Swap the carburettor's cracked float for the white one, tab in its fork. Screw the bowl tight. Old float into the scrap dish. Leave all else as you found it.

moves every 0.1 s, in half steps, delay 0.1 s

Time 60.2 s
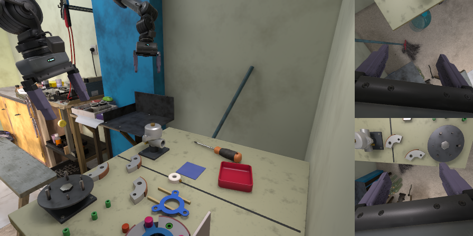C520 R431536368525596510462519409094e338467361 L465527484505592461404494474094e423432567

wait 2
B500501500
B501502499
B501503499
B501504499
B501505498
B501505498
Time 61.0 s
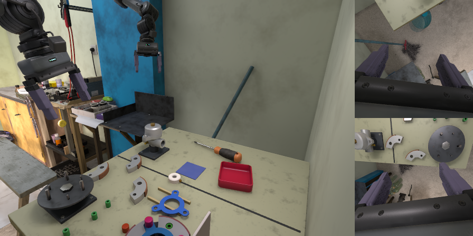C520 R432536369525596510462519409094e338467362 L466527485504592461404493474094e424432568

B501506498
B502507498
B502508497
B502508497
B502508497
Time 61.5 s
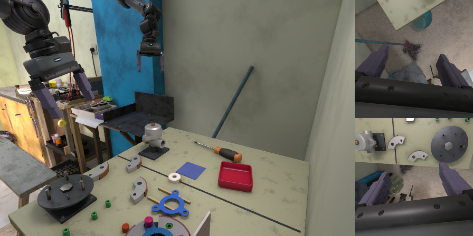C520 R434536370526596509461519410094e341467365 L469527486504592461403494475094e429432570

B502509497
B503510497
B503510497
B503510497
B502510496
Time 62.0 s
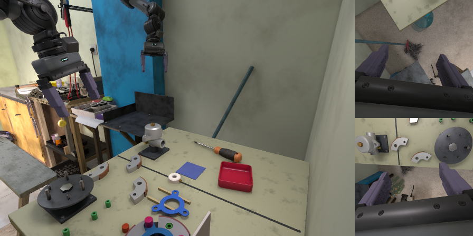C520 R437536373526596509460519410094e344467369 L473527488504592460403494476094e434432573

B502510496
B502510497
B503510497
B503510497
B502510496
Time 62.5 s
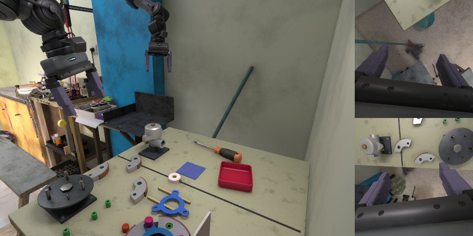C520 R440536375526596509459519411094e347467372 L478527490503592460403493477094e440432575

B502509497
B502508497
B502508497
B502508497
B502507498
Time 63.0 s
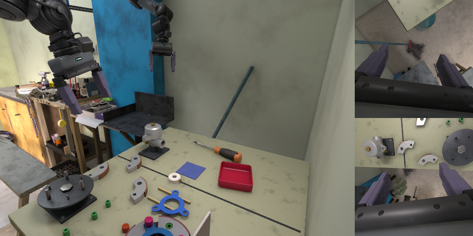C520 R443536377526596508458519411094e349467375 L482527492503592460403493479094e444432577

B502506498
B501505498
B501504499
B501504499
hold
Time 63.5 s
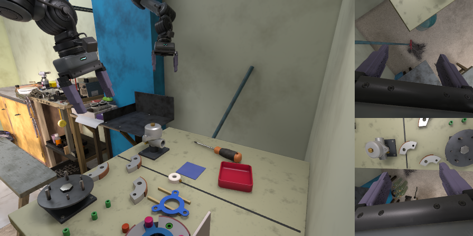C520 R445536379526596508457519412094e351467377 L485527493502592460402493479094e448432579

B500502499
hold
hold
hold
hold
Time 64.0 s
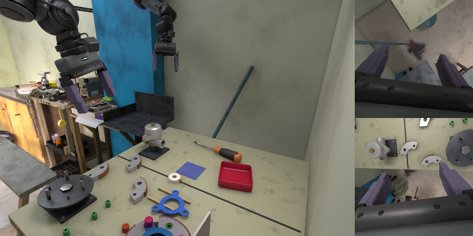C520 R445536379526596508457519412094e351467378 L485527493502592460402493479094e448432579

hold
hold
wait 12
R504492502503498501500 L505496492500498500500
R510484505504496502493 L511490481500496500497
R520470509506492501500 L520482465499494498500
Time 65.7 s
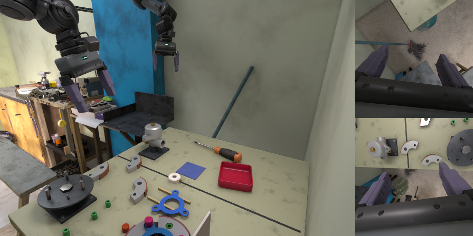C520 R446534380525596510458520411094e353467378 L486526491503592460403493478094e449434578

R526456514509488503485 L527476454499492498494
R536440519515484505500 L536468438499488498500
R546428523517480504477e580438472 L545462426498486497497
R548424526518478505500e579406445 L547460422498486497500
R543424522517480508490e579388442 L546462423498486497496
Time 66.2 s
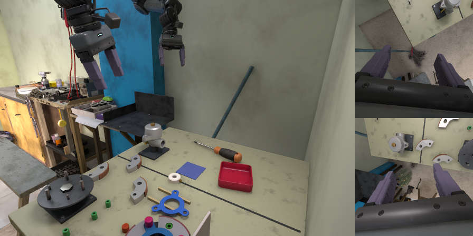C520 R456518386519595526472531409071e371452371 L497517474509591459406495467085e454443566

R540426522517480508500e578386462 L547460422498486497500
R540426522519480507495e577388486 L547460422498486497497
R538432518515482505500e570402505 L548458419498484497500
R531444515512484504500e562416519 L548458419499484498497
R520462513509488503500e546440523 L548458419498484497500
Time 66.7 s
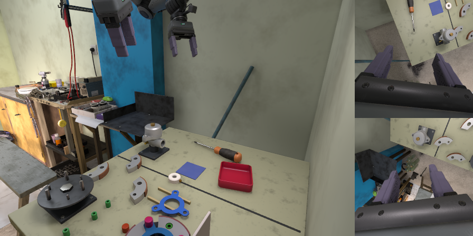C520 R467499391508590542486543411058e391425369 L510506452518590460411497454075e463449545

R514474507506494501500e530464517 L548458419500484496497
R505488504 L545460419500486496500
L550458418498486497496
L548458419498484497500
L548456419498484497497
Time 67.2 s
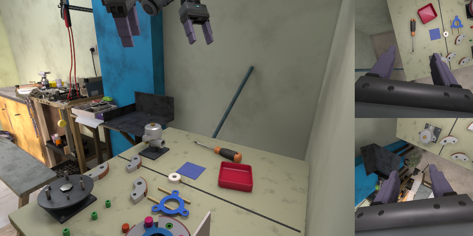C520 R469495392506589544488545411058e394420371 L523494429526588462419499442068e471447520

L549458421498484497500
L548460424498484497500
L539464432498488497500e507472426
L531470444498490497497
L523480462498492497500
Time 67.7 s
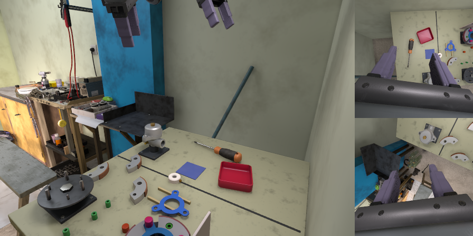C520 R469495392506589544488545411058e394420371 L535484409533587464427499432062e475438499

L517486475499494498500
L509494487
hold
hold
hold
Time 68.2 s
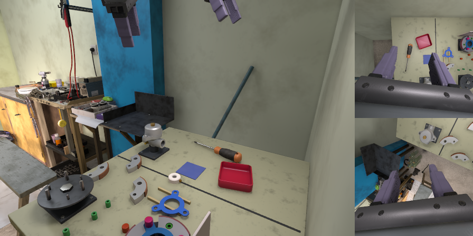C520 R469495392506589544488545411058e394420371 L537482406535587464429500430062e475435495

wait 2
L500502500
L500506500
Re501500497 L498510501e498512501
L498512501e500516500
R500498500e500504493 L500514500e502516499
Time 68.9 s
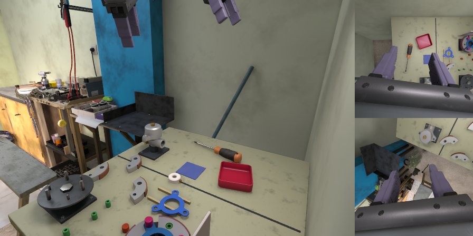C520 R469496392506589544488545411058e394421370 L537484406535587464429500430062e475438495

Re500502493 L502514499e500516500
Re499504491 L500518500e500518500
Re497508492 L498522501e501522502
Re499506491 L500522500e500524500
Re499506491 L502524499e501524502
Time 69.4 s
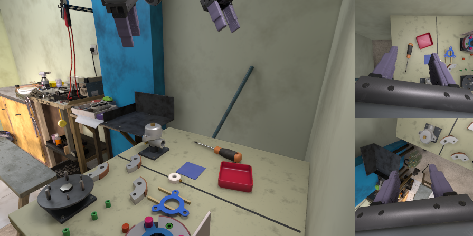C520 R469495392506589544488545411058e393422368 L537489406535587464429500430062e475443495

Re499508491 L500528500e500528500
R500498500e499508491 L501528502e500532500
Re499510491 L500530500e501534502
Re499510491 L499532498e502534499
Re499508491 L500534500e503534501
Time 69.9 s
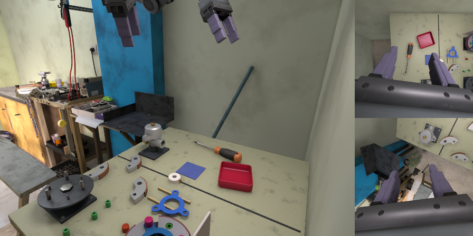C520 R469495392506589544488545411058e393424365 L537497406535587464429500430062e475450495

Re499510491 L500538500e500538500
Re498510494 L500538500e500540500
Re498508494 L499540498e500540500
Re500508496 L500540500e500540500
Re501508497 L501542502e498540501
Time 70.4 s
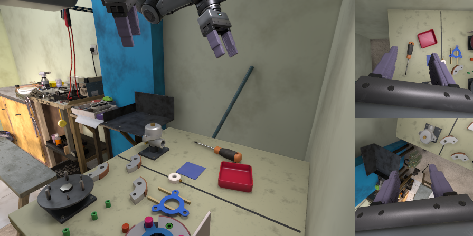C520 R469495392506589544488545411058e392428363 L537509406535587464429500430062e475462495

Re499506498 L500544500e499538503
Re499506498 L500544500e501538502
Re499506498 L500542500e501540502
Re500508500 L500542500e500540500
Re500506500 L500538500e500540500
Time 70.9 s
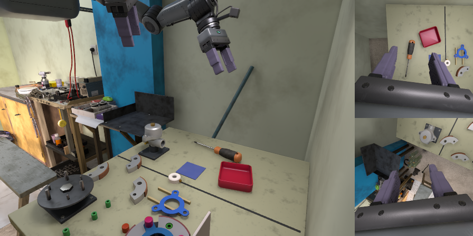C520 R469495392506589544488545411058e391430362 L537521406535587464429500430062e475473496

Re499508503 L500538500e498540501
Re499508503 L500536500e500538500
Re499508506 L500538500e500538500
Re499508506 L500538500e500540500
Re499508506 L500540500e500540500
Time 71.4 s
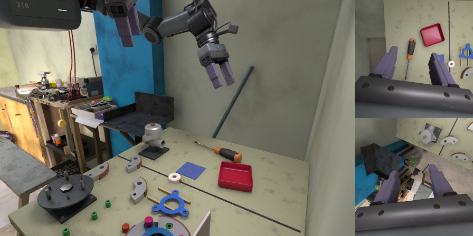C520 R469495392506589544488545411058e391432363 L537531406535587464429500430062e475484496

Re500508507 L500538500e500538500
Re501508509 L500536500e503536501
Re499508510 L500540500e500540500
Re499506510 L500542500e500542500
Re499506513 L500542500e500542500
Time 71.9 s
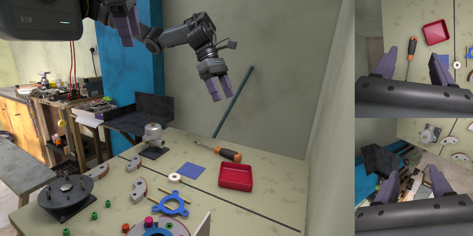C520 R469495392506589544488545411058e390434365 L537542406535587464429500430062e475495496

Re500508514 L500540500e500542500
R500500500e501510516 L500540500e500542500
Re501510516 L500540500e500542500
Re500508519 L500540500e500542500
Re501510521 L500538500e500540500
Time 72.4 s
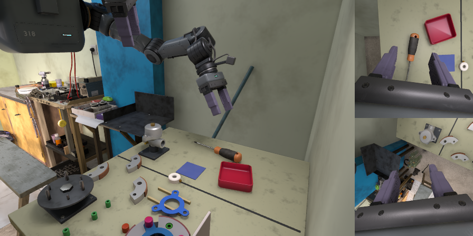C520 R469495392506589544488545411058e390436368 L537552406535587464429500430062e475504495

R500502500e502510522 L500536500e500540500
Re502510525 L500534500e502538499
Re502510522 L500534500e500536500
Re502508522 L500530500e500532500
Re502506522 L500528500e500530500
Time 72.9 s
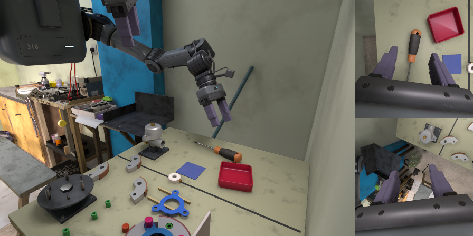C520 R469495392506589545488545411058e390439375 L537563406535587464429500430062e475517495

Re503508519 L500528500e500526500
Re503506519 L500526500e500524500
Re503506519 L500522500e500522500
Re504506517 L500520500e500520500
Re503506515 L500516500e500516500
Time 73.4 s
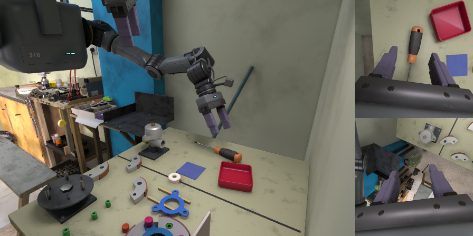C520 R469495392506589545488545411058e391441380 L537569406535587464429500430062e475523495

L500516500e500514500
R500502500 L500514500e500512500
L500510500e500510500
L500508500e500508500
hold
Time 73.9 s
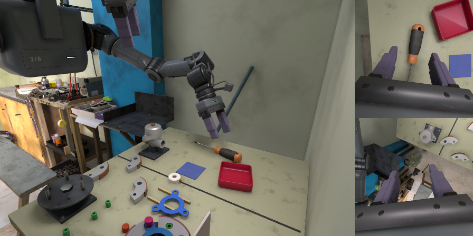C520 R469495392506589544488545411058e391443383 L537573406535587464429500430062e475526495

hold
hold
L498502497 B500501501
L489502490 B502503502
L482500483502502499500 B504506504
L479500478 B505509506
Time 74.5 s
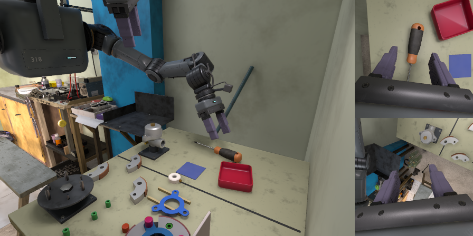C520 R470496393506589544489545411058e393443384 L536573405535587465429500430062e476527495

L477498475500504500500 B505511507
L473500477 B505511507
L476500477 B505509506
L481502481500502500500 B504507504
L488502488
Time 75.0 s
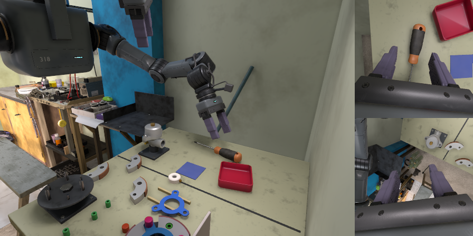C520 R478495399505589545491545411058e400443387 L537573406535587465429500430062e479527497

hold
L497502499
L499500498
hold
hold
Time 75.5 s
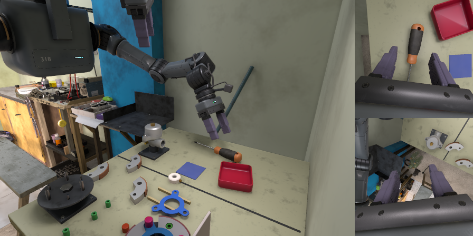C520 R478495399505589545491545411058e400443387 L537573406535587465428500430062e479527497

hold
L498510501500500500497
L495520503500502500491
L491538505
L490552503500502500486
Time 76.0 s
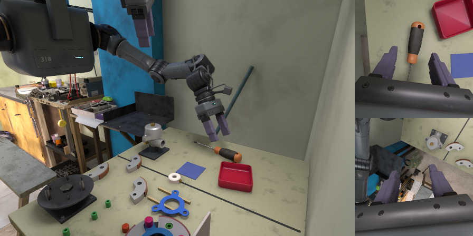C520 R478495399505589545491545411058e400443387 L536576406535587464428500431062e479528498

L492552502
L497546502
L501536502
L501526502
hold
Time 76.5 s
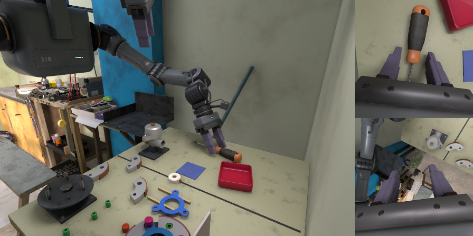C520 R478496399505589545491545411058e400443387 L535588406534587464427500431048e477533500

L500502500500500500497
hold
hold
L500500500499500498460
L500500500499500498460
L500500500500500500463
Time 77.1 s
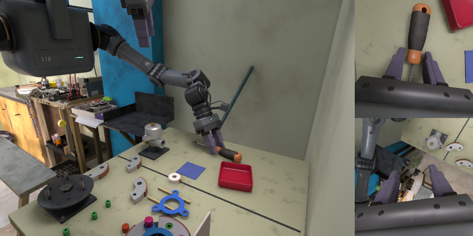C520 R478496399505589545491545411058e400443387 L535589407535586464427500431027e477533501

hold
hold
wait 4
R492500495 L497492499497502499500
R483500487 L492478498495504499500
R472502477e467490457 L485458498489508497500
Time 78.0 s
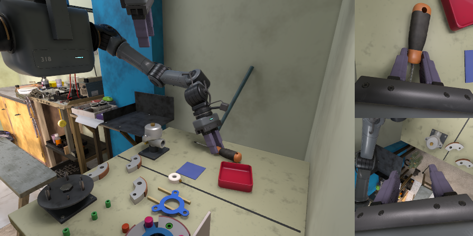C520 R477496398505589545491545411058e399443384 L535588407535586462427500432026e477534502

R466502471e456486450 L476440496484512496500
R468502475e464488459 L468422498480516494500
R479502485e476494475 L463408497476518491500
R491500494e489496490 L460402496474520492500
L457402495474522492500
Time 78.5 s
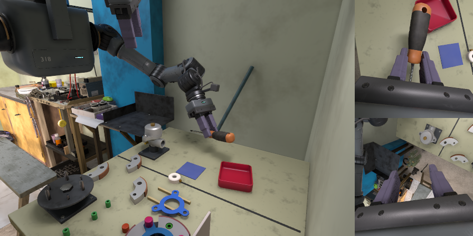C520 R470496392505589545491545411058e390440375 L526568406533575443418493443026e478536515

R500500500 L455408495472522492500e493512542
L449418496472522492500
L442430497472520492500
L442438497470520490500
L439448499472522489500
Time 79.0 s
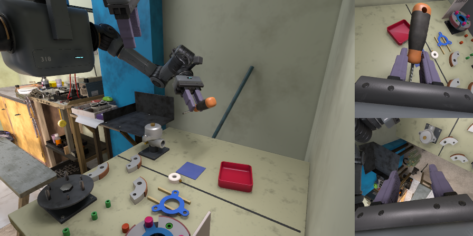C520 R470496392505589545491545411058e390440375 L512545405525554420408488463026e475540527

L434456500473522490500
L432462499472522492500
L430466500472522492500e463534532
L428472501472522492500
L427474500472520492500
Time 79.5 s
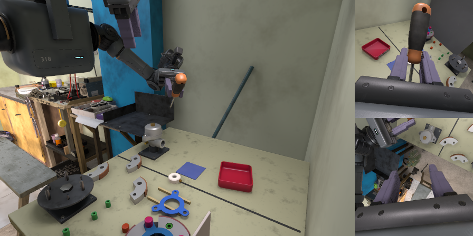C520 R470496392505589545491545411058e390440375 L493533405511529405401491486026e466548536

L427474502472520492500
L429476503473520490500
L438478502476518491500
L450482502480516494500
L466488502486510497500
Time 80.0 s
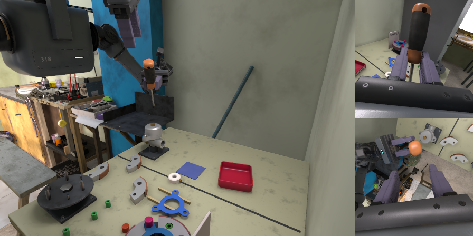C520 R469496392505589545491545411058e390440375 L475527405494505400400498506026e458554541

L479494501492506498500
hold
L498500501
L500500500
hold
R500502500
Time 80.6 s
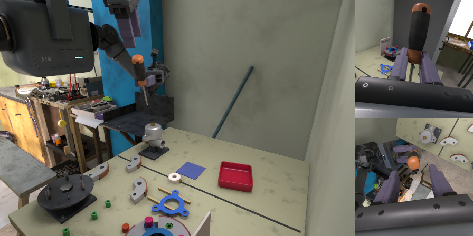C520 R470496392505589545491545411058e390440375 L471526406490500400400500510026e457554541

R500508504
R501518509500500500497
R501534518e493510481
R504550526501498502500e490512480
R504556530
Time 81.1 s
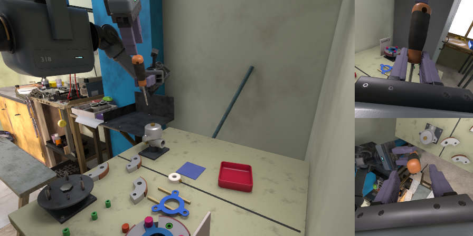C520 R470502395504589545491545411058e390442372 L471526406490500400400500510026e457554541

R504556530500500500500
R502552527499502498494
R500548523500500500493
R501534518
R502522511
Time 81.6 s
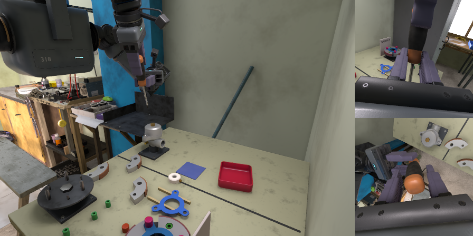C520 R471517403503589545491545411048e391451367 L471526406490500400400500510026e457554541

R500510504
hold
hold
R500500500500500500460
R500500500500500500460
R500500500500500500460
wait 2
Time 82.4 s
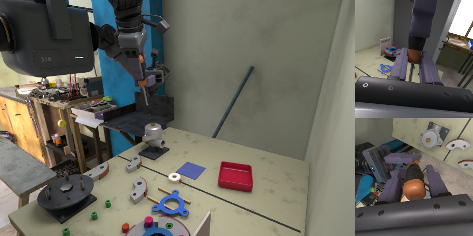C520 R471518404503589545491545411047e391452366 L471526406490500400400500510026e457555541

R500500500500500500460
hold
R502500499500502500500
R500500500
hold
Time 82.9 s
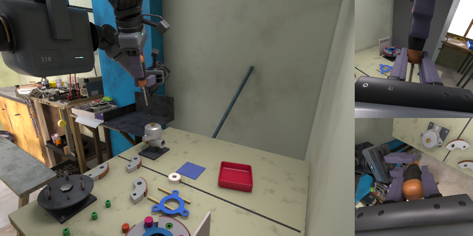C520 R471518404504589545492545411030e391452366 L471526406489500401401499511026e457554541

hold
L500500500501496497500
hold
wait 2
L502500499500500500530
hold
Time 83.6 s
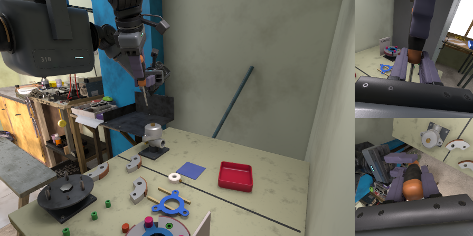C520 R470518404504589545492545411030e391452366 L471526406490500401401500510026e457554541

hold
hold
hold
hold
L501500506
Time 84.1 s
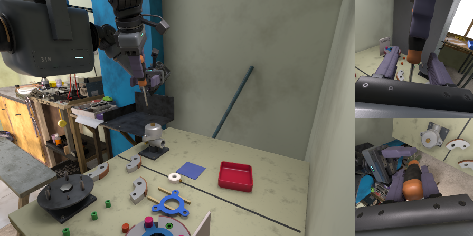C520 R471518404504589545491545411030e391452366 L471526406490500401401500510056e457554541

L502500515502500499500
L502502531506500499500
L504504553511500498500
L511508573518500499500e508462568
L517516586526502496500e514446578
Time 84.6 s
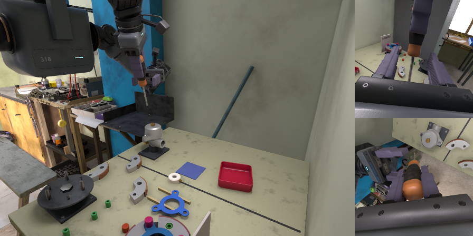C520 R471518403504589545491545411030e391452366 L472527415490506401401500510056e458549553

R502500503498502501500 L524528582532502495504
R503500505497504502500 L530538566535502495500
R507500512492506502500 L534544549536502497507
R513502518488510503500 L538548540537500496500
R517502527484516505500 L537550538536502494510
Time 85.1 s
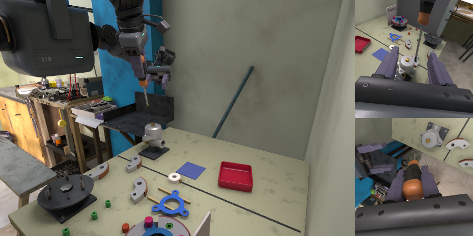C520 R472519406504591540487541410030e393451369 L479536433489537408401500512057e466532565

R518504534480522505500 L537548538536502494500
R519504540476522507500 L537548538537500496504
R520502541475522508500e533472574 L537548538537500496500
R522502540475524508500e530466585 L535548539536502494503
R521504539476524507500e530472589 L535546539535502495500e530470477
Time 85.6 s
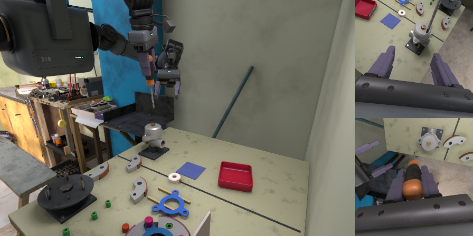C520 R477520416504598519466520408030e401445386 L490550444491567426401501513073e474524561

R519502535478522506500e529484587 L532542537533502496500e530462480
R516502530480518505500e524492579 L529534532530502496500e528464481
R512500523486512504500e517496562 L521526523521500497503e520472483
R507500515490508503500 L513518513513500499500e513482490
R502500508494526501500e503498524 L507510508507500500500e508490493
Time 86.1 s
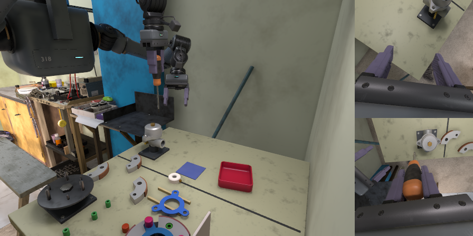C520 R481520424500600502450502413030e407443405 L497559452493584446401500514076e480516557

R501500502498562501500e500498507
R500500500500588500500e500502500 L500500500502500499500
R500500500500596500500e501502497
R500500500500594500500e499500498
R500498500500594500500e498496501
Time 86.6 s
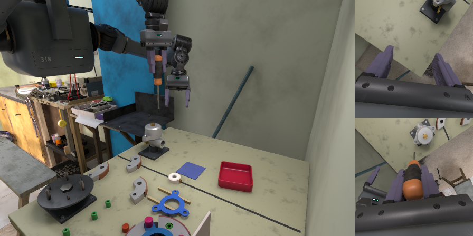C520 R482520425500600500407500464030e408443406 L498560453493585448401500514076e480515557

R500500500500596500500e498498501
R500500500500596500500e500502500
R500500500500596500500e499502498
R500498500500596500500e500500500
R500498500500596500500e500500500
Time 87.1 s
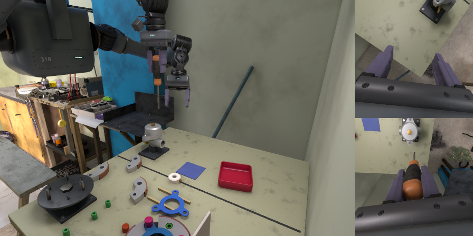C520 R482520425500600500415500552030e407443406 L498560453493585448401500514076e480515557

R500500500500596500500e500500500
R500500500500596500500e500500500
R500500500500594500500e500500500
R500500500500594500500e499500498
R500500500500596500500
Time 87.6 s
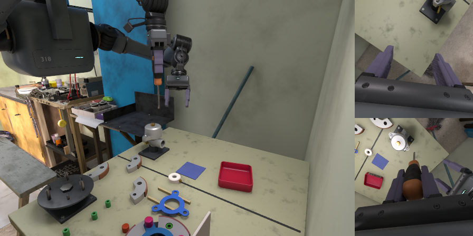C520 R482520425500600500488500599030e408443406 L498560453493585448401500514076e480515557

R500500500500574500500e504510495
R502500499500534500500
R500498500
hold
R500498500500500500500
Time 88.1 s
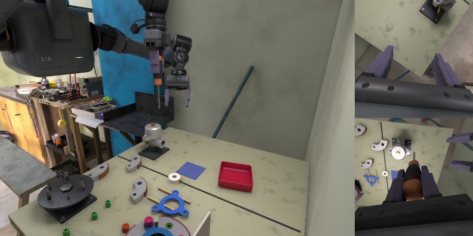C520 R482520425500600500531500595030e408444406 L498560453493585448401500514076e480515557

R500500496
R500504488
R501512478
R501522467
R502534468
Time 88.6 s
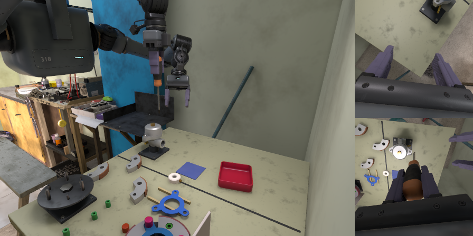C520 R482522421500600500531500595030e408446403 L498560453493585448401500514076e480515557

R500546481
R499546494
R500536500
R500524500
R502518499 L500500500
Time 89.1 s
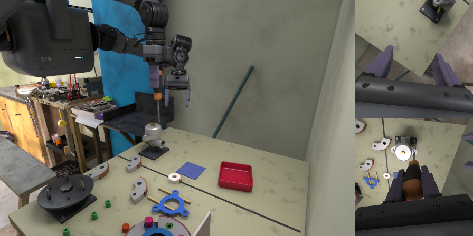C520 R482532418500600500531500595030e410450399 L498560453493585448401500514076e480515557

R500512500500492500500
R498510501500478500500
R498510501500450500500e494486506
R498510501500418500500
R498510501498398501500
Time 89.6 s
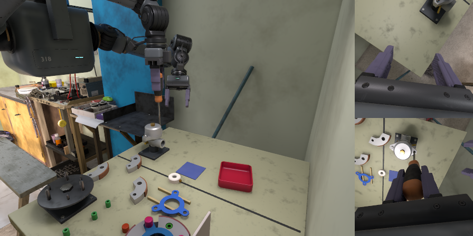C520 R482534417500600500512499599030e409449399 L498560453493585448401500514076e480515557

R498510501498390501500
R497510502498388501500
R497510502498390501500e495492508
R497510502498390501500e499500503
R497508502498390501500e501502502
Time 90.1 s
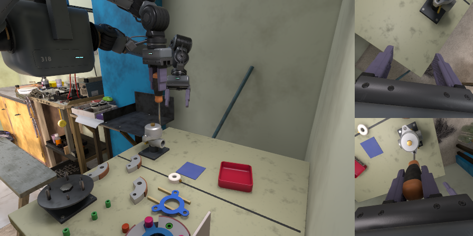C520 R482534418500600500423500564030e407445402 L498560453493585448401500514076e480515557

R497508499498414501500e502504499
R497508499498458501500
hold
hold
R497508499498484501500
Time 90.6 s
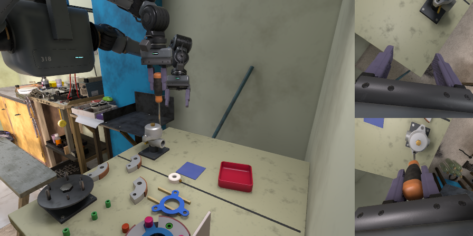C520 R482534418500600500400500509030e407445402 L498560453493585448401500514076e480515557

R497508499498464501500e502504503
R498508501498436501500e503506501
R498508501498412501500e503504501
R497508499498400501500e503502501
R497508499500396500500e500500500
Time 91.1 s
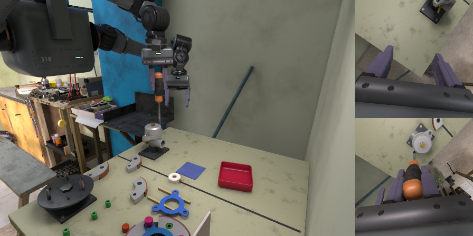C520 R483534418500600500410500456030e408445402 L498560453493585448401500514076e480515557

R497508499500396500500e501502502
R497508499498396501500e503506501
R497508499497396499500e503502501
R497508499498398501500e500502500
R497510499498398501500e499500503
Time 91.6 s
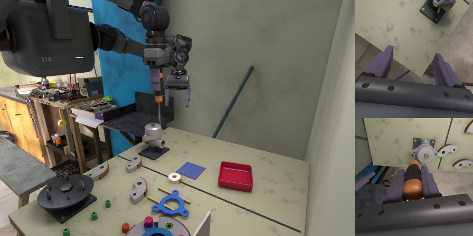C520 R482534418500600501477501403030e407444402 L498560453493585448401500514076e480515557

R497510499498396501500e499500503
R497510499497396499500e500502500
R496510498497396499500e502502499
R496510498498396501500e502504499
R498510497498396501500e501502502
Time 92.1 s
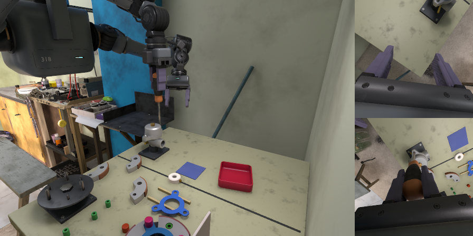C520 R482534418500600501568500427030e407444402 L498560453493585448401500514076e480515557

R499510498497398499500e501504502
R499510498497404499500e501502502
R499510498497440499500
R499510498497478499500
hold
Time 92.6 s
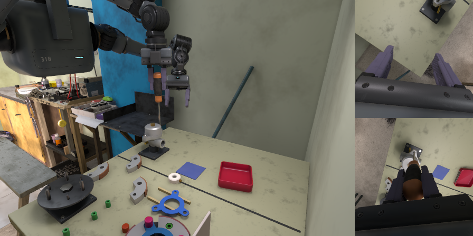C520 R482534418500600501600500502030e407444403 L498560453493585448401500514076e480515557

hold
R497500499
R498492501497502499500
R498490501500516500500
R500494500500534500500
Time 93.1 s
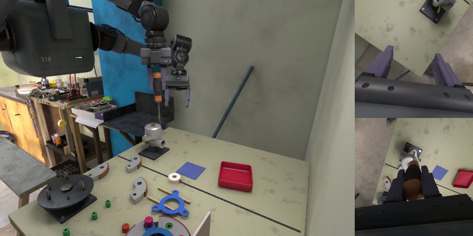C520 R482533418500600500600500501030e407443403 L498560453493585448401500514076e480515557

R503498501500564500500
R503500501500594500500
R500500500500606500500
R500500500500608500500
R500500500500608500500
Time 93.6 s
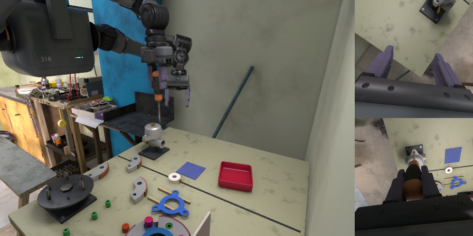C520 R482533418500600500579500439030e409447400 L498560453493585448401500514076e480515557

R503500501500608500500e505514497
R503500501500608500500e502502503
R500500500500608500500e502500503
R500500500500610500500e501498502
R501500497500610500500e501500502
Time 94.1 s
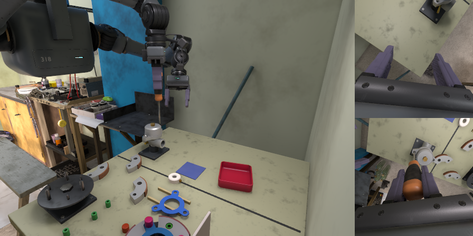C520 R482533418500600500478500403030e410451399 L498560453493585448401500514076e480515557

R501500497500608500500e503502501
R500500500500608500500e500500500
R500498500500610500500e502498503
R499500498500610500500e501500502
R499500498500608500500e502502499
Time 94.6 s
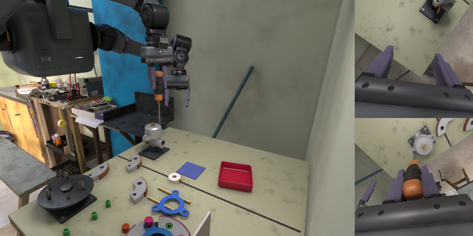C520 R482533418500600500404500470030e410451399 L498560453493585448401500514076e480515557

R500500500500608500500e500500500
R500500500500610500500e500498500
R499500498500610500500e500498500
R499500498500608500500e499500498
R500500500500608500500e498498501
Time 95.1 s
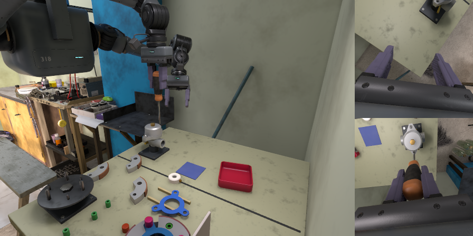C520 R482533418500600500426500567030e410451399 L498560453493585448401500514076e480515557

R498498501500610500500e499500498
R498500501500602500500e501502497
R500510500500562500500
R500516500
R500512500500488500500
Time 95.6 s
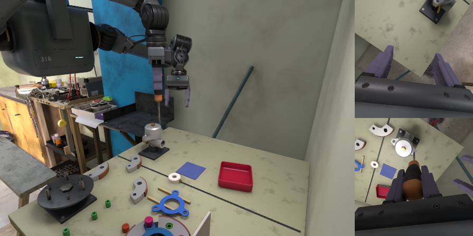C520 R482534418500600500496500600030e410452398 L498560453493585448401500514076e480515557

R500508500500466500500
R500508500500432500500
R498508501500404500500
R499508503499392498500
R499508503499388498500
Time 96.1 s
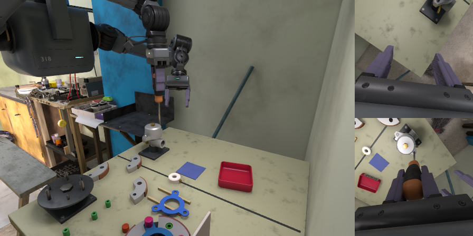C520 R482534417500600500444500583030e409448400 L498560453493585448401500514076e480515557

R499508503500388500500
R499508503498388501500
R498508501498388501500e498494508
R498508501500388500500e500502500
R498508501500388500500e502504499
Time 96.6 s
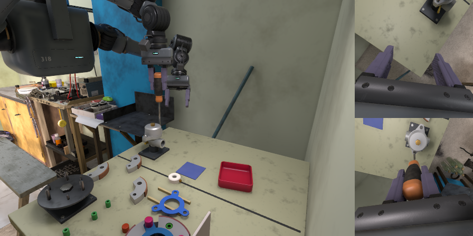C520 R483534418500600500400500493030e408444403 L498560453493585448401500514076e480515557

R498508501500388500500e502504499
R498508501499388498500e502504496
R498508501499388498500e502502499
R498510501500390500500e500500500
R498510501500388500500e502502499
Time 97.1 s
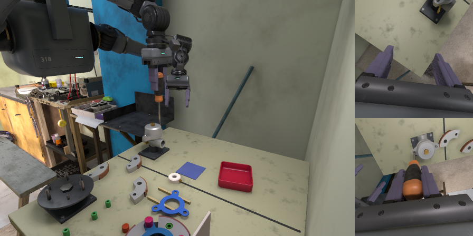C520 R483534418500600501456500410030e408444403 L498560453493585448401500514076e480515557

R498510501499388498500e501504495
R497510502499388498500e499500498
R497510499499388498500e498500497
R497510499500388500500e500502496
R497510499500388500500e501502497
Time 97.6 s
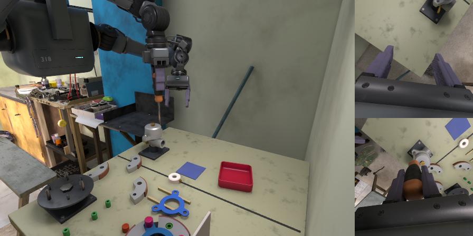C520 R482534418500600500555500416030e407444403 L498560453493585448401500514076e480515557

R497510499500388500500e501504497
R497510499499390498500e502504496
R497510499499396498500e502500499
R498510501500434500500e501500502
R500510500498476501500
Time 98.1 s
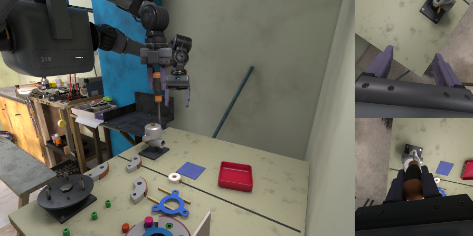C520 R482534418500600501600500492030e407443403 L498560453493585448401500514076e480515557

R498510501
R497510499499498498500
hold
hold
R498500501
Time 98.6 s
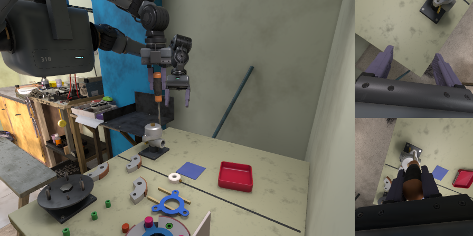C520 R482534418500600501600500502030e407443403 L498560453493585448401500514076e480515557

R498492501498500501500
R500490500500512500500
R502494499500532500500
R502498499500566500500
R501500502500594500500
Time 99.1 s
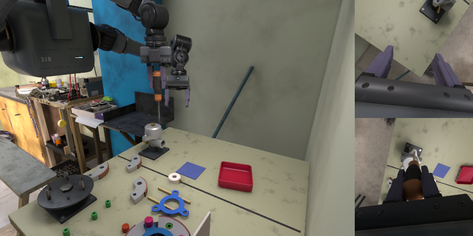C520 R482533418500600500599500484030e407444402 L498560453493585448401500514076e480515557

R501500502500606500500
R500500500500608500500
R500500500500608500500
R502500499500608500500e507514496
R502500499500608500500e503504501
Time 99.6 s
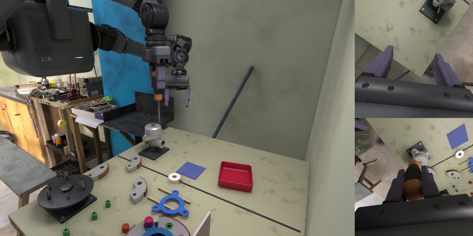C520 R482533418500600501538500408030e410450399 L498560453493585448401500514076e480515557

R500500500500608500500e502500503
R500500500500608500500e500496504
R502500499500608500500e502500503
R502500499500610500500e503504501
R500500500500610500500e503502501
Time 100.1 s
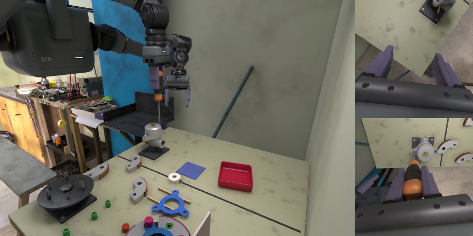C520 R482533418500600500440500420030e410451399 L498560453493585448401500514076e480515557

R500500500500610500500e501498502
R499500498500608500500e500498500
R499500498500608500500e502502499
R499498498500610500500e500500500
R500500500500610500500e501500502
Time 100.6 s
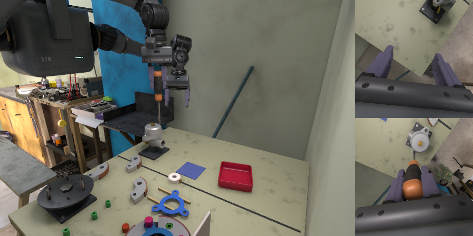C520 R482533418500600500400500501030e410451399 L498560453493585448401500514076e480515557

R500500500500608500500e500498500
R500500500500608500500e499500498
R499500498500610500500e497498499
R497500499500610500500e499500498
R498500501500600500500e499500498
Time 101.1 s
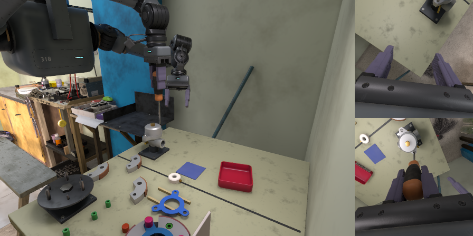C520 R482533418500600500460500592030e410451399 L498560453493585448401500514076e480515557

R500508500500562500500
R500516500500520500500
R500512500500488500500
R500508500500464500500
R500508500500432500500
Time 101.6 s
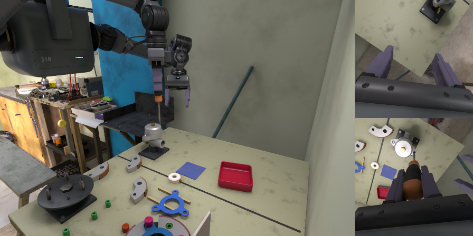C520 R482534418500600500489500599030e410451399 L498560453493585448401500514076e480515557

R501508502500404500500
R499508503500392500500
R499508503499388498500
R499508503499388498500
R498508501500390500500
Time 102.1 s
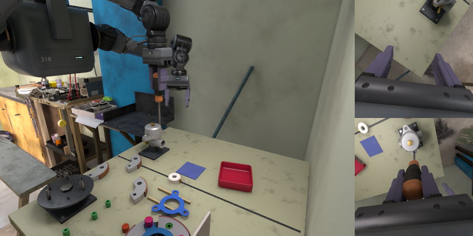C520 R483534418500600500420500561030e408447401 L498560453493585448401500514076e480515557

R498508501500388500500e499494505
R498508501498388501500e503504501
R498508501498388501500e503504501
R498508501500388500500e502504499
R497508502500390500500e502504499
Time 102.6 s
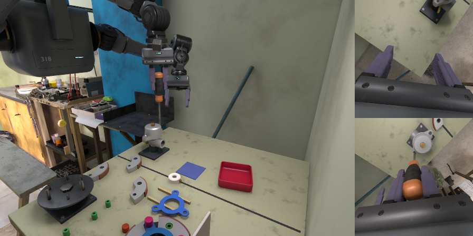C520 R483534418500600501412500453030e408444403 L498560453493585448401500514076e480515557

R497510502499390498500e500500500
R498510501499388498500e500500500
R498510501498388501500e502504499
R498510501497388499500e503504498
R497510499500388500500e499500498
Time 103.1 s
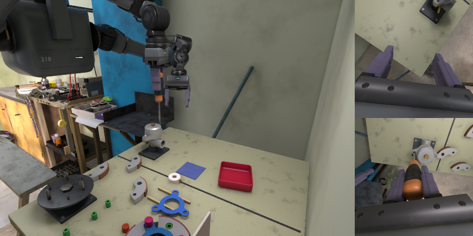C520 R483534418500600500495500400030e408444403 L498560453493585448401500514076e480515557

R497510499500388500500e499500498
R496510500499388498500e501502497
R496510500499388498500e502504496
R497510499500388500500e502504499
R499510498498390501500e502504499
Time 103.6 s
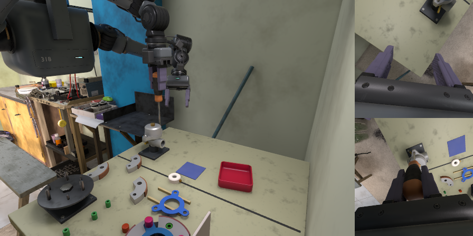C520 R482534418500600501584500446030e407444403 L498560453493585448401500514076e480515557

R497510499497396499500e501500502
R497510499499434498500
R499510498500476500500
hold
hold
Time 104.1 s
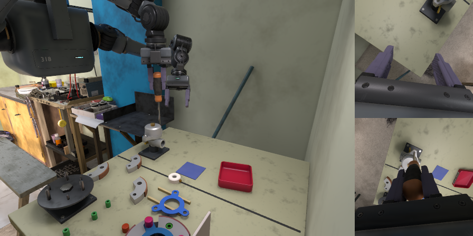C520 R482534418500600501600500502030e407443403 L498560453493585448401500514076e480515557

R498500501
R498492501497500499500
R500490500500514500500
R502494499500532500500
R500498500500564500500
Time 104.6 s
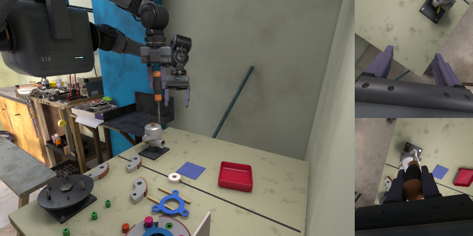C520 R482533418500600500600500494030e407443403 L498560453493585448401500514076e480515557

R501500502500594500500
R501500502500606500500
R500500500500608500500
R502500499500608500500
R502500499500608500500e507516496
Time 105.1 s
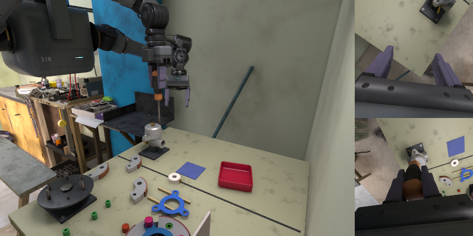C520 R482533418500600500557500418030e410450399 L498560453493585448401500514076e480515557

R500500500500608500500e503502501
R500500500500608500500e501498502
R502500499500608500500e501500502
R502500499500608500500e501502502
R500500500500610500500e500500500
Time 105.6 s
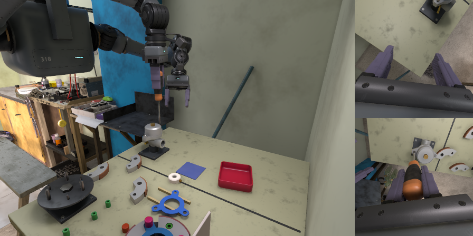C520 R482533418500600500468500405030e410450399 L498560453493585448401500514076e480515557

R500500500500610500500e501500502
R499500498500610500500e501498502
R499500498500610500500e501498502
R500498500500608500500e500500500
R500500500500608500500e502504499
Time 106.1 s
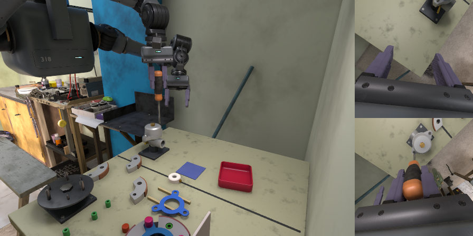C520 R482533418500600500400500491030e410450399 L498560453493585448401500514076e480515557

R499500498500608500500e502502499
R499500498500610500500e498496501
R500500500500610500500e498498501
R500500500500608500500e502504499
R500498500500608500500e499500498
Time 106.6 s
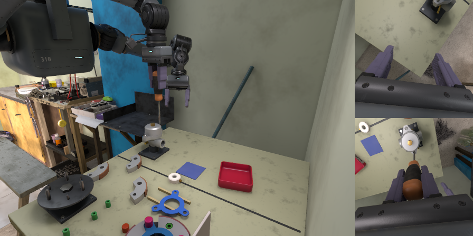C520 R482533418500600500442500581030e410451399 L498560453493585448401500514076e480515557

R500500500500602500500e497498499
R498510501500564500500
R498516501500520500500
R500512500500488500500
R500508500500464500500
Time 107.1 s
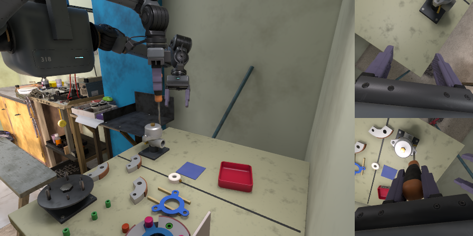C520 R482534418500600500495500600030e410451399 L498560453493585448401500514076e480515557

R500508500500432500500
R500508500500404500500
R501508502500392500500
R499508503499388498500
R499508503499388498500
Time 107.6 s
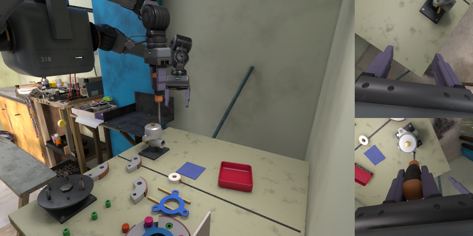C520 R483534418500600500427500569030e408447401 L498560453493585448401500514076e480515557

R498508501500388500500
R498508501500388500500e500496504
R498508501498388501500e503504501
R498508501498390501500e501502502
R498508501500390500500e500502500
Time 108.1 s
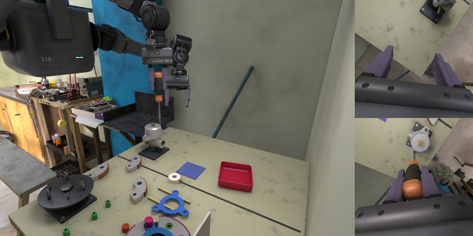C520 R483534418500600500404500472030e408444403 L498560453493585448401500514076e480515557

R498508501500388500500e501504497
R498510501500388500500e501504497
R498510501499388498500e500500500
R498510501499388498500e501502497
R498510501499390498500e502504496
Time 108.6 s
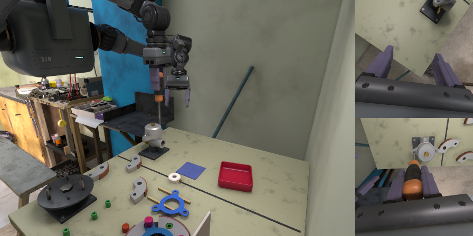C520 R483534418500600500476500403030e407444403 L498560453493585448401500514076e480515557

R498510501500390500500e502504496
R496510500500388500500e501500497
R496510500500388500500e498500497
R497510499500388500500e501504497
R497510499500388500500e502504499
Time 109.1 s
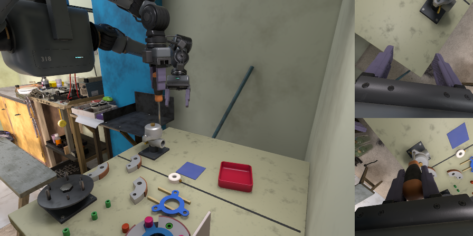C520 R482534418500600500571500430030e407444403 L498560453493585448401500514076e480515557

R497510499499388498500e501502497
R497510499499396498500e502504496
R497510499497436499500e503504498
R500510500498476501500
R499510498500494500500
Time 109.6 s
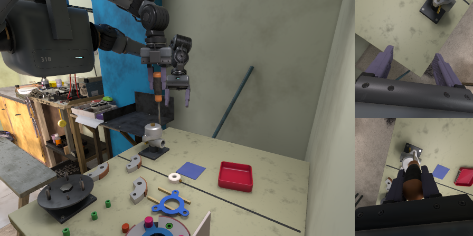C520 R482534418500600500600500500030e407444403 L498560453493585448401500514076e480515557

hold
hold
R498500501
R498492501497500499500
R500490500500514500500
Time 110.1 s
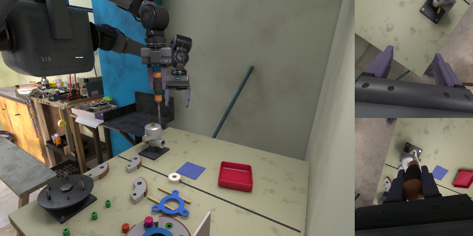C520 R482533418500600500600500502030e407443403 L498560453493585448401500514076e480515557

R502494499500532500500
R502498499500564500500
R501500502500594500500
R501500502500606500500
R500500500500608500500
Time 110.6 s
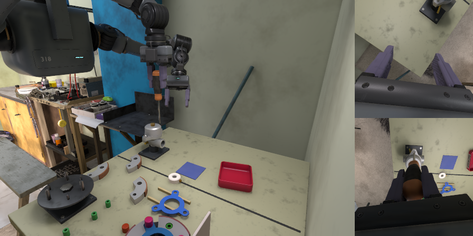C520 R482532418500600500585500448030e409448400 L498560453493585448401500514076e480515557

R500500500500608500500e506518491
R500500500500608500500e505510497
R503500501500608500500e501504502
R502500499500608500500e501500502
R500500500500610500500e501500502
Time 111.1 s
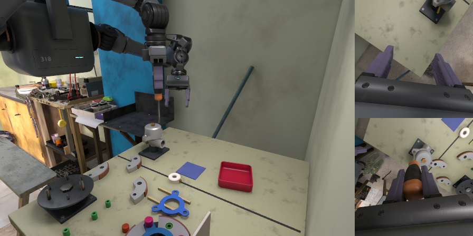C520 R482533418500600500498500400030e410450399 L498560453493585448401500514076e480515557

R502500499500610500500e500500500
R502500499500608500500e499498503
R500500500500608500500e500500500
R500500500500610500500e502502499
R499498498500610500500e500500500
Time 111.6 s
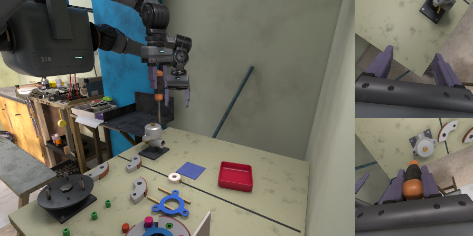C520 R482533418500600500418500442030e410450399 L498560453493585448401500514076e480515557

R499500498500608500500e497496499
R499500498500608500500e500498500
R500498500500610500500e502502499
R500500500500610500500e500502500
R499500498500608500500e500500500
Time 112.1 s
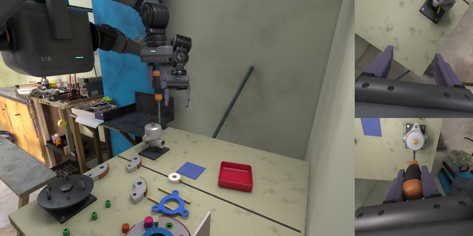C520 R482532418500600500414500551030e410450399 L498560453493585448401500514076e480515557

R499500498500608500500e500498500
R500500500500610500500e499500498
R498502501500602500500
R498508501500562500500
R500514500
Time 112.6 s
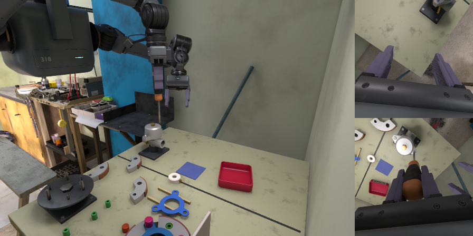C520 R482533418500600500493500600030e410452398 L498560453493585448401500514076e480515557

R502510499500488500500
R500508500500466500500
R500508500500432500500
R500508500500404500500e492478510
R501508502499392498500e489472513
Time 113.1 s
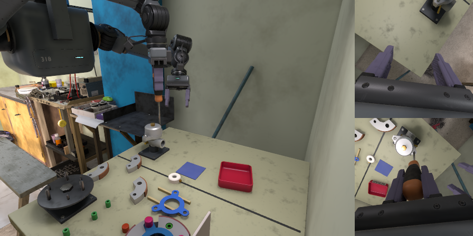C520 R482534417500600500461499592030e410450399 L498560453493585448401500514076e480515557

R499508503499388498500e490474515
R499508503500388500500e491476517
R498508501500388500500e494484513
R497508502497388499500e497494507
R497508502497388499500e501502502
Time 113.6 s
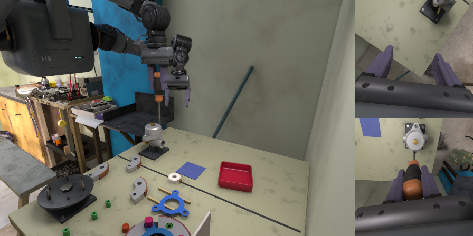C520 R483534418500600501401500514030e407444403 L498560453493585448401500514076e480515557

R498508501498388501500e503504501
R500508500500388500500e502500503
R498510501500388500500e501500502
R498510501499388498500e502502499
R498510501499388498500e503504498
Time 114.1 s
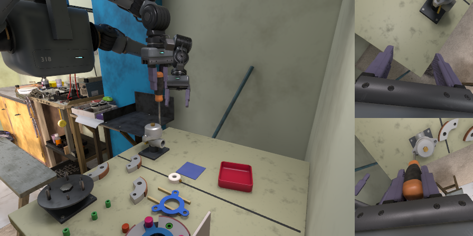C520 R483534418500600501438500421030e407444403 L498560453493585448401500514076e480515557

R498510501499388498500e502502499
R498510501499388498500e499500498
R498510501499390498500e501502497
R497510499500390500500e501504495
R496510500500388500500e501504495
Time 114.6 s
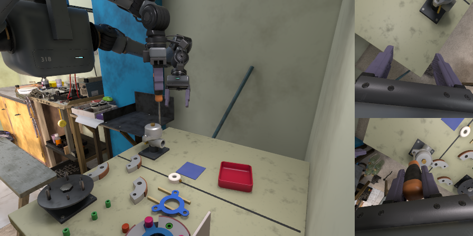C520 R482534418500600500536500407030e407444403 L498560453493585448401500514076e480515557

R496510500500388500500e499500498
R497510499500388500500e498498501
R497510499500388500500e500500500
R497510499497396499500e503504498
R498510501497434499500e502506496
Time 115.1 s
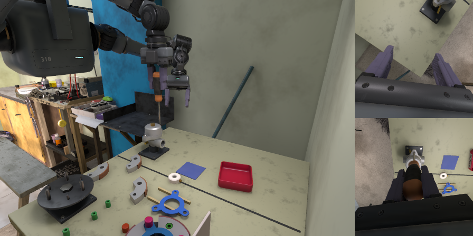C520 R482534418500600501599500483030e407443403 L498560453493585448401500514076e480515557

hold
R499510498500494500500
hold
hold
R498500501
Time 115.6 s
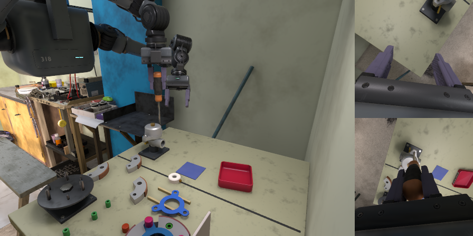C520 R482534418500600501600500502030e407444403 L498560453493585448401500514076e480515557

R498492501497500499500
R500490500500514500500
R500494500500532500500
R500500500500564500500
R501500502500594500500
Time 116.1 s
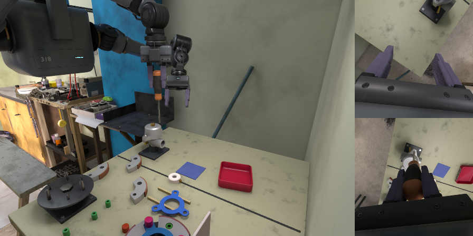C520 R482532418500600500599500484030e407445402 L498560453493585448401500514076e480515557

R500500500500606500500
R502500499500608500500
R502500499500608500500
R501500502500608500500e505510497
R501500502500608500500e501500502
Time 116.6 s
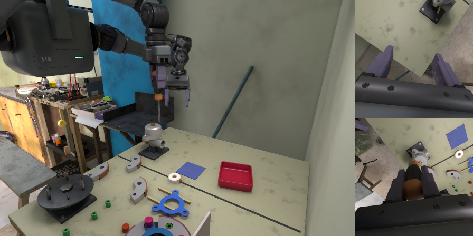C520 R482532418500600500539500408030e410450399 L498560453493585448401500514076e480515557

R500500500500608500500e498498501
R502500499500608500500e499498503
R501498497500610500500e500500500
R500498500500610500500e504502502
R500500500500610500500e501500502
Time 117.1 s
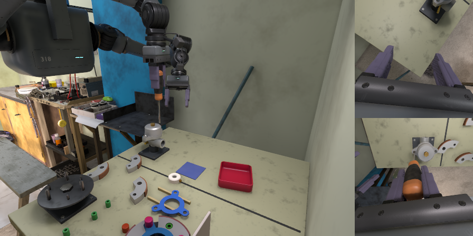C520 R482532418500600500440500420030e410451399 L498560453493585448401500514076e480515557

R500500500500608500500e501500502
R501500497500608500500e500500500
R501500497500610500500e498496501
R499500498500608500500e500498500
R498500501500608500500e502502499
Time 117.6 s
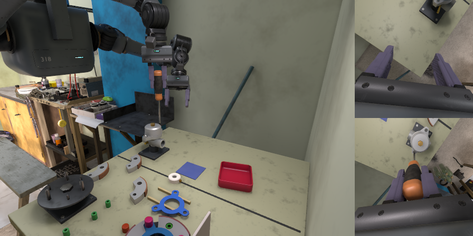C520 R482532418500600500401500512030e410450399 L498560453493585448401500514076e480515557

R500500500500610500500e500500500
R499500498500610500500e500498500
R497500499500608500500e499498498
R498500501500608500500e499500498
R500500500500602500500
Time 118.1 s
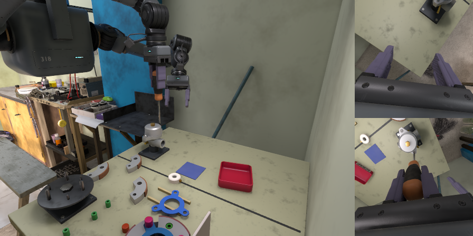C520 R482533418500600500459500591030e410450399 L498560453493585448401500514076e480515557

R500508500500564500500
R500516500500520500500
R500510500500488500500
R500508500500464500500
R500508500500432500500
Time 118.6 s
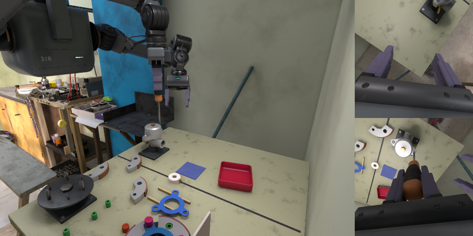C520 R482534418500600500489500599030e410452398 L498560453493585448401500514076e480515557

R500508500500406500500e492480510
R499508503500394500500e489474513
R499508503499390498500e490474515
R499508503499388498500e491476517
R498508501500390500500e494484513
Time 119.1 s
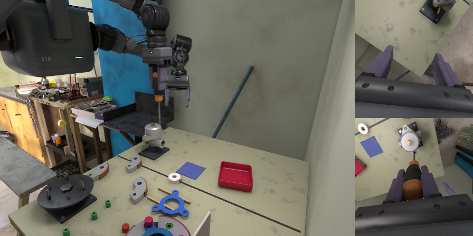C520 R483534418500600500415500553030e408445402 L498560453493585448401500514076e480515557

R498508501498390501500e498494508
R498508501498390501500e502502503
R498508501498390501500e499500503
R498508501500390500500e500500500
R498508501499390498500e501502497
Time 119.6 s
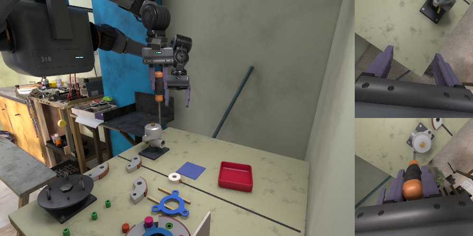C520 R483533418500600501410500456030e408444403 L498560453493585448401500514076e480515557

R498508501499390498500e501504497
R498508501499390498500e502502499
R498510501499390498500e500498500
R498510501500390500500e499500498
R498510501500390500500e502506496
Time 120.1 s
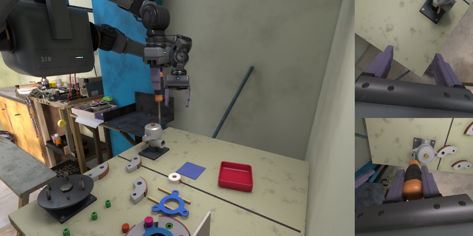C520 R483533418500600500481500402030e407444403 L498560453493585448401500514076e480515557

R497510502499390498500e501502497
R496510500499388498500e500500496
R497510499500388500500e501504495
R497510499500390500500e502502499
R497510499500390500500e500502500
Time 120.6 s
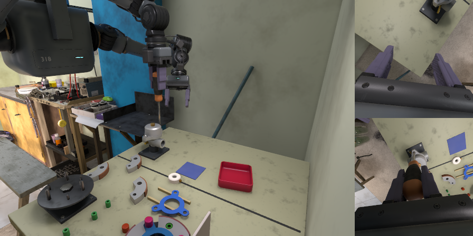C520 R482533418500600501581500441030e407443403 L498560453493585448401500514076e480515557

R497510499499390498500e502502499
R497510499497390499500e499496503
R497510499498398501500
R499510498500436500500
R497510499499476498500
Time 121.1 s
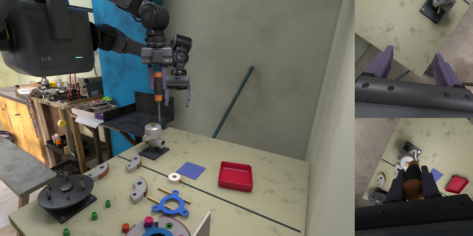C520 R482533418500600501595500532030e406442404 L498560453493585448401500514076e480515557

hold
hold
R500500500
R500486500498500501500
R500462500500508500500
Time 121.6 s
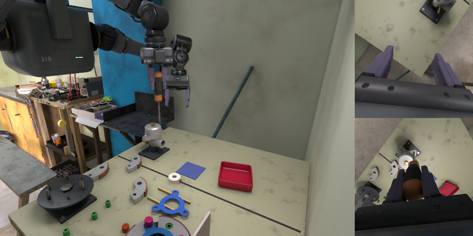C520 R482533418500600500593500536030e406441405 L498560453493585448401500514076e480515557

R499444498500518500500
R493450488500528500500
R485464479500534500500
R477480470500534500500
R476492463500536500500
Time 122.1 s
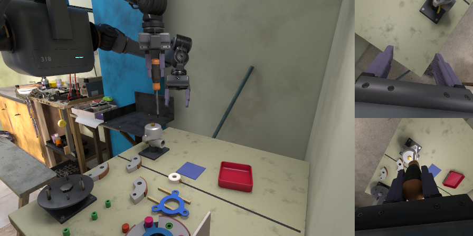C520 R480522415500600500599500514030e401435402 L498560453493585448401500514076e480515557

R473498460500536500500
R473502460500536500500
R476510463501536502500
R479520469501534502500
R487536482500530500500
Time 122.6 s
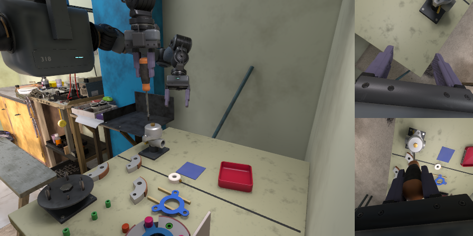C520 R473522405500600500598500482030e397435393 L498560453493585448401500514076e480515557

R493548492500524500500
R499542498500518500500
R501526502500518500500
R503510501500546500500
R502502499500582500500
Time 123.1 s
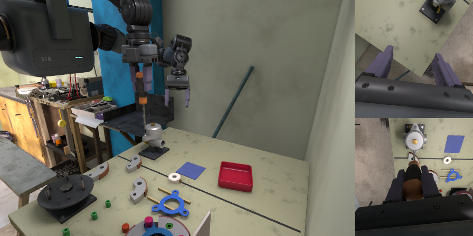C520 R471532403500600500590500456030e399442386 L498560453493585448401500514076e480515557

R500500500500598500500
R500500500500600500500
R502500499498600501500
R502500499500602500500e503508498
R501500502500602500500e498494504
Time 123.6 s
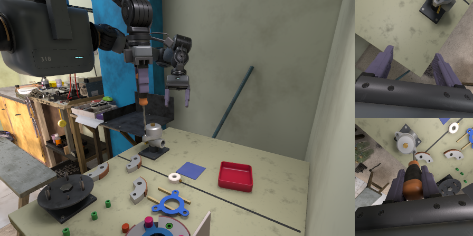C520 R472532403500600500518500402030e401447383 L498560453493585448401500514076e480515557

R500498500500600500500e499496503
R502500499500600500500e500500500
R502500499500602500500e500500500
R500500500500602500500e502502499
R500500500500600500500e500500500
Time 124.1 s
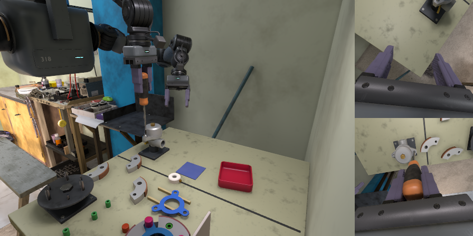C520 R472532402500600500429500429030e401447383 L498560453493585448401500514076e480515557

R499500498500600500500e500502500
R499500498500600500500e500502500
R499500498500602500500e500500500
R500498500500602500500e500498500
R500498500500602500500e501498502
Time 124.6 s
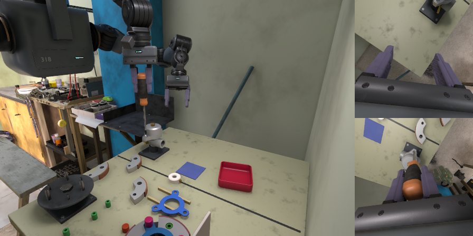C520 R472532402500600500402500518030e401447383 L498560453493585448401500514076e480515557

R499500498500600500500e498496501
R499500498500600500500e499500498
R500500500500602500500e500500500
R500500500500602500500e499502498
R498498501500600500500e499500498
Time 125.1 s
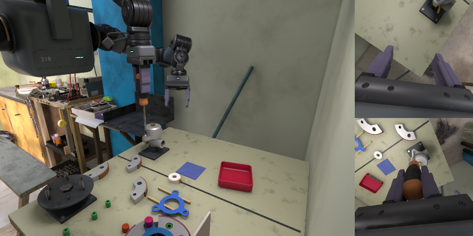C520 R472532402500600500450500587030e400447383 L498560453493585448401500514076e480515557

R498500501500602500500e499500498
R500500500500594500500e499500498
R500500500500558500500
R500498500500520500500
hold
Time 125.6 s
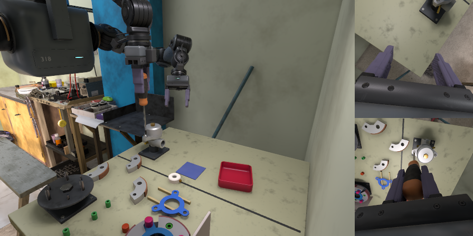C520 R471532402500600500530500595030e401447382 L498560453493585448401500514076e480515557

hold
R500512500
R500522500500498500500
R500516500500484500500
R500510500500466500500
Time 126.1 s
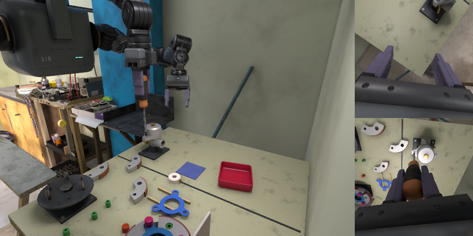C520 R471534402500600500529500596030e401448382 L498560453493585448401500514076e480515557

R500510500499434498500e495486508
R500510500499406498500e494478513
R500510500500394500500e493478516
R498510501500390500500e495478519
R499510503500390500500e495478522
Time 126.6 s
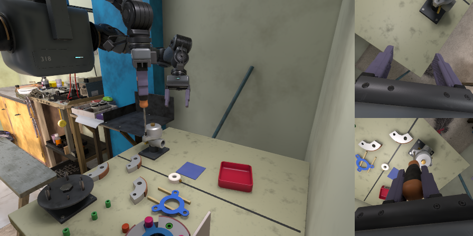C520 R472534402500600500466500594030e400444385 L498560453493585448401500514076e480515557

R499510503499392498500e496478524
R498508501497390499500e496482521
R498508501498390501500e501490513
R498508501498392501500e503498505
R498508501497392499500e501500502
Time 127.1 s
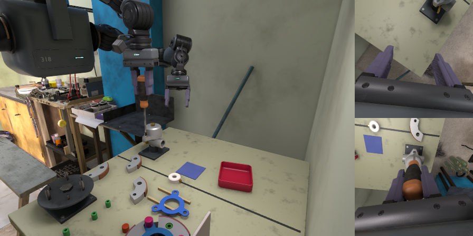C520 R472534402500600501400500509030e399438390 L498560453493585448401500514076e480515557

R497508499499390498500e502504499
R497508499499390498500e500502500
R498508501497392499500e502500503
R498508501497392499500e504502502
R500508500499390498500e502502499
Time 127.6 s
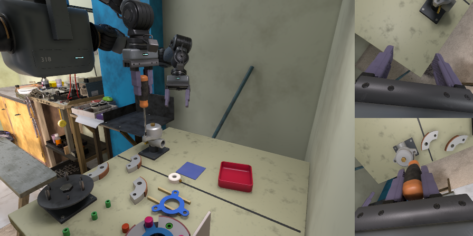C520 R472534403500600500441500419030e399438390 L498560453493585448401500514076e480515557

R499508498499390498500e500500500
R498508501499392498500e501500497
R498508501499392498500e501502497
R498510501500390500500e501504497
R497510499500390500500e501502497
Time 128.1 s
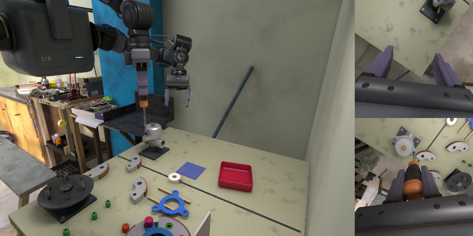C520 R472534402500600500538500408030e398438391 L498560453493585448401500514076e480515557

R497510499500392500500e499500498
R497510499500392500500e501502497
R497510499499390498500e501504497
R497510499499398498500e501506495
R498510501497436499500e502506496
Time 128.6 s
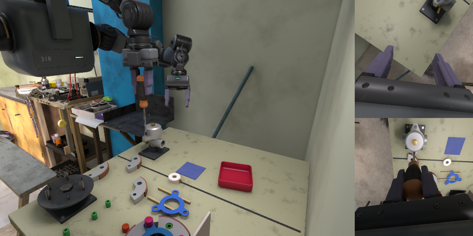C520 R472534402500600501599500484030e398438390 L498560453493585448401500514076e480515557

hold
R499510498500496500500
R499510498
hold
R498508501
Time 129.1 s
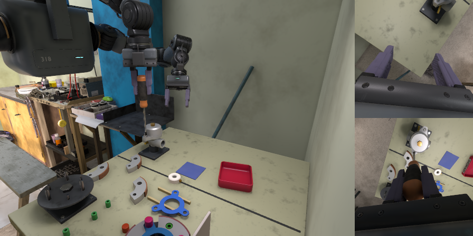C520 R472534402500600501600500503030e398438390 L498560453493585448401500514076e480515557

R498500501
R498492501499502498500
R500490500500514500500
R500494500500532500500
R501500502500564500500
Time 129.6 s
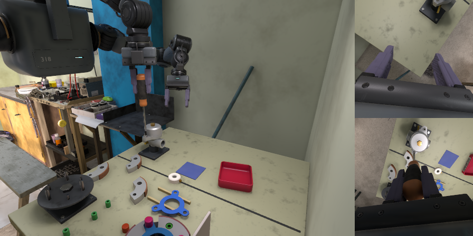C520 R471533402500600500600500498030e398437390 L498560453493585448401500514076e480515557

R500500500500594500500
R500500500500606500500
R502500499500608500500
R503500501500610500500
R501500502500608500500
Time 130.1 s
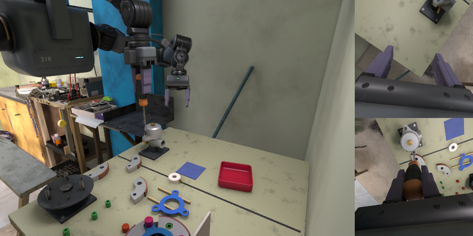C520 R471533402500600500565500424030e399443385 L498560453493585448401500514076e480515557

R500500500500608500500e505518490
R502500499500610500500e502508496
R502500499500610500500e502504499
R502500499500608500500e500502500
R500500500500608500500e498498501
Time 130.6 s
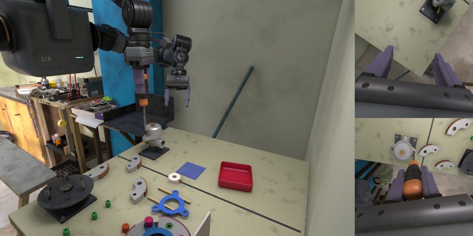C520 R472533402500600500458500409030e401448382 L498560453493585448401500514076e480515557

R500498500500608500500e500498500
R500498500500610500500e500500500
R501500497500610500500e500500500
R499500498500608500500e500500500
R499500498500608500500e500500500
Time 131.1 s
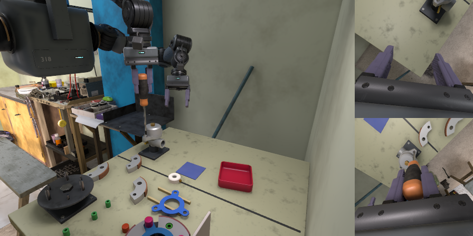C520 R472533402500600500400500491030e401447382 L498560453493585448401500514076e480515557

R499500498500610500500e500500500
R500500500500610500500e497498499
R500500500500610500500e497498499
R500500500500608500500e499500498
R500498500500608500500e499500498
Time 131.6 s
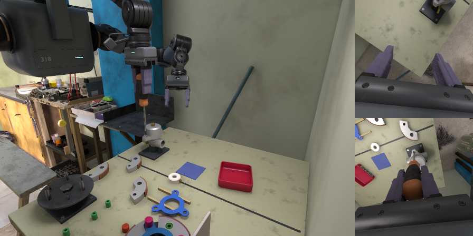C520 R472533402500600500442500581030e401447382 L498560453493585448401500514076e480515557

R500500500500602500500e498502497
R498508501500564500500
R498516501500520500500
R500512500500488500500
R500508500500464500500
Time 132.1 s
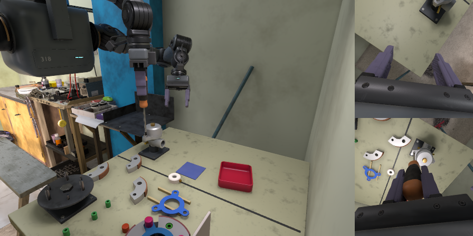C520 R471534402500600500495500600030e401448382 L498560453493585448401500514076e480515557

R500508500500432500500
R500508500500404500500
R500508500500392500500
R499508503499388498500
R499508503499388498500e494476520
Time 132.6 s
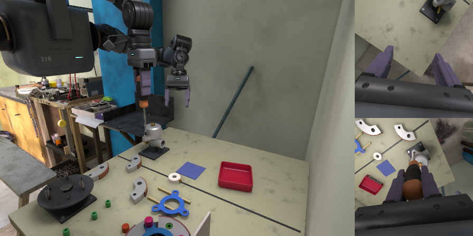C520 R472534402500600500428499569030e400444385 L498560453493585448401500514076e480515557

R499508503500388500500e494474525
R498510501500388500500e496476524
R498510501499388498500e496480521
R498510501499388498500e499492510
R498510501497390499500e502500503
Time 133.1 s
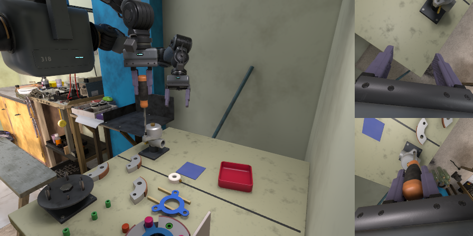C520 R472534402500600501404500472030e398438390 L498560453493585448401500514076e480515557

R498510501497390499500e503502501
R498510501499388498500e502502499
R498510501499388498500e500500500
R498510501499388498500e499502498
R498510501499388498500e501504497
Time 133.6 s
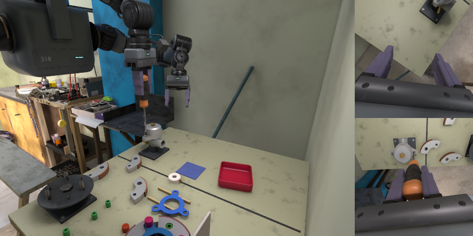C520 R472534402500600500475500403030e399438391 L498560453493585448401500514076e480515557

R498510501499388498500e500504496
R497510499500388500500e500502496
R497510499500388500500e499500498
R497510499500388500500e501500497
R497510499500388500500e501504495
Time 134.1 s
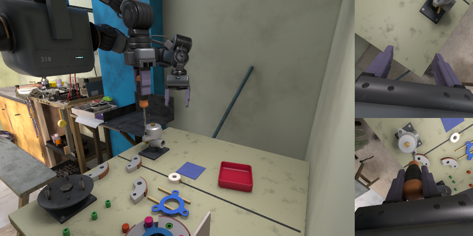C520 R472534402500600500563500423030e398437391 L498560453493585448401500514076e480515557

R497510499499390498500e501502497
R497510499499396498500e500502500
R497510499499434498500e502502499
hold
R500510500498494501500
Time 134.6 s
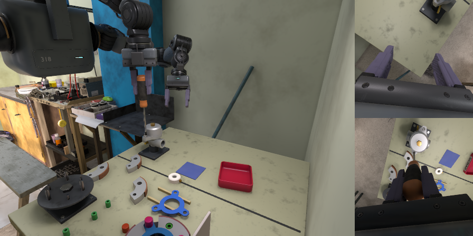C520 R471534402500600501600500502030e398437390 L498560453493585448401500514076e480515557

hold
hold
R497500499
R497492499499502498500
R498490501500514500500
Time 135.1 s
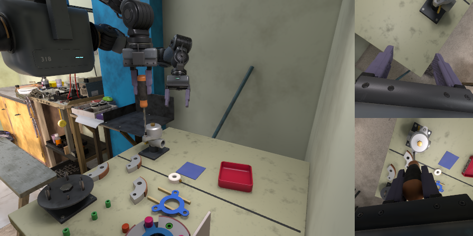C520 R471534402500600500600500503030e398437391 L498560453493585448401500514076e480515557

R501494502500532500500
R503500501500564500500
R500500500500594500500
R500500500500606500500
R502500499500608500500
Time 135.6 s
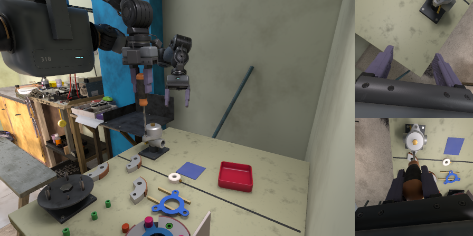C520 R471533402500600500585500447030e399441387 L498560453493585448401500514076e480515557

R500500500500608500500
R501500502500608500500
R503500501500608500500
R502500499500608500500e504512495
R501500497500610500500e502502499
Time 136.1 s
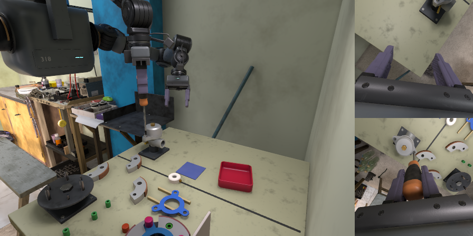C520 R472533403500600500498500400030e401447382 L498560453493585448401500514076e480515557

R500500500500610500500e501500502
R500500500500608500500e499498503
R500500500500608500500e500500500
R500500500500610500500e502502499
R501500497500610500500e500498500
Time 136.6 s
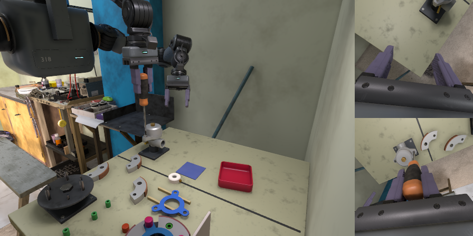C520 R472533402500600500418500442030e401447382 L498560453493585448401500514076e480515557

R501500497500608500500e500500500
R500498500500608500500e500500500
R500500500500608500500e498498501
R500500500500610500500e499502498
R497500499500610500500e499502498
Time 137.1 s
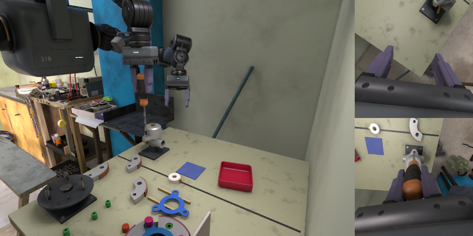C520 R472533402500600500414500550030e401448382 L498560453493585448401500514076e480515557

R497498499500608500500e497496499
R500498500500608500500
R500502500500602500500
R500510500500564500500
R500516500500518500500
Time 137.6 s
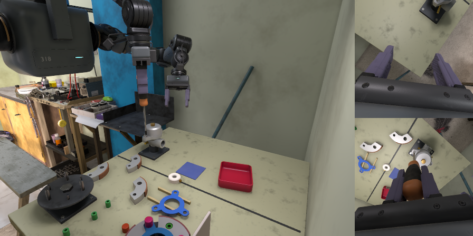C520 R471533402500600500493500600030e402451380 L498560453493585448401500514076e480515557

R500512500500488500500
R500508500500466500500
R498508501500432500500
R498508501499402498500e494476513
R500508500500390500500e491472517
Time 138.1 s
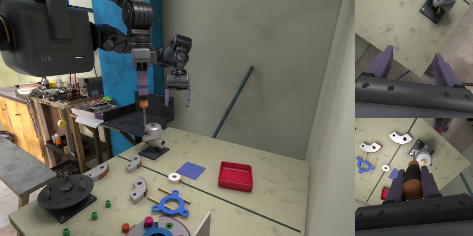C520 R472534402500600500470500595030e401450381 L498560453493585448401500514076e480515557

R499508503500390500500e495476519
R499508503499390498500e496478516
R499508503497388499500e495476519
R498510501498388501500e496476524
R498510501500388500500e496476524
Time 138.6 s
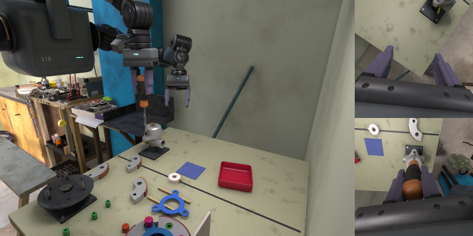C520 R472534402500600500401500514030e399441387 L498560453493585448401500514076e480515557

R498510501499388498500e496480521
R498510501497388499500e498490513
R498510501497388499500e500498504
R498510501499388498500e500500500
R497510499499388498500e498500501
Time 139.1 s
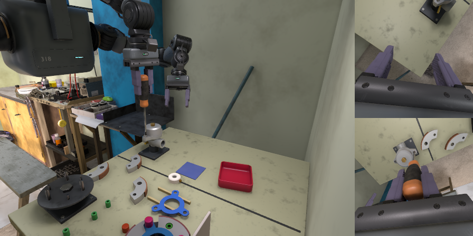C520 R472534403499600500438500421030e399438391 L498560453493585448401500514076e480515557

R498510501499388498500e499502498
R498510501499390498500e500502496
R498510501500390500500e500502496
R497510499500388500500e500502496
R497510499500388500500e498500497
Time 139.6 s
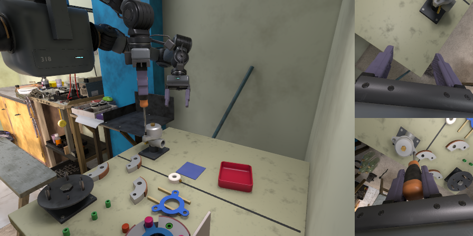C520 R472534403500600500536500407030e399438391 L498560453493585448401500514076e480515557

R497510499500388500500e498500497
R497510499499388498500e500504496
R497510499499388498500e498502497
R497510499500396500500e499502498
R497510499500436500500e502502499
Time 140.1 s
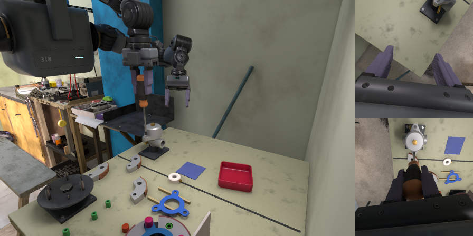C520 R472534402500600500599500484030e398437391 L498560453493585448401500514076e480515557

R497510499499476498500
R498510501
hold
R500508500
R500500500
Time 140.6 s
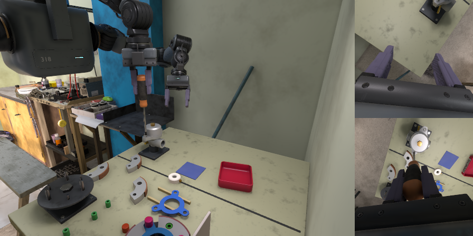C520 R471534402500600500600500502030e398437391 L498560453493585448401500514076e480515557

R498492501500500500500
R500490500500514500500
R502494499500532500500
R500500500500564500500
R500500500500594500500
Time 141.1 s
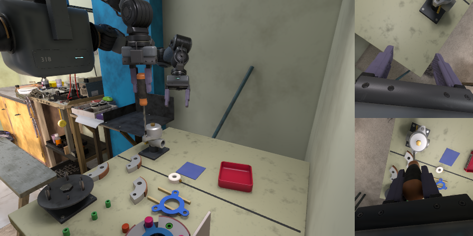C520 R471533402500600500599500484030e398438389 L498560453493585448401500514076e480515557

R500500500500606500500
R501500502500608500500
R503500501500608500500
R502500499500608500500
R500500500500610500500
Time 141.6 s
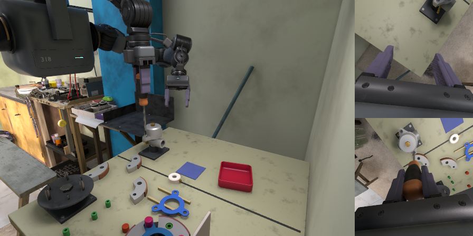C520 R472533403501600500539500408030e400445383 L498560453493585448401500514076e480515557

R500500500500610500500e506512494
R502500499500608500500e503502501
R502500499500608500500e501500502
R500500500500608500500e499498503
R500500500500608500500e500500500
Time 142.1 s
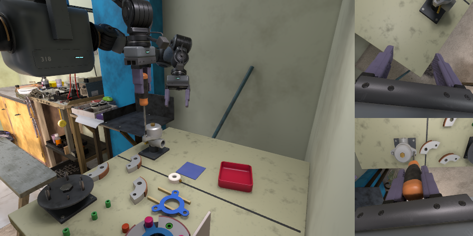C520 R472533402500600500440500420030e401447383 L498560453493585448401500514076e480515557

R500500500500610500500e500500500
R501500497500610500500e498498501
R499500498500608500500e500500500
R499500498500608500500e501502497
R500500500500610500500e498498501
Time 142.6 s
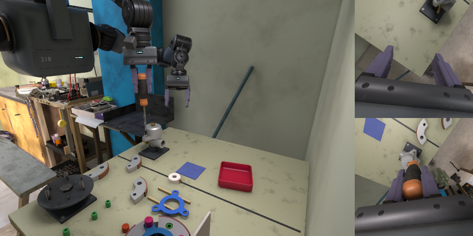C520 R472533402500600500401500511030e401447382 L498560453493585448401500514076e480515557

R500498500500610500500e499502498
R500498500500608500500e499502498
R499500498500608500500e497496499
R498500501500610500500
R498502501502602499500
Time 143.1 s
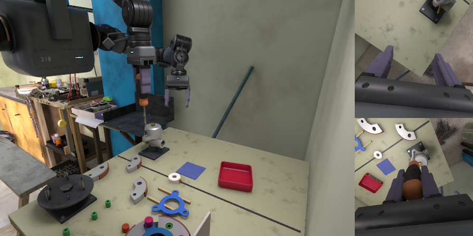C520 R472533402500600500450500587030e401447382 L498560453493585448401500514076e480515557

R500510500502562499500
R499516498
R500512500500488500500
R500508500500464500500
R501508502500432500500
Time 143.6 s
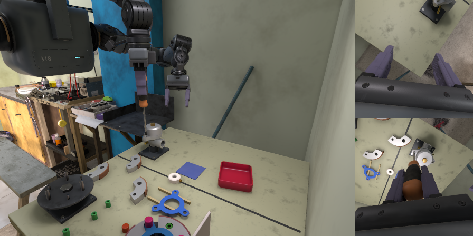C520 R472534402500600500489500599030e401451380 L498560453493585448401500514076e480515557

R501508502499404498500e496478516
R499508503499392498500e494472518
R499508503499390498500e496476516
R498508501500388500500e495476519
R498510501500388500500
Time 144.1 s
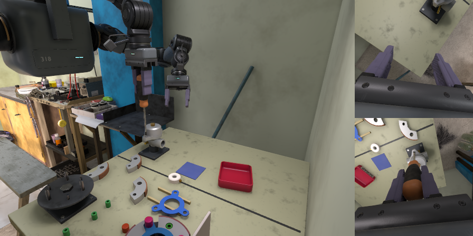C520 R472534402500600501415500553030e400444385 L498560453493585448401500514076e480515557

R498510501497388499500
R498510501497388499500
R498510501497388499500
R498510501497388499500
R498510501497388499500e500494507
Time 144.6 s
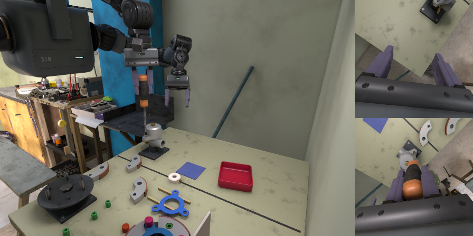C520 R472534402500600501407500462030e399439389 L498560453493585448401500514076e480515557

R498510501499388498500e501502497
R497510499500390500500e499502498
R498510501499388498500e501502497
R498510501499388498500e500502496
R498510501500388500500e500502496
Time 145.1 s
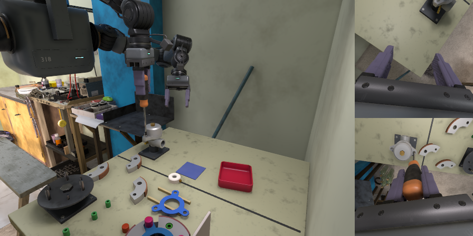C520 R472534403500600500496500400030e398438391 L498560453493585448401500514076e480515557

R497510499500388500500e500502496
R497510499500388500500e498500497
R497510499500390500500e498502497
R497510499499390498500e500504496
R497510499499388498500e498500497
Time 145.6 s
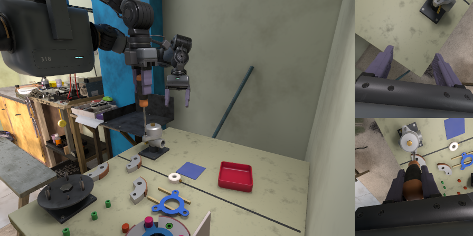C520 R472534402500600500584500446030e398437391 L498560453493585448401500514076e480515557

R497510499500396500500e501502497
R499510498500434500500
hold
R498510501499494498500
hold
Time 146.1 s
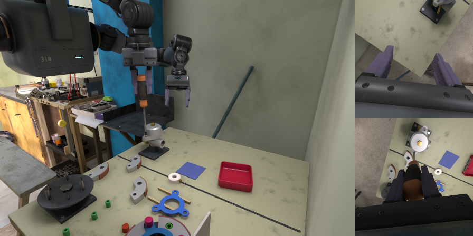C520 R472534402500600501600500502030e398437391 L498560453493585448401500514076e480515557

hold
hold
R498500501
R498492501500500500500
R500490500500514500500
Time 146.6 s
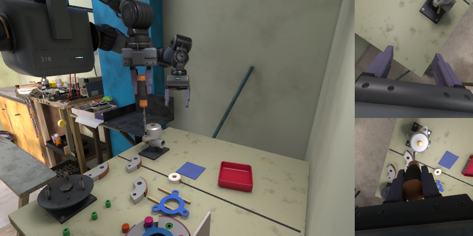C520 R471534402500600500600500502030e398437391 L498560453493585448401500514076e480515557

R502494499500532500500
R502500499500564500500
R500500500500594500500
R500500500500606500500
R501500502500608500500
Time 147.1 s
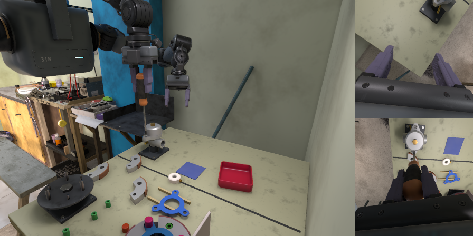C520 R471533402500600500590500457030e398439388 L498560453493585448401500514076e480515557

R501500502500608500500
R502500499500608500500
R502500499500610500500
R500500500500608500500e504510495
R500500500500608500500e502502499
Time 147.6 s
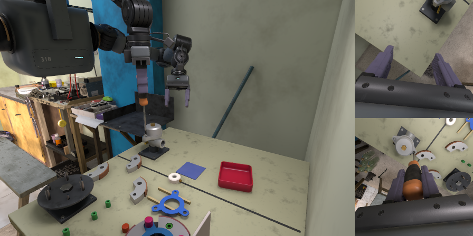C520 R472533403500600500498500400030e401447383 L498560453493585448401500514076e480515557

R502500499500608500500e500502500
R502500499500610500500e499498503
R500498500500610500500e500500500
R500500500500608500500e501502497
R499502498500608500500e498498501
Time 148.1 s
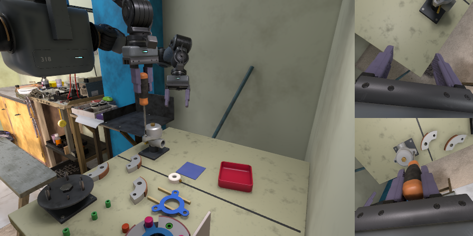C520 R472533402500600500413500451030e401447382 L498560453493585448401500514076e480515557

R499500498500610500500e500500500
R499498498500610500500e502502499
R502498499500608500500e498496501
R500500500500608500500e500500500
R498500501500610500500e499502498
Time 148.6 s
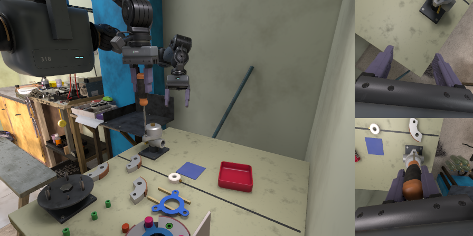C520 R472532402500600500414500550030e401447382 L498560453493585448401500514076e480515557

R499500498500610500500e497498499
R499500498500608500500
R500502500500602500500
R500510500500564500500
R498514501500518500500
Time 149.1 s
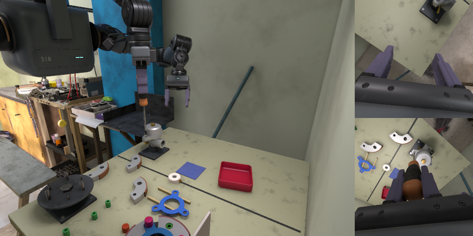C520 R472533402500600500488500599030e401450381 L498560453493585448401500514076e480515557

R500510500500486500500
R500508500500464500500
R500508500500434500500
R501508502499404498500e494478513
R501508502499390498500e493472516
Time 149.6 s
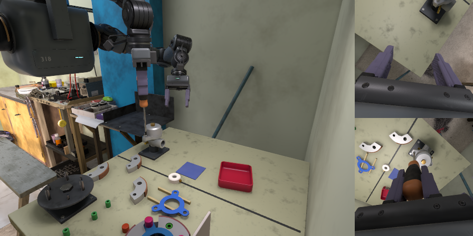C520 R472534402500600500461500592030e401448382 L498560453493585448401500514076e480515557

R499508503500388500500e494476518
R498508501500390500500e494476518
R498508501499390498500e495476519
R498508501497388499500e495476522
R498510501497388499500e497478525
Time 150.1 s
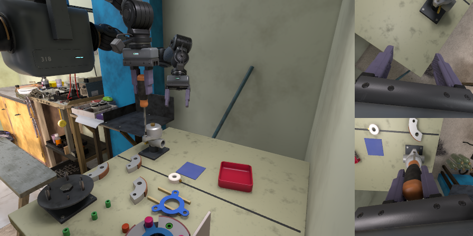C520 R472534402500600501401500514030e399441387 L498560453493585448401500514076e480515557

R498510501497388499500e497480523
R498510501497388499500e499488514
R498510501497388499500e500498504
R498510501499388498500e501502502
R497510499499388498500e501500502
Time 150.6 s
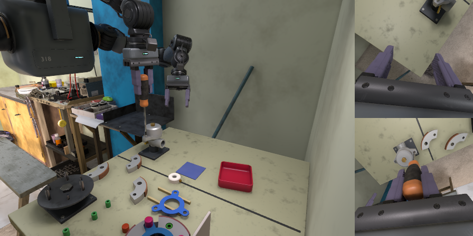C520 R472534402500600500438500421030e398438391 L498560453493585448401500514076e480515557

R498510501499388498500e502500499
R498510501499388498500e501502497
R498510501500388500500e501504497
R497510499500388500500e500502496
R497510499500388500500e499500498
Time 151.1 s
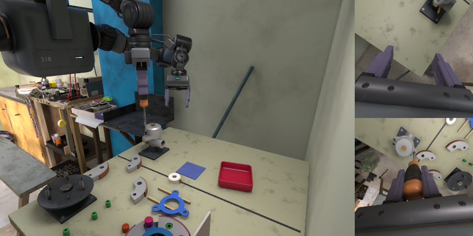C520 R472534403500600500537500407030e398437391 L498560453493585448401500514076e480515557

R497510499500390500500e498502497
R497510499499390498500e500504496
R497510499499388498500e501500497
R497510499499396498500e501500497
R497510499499434498500e502502499
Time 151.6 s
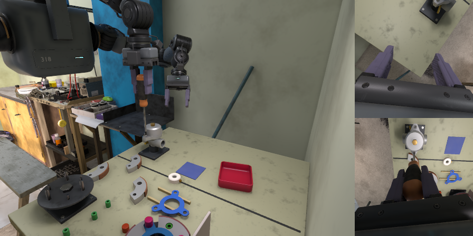C520 R472534402500600501597500474030e398437391 L498560453493585448401500514076e480515557

hold
hold
hold
R500500500
R500492500
R500490500500512500500
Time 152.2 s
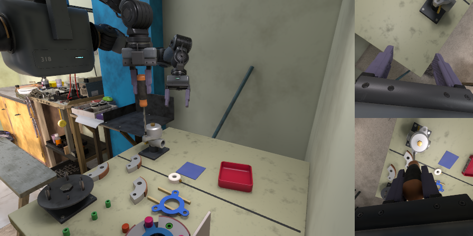C520 R471534402500600500600500502030e398437391 L498560453493585448401500514076e480515557

R500494500500532500500
R500500500500564500500
R500500500500594500500
R500500500500606500500
R503500501500608500500
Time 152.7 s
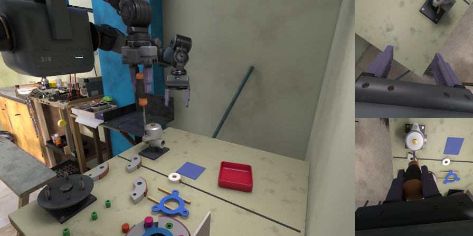C520 R471532402501600500585500448030e398441387 L498560453493585448401500514076e480515557

R503500501500608500500
R500500500500608500500
R500500500500610500500
R500500500500610500500e504512495
R502500499500608500500e503504501
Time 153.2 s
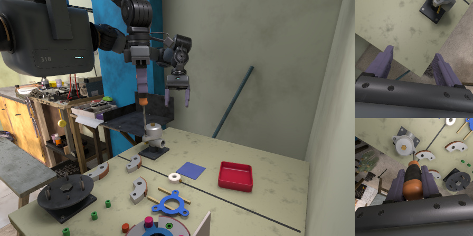C520 R472532402500600500508500400030e400447382 L498560453493585448401500514076e480515557

R502500499500608500500e503502501
R502500499500610500500e501498502
R500500500500608500500e500500500
R500500500500608500500e499502498
R499500498500610500500e498496501
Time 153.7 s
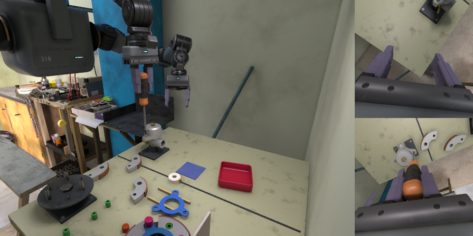C520 R472533402500600500413500451030e401447383 L498560453493585448401500514076e480515557

R499498498500610500500e497498499
R500500500500608500500e499502498
R500500500500608500500e498498501
R500500500500608500500e499500498
R499500498500610500500e498502497
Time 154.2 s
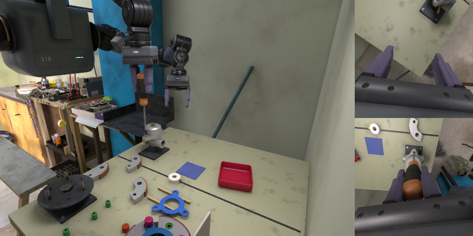C520 R472532402500600500414500550030e401447382 L498560453493585448401500514076e480515557

R499500498500610500500e497498499
R500498500500608500500
R498500501500600500500
R500510500500564500500
R500516500500520500500
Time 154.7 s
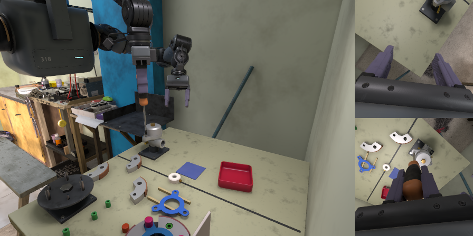C520 R471533402500600500493500600030e401451380 L498560453493585448401500514076e480515557

R500512500500488500500
R500508500500464500500
R500508500499432498500
R501508502499404498500e494478513
R501508502500392500500e494474518
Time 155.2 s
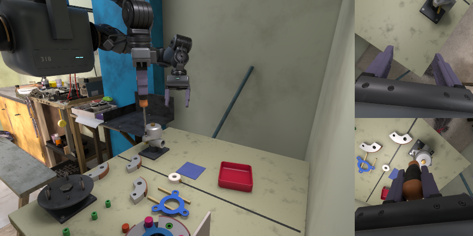C520 R472534402500600500461500592030e401448382 L498560453493585448401500514076e480515557

R499508503500390500500e494476518
R499508503499390498500e494476518
R499508503499390498500e495476519
R498508501500390500500e495478519
R498510501500390500500e496478521
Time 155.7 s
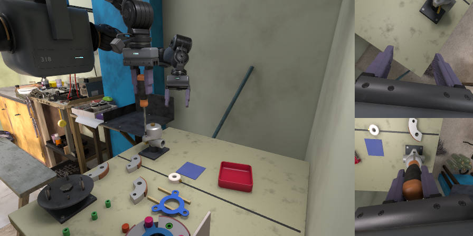C520 R472534402500600500403500525030e399442386 L498560453493585448401500514076e480515557

R498510501497390499500
R497510502497390499500e498488515
R498510501499390498500e499498505
R498510501499390498500e502502499
R498510501499390498500e502502499
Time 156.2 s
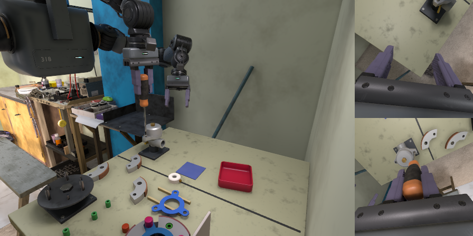C520 R472534402500600501436500423030e398438391 L498560453493585448401500514076e480515557

R498510501499390498500e500500500
R497510499499390498500e501502497
R497510499499390498500e500502496
R497510499500390500500e500500500
R498510501500390500500e501502497
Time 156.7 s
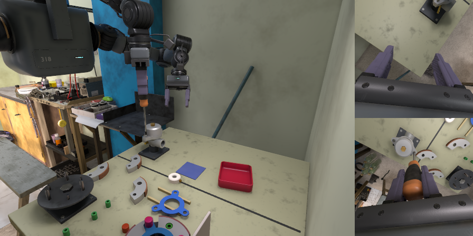C520 R472534402500600500532500405030e398437391 L498560453493585448401500514076e480515557

R497510502499390498500e501502497
R496510500499390498500e501502497
R497510499500390500500e501502497
R497510499500390500500e502502499
R497510499500388500500e500496507
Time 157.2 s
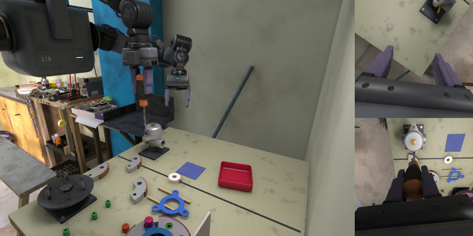C520 R472534402500600500598500478030e398437391 L498560453493585448401500514076e480515557

R497510499500396500500e499490517
R498510501497436499500e499492514
R498510501497476499500
hold
hold
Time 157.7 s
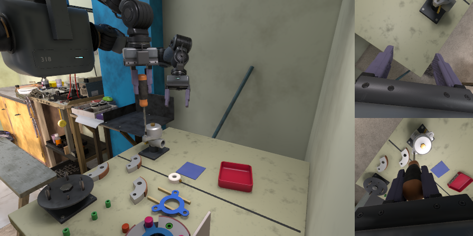C520 R471534402500600500593500536030e397435394 L498560453493585448401500514076e480515557

R497500499
R497486499
R500460500
R500440496500500500500
R482438478499506494500 L498498492500502500500
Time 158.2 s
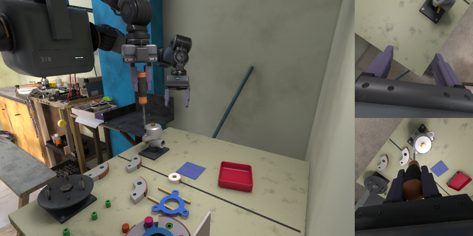C520 R471528402500600500593500537030e395431395 L498560453493585448401500514076e480515557

R462448457494514487500 L491498482500504500500e508494486
R448468438491520482500 L480500463500506500500e517486474
R440488428491522477500e416482422 L473498448502508499500e525482457
R437498426490524476500e413502406 L467494434504512500500e532476436
R435498423490524476500e415518402 L462492418504514500500e535468423
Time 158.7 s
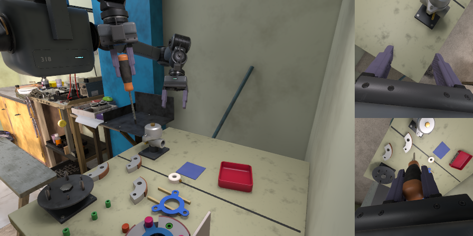C520 R459519388516598492597486522030e373424378 L493559444490586449402500520076e486511547

R436498422489524478500e413524414 L458492411503514498500e533462415
R438498425489524478500e416528427 L456492412503516498500e526460412
R446498437490522480500e426536435 L457492414503516501500e519474407
R455498448492518484500e439532450 L459492417503514501500e510476408
R469498465496512489500 L464494428503512498500e505474420
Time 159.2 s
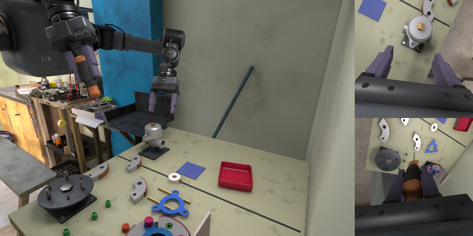C520 R443518368533592478594467503030e352433358 L481557420483587454406500534076e492503522

R483498480499506494500 L473494444502510499500e501478436
R492500491499502498500 L483496464502508499500e498490454
L489498478
L496498489500502500500
hold
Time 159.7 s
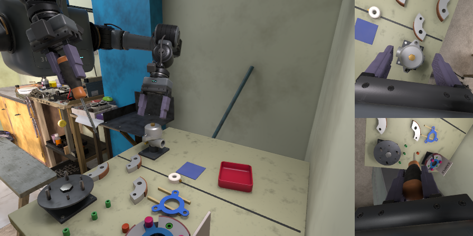C520 R439518364536590475593463500030e348434356 L476556408481588457409500541076e492500510

L500500500
hold
L500502500
L502506499
L502512499500500500497
L502524499
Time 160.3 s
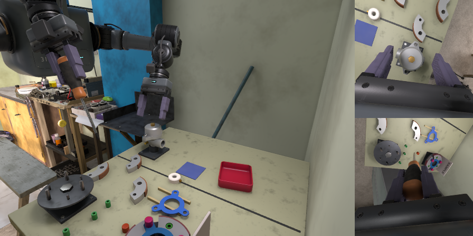C520 R439518364536590475593463500030e348434356 L476557408481588457409500541076e492500510

L502534499
L501538502
R500500500 L500534500500500500497
L500526500
L500516500
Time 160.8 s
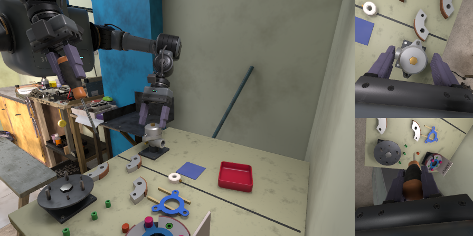C520 R439518364536590475593463500030e348434356 L476565408481588457409500541070e491504511

L500508500
hold
hold
L500500500500500500460
L500500500500500500460
L500500500500500500460
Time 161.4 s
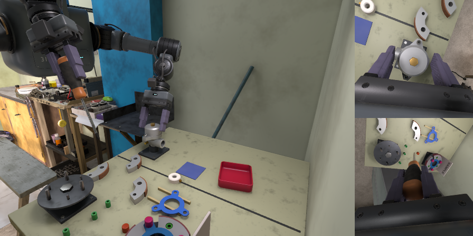C520 R439518364536590475593463500030e348434356 L476567408481588457409500541070e491505511

L500500500500500500460
L500500500500500500490
L502500499500500500490
L502500499500500500490
L500500500
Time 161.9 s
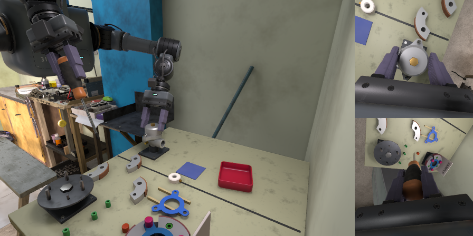C520 R439518364536590475593463500030e348434356 L476567408481588457409500541057e491505511

hold
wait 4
L500494500
L500488500
L500474500
L501462502
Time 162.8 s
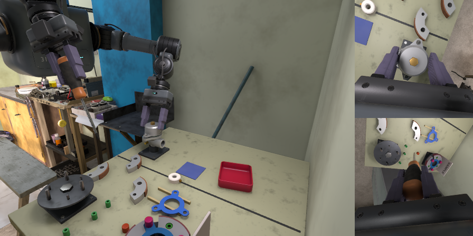C520 R439518364536590475593463500030e348434356 L476564408481588457409500541057e491504511

L509450511
L518448526e508464525
L537468553e509464553
L553496576e504480580
L555522584e499500583
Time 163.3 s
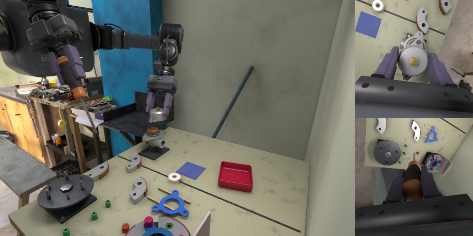C520 R439518364536590475593463500030e348434356 L484555419481588457409500541057e493496522

L548544576e493514574
L535570554e492526549
L524590532e491532528
L515590521
L512578516
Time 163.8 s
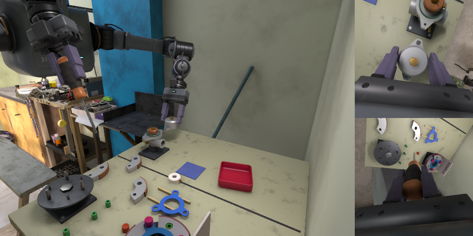C520 R439518364536590475593463500030e348434356 L493575432480588457409499541057e491503533

L508558509
L502540503
L500526500
L500518500
L500510500
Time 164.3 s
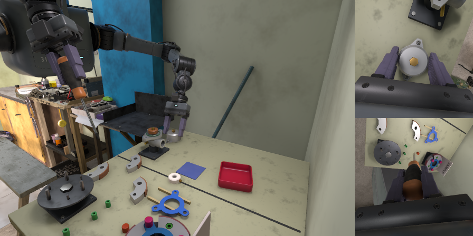C520 R439518364536590475593463500030e348434356 L494586434481588457409500541057e490508533

hold
hold
L500500500500500500515
hold
hold
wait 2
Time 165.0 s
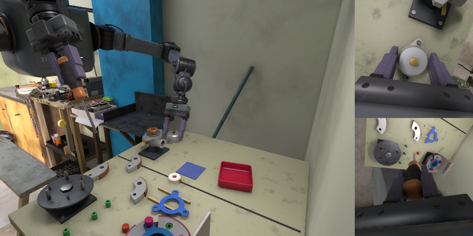C520 R439518364536590475593463500030e348434356 L494586434481588457409500541072e490508533

hold
L500498500
L500490500
L500476500
L500456500
L501436497500498500500
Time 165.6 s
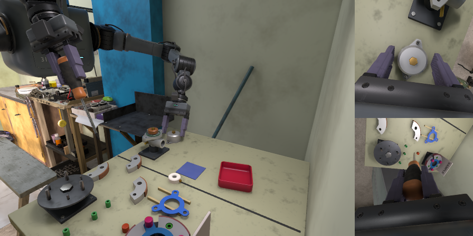C520 R439518364536590475593463500030e348434356 L493583434481588457409500541072e490507534

L496422489497486499500
L488422479496476500500
L483438473496468500500
L481454469496464500496
L479470466493464500500
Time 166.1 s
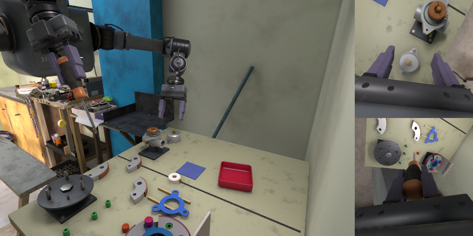C520 R439518364536590475593463500030e348434356 L491564429490587452402501522072e491501535

L480480463493464500492
L478492464496464500500
L477496462496464500490
L476500463495464499500
L476502463495464499496
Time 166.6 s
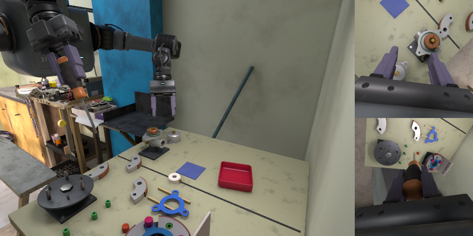C520 R439518364536590475593463500030e348434356 L486560420506585447400501491060e492503530

L477502465493464500500
L478502464493464500497
L480502470496468500500
L484500474497474499500
L490500483497482499500
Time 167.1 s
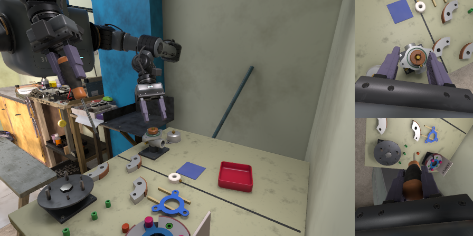C520 R439518364536590475593463500030e348434356 L479560410526581448410500456053e491506512

L494500490498490501500
L498500497500496500500
hold
hold
hold
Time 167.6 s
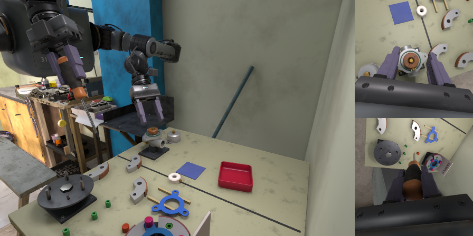C520 R439518364536590475593463500030e348434356 L478560408529581449413500450053e491506509

L501508502500500500497e503494505
L501516502e501500506
L501526502
L501534502500500500497
L501530502
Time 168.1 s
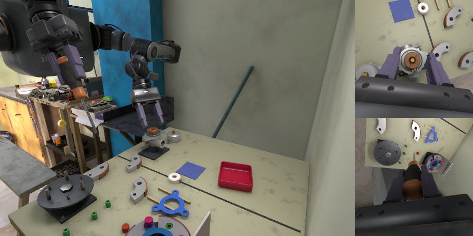C520 R439518364536590475593463500030e348434356 L478566408529581449413500450047e490508511

L500520500
hold
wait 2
L500500500500500500497
hold
hold
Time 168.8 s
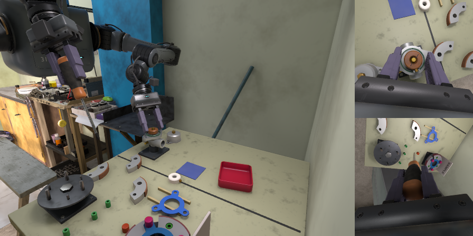C520 R439518364536590475593463500030e348434356 L478568408530581449413500450047e490509511

L500500500500500500497
hold
L500500500500500500497
hold
L500500500500500500497
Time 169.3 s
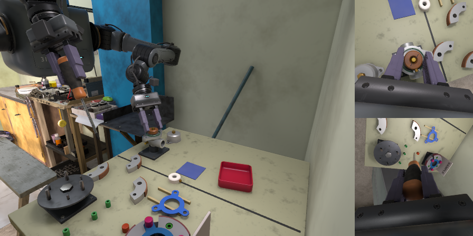C520 R439518364536590475593463500030e348434356 L478568408530581449413500450038e490509511

hold
L500500500500500500497
hold
hold
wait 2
L500492500
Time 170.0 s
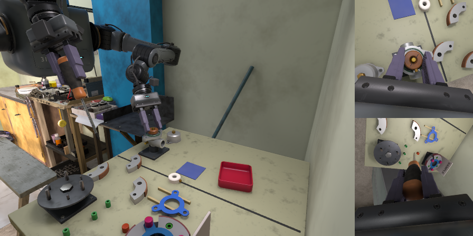C520 R439518364536590475593463500030e348434356 L478568408530581449413500450035e490509511

L500478500
L503458498
L512450493
L541472480495496496500
L573498463491490494500
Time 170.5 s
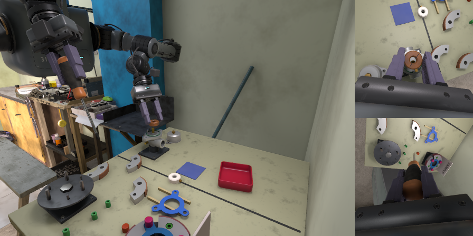C520 R439518364536590475593463500030e348434356 L482560406531579448414500449035e491505510

L588516456489490493500
L593522453488490491500
L597524455487490489500
L596524454487490489500
L596524454487488489500
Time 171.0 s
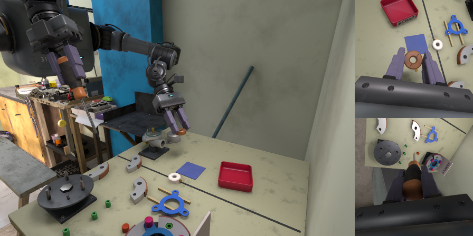C520 R439518364536590475593463500030e348434356 L507565394542571444419501441035e490509509

L592522456488490491500
L579520461489492493500
L566516470489492493500
L544512480
L526506489495498496500
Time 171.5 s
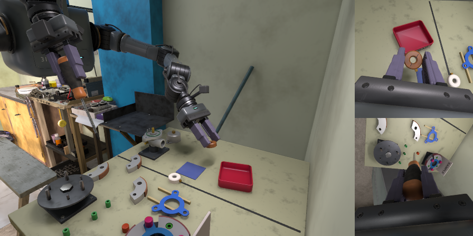C520 R439518364536590475593463500030e348434356 L527570384551563441424500435035e487512501

L513502494
L503502498
hold
hold
L506502494
L512504486
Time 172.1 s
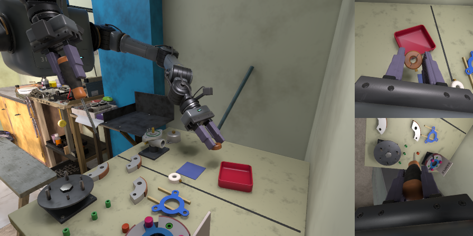C520 R439518364536590475593463500030e348434356 L529570384552561440424500435035e487512501

L522506470
L532510457
L542514442
L548518436
L541528447
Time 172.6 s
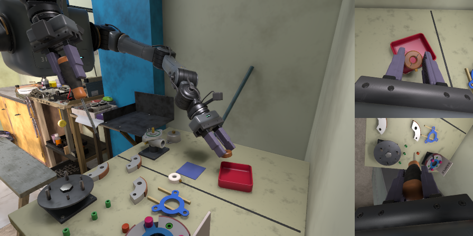C520 R439518364536590475593463500030e348434356 L538573372552562440424500435035e480512482

L526538466
L512542486
L502538496
L501530502
L501524502500500500508
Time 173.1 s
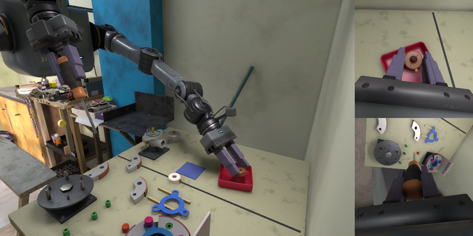C520 R439518364536590475593463500030e348434356 L542582366552561440424500435035e469515469

hold
hold
L500500500
hold
hold
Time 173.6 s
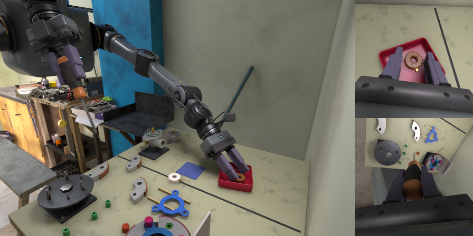C520 R439518364536590475593463500030e348434356 L543585366552561440424500435043e467516466

hold
hold
L500490500
L500476500
L500456500
L493446500503500501504
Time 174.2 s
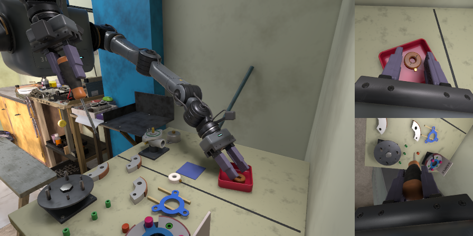C520 R439518364536590475593463500030e348434356 L542582366552561440424500435043e471514471

L461456500509504506500
L424474502513508511508
L402492503517510513500
L393504504520510514505
L390508503521510515500
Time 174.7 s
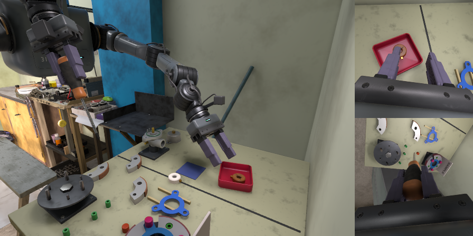C520 R439518364536590475593463500030e348434356 L525574366543571445421501439056e478509477

L392508502519510516503
L403508502517510513500
L422508503516508511500
L444504501510506508500
L468502501506502506500
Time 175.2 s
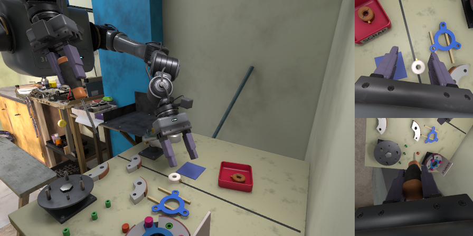C520 R439518364536590475593463500030e348434356 L500575367530584454416500446059e476509474

L485502502
hold
hold
hold
L500504500500498500500
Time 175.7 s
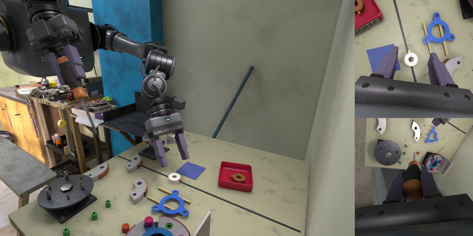C520 R439518364536590475593463500030e348434356 L497575367528585455416500446059e475509473

L500508500500494500497
L503514501500490500500
L503520501499484498500
L501526502499478498500
L500530500499476498500
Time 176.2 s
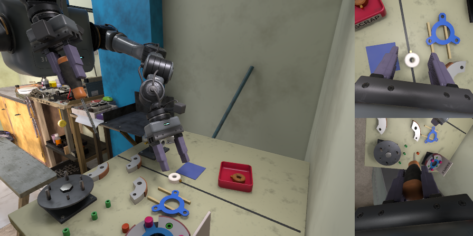C520 R439518364536590475593463500030e348434356 L497580368534584459423500436056e473511471

L500534500499480498497
L501536502499486498500
L501528502500492500497
L500520500
L501510497500500500497
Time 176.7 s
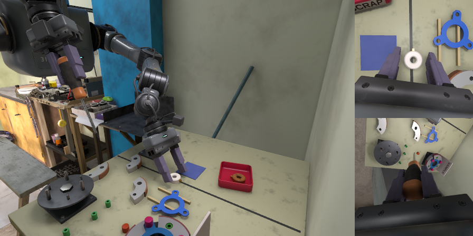C520 R439518364536590475593463500030e348434356 L497587368539584463431500428050e469515468

L500504500
hold
L500500500500500500497
hold
L500498500500500500497
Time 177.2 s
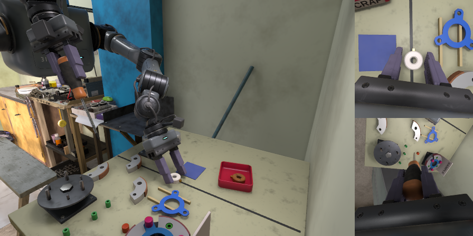C520 R439518364536590475593463500030e348434356 L498588368539584463431500428044e469515468

hold
L500500500500500500497
hold
L499500498500502500497
L500500500
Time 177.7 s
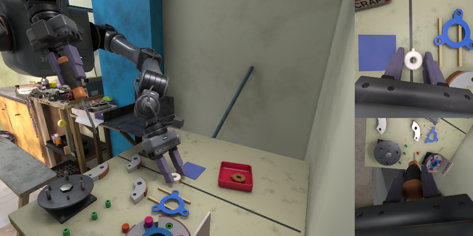C520 R439518364536590475593463500030e348434356 L497588368539584463430500428035e469515468

L501500502500500500497
hold
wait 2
L500498500500502500500
L500496500500506500500
L500494500500514500500
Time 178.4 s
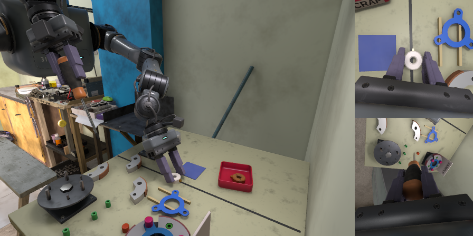C520 R439518364536590475593463500030e348434356 L497588368539584462429500429035e470515469

L502494499500520500500
L500496500498526501500
L498498497498530501500
L499498498500532500500
L499498498500534500500
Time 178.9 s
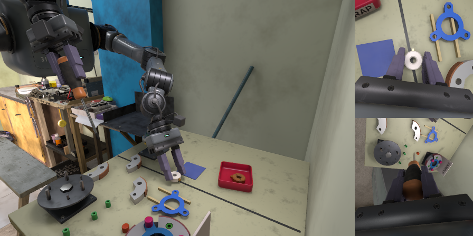C520 R439518364536590475593463500030e348434356 L497587368530584455417500444035e473514473

L499498498500534500500
L497500499500534500500
L497500499498534501500
L499500498498534501500
L497498499500534500500
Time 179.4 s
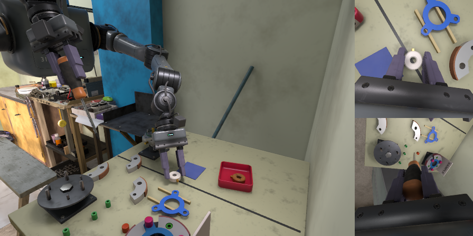C520 R439518364536590475593463500030e348434356 L497587367512584447403500477035e476511476

L497500499500534500500
L497500499500534500500
L497500499500534500500
L497500499500534500500
L497502499500534500500
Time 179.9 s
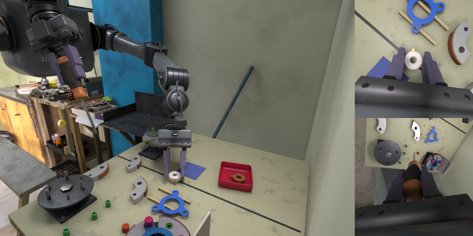C520 R439518364536590475593463500030e348434356 L496587367496584446400500507035e475508473

L497502499500532500500
L496502500500532500500
L497504502500528500500
L498504501500522500500
L500504500500514500500
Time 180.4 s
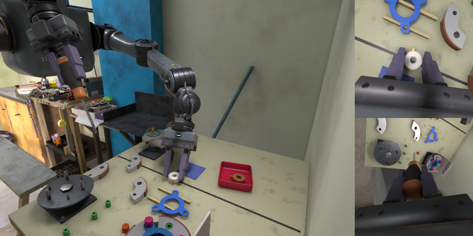C520 R439518364536590475593463500030e348434356 L495588367479584449408500539035e464506460

L499502498500508500511
hold
L500502500
hold
L500500500
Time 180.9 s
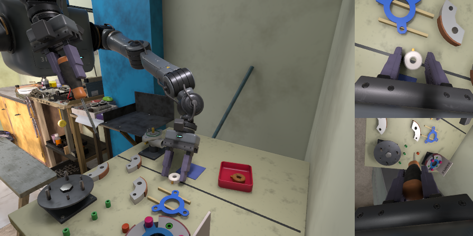C520 R439518364536590475593463500030e348434356 L495588367476584451410500544046e462507458

L500492500
L500482500500500500504e517484509
L502474499500494500500e532478523
L503472501500486500500
L502480499500476500500
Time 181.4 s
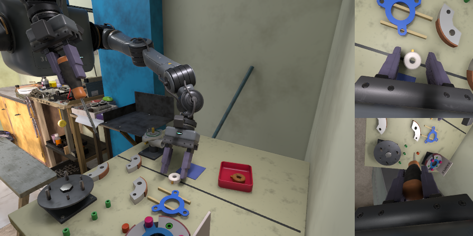C520 R439518364536590475593463500030e348434356 L495584367478584450408500540050e468503463

L502490499498470501500
L500496500497466499500
L502496499497466499500
L503496498498466501500
L503498498498464501500
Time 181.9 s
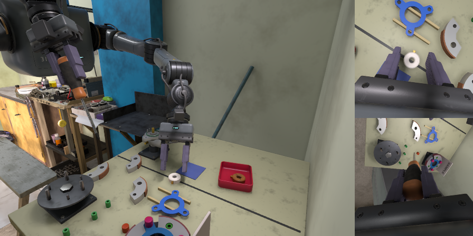C520 R439518364536590475593463500030e348434356 L496581367494583444401501512050e477506475

L503498501497464499500
L501498502497466499500
L503498501497466499500
L502496499497466499500
L503498501498466501500
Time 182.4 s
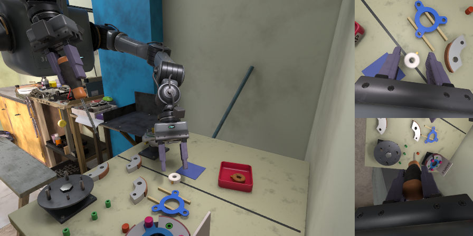C520 R439518364536590475593463500030e348434356 L496581367513582444403501478050e479510479

L502500503500468500500
L501498502500472500500
L500496500497476499500
L500498500499484498500
L500502500500490500500
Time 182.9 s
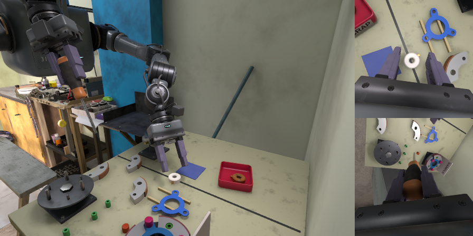C520 R439518364536590475593463500030e348434356 L497580367528581448412500453050e477512478

hold
hold
hold
L501504502500504500500
L501510502500506500497
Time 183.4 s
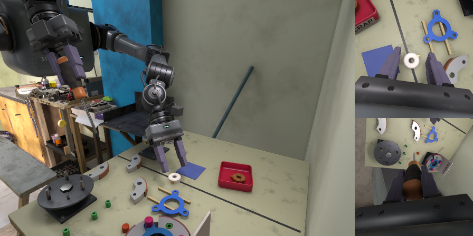C520 R439518364536590475593463500030e348434356 L497580367529581449413500450050e477512478

L501524502500508500500
L500532500500508500500
L499530498500506500500
L499522498
L500512500
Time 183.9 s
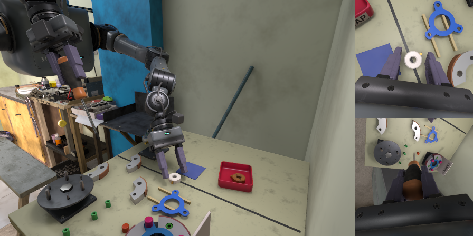C520 R439518364536590475593463500030e348434356 L497586367526581447410500456047e476514478

hold
hold
L500500500500500500497
hold
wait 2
L500500500500500500497
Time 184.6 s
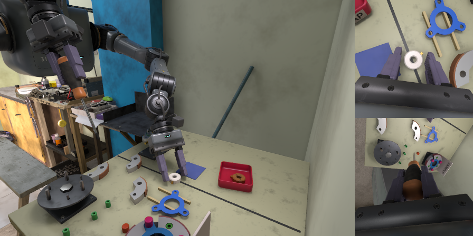C520 R439518364536590475593463500030e348434356 L497588367526581447410500456044e476515478

hold
L500500500500500500497
hold
L502500499500500500497
hold
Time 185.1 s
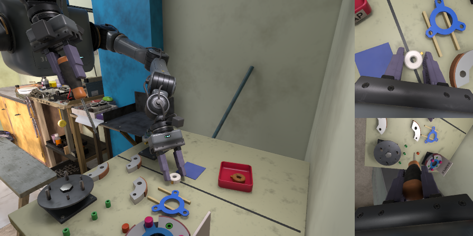C520 R439518364536590475593463500030e348434356 L497588367526581447410500456035e476515478

L500500500500500500497
hold
hold
hold
L500490500
L500478500
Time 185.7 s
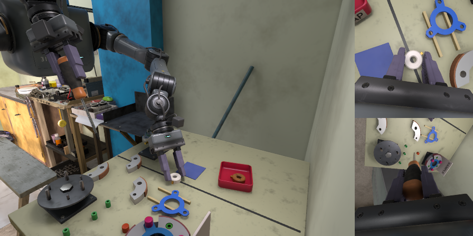C520 R439518364536590475593463500030e348434356 L497588368526581447410500456034e476515478

L499464503500508500500
L496458509500516500500
L495460515500526500500
L493470519500532500500
L491472520500536500500
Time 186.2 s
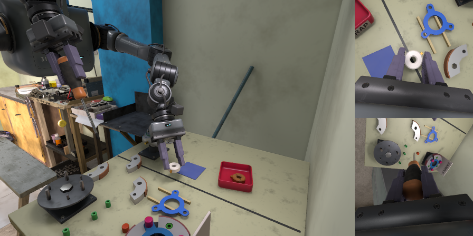C520 R439518364536590475593463500030e348434356 L496578370518581444405500470034e481509484

L489472521500538500500
L492472521500536500500
L492472521501536502500
L490472522501536502500
L490472522500536500500
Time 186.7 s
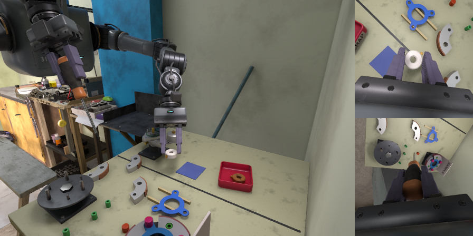C520 R439518364536590475593463500030e348434356 L493570376498581441400500504034e486503490

L490474522500536500500
L491472524500536500500
L491474524500536500500
L491476524501536502500
L490480527501538502500
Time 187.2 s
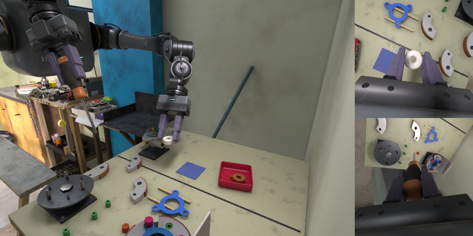C520 R439518364536590475593463500030e348434356 L491563382478581446407500538034e488496492

L490482530500538500500
L491486531500536500500
L491490531500536500500
L489494532500536500500
L488496535501536502500
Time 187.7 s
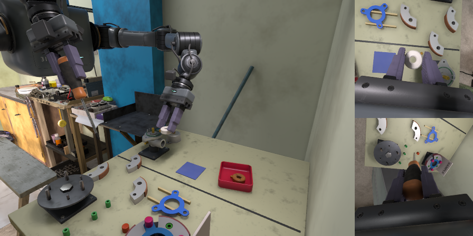C520 R439518364536590475593463500030e348434356 L488559390462581455424501565034e488491491

L489498537501536502500
L492498537500536500500
L492500537500536500500
L489500537500536500500e488466479
L491502538502536499500e488460479
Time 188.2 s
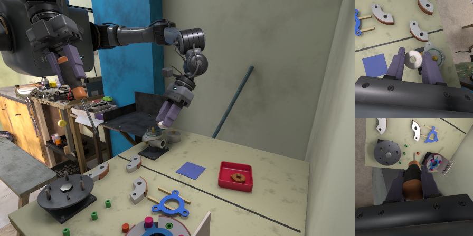C520 R439518364536590475593463500030e349433356 L485559401448581472454500589034e485483485

L492500537502536499500e484460477
L494500532500532500500e486468480
L497498525500524500500e490472487
L497502518503516501500e491476489
L497500511500510500500
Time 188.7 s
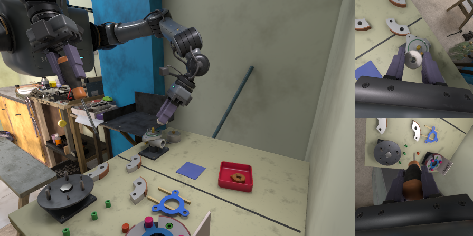C520 R439518364536590475593463500030e348434356 L484559410442581489481500598034e482474481

L499500505500506500500
hold
hold
hold
L490500499
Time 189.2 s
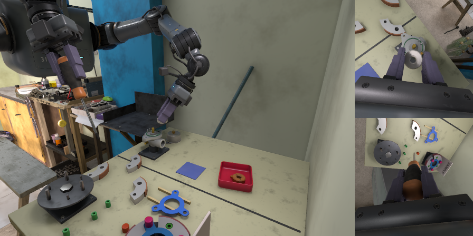C520 R439518364536590475593463500030e348434356 L483559411442581491485500599034e482473481

L482502497
L469502495500498500500
L462504495
L472510496500498500500
L484514496
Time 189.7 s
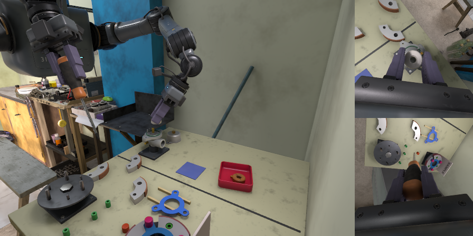C520 R439518364536590475593463500030e348434356 L477559410442581491484500599034e483474483

L492514498
L500516500
L501518502
L500518500
L500516500
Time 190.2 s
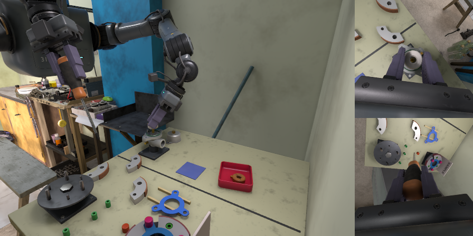C520 R439518364536590475593463500030e348434356 L475564410442581490483500599034e484477483

L500516500
L500516500
L500514500
L500508500
hold
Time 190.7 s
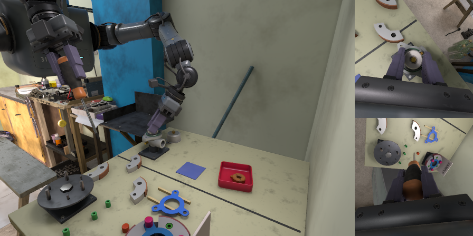C520 R439518364536590475593463500030e348434356 L475568410442581490483500599034e484479483

hold
L502502499500500500512
hold
hold
hold
hold
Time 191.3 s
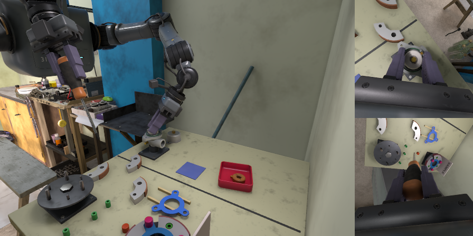C520 R439518364536590475593463500030e348434356 L475569410442581490483500599046e484479482

hold
L499494498
L500484500
L500474500500496500505
L500466500502490499500
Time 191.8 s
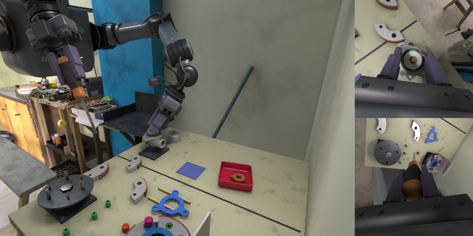C520 R439518364536590475593463500030e348434356 L475565409442581490482500598051e484477484

L499472498502482496504
L498482497502472496500
L499492498502466496504
L501494497502466496500
L501494497502466496504
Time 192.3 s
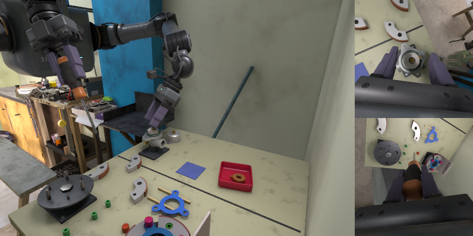C520 R439518364536590475593463500030e348434356 L475561409449583478457499590059e489478495

L501494497502464496500
L501494497502464496504
L501494497502466496500
L501494497502466496504
L502494499502464496500
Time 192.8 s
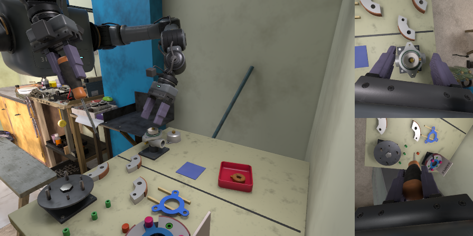C520 R439518364536590475593463500030e348434356 L475559408463586465430499571071e492481506

L502494499502464496503
L502494499504466495500
L502494499502470496503
L502496499503474498500
L501498502503480498500
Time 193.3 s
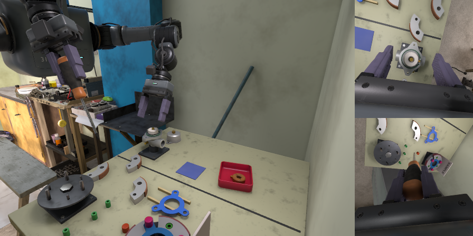C520 R439518364536590475593463500030e348434356 L476557408478588458411499546077e492481510

L500498500501488497500
L500498500500494500500
L500500500500498500500
hold
hold
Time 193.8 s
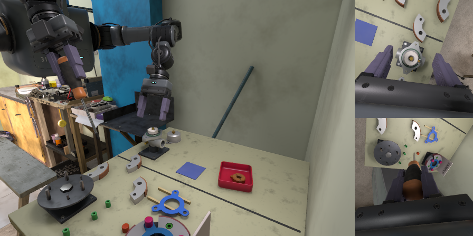C520 R439518364536590475593463500030e348434356 L476557408481588457409500541077e493481511

hold
L504500507
L512502516
L521504531
L531506544
L543510560
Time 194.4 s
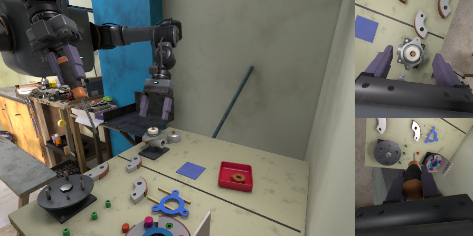C520 R439518364536590475593463500030e348434356 L479558413481588457409500541077e493482518

L550518571
L546538568
L540554558500500500503
L530558542
L520552530
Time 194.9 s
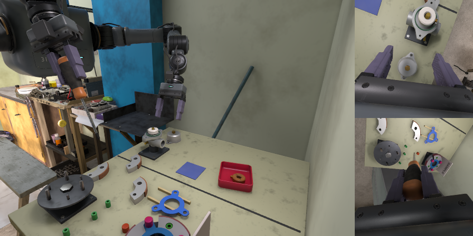C520 R439518364536590475593463500030e348434356 L491567430481588457409500541077e493487532

L513536518
L508522509
L505510504
hold
hold
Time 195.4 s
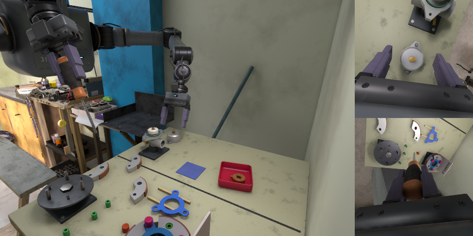C520 R439518364536590475593463500030e348434356 L494575434481588457409500541080e492489533

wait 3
L499506498501498502497
L499512498501498502493
L500524500
L500534500500500500491
L500538500
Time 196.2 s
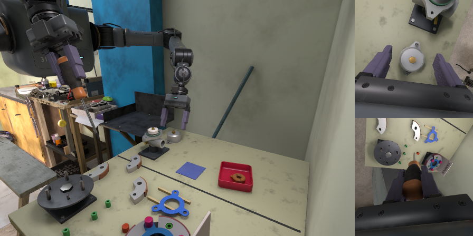C520 R439518364536590475593463500030e348434356 L494579434481588457408499540078e493492532

L500534500
L501526502
L500516500
L500506500
L500502500
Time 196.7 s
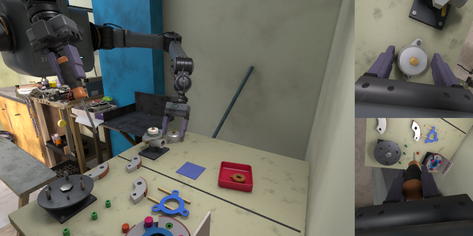C520 R439518364536590475593463500030e348434356 L494586434481588457408499540071e492495531

L500500500500498500460
L500500500500498500460
L500500500500500500460
hold
hold
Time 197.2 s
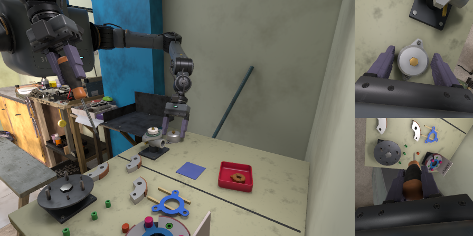C520 R439518364536590475593463500030e348434356 L494586434481588457408499539063e492495531

L500500500500500500460
L500500500500500500490
L500500500500500500490
L500500500500500500490
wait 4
L500490500
L500478500
L502460499
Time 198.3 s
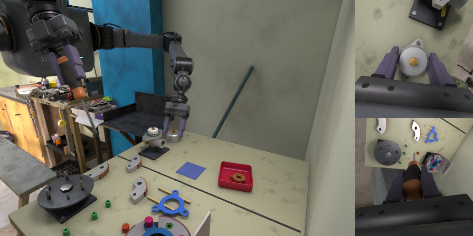C520 R439518364536590475593463500030e348434356 L493584434481588457408500539057e492494532

L502444499
L500428500500502500500
L499420498e499458510
L492422486e502458499
L482430474
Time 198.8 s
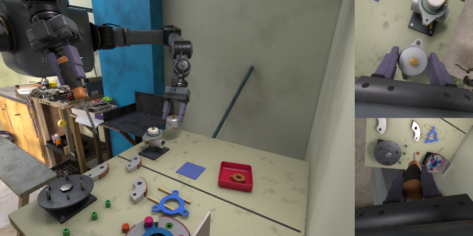C520 R439518364536590475593463500030e348434356 L493567433481588457408500540057e492487534

L469454453
L458480439
L454496432
L453500430
L458502439
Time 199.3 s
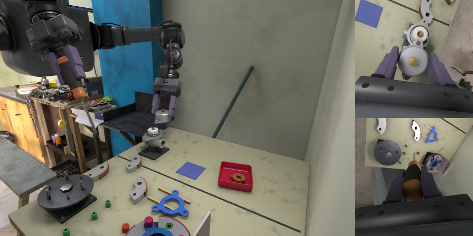C520 R439518364536590475593463500030e349434356 L482558417481588457408499540057e493483519

L466502448
L476502463
L484502477
hold
L499498498
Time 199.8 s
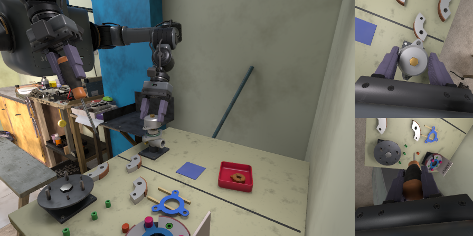C520 R439518364536590475593463500030e348434356 L476559408481588457408500540057e493484511

hold
hold
hold
L500506500
L500514500
L500518500
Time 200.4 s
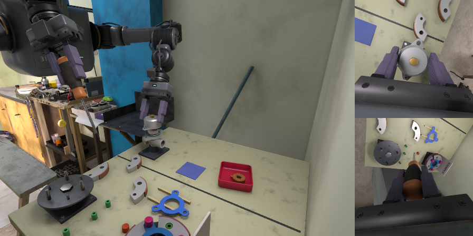C520 R439518364536590475593463500030e348434356 L476560408481588457408500540057e493484510

L500518500
L500518500
L500514500
L502508499
L502502499
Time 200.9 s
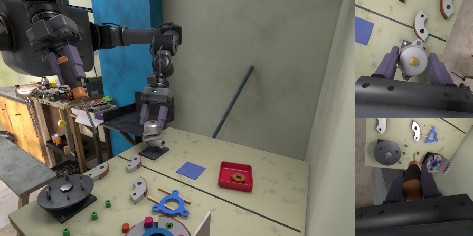C520 R439518364536590475593463500030e348434356 L476565408481588457408500540057e493487510

hold
hold
L500500500
L500502500500498500500
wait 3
L500506500
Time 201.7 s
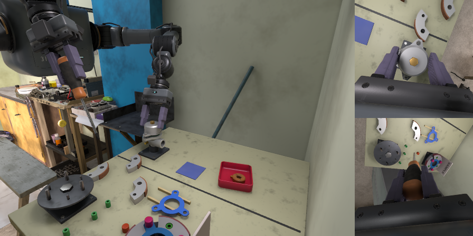C520 R439518364536590475593463500030e348434356 L476565408481588457408500539057e493487510

L500514500
L500512500
hold
L500500500
L500502500
Le502494499
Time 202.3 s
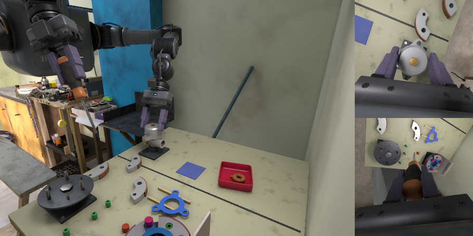C520 R439518364536590475593463500030e348434356 L476567408481588457408500539057e493488510

hold
hold
hold
L500502500500500500515
hold
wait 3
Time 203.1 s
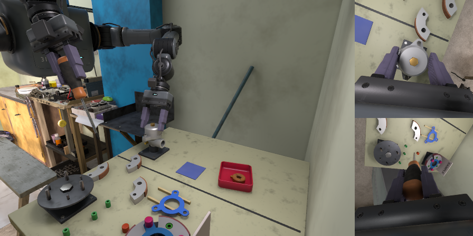C520 R439518364536590475593463500030e348434356 L476567408481588457408499539062e493487510

L500500500
L500494500
L500486500
L501472502
L501454502
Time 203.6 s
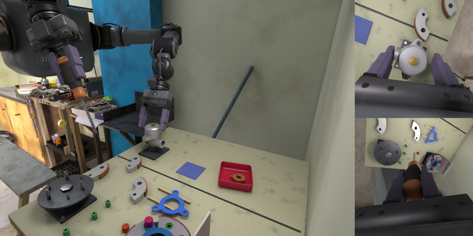C520 R439518364536590475593463500030e348434356 L476565408481588457408499539072e493486510

R504500502 L511452519500498500503
R508500509501498502500 L524466548498492501500
R518504522501494506500 L536484574496488500500
R529506536504488511500 L540498586496486500500
R542508550507484515500 L541506587497486502500
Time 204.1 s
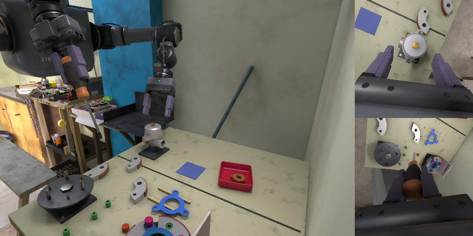C520 R442519367533591477594466502030e354433358 L482557420484587454406500533075e493483528

R552508560509482518500 L541508587497486502500
R557510568508478521500 L541510587497486502500e481504596
R561510573509476523500 L540510586497486499500
R562512572511478522500 L537508576497486499500
R561512570511478522500 L529508564498490501500
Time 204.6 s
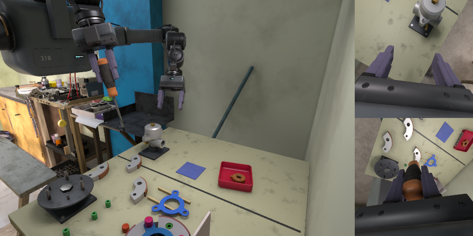C520 R457521385518598490597484519030e379433370 L493559444490586449402501520075e487485553

R557510568508478521500 L522504548498492501500
R555510565508478521500 L516504530
R543520551507484515500 L509502515498498501500
R524536528504492507500
R508538509502496503500
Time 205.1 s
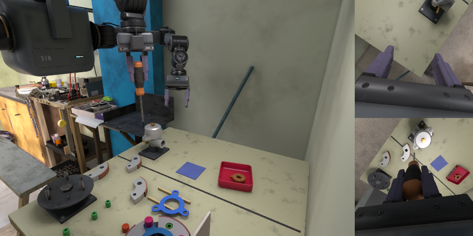C520 R471526402501600499593499536030e398439386 L498560454492585447401500514075e484486561

R503530501
R502516499
hold
R499500498
hold
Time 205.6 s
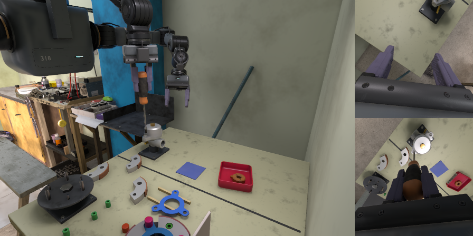C520 R472532402500600500593500537030e399441386 L498560453492585447401500514075e484486561

hold
R500512500
R500522500500502500500
R500516500500516500500
R500510500500534500500
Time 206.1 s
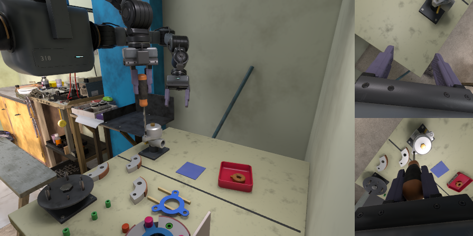C520 R471534402500600500594500535030e400442385 L498560453492585447401500514075e484486561

R498510501499566498500
R498510501499594498500
R500510500502606499500
R500510500502608499500e504524488
R500510500500608500500e501514495
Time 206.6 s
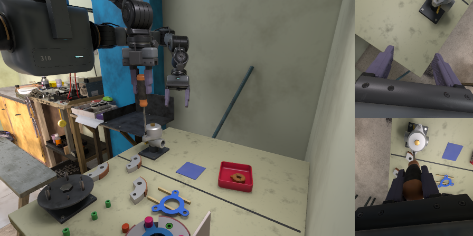C520 R472534402500600500595500470030e401447382 L498560453492585447401500514075e484486561

R501510502499608498500e501508497
R501510502499608498500e501504497
R500510500499608498500e501504497
R500510500500610500500e501504497
R500510500500610500500e501508495
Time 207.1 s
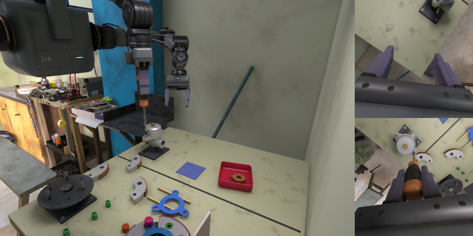C520 R472534402500600500514500401030e401448382 L498560453492585447401500514075e484487561

R498510501499608498500e501504497
R498510501499608498500e499500498
R500510500500608500500e500506496
R500508500500608500500e502506496
R500508500499608498500e499502498
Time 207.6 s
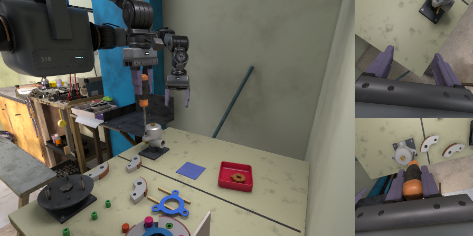C520 R472534402499600500423500436030e401448382 L498560453492585447401500514075e484487561

R500508500499608498500e500504496
R500508500499608498500e500504496
R500508500499610498500e499504494
R500508500499610498500e499504494
R499508498501608497500e497500495
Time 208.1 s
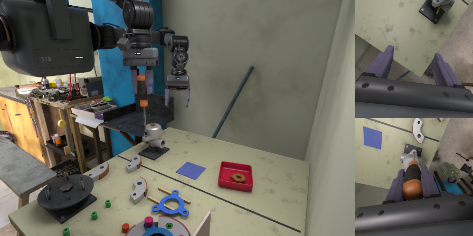C520 R472534402499600500406500533030e401448382 L498560453492585447401500514075e484487561

R499508498499608498500e497504495
R499508498499608498500e500504496
R499508498499608498500e500502496
R497508499499602498500e501506495
R498508501500564500500e501508495
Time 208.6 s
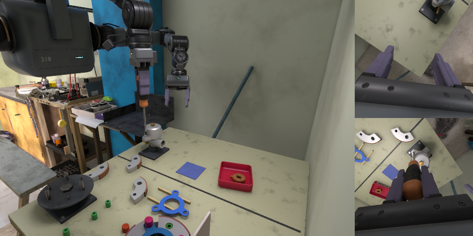C520 R472534402500600500478500598030e401448382 L498560453492585447401500514075e484487561

R500508500500524500500
hold
hold
R498500501
R498492501499496498500e494484506
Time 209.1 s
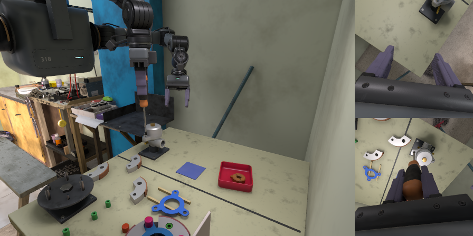C520 R472534402500600500497500600030e401449382 L498560453492585447401500514075e484487561

R499490498500484500500
R501494497500468500500
R502500499500436500500
R501500502500406500500
R501500502500394500500e493472523
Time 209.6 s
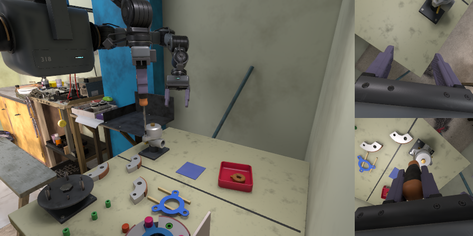C520 R472533402500600500461500592030e400444384 L498560453492585447401500514075e484487561

R500500500500392500500
R500498500500392500500
R501498502500392500500 L500500500
R503500501500392500500
R500500500500392500500e498486513
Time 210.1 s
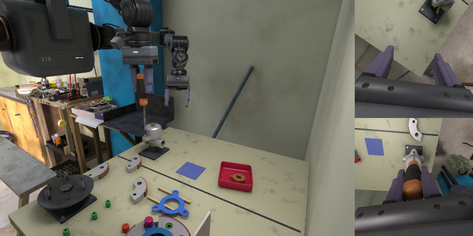C520 R472533402500600500401500513030e398438390 L498560453492585447401500514075e484487561

R500498500499392498500e499494505
R500500500499390498500e499496503
R498500501500390500500e501500502
R500500500500392500500e501500502
R500500500500392500500e501500502
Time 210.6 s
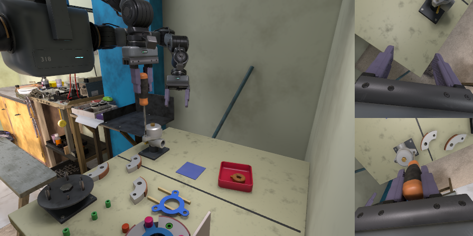C520 R472533402500600500431500428030e398437391 L498560453492585447401500514075e484487561

R498498501500392500500e501498502
R499500503500390500500e502500499
R500500500500390500500e500500500
R500500500500392500500e499498503
R500500500500392500500e498498501
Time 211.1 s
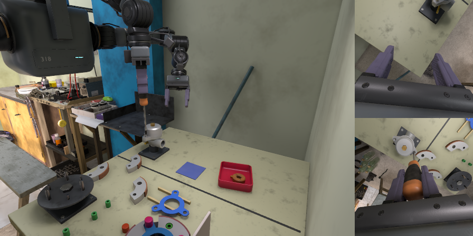C520 R472533402500600500537500407030e398436391 L498560453492585447401500514075e484487561

R500498500500390500500e500498500
R499498498500390500500e499500498
R499500498500392500500e498500501
R500502500500400500500e500500500
R498508501500436500500
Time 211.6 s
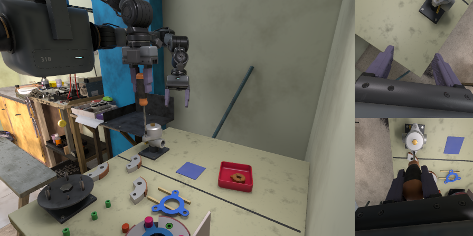C520 R471533402500600500599500484030e397436391 L498560453492585447401500514075e484487561

R500516500500480500500
R500512500500512500500
R500510500500534500500
R498510501500568500500
R499510503500596500500
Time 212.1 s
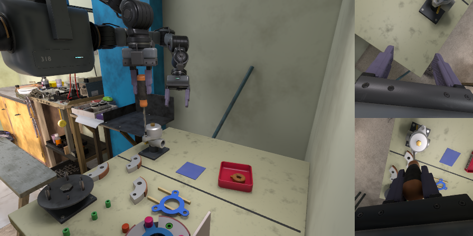C520 R472534402500600500599500484030e399438390 L498560453492585447401500514075e484487561

R500510500500608500500
R500510500502610499500
R500510500501612497500
R500510500499612498500
R500510500500612500500e507526484
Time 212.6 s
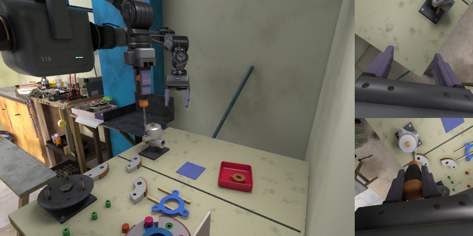C520 R472534402500600500539500408030e401446384 L498560453492585447401500514075e484487561

R500510500502612499500e505522485
R500510500502610499500e503518486
R500510500500610500500e502512492
R500510500500612500500e502508496
R500510500499612498500e500504496
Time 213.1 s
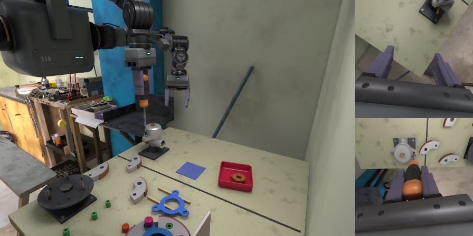C520 R472534402499600500440500420030e401448383 L498560453492585447401500514075e484487561

R498510501499610498500e499504494
R500510500499610498500e499504494
R499510498499612498500e500504496
R499510498499612498500e500508493
R499510498499612498500e499506494
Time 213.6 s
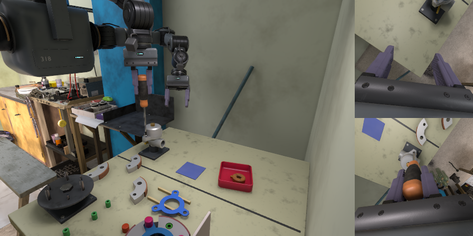C520 R472534402499600500401499511030e401449382 L498560453492585447401500514075e484487561

R499510498499612498500e498500497
R499508498499612498500e499504494
R497508499499610498500e500504496
R499508498499610498500e499500498
R499508498500604500500e501504497
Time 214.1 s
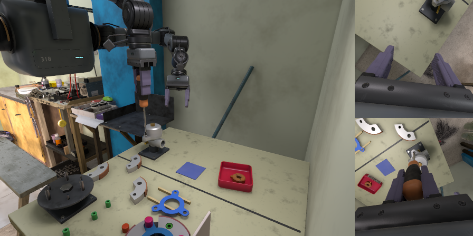C520 R472534402500600500450500587030e401448382 L498560453492585447401500514075e484487561

R500508500500566500500e501508495
R498508501499524498500e500504496
hold
hold
R499500498
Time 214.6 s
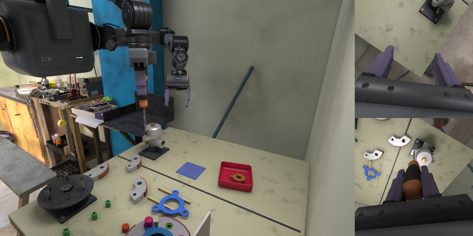C520 R472534402500600500497500600030e401448382 L498560453492585447401500514075e484487561

R500492500500500500500
R500490500500488500500
R502494499500468500500
R502500499500434500500
R500500500500406500500
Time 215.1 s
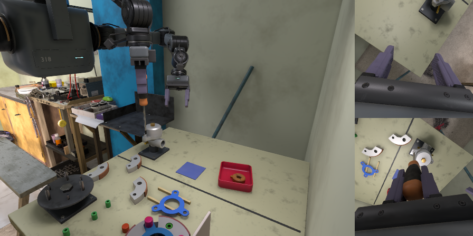C520 R472533402500600500478500598030e400446383 L498560453492585447401500514075e484487561

R500500500500394500500e494470520
R502500499500392500500
R502500499500392500500
R500498500499392498500
R501498502499392498500e493472527
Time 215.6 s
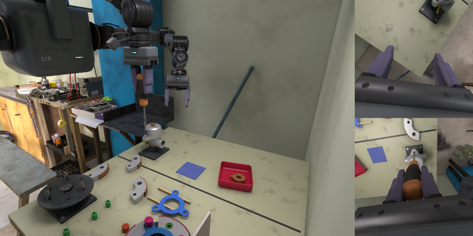C520 R472533402500600500406500533030e399440388 L498560453492585447401500514075e484487561

R501500502500390500500e496482521
R501500502500392500500e498494508
R498500501500392500500e499498503
R498500501500390500500e501500502
R500500500500390500500e501500502
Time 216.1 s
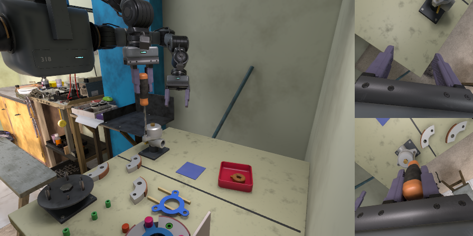C520 R472533402500600500417500444030e398437391 L498560453492585447401500514075e484487561

R500500500500392500500e500500500
R500498500500392500500e500498500
R498498501500392500500e499500498
R498500501500392500500e500500500
R500500500500392500500e499498503
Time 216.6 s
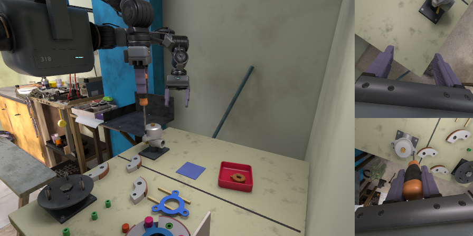C520 R472533402500600500517500401030e398437391 L498560453492585447401500514075e484487561

R500500500500390500500e499498503
R500500500500390500500e498498501
R500498500500390500500e499500498
R499498498500392500500e499498498
R499502498500400500500e500498500
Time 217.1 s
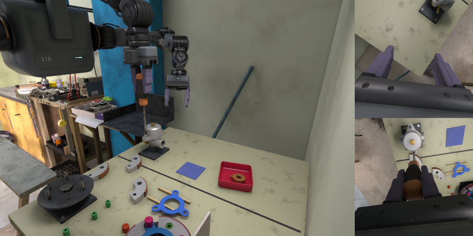C520 R471533402500600500594500465030e398436391 L498560453492585447401500514075e484487561

R500510500500436500500
R500516500500480500500
R500512500500512500500
R500510500500534500500
R498510501500568500500
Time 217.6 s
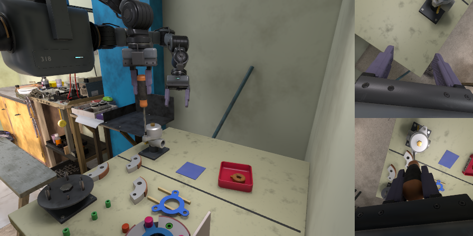C520 R472534402500600500600500495030e398437391 L498560453492585447401500514075e484487561

R498510501500596500500
R498510501500608500500
R500510500500612500500
R500510500502612499500
R500510500499612498500
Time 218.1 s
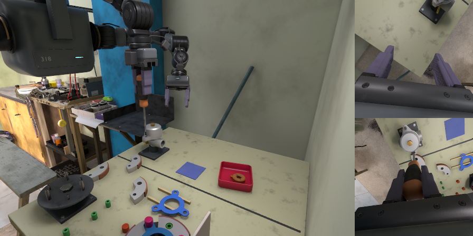C520 R472534402499600500557500418030e400444385 L498560453492585447401500514075e484487561

R500510500499612498500e506526482
R500510500502610499500e504524484
R500510500502610499500e503518486
R500510500499612498500e502510492
R500510500499612498500e501506495
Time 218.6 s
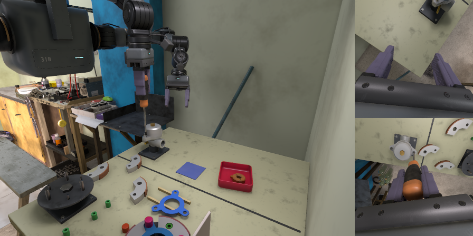C520 R472534402500600500458500409030e401448383 L498560453492585447401500514075e484487561

R500510500499610498500e500506496
R500510500499610498500e500506496
R499510498499612498500e499504494
R499510498499612498500e499504494
R499508498499612498500e500508493
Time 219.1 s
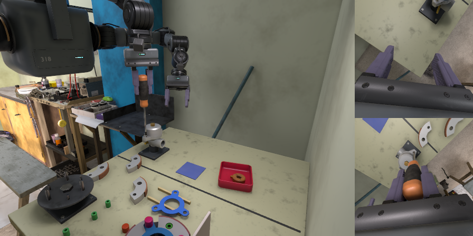C520 R472534402500600500400500490030e401448382 L498560453492585447401500514075e484487561

R499508498499612498500e500504496
R499508498499610498500e499500498
R499508498499610498500e500504496
R499508498499612498500e500502496
R499508498499612498500e499500498
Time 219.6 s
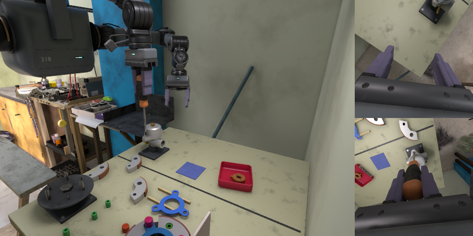C520 R472534402500600500441500581030e401449382 L498560453492585447401500514075e484487561

R499508498499604498500e501502497
R499508498500566500500e503506498
hold
hold
R498508501
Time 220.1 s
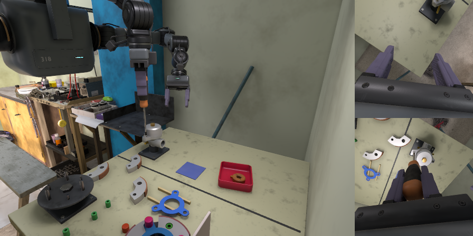C520 R472534402500600501497499600030e401449382 L498560453492585447401500514075e484487561

hold
R498500501
R498492501499500498500
R499490498500488500500
R501494497500468500500
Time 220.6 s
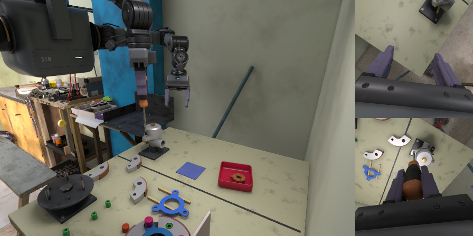C520 R471533402500600500495500600030e401448382 L497560453492585447401500514075e484487561

R502500499500436500500
R501500502500406500500e495476519
R500500500500394500500
R500498500500392500500
R501500502500392500500
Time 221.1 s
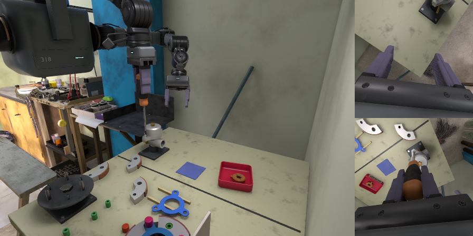C520 R472533402500600500427500569030e399442386 L498560453492585447401500514075e484487561

R503500501500392500500e495472526
R500500500500390500500
R500498500499390498500e495482515
R500500500499392498500e499494505
R501500502500392500500e500498504
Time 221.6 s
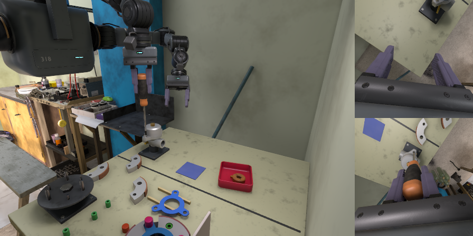C520 R472533402500600500402500482030e398437391 L498560453492585447401500514075e484487561

R501500502500392500500e501500502
R498500501500392500500e500500500
R498500501500390500500e500500500
R500498500500390500500e498498501
R500498500500392500500e500500500
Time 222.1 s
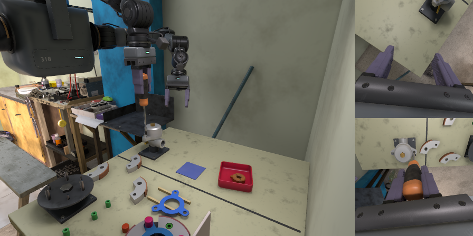C520 R472533402500600500466500406030e398437391 L498560453492585447401500514075e484487561

R498500501500392500500e500500500
R498500501500390500500e499498503
R499500498500390500500e499498503
R499500498500392500500e500498500
R500498500500392500500e501500497
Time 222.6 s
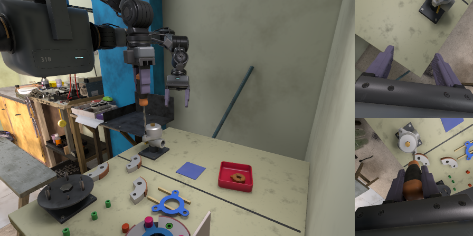C520 R471533402500600500572500430030e398436391 L498560453492585447401500514075e484487561

R500498500500390500500e500500500
R500502500500398500500e499500503
R500510500500438500500
R500514500
R500512500500512500500
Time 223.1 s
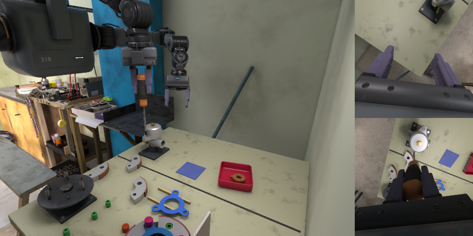C520 R471534402500600500600500502030e398437391 L498560453492585447401500514075e484487561

R500510500500534500500
R498510501500566500500
R498510501499596498500
R498510501500608500500
R500510500502612499500
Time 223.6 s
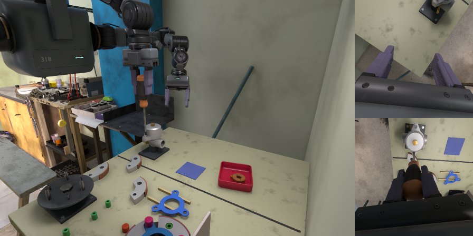C520 R472534403500600499585500448030e399441388 L498560453492585447401500514075e484487561

R500510500502612499500
R500510500500612500500
R500510500500610500500e506524482
R500510500501610497500e505522481
R500510500501612497500e503518486
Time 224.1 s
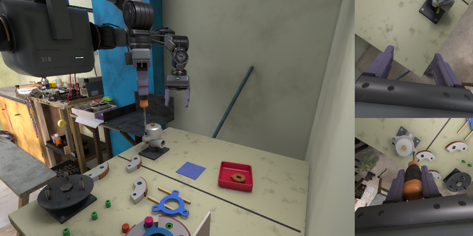C520 R472534402500600500499500400030e401447383 L498560453492585447401500514075e484487561

R500510500500612500500e502514492
R500510500500610500500e500506496
R500510500499612498500e500504496
R500510500499612498500e499504494
R499510498499612498500e499504494
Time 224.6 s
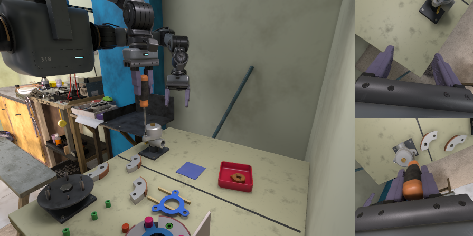C520 R472534402499600500413499451030e402448382 L498560453492585447401500514075e484487561

R499510498501610497500e499504494
R499510498499610498500e500508493
R500510500499610498500e500506496
R500508500499612498500e498500497
R499508498499612498500e499504494
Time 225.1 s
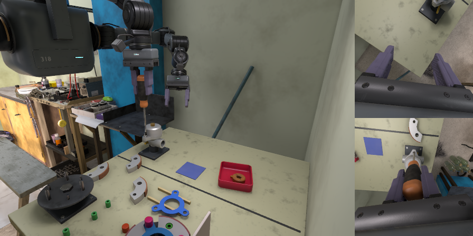C520 R472534402499600500409499541030e401449382 L498560453492585447401500514075e484487561

R499508498499612498500e499504494
R499508498499612498500e498500497
R497508499499602498500e500502496
R497508499500564500500e500506496
R499508498500524500500
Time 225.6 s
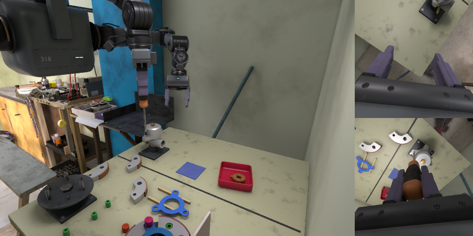C520 R472534402500600500487500599030e401448382 L498560453492585447401500514075e484487561

hold
hold
R498500501
R498492501500500500500
R499490498500488500500
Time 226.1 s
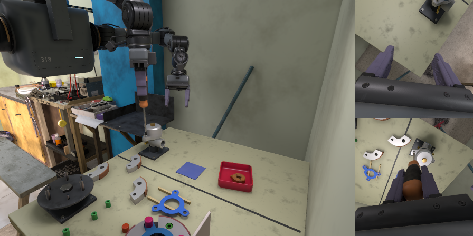C520 R471534402500600500496500600030e401448382 L498560453492585447401500514075e484487561

R501494497500468500500
R502500499500434500500
R501500502500406500500e496476516
R501500502500394500500
R502500499500392500500
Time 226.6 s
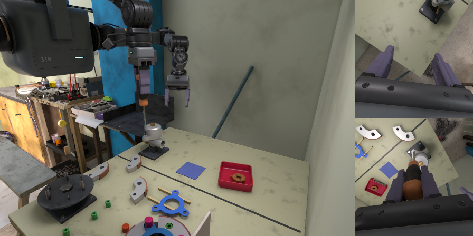C520 R472533402500600500435500576030e400444385 L498560453492585447401500514075e484487561

R502500499500392500500e493472523
R500498500500392500500
R501498502499390498500
R501500502499392498500
R500500500500392500500e498494508
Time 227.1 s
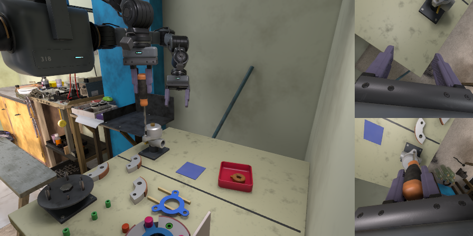C520 R472533402500600500402500482030e398437391 L498560453492585447401500514075e484487561

R498500501500390500500e501500502
R500500500500392500500e500500500
R500500500500392500500e501500502
R499500503500392500500e500500500
R498498501500390500500e500500500
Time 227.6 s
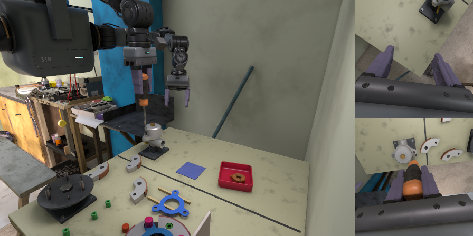C520 R472533402500600500465500406030e398437391 L498560453492585447401500514075e484487561

R500498500500390500500e501502497
R500500500500392500500e500500500
R500500500500392500500e499496503
R498500501500390500500e499498503
R498500501500390500500e498498501
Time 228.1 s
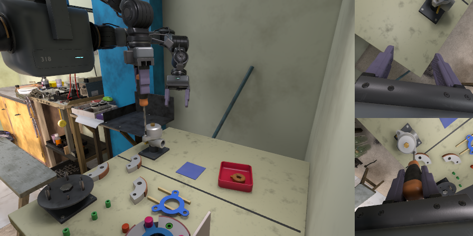C520 R472533402500600500555500417030e398437391 L498560453492585447401500514075e484487561

R499500498500392500500e499500498
R501498497500392500500e500498500
R500500500500398500500e500500500
R500508500500436500500
R500516500500480500500
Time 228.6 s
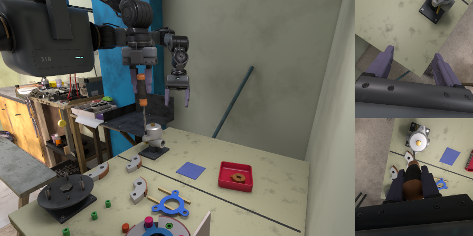C520 R471534402500600500600500502030e398437391 L498560453492585447401500514075e484487561

R500512500500512500500
R500510500500536500500
R498510501500568500500
R498510501499596498500
R498510501499608498500
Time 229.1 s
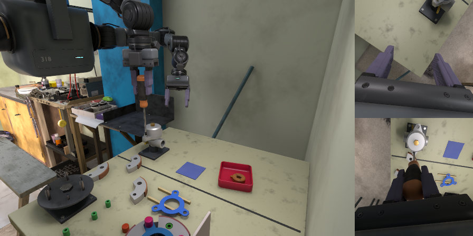C520 R472534402500600500594500466030e399439390 L498560453492585447401500514075e484487561

R500510500500610500500
R500510500502612499500
R500510500502612499500
R500510500500610500500e506526482
R500510500500610500500e505522485
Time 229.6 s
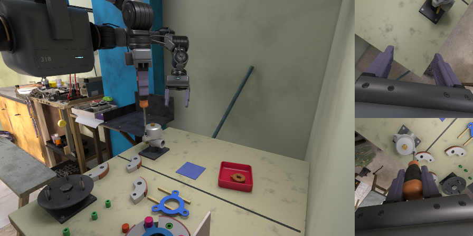C520 R472534402500600500519500402030e401446384 L498560453492585447401500514075e484487561

R500510500499612498500e503516489
R500510500499612498500e500510493
R499510498499612498500e500506496
R499510498499612498500e500504496
R499510498500610500500e500504496
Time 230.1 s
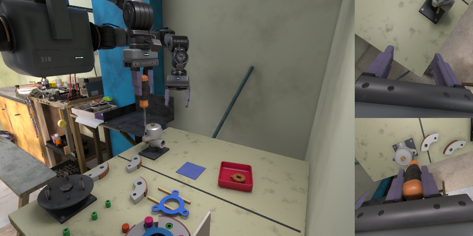C520 R472534402500600500418500442030e401449382 L498560453492585447401500514075e484487561

R499510498500610500500e500504496
R500510500499612498500e500504496
R500508500499612498500e500508493
R499508498499610498500e501506495
R499508498499612498500e498500497
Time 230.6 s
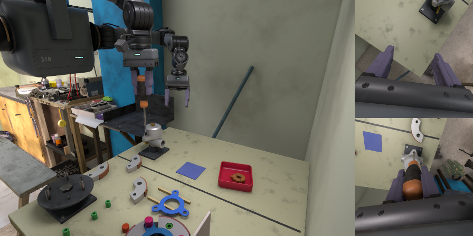C520 R472534402500600500409500541030e401449382 L498560453492585447401500514075e484487561

R499508498499612498500e500504496
R497508499499610498500e500504496
R497508499499610498500e499500498
R499508498500604500500e501502497
R499508498500566500500e502506496
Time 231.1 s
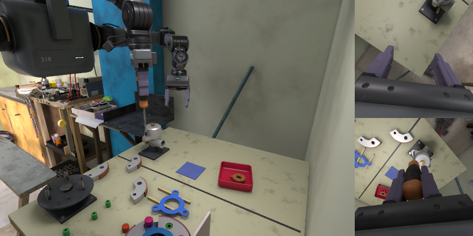C520 R472534402500600500486500599030e401449382 L498560453492585447401500514075e484487561

R500508500500524500500
hold
R498508501499502498500
hold
hold
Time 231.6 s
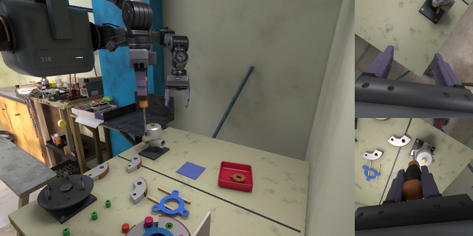C520 R472534402500600500497500600030e401449382 L498560453492585447401500514075e484487561

R499500498
R499492498500500500500
R500490500500488500500
R502494499500468500500
R500500500500434500500
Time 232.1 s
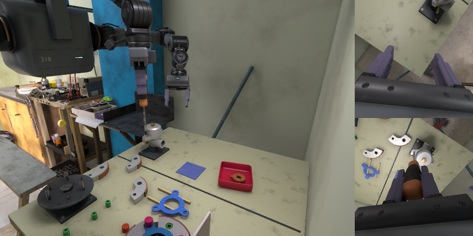C520 R472533402500600500485500599030e401448382 L498560453492585447401500514075e484487561

R500500500500406500500e495474519
R502500499500394500500
R502498499500392500500
R501500502500392500500
R501500502499392498500e494472525
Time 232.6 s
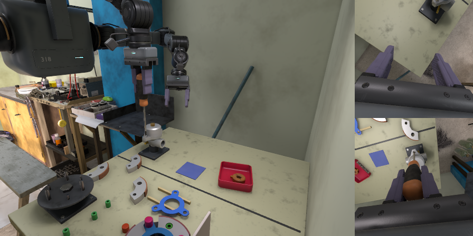C520 R472533402500600500410500543030e399441387 L498560453492585447401500514075e484487561

R501500502499390498500
R500498500500392500500e496484516
R500498500500392500500e500494507
R501500502500392500500e500496504
R498502501500392500500e501500502
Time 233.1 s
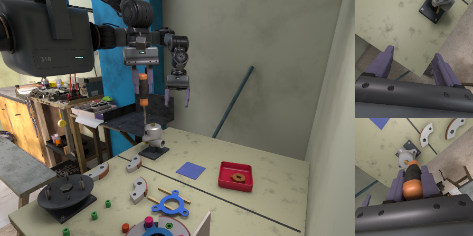C520 R472533402500600500412500453030e398437391 L498560453492585447401500514075e484487561

R498500501500392500500e500500500
R500498500500390500500e500500500
R500498500500390500500e501500502
R500500500500392500500e500502500
R498500501500392500500e500498500
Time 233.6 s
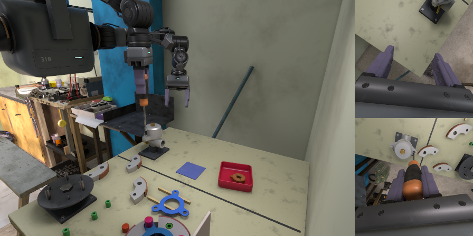C520 R472533402500600500506500400030e398437391 L498560453492585447401500514075e484487561

R498500501500390500500e498496501
R500500500500390500500e498498501
R500500500500392500500e498500501
R500498500500392500500e499500498
R499500498500390500500e500498500
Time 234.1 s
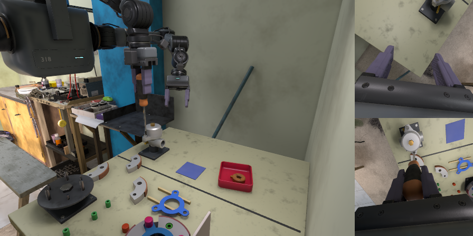C520 R471533403500600500589500455030e398437391 L498560453492585447401500514075e484487561

R499502498500398500500e500498500
R500508500500438500500
R500514500500478500500
R500512500
hold
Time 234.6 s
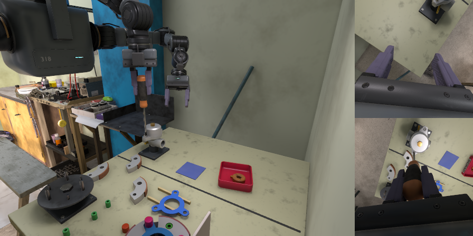C520 R472534402500600500600500503030e398437391 L498560453492585447401500514075e484487561

hold
R498510501500516500500
R498510501500538500500
R498510501500568500500
R498510501499594498500
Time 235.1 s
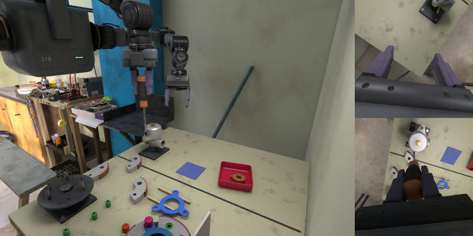C520 R472534402500600500597500475030e399439390 L498560453492585447401500514075e484487561

R500510500499608498500
R500510500502610499500
R500510500502610499500
R500510500500610500500
R500510500500612500500
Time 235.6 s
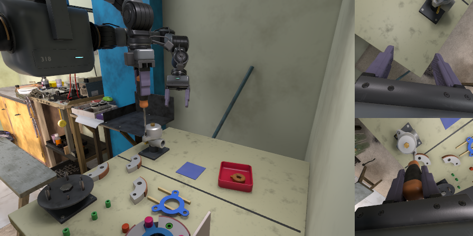C520 R472535402500600500530500405030e401446384 L498560453492585447401500514075e484487561

R500510500501612497500
R499510498501612497500e502514487
R499510498502612499500e499500498
R500510500500612500500e501506497
R500510500500608500500e502508496
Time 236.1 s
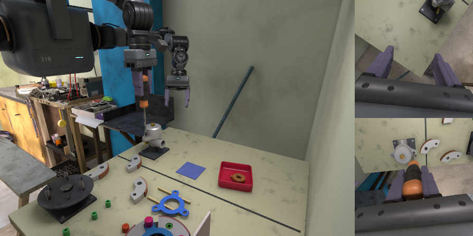C520 R472535402500600500434500425030e401449382 L498560453492585447401500514075e484487561

R500510500500582500500e502508496
R498510501499556498500e500508493
R498510501499544498500e499504494
R500510500502542499500e498500497
R500510500502542499500
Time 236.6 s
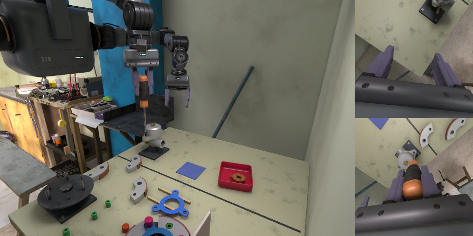C520 R472535402500600500405500468030e401448382 L498560453492585447401500514075e484487561

R500510500499542498500
R500510500499542498500e500504496
R499510498500544500500e497498499
R499510498500544500500e498502497
R497510499499542498500
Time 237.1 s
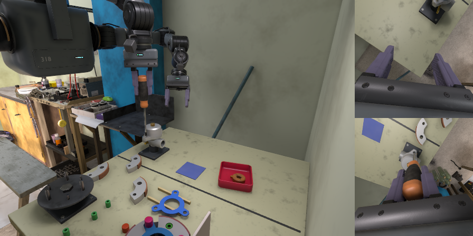C520 R472535402500600500400500498030e401448383 L498560453492585447401500514075e484487561

R497510499499542498500
R499510498500544500500e501508495
R500500500500500500500
hold
hold
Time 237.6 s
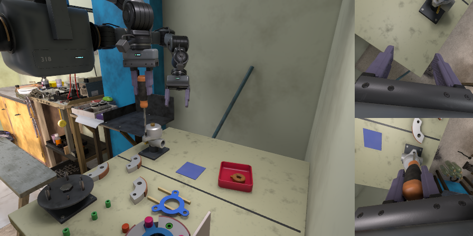C520 R472535402500600500401500514030e401448382 L498560453492585447401500514075e484487561

R500500500
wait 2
R500494500
R500484500
R500466500500494500500e492474514
R500450500500484500500e487462522
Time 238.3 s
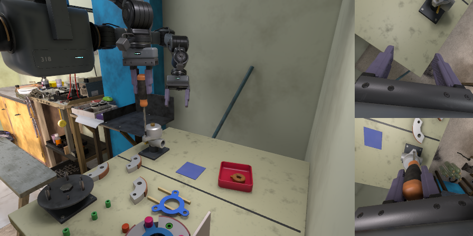C520 R472532402500600500401500514030e400445384 L498560453492585447401500514075e484487561

R506448506500476500500e492464528
R513456518500468500500
R519472528500464500500
R524490537500464500500
R527498540500464500500
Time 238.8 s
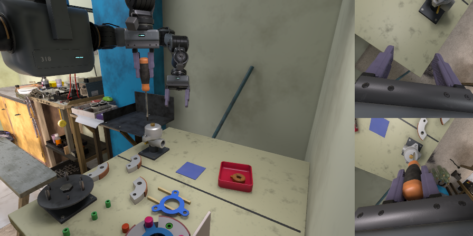C520 R475521407500600500401500486030e401439393 L498560453492585447401500514075e484487561

R527500540500464500500
R525504538500464500500
R523514535500466500500
R517528525500468500500
R507544512500472500500
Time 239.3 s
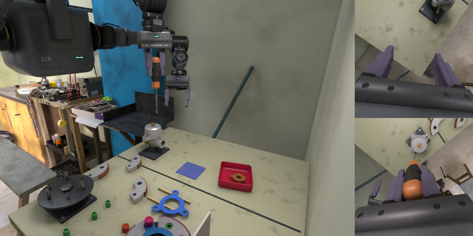C520 R482523417500600500411500454030e406442404 L498560453492585447401500514075e484487561

R502542503502480499500
R501530502502488499500
R500516500499466498500
R500506500499424498500
R500500500500400500500e495488510
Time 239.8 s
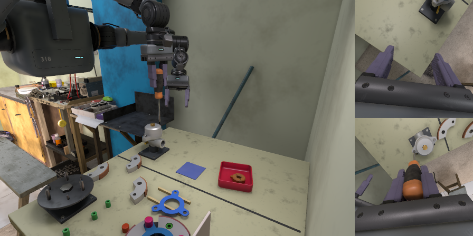C520 R482532418500600500424500435030e407444403 L498560453492585447401500514075e484487561

R498498501500394500500e499496505
R500498500500392500500e498498501
R500500500500392500500e500500500
R500500500500392500500e500500500
R498500501500392500500e500498500
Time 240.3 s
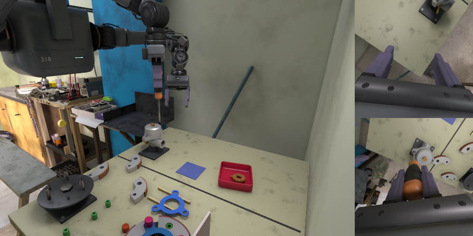C520 R482532418500600500514500401030e406442404 L498560453492585447401500514075e484487561

R498498501500392500500e500498500
R500500500500392500500e500500500
R499500498500394500500e500500500
R499500498500392500500e498498501
R499498498500392500500e500498500
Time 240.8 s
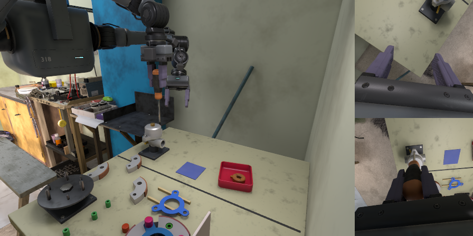C520 R482532418500600500596500470030e406442404 L498560453492585447401500514075e484487561

R500500500500392500500
R500500500500420500500
R499500498500464500500
hold
hold
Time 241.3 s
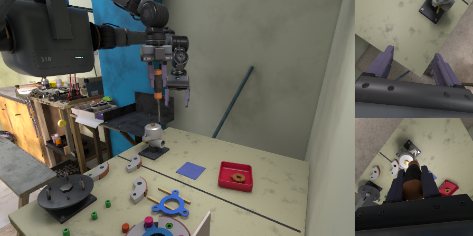C520 R482532418500600500593500537030e405440405 L498560453492585447401500514075e484487561

R501502502
R501512502e507512496
R501520502500502500500e509516492
R500514500500516500500
R498508501500534500500
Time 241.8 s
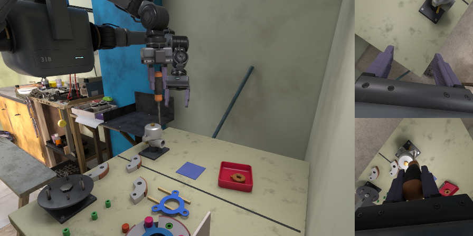C520 R482534418500600500594500535030e407442404 L498560453492585447401500514075e484487561

R498508501500566500500
R498508501500594500500
R498508501500606500500
R498508501500608500500
R500508500500608500500
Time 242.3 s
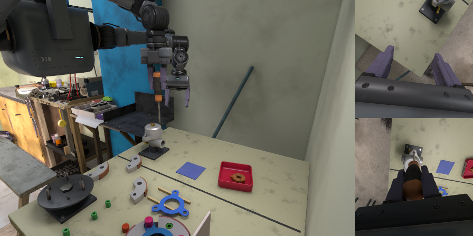C520 R482534418500600500596500470030e408446402 L498560453492585447401500514075e484487561

R500508500500610500500
R500508500500610500500e507522489
R498508501502608499500e502508492
R498508501500608500500e502508496
R498508501500608500500e502508496
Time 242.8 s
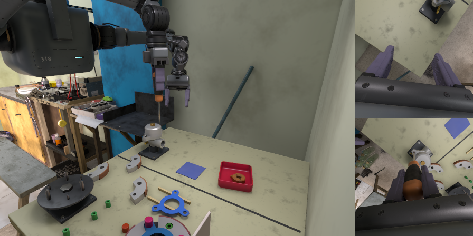C520 R482534418500600500524500403030e410451399 L498560453492585447401500514075e484487561

R500508500500610500500e501504497
R500508500500610500500e500500500
R498508501500608500500e500500500
R498508501500608500500e501504497
R498508501500610500500e502506496
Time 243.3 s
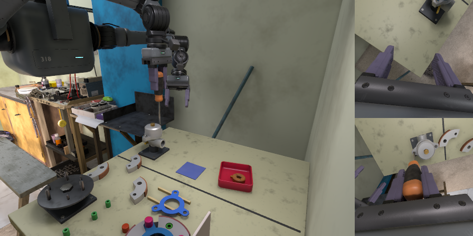C520 R483534418500600500423500436030e410452399 L498560453492585447401500514075e484487561

R498508501500608500500e501504497
R500508500500608500500e499500498
R498506501500610500500e501502497
R498506501500608500500e501506495
R498506501500608500500e501506495
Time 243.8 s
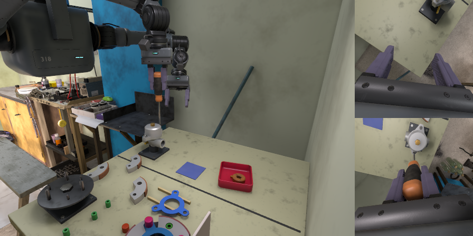C520 R482534418500600500403500523030e410452399 L498560453492585447401500514075e484487561

R498506501500610500500e500502496
R498506501500610500500e498500497
R498506501500608500500e498500497
R498506501500600500500e500504496
R498506501500564500500
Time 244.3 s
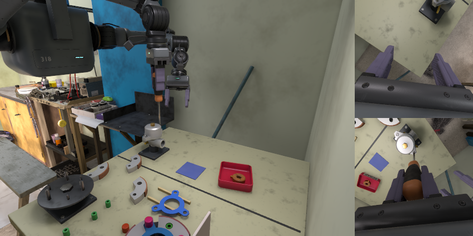C520 R482534418500600500478500598030e410452398 L498560453492585447401500514075e484487561

hold
hold
hold
R500498500
R500492500500498500500e494486506
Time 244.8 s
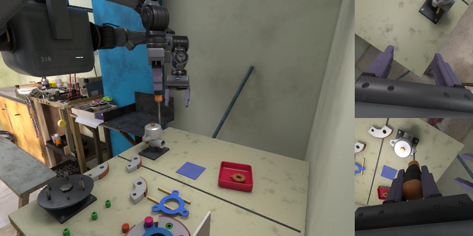C520 R482534418500600500497500600030e410452398 L498560453492585447401500514075e484487561

R500492500500486500500
R500496500500468500500
R500498500500436500500
R500498500500406500500
R501500502500394500500e489472516
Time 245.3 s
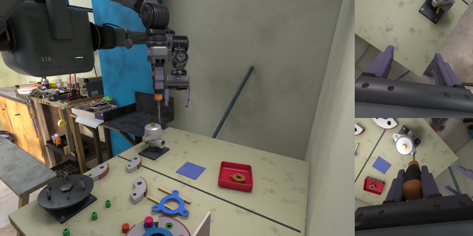C520 R482533418500600500461500592030e409449400 L498560453492585447401500514075e484487561

R503500501500392500500
R502500499500392500500
R500500500500392500500e495492503
R500498500502392499500e499500498
R501500502502392499500e500500500
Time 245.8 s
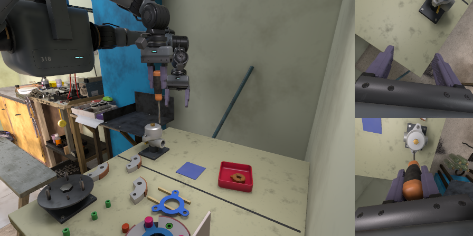C520 R482533418500600500401500513030e407443404 L498560453492585447401500514075e484487561

R500500500500392500500e501498502
R501500502500390500500e501500502
R501500502500390500500e500502500
R498500501500392500500e499500498
R500498500500392500500e497496499
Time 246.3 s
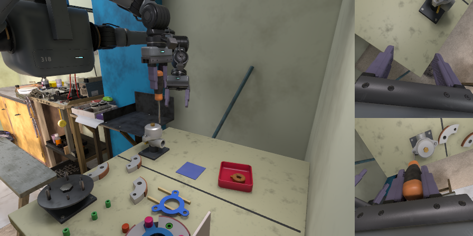C520 R482533418500600500447500415030e407443404 L498560453492585447401500514075e484487561

R500498500500390500500e498498501
R498500501500390500500e499500498
R498500501500392500500e499500498
R500500500500392500500e499500498
R500500500500390500500e498498501
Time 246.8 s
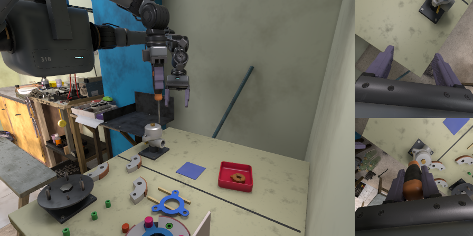C520 R482533418500600500546500411030e407443404 L498560453492585447401500514075e484487561

R500500500500390500500e498496501
R500498500500392500500e499498498
R499498498500392500500e499498498
R499502498501398502500e499500498
R500508500501438502500
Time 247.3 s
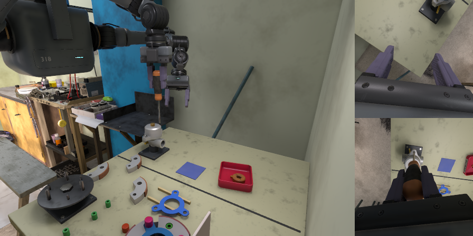C520 R482533418500600500600500493030e407443404 L498560453492585447401500514075e484487561

R500516500
R500512500500512500500
R498510501500534500500
R498510501500566500500
R498510501500596500500
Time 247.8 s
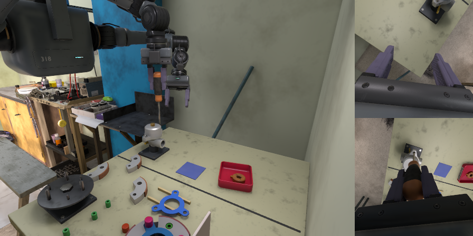C520 R482534418500600500597500475030e408445402 L498560453492585447401500514075e484487561

R498510501500608500500
R498510501500610500500
R500510500500612500500
R500510500500612500500e509528488
R498510501500612500500e504516491
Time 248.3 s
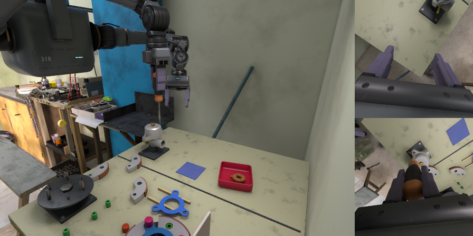C520 R483534418500600500529500404030e411452399 L498560453492585447401500514075e484487561

R498510501500612500500e498506492
R498510501500610500500e498502497
R500510500500610500500e499502498
R500510500500610500500e502508496
R498510501500612500500e501508495
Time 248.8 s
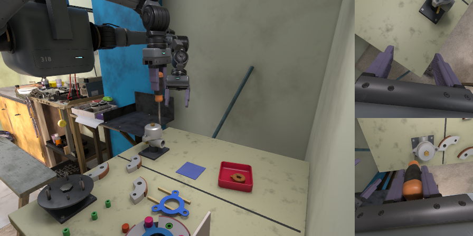C520 R483534418500600500432500427030e411452399 L498560453492585447401500514075e484487561

R498510501500612500500e500504496
R498510501500610500500e498500497
R498510501500610500500e500502496
R498510501500612500500e500506493
R498510501500612500500e500504496
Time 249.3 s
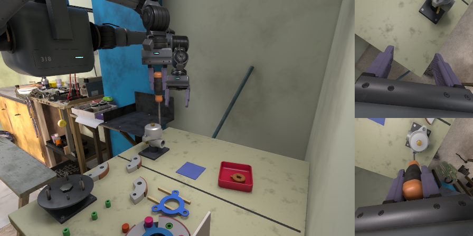C520 R482534418500600500402500522030e411452399 L498560453492585447401500514075e484487561

R498510501500610500500e500504496
R498510501500610500500e499504494
R498510501500612500500e500504496
R498510501500610500500e501508495
R498510501500602500500e499506491
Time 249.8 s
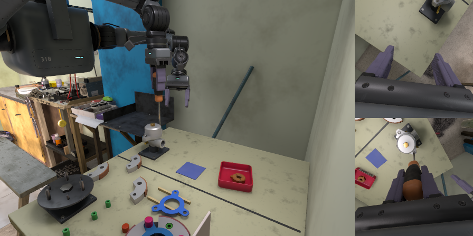C520 R482534418499600500469500595030e411452399 L498560453492585447401500514075e484487561

R498508501500566500500e499504494
hold
hold
R498508501500502500500
hold
hold
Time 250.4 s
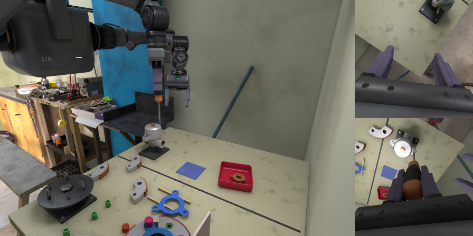C520 R482534418500600500497500600030e410452399 L498560453492585447401500514075e484487561

R498500501
R498492501500498500500
R500490500500486500500
R502496499500468500500
R502500499500436500500
R500500500500406500500
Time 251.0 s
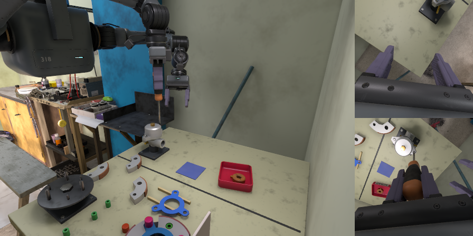C520 R482533418500600500470500595030e410450400 L498560453492585447401500514075e484487561

R500498500500394500500e488470514
R500500500500392500500
R501500502500392500500
R501500502502392499500e495488508
R502498499502392499500e497494502
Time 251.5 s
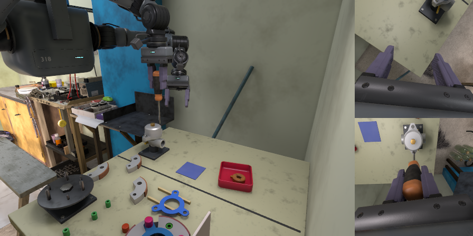C520 R482533418500600500403500523030e407444403 L498560453492585447401500514075e484487561

R500500500500392500500e499498503
R501500502500390500500e501500502
R501500502500390500500e501500502
R500500500500392500500e500500500
R498500501500392500500e499500498
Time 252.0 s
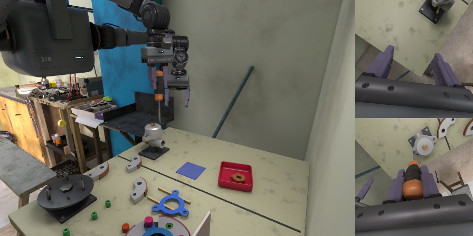C520 R482533418500600500431500428030e407444404 L498560453492585447401500514075e484487561

R498500501500392500500e500498500
R500500500500390500500e498498501
R500498500500390500500e500500500
R498498501500392500500e499500498
R500500500500392500500e498496501
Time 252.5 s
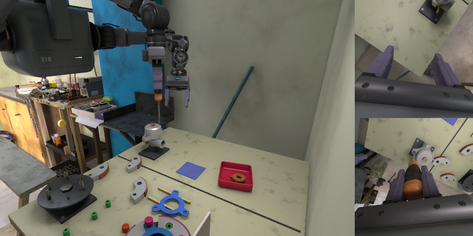C520 R482533418500600500527500404030e407443404 L498560453492585447401500514075e484487561

R500500500500390500500e498496501
R500500500500390500500e499498498
R500500500500392500500e499500498
R500498500501392502500e499502498
R499500498501398502500e499500498
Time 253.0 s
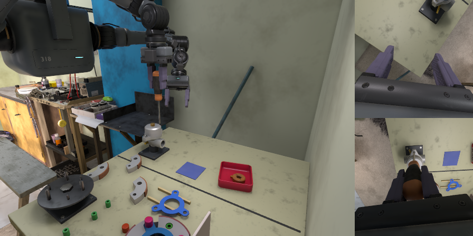C520 R482533418500600500597500474030e407443404 L498560453492585447401500514075e484487561

R500508500500436500500
R500516500500482500500
R500512500500512500500
R498510501500534500500
R498510501500568500500
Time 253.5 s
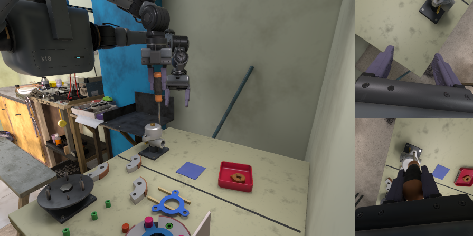C520 R482534418500600500600500490030e407444403 L498560453492585447401500514075e484487561

R498510501500596500500
R498510501500608500500
R498510501500610500500
R500510500500610500500
R500510500502612499500e508526486
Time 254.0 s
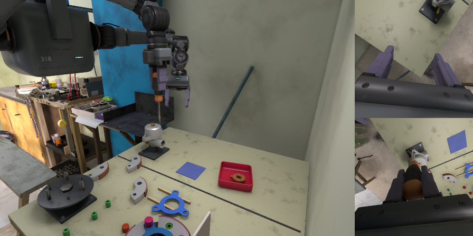C520 R482534418500600500548500412030e410451400 L498560453492585447401500514075e484487561

R498510501502612499500e505516490
R498510501500610500500e501508495
R498510501500610500500e501502497
R500510500500612500500e499502498
R500510500500612500500e500506496
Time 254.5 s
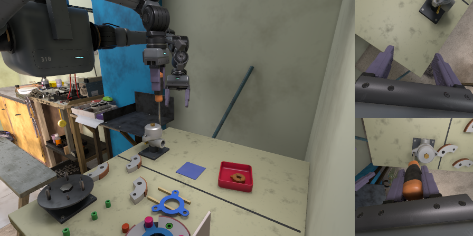C520 R483534418500600500448500414030e410452399 L498560453492585447401500514075e484487561

R498510501500610500500e501508495
R498510501500610500500e502506496
R498510501500612500500e500502496
R498510501500612500500e500502496
R498510501500610500500e501508495
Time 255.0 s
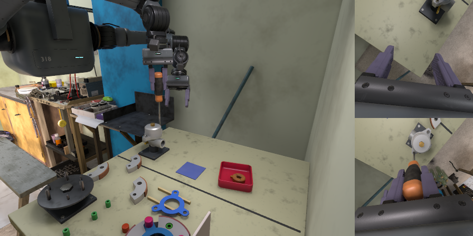C520 R483534418500600500400500491030e411452399 L498560453492585447401500514075e484487561

R498510501500610500500e500504496
R498510501500610500500e500504496
R498510501500612500500e500504496
R498510501500612500500e500504496
R498508501499610498500e500504493
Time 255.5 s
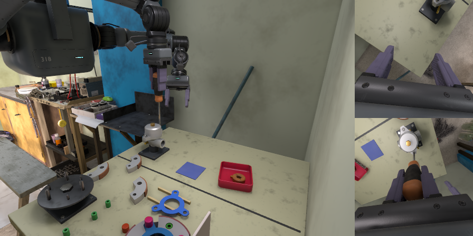C520 R482534418499600500450500587030e411452399 L498560453492585447401500514075e484487561

R498508501499602498500e500504493
R498508501500566500500e499504494
hold
hold
hold
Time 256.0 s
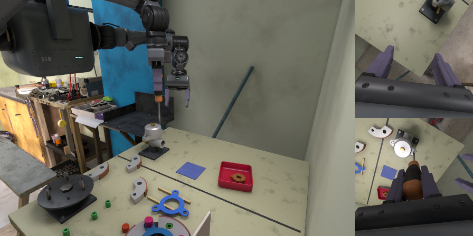C520 R482534418500600500497500600030e410452398 L498560453492585447401500514075e484487561

R500500500500502500500
R500492500500500500500
R500490500500486500500
R500494500500468500500
R500500500500436500500
R500500500500406500500
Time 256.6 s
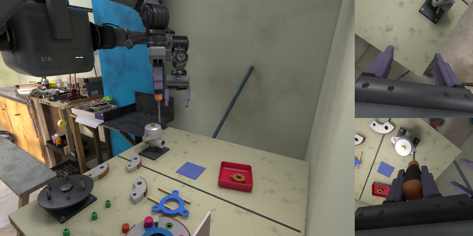C520 R482533418500600500479500598030e410451399 L498560453492585447401500514075e484487561

R502500499500394500500e489472516
R502500499500392500500
R500500500500392500500
R501498502500392500500e494486509
R503498501500392500500e498494504
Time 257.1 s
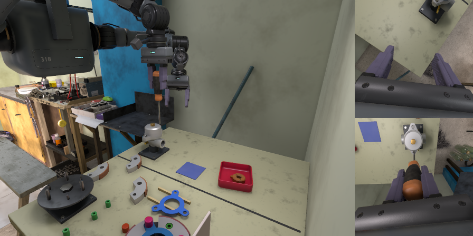C520 R482533418500600500403500524030e407444403 L498560453492585447401500514075e484487561

R501500502500390500500e499498503
R500500500500390500500e498498501
R498500501500392500500e500500500
R500500500500392500500e502500499
R500500500500390500500e502502499
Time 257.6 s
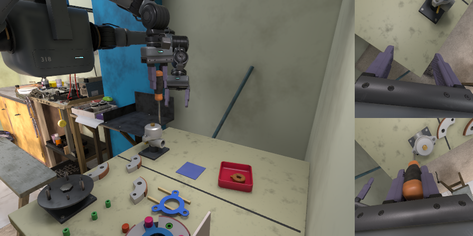C520 R482533418500600500430500428030e407444404 L498560453492585447401500514075e484487561

R500500500500390500500e498498501
R498500501500392500500e499498503
R498500501500392500500e500498500
R501500502500392500500e502500499
R500498500500390500500e501498502
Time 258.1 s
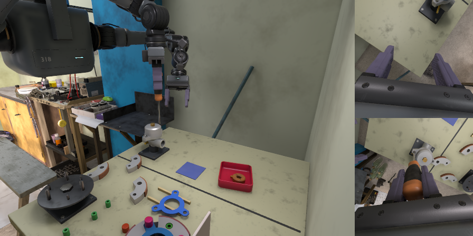C520 R482533418500600500517500401030e407443404 L498560453492585447401500514075e484487561

R498500501500390500500e498498501
R497500499501392502500e498500501
R499498498501392502500e500500500
R502498499500392500500e501500497
R500502500500398500500e501502497
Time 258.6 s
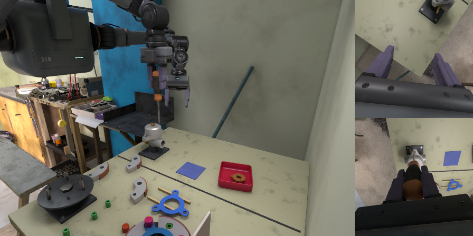C520 R482533418500600500597500474030e407443404 L498560453492585447401500514075e484487561

R500510500500436500500
R500516500500480500500
R500512500500512500500
R498510501500536500500
R498510501500568500500
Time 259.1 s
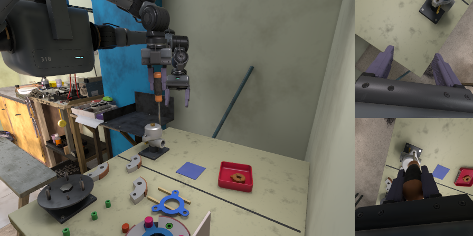C520 R482534418500600500599500490030e408444403 L498560453492585447401500514075e484487561

R498510501500594500500
R498510501500608500500
R498510501500612500500
R500510500502612499500
R500510500502610499500e508522486
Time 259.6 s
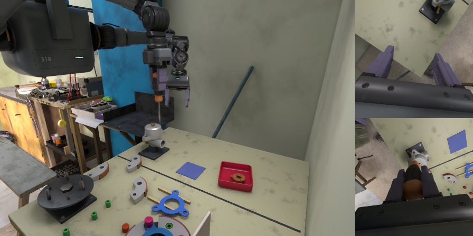C520 R482534418500600500548500412030e410451399 L498560453492585447401500514075e484487561

R500510500500610500500e503512493
R498510501500610500500e502506496
R498510501500612500500e502504499
R498510501500612500500e499502498
R498510501500610500500e501506497
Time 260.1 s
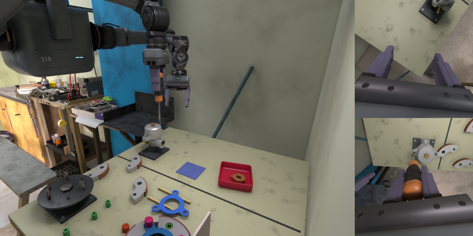C520 R483534418500600500448500414030e410452399 L498560453492585447401500514075e484487561

R498510501500610500500e501504497
R500510500500610500500e501504497
R498510501500610500500e501504497
R498510501500612500500e501506495
R498510501500612500500e501506495
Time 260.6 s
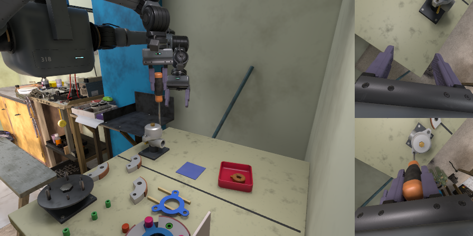C520 R482534418500600500400500501030e411452399 L498560453492585447401500514075e484487561

R498510501500612500500e500504496
R498510501500612500500e500504496
R498510501500610500500e500502496
R498508501500610500500e499502494
R498508501500612500500e500506493
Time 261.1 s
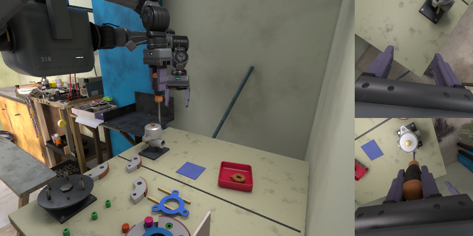C520 R482534418500600500450500587030e410452399 L498560453492585447401500514075e484487561

R498508501500604500500e500508493
R498508501500564500500e500504496
R498508501500524500500
hold
hold
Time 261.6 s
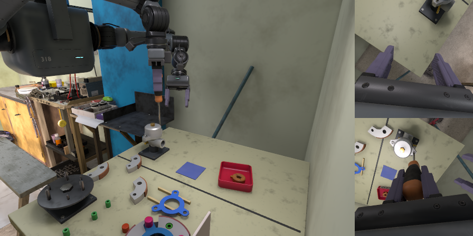C520 R482534418500600500497500600030e410452398 L498560453492585447401500514075e484487561

R498500501
R498492501500498500500
R500490500500486500500
R502494499500468500500
R502500499500436500500
R500502500500406500500
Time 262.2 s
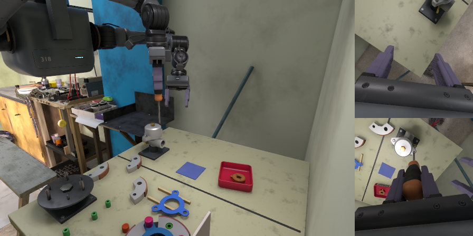C520 R482533418500600500485500599030e410451399 L498560453492585447401500514075e484487561

R501500502500394500500e488472514
R501498502500392500500
R500498500500392500500
R502500499500392500500e494486509
R502500499500392500500e498494504
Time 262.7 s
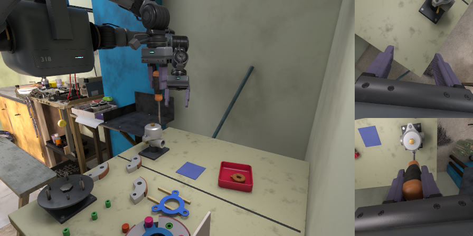C520 R482533418500600500406500533030e407444403 L498560453492585447401500514075e484487561

R501500502500392500500e498498501
R501500502500392500500e500500500
R500500500500392500500e500500500
R500500500500390500500e499500498
R498500501500390500500e499500498
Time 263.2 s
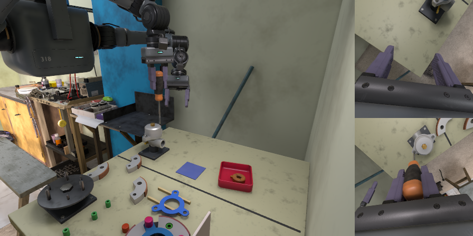C520 R483533418500600500423500436030e407444404 L498560453492585447401500514075e484487561

R499500503500392500500e498498501
R500498500500392500500e498498501
R500498500500390500500e500500500
R498500501500390500500e501500497
R498500501500392500500e500498500
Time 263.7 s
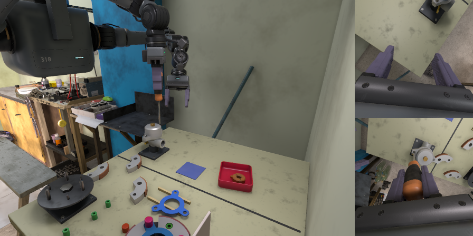C520 R482533418500600500517500401030e407443403 L498560453492585447401500514075e484487561

R500500500501392502500e499498503
R500500500500390500500e499498503
R500498500500392500500e499498498
R499498498500392500500e501500497
R499500498500398500500e501502497
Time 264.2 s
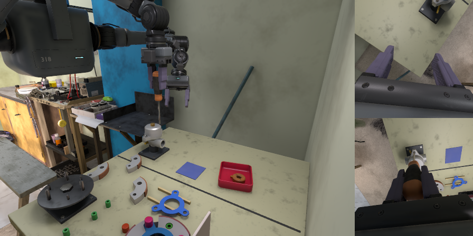C520 R482533418500600500589500455030e407443404 L498560453492585447401500514075e484487561

R500510500500436500500
R500516500500480500500
R500512500500512500500
R500510500500536500500
R498510501500568500500
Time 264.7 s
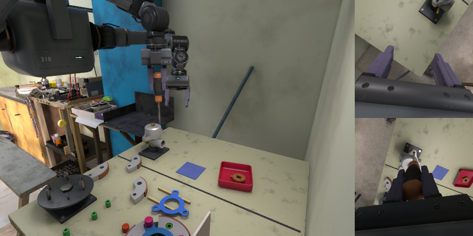C520 R482534418500600500600500494030e408444403 L498560453492585447401500514075e484487561

R498510501500596500500
R498510501500608500500
R498510501500610500500
R500510500500610500500
R500510500502612499500e508522486
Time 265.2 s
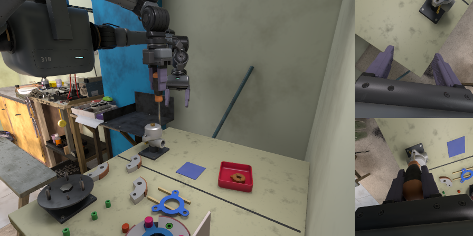C520 R482534418500600499565500424030e410450400 L498560453492585447401500514075e484487561

R498510501502612499500e501508490
R498510501500610500500e501506497
R498510501500610500500e502504499
R498510501500612500500e502506496
R500510500500612500500e502508496
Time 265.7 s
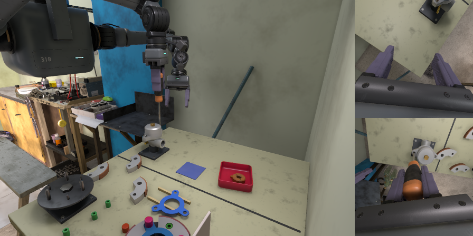C520 R483534418500600500458500409030e411452399 L498560453492585447401500514075e484487561

R500510500500610500500e501504497
R498510501500610500500e501502497
R498510501500612500500e500504496
R498510501500612500500e500504496
R498510501500610500500e502508496
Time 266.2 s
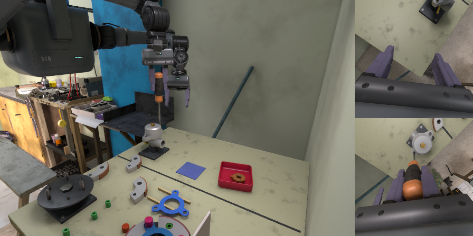C520 R483535418500600500400500491030e411452399 L498560453492585447401500514075e484487561

R498510501500610500500e500504496
R498510501500612500500e500504496
R498510501499612498500e499502494
R498510501499610498500e499502494
R498508501500610500500e500506493
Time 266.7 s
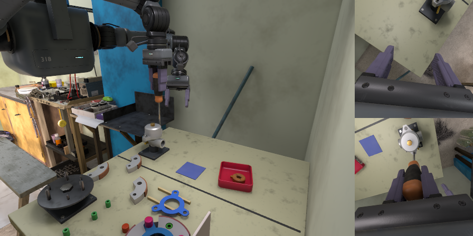C520 R482535418500600500433500575030e411452399 L498560453492585447401500514075e484487561

R498508501500604500500e500506493
R498508501500566500500e500504496
hold
hold
R500508500500502500500
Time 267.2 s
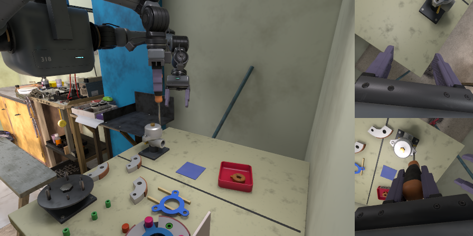C520 R482535418500600500497500600030e410452398 L498560453492585447401500514075e484487561

hold
hold
R498500501
R498492501499498498500
R500490500500486500500
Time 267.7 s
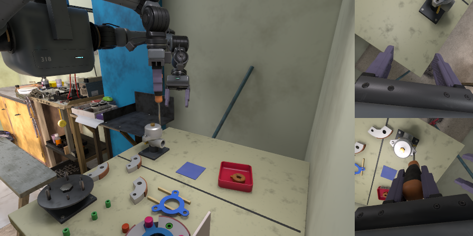C520 R482534418500600500497500600030e410452398 L498560453492585447401500514075e484487561

R502494499500468500500
R500500500500436500500
R500500500500406500500
R503500501500394500500e489472516
R503500501500392500500
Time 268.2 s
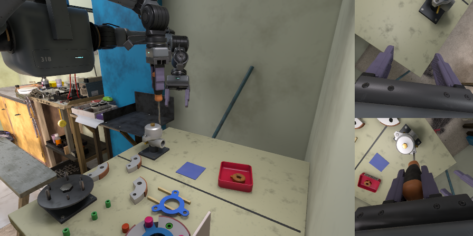C520 R482533418500600500443500582030e409447401 L498560453492585447401500514075e484487561

R500500500500392500500
R500498500500392500500e494486509
R500498500500392500500e498494504
R501500502500392500500e499498503
R501500502500392500500e499498503
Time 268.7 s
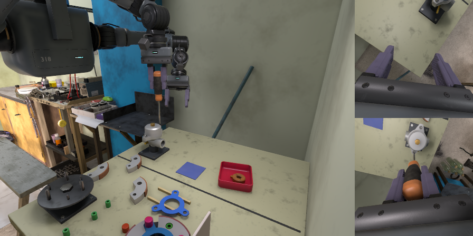C520 R482533418500600500400500493030e407444403 L498560453492585447401500514075e484487561

R500500500500390500500e500500500
R500500500500390500500e501502497
R498500501500392500500e502502499
R498500501500392500500e498498501
R500500500500390500500e498498501
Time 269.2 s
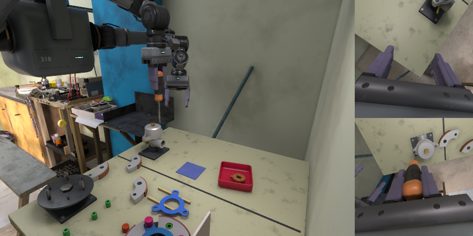C520 R482533418500600500456500410030e407444403 L498560453492585447401500514075e484487561

R500500500500390500500e500500500
R501500502500392500500e502500499
R498500501500392500500e498496501
R498500501500392500500e498496501
R499500498500390500500e500500500
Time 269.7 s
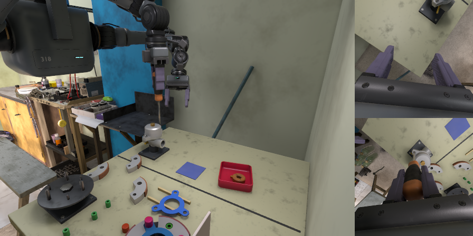C520 R482533418500600500546500411030e407443404 L498560453492585447401500514075e484487561

R499498498500390500500e502500499
R500498500501392502500e498498501
R500500500501400502500e500500500
R500508500500436500500
R500516500
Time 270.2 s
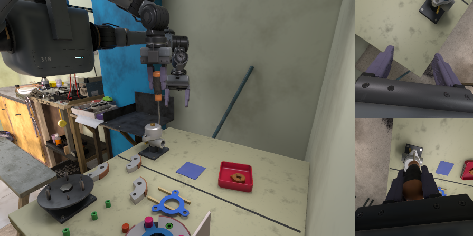C520 R482534418500600500600500498030e407443403 L498560453492585447401500514075e484487561

R500512500
R498510501500500500500
hold
hold
R498510501500516500500
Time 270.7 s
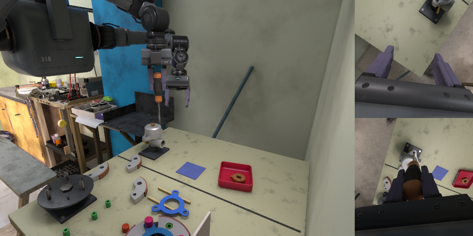C520 R482535418500600500600500503030e407443403 L498560453492585447401500514075e484487561

R498510501500536500500
R498510501500566500500
R498510501500594500500
R500510500500608500500
R500510500500612500500
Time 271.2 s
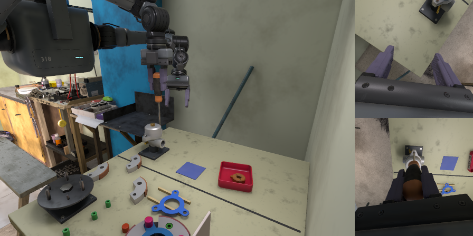C520 R482535418500600500586500448030e409448401 L498560453492585447401500514075e484487561

R500510500502610499500
R498510501502610499500e507524484
R498510501500610500500e505516492
R498510501500610500500e502508496
R500510500500612500500e501504497
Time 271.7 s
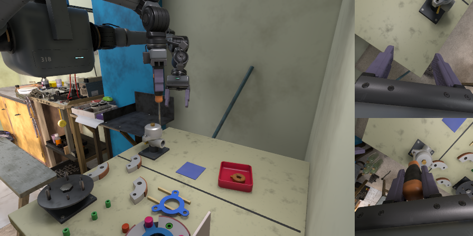C520 R482535418500600500500500400030e411452399 L498560453492585447401500514075e484487561

R500510500500612500500e501504497
R498510501500612500500e501504497
R498510501500612500500e500504496
R498510501500612500500e501506495
R498510501500610500500e501506495
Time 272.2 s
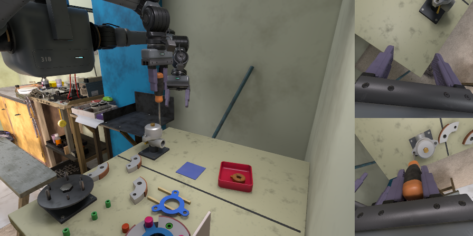C520 R483535418500600500414500448030e411452399 L498560453492585447401500514075e484487561

R500510500500584500500e497504495
R500510500500556500500e499502498
R498510501500546500500e502508496
R498510501500544500500e502510492
R498510501500544500500e498506492
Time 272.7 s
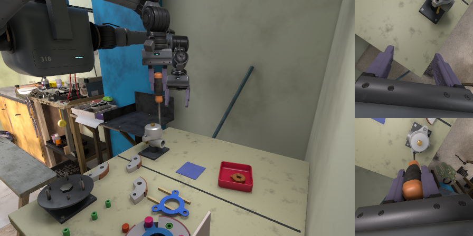C520 R483535418500600500400500505030e411452399 L498560453492585447401500514075e484487561

R498510501500544500500e498502497
R497510499500544500500e501506495
R498500501500500500500
hold
hold
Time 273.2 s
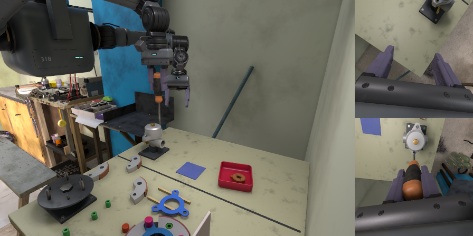C520 R482535418500600500402500522030e410451399 L498560453492585447401500514075e484487561

hold
hold
R500494500
R500484500500498500500
R500474500500492500500
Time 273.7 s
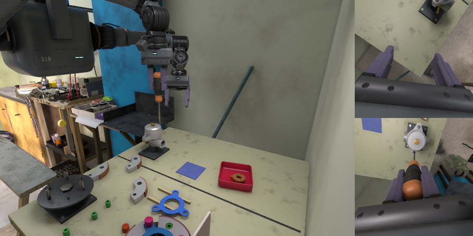C520 R482534418500600500402500522030e410451399 L498560453492585447401500514075e484487561

R500466500500486500500
R500458500500480500500
R502458499500478500500
R502462499500480500500
R500470500501482502500
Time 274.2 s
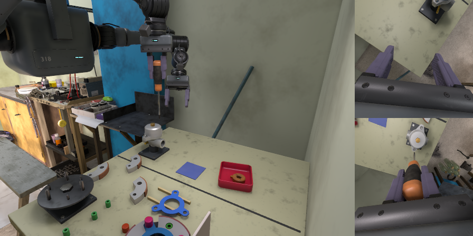C520 R482523418500600500400500504030e408445403 L498560453492585447401500514075e484487561

R500478500500488500500
R501486502500486500500
R500494500500460500500
R500500500500432500500
R500500500500420500500
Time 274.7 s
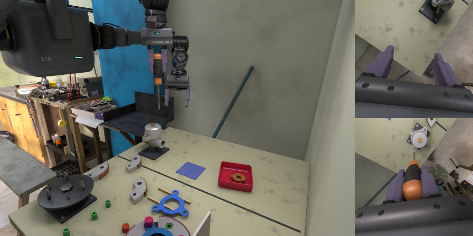C520 R483520418500600500404500470030e406441405 L498560453492585447401500514075e484487561

R501500502500418500500
R501500502500418500500
R500500500502422499500
R498498497503450498500 L495496496497500499500
R496498493506480499500 L492492491491500501497
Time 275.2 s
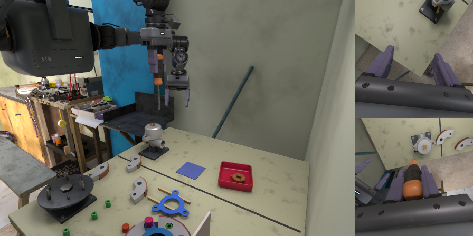C520 R482520418500600501445501416030e404437407 L497559453492584447401500515075e483487561

R491498489510488497500 L486482485485500502500
R486500485516484495500 L479472477479498503500
R483498475519480493500 L471464468473498505500
R479498473524476493500 L466458462468500505494
R479498473524474493500 L465454461465500505500
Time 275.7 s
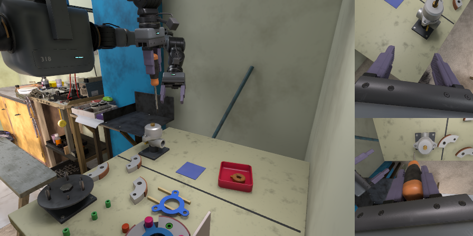C520 R478519413504599517461517410030e397436391 L491551446490570430401500514066e480489567

R478498471524474493500 L465454461463498504496
R478498471525474492500 L466454462463498504500
R478498471524476493500 L466452462464498506497
R481496476519480493500 L464452463464498506500
R484496482517482494500 L465452465464498503496
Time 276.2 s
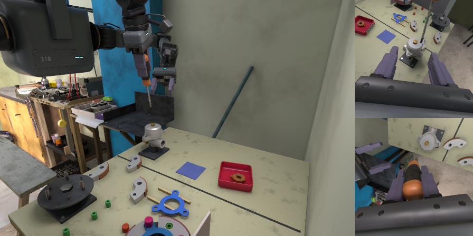C520 R473518406505592538484539409030e389439375 L481538435489542410401500512059e477492571

R487500487512486497500 L466454462464498503500
R493500492508492498500 L468454454465500505497
R498498497 L472462447468500505500
L478472441472498503497e528526450
L485486441478498502500e530524445
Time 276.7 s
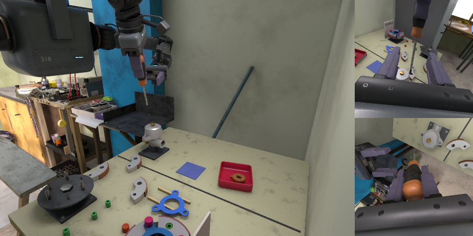C520 R471519404503589545492545411030e387440371 L473527422490512401401500511049e481498564

L491494442485500502500
R502498499 L494496443489500502500
L494496448489500502497
L497498460491500501500
L499500475494498501500
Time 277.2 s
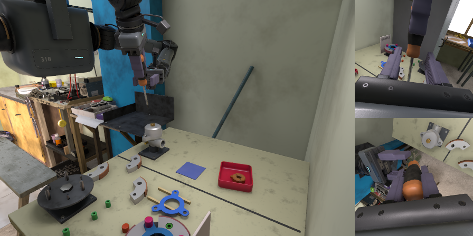C520 R471518403504589545491545411030e387440371 L471526408489502401401500511046e486504551

L498498489
L501500497
L500500500
L500500500500500500460
L500500500500500500460
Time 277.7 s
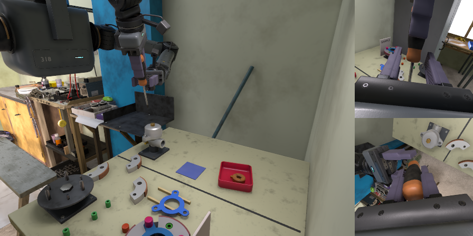C520 R471518404504589545491545411030e387440371 L471526406490500400400499510046e487506548

L500500500500500500460
L500500500500502500461
hold
hold
L497500499500500500500
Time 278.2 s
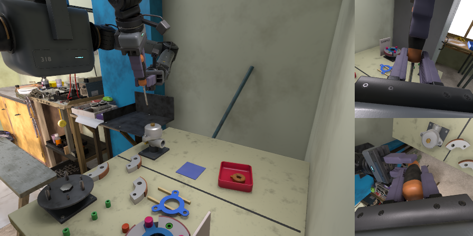C520 R471518404504589545491545411030e387440371 L471526406490500401401499510026e487506548

hold
hold
R501500502500500500524
hold
hold
hold
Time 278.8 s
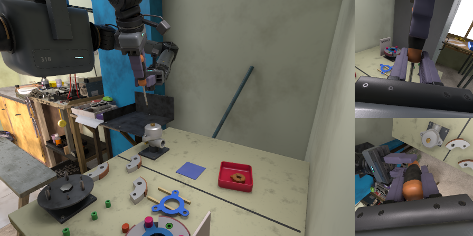C520 R471518404503589545491545411044e387440372 L471526406490500401401499510026e487506548

hold
hold
R499500498
R500492496
R499482491500500500504
R499464482
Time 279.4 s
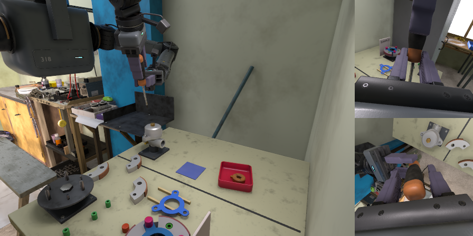C520 R471516403503589545491545411054e386439372 L471526406490500401401499510026e487506548

R497450472499500498508 L503500501
R494440459492504495500 L507502500503498501500
R489440451488506491504 L516506500505496501500
R485460453482510485500e450458502 L531510498511492503500
R481484458476512484504e444464496 L546516495518486506500
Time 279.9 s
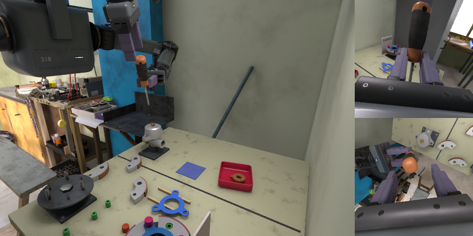C520 R468503392512592536490537408066e377430373 L475527406493504400400498507026e487505548

R480496463474512481500e446476488 L559520497523482507500
R483500464474514481504e450488479 L571524497527480510500
R483498464474514481500e453496477 L575524497527480510500
R481498465473514482503e456498477 L575524497528478508500
R481498465474514483500e459496483 L573528498528478508500
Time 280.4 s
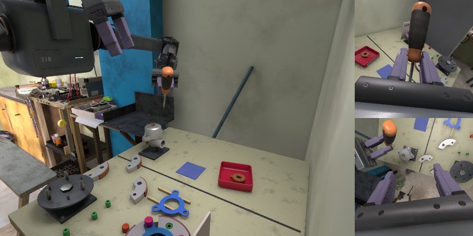C520 R464502383530594513483518403077e366427369 L491533405508526404401491489026e489500547

R481498465475512482503e460498484 L574530499530478510500
R484500470479510485500e467500487 L573536500530478510500
R487498475483510487500e477502488 L566540500528478508500
R491498485488506491500e485502490 L563548499528478508500
R494500490492504495500 L561554501528478508500
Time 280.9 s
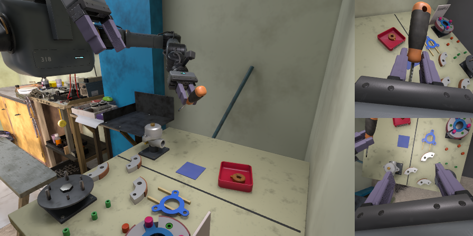C520 R459501374544589489474501403080e356427364 L513545405525554420408488464026e492493535

L558562503528478508500
L553568503530478510500
L549576503530478510500
L544584504528478508500e499504426
L543590505528480508500
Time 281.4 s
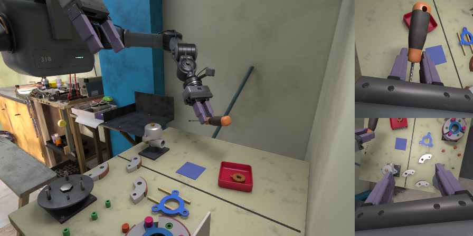C520 R459502374545588487473500404080e355427364 L527565405533576444418493443026e493494516

L540586504526480508500
L533578504523482507500
L523566503516488504500
L511546503508494502500
L502530503
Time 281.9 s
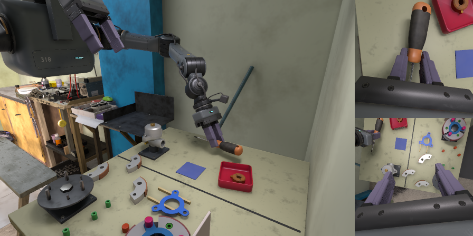C520 R459501373545588487473500404080e355427365 L535584406534586463427500432026e490500499

L501512502
hold
hold
L499500498
hold
L500506500
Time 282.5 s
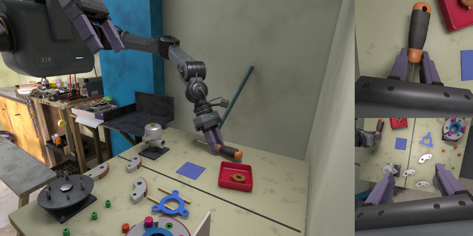C520 R459502374545588488473500404080e355427364 L535586406534586463427500432026e489501499

L500510500
L500512500
L500512500500500500520
L500508500
hold
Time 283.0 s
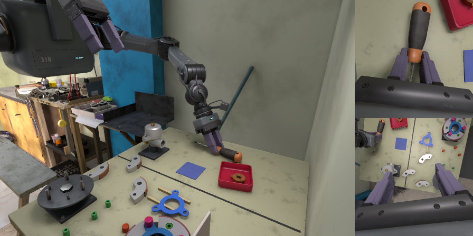C520 R459501374545588488473500404080e355427364 L535589406534586463427500432026e489502498

hold
hold
hold
hold
hold
L500492500
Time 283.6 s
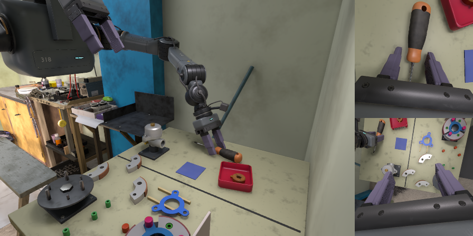C520 R459502374545588488473500404080e355427364 L535589406534586463427500432046e489502498

L500482500500500500505
L500468500
L499454503500500500514
L494438506
L487426513500498500515
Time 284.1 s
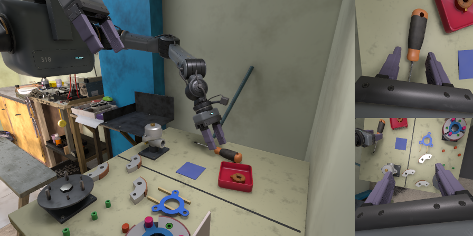C520 R459501374545588488473500404080e355427364 L534580407535586463427500432060e491497501

L479424520
L477428523503498501507
L477440521
L482452516500498500500
L488468512
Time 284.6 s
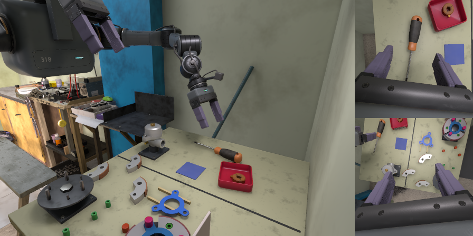C520 R459501374545588488473500404080e355427364 L529562412535586464428500430078e493488509

L494480506
L497492502
hold
hold
hold
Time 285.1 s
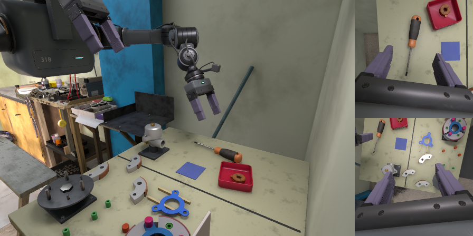C520 R459501374545588488473500404080e355427364 L527558413535586464429500430078e493487510

hold
hold
hold
hold
hold
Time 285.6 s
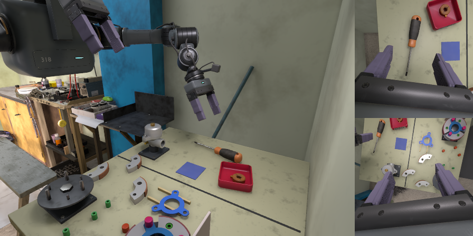C520 R459501374545588488473500404080e355427364 L527558413535586464429500430078e493487510

hold
hold
hold
hold
hold
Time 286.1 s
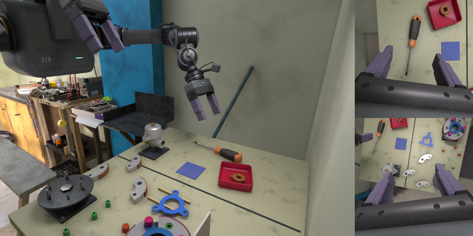C520 R459501374545588488473500404080e355427364 L528558413535586464429500430078e493487510

done
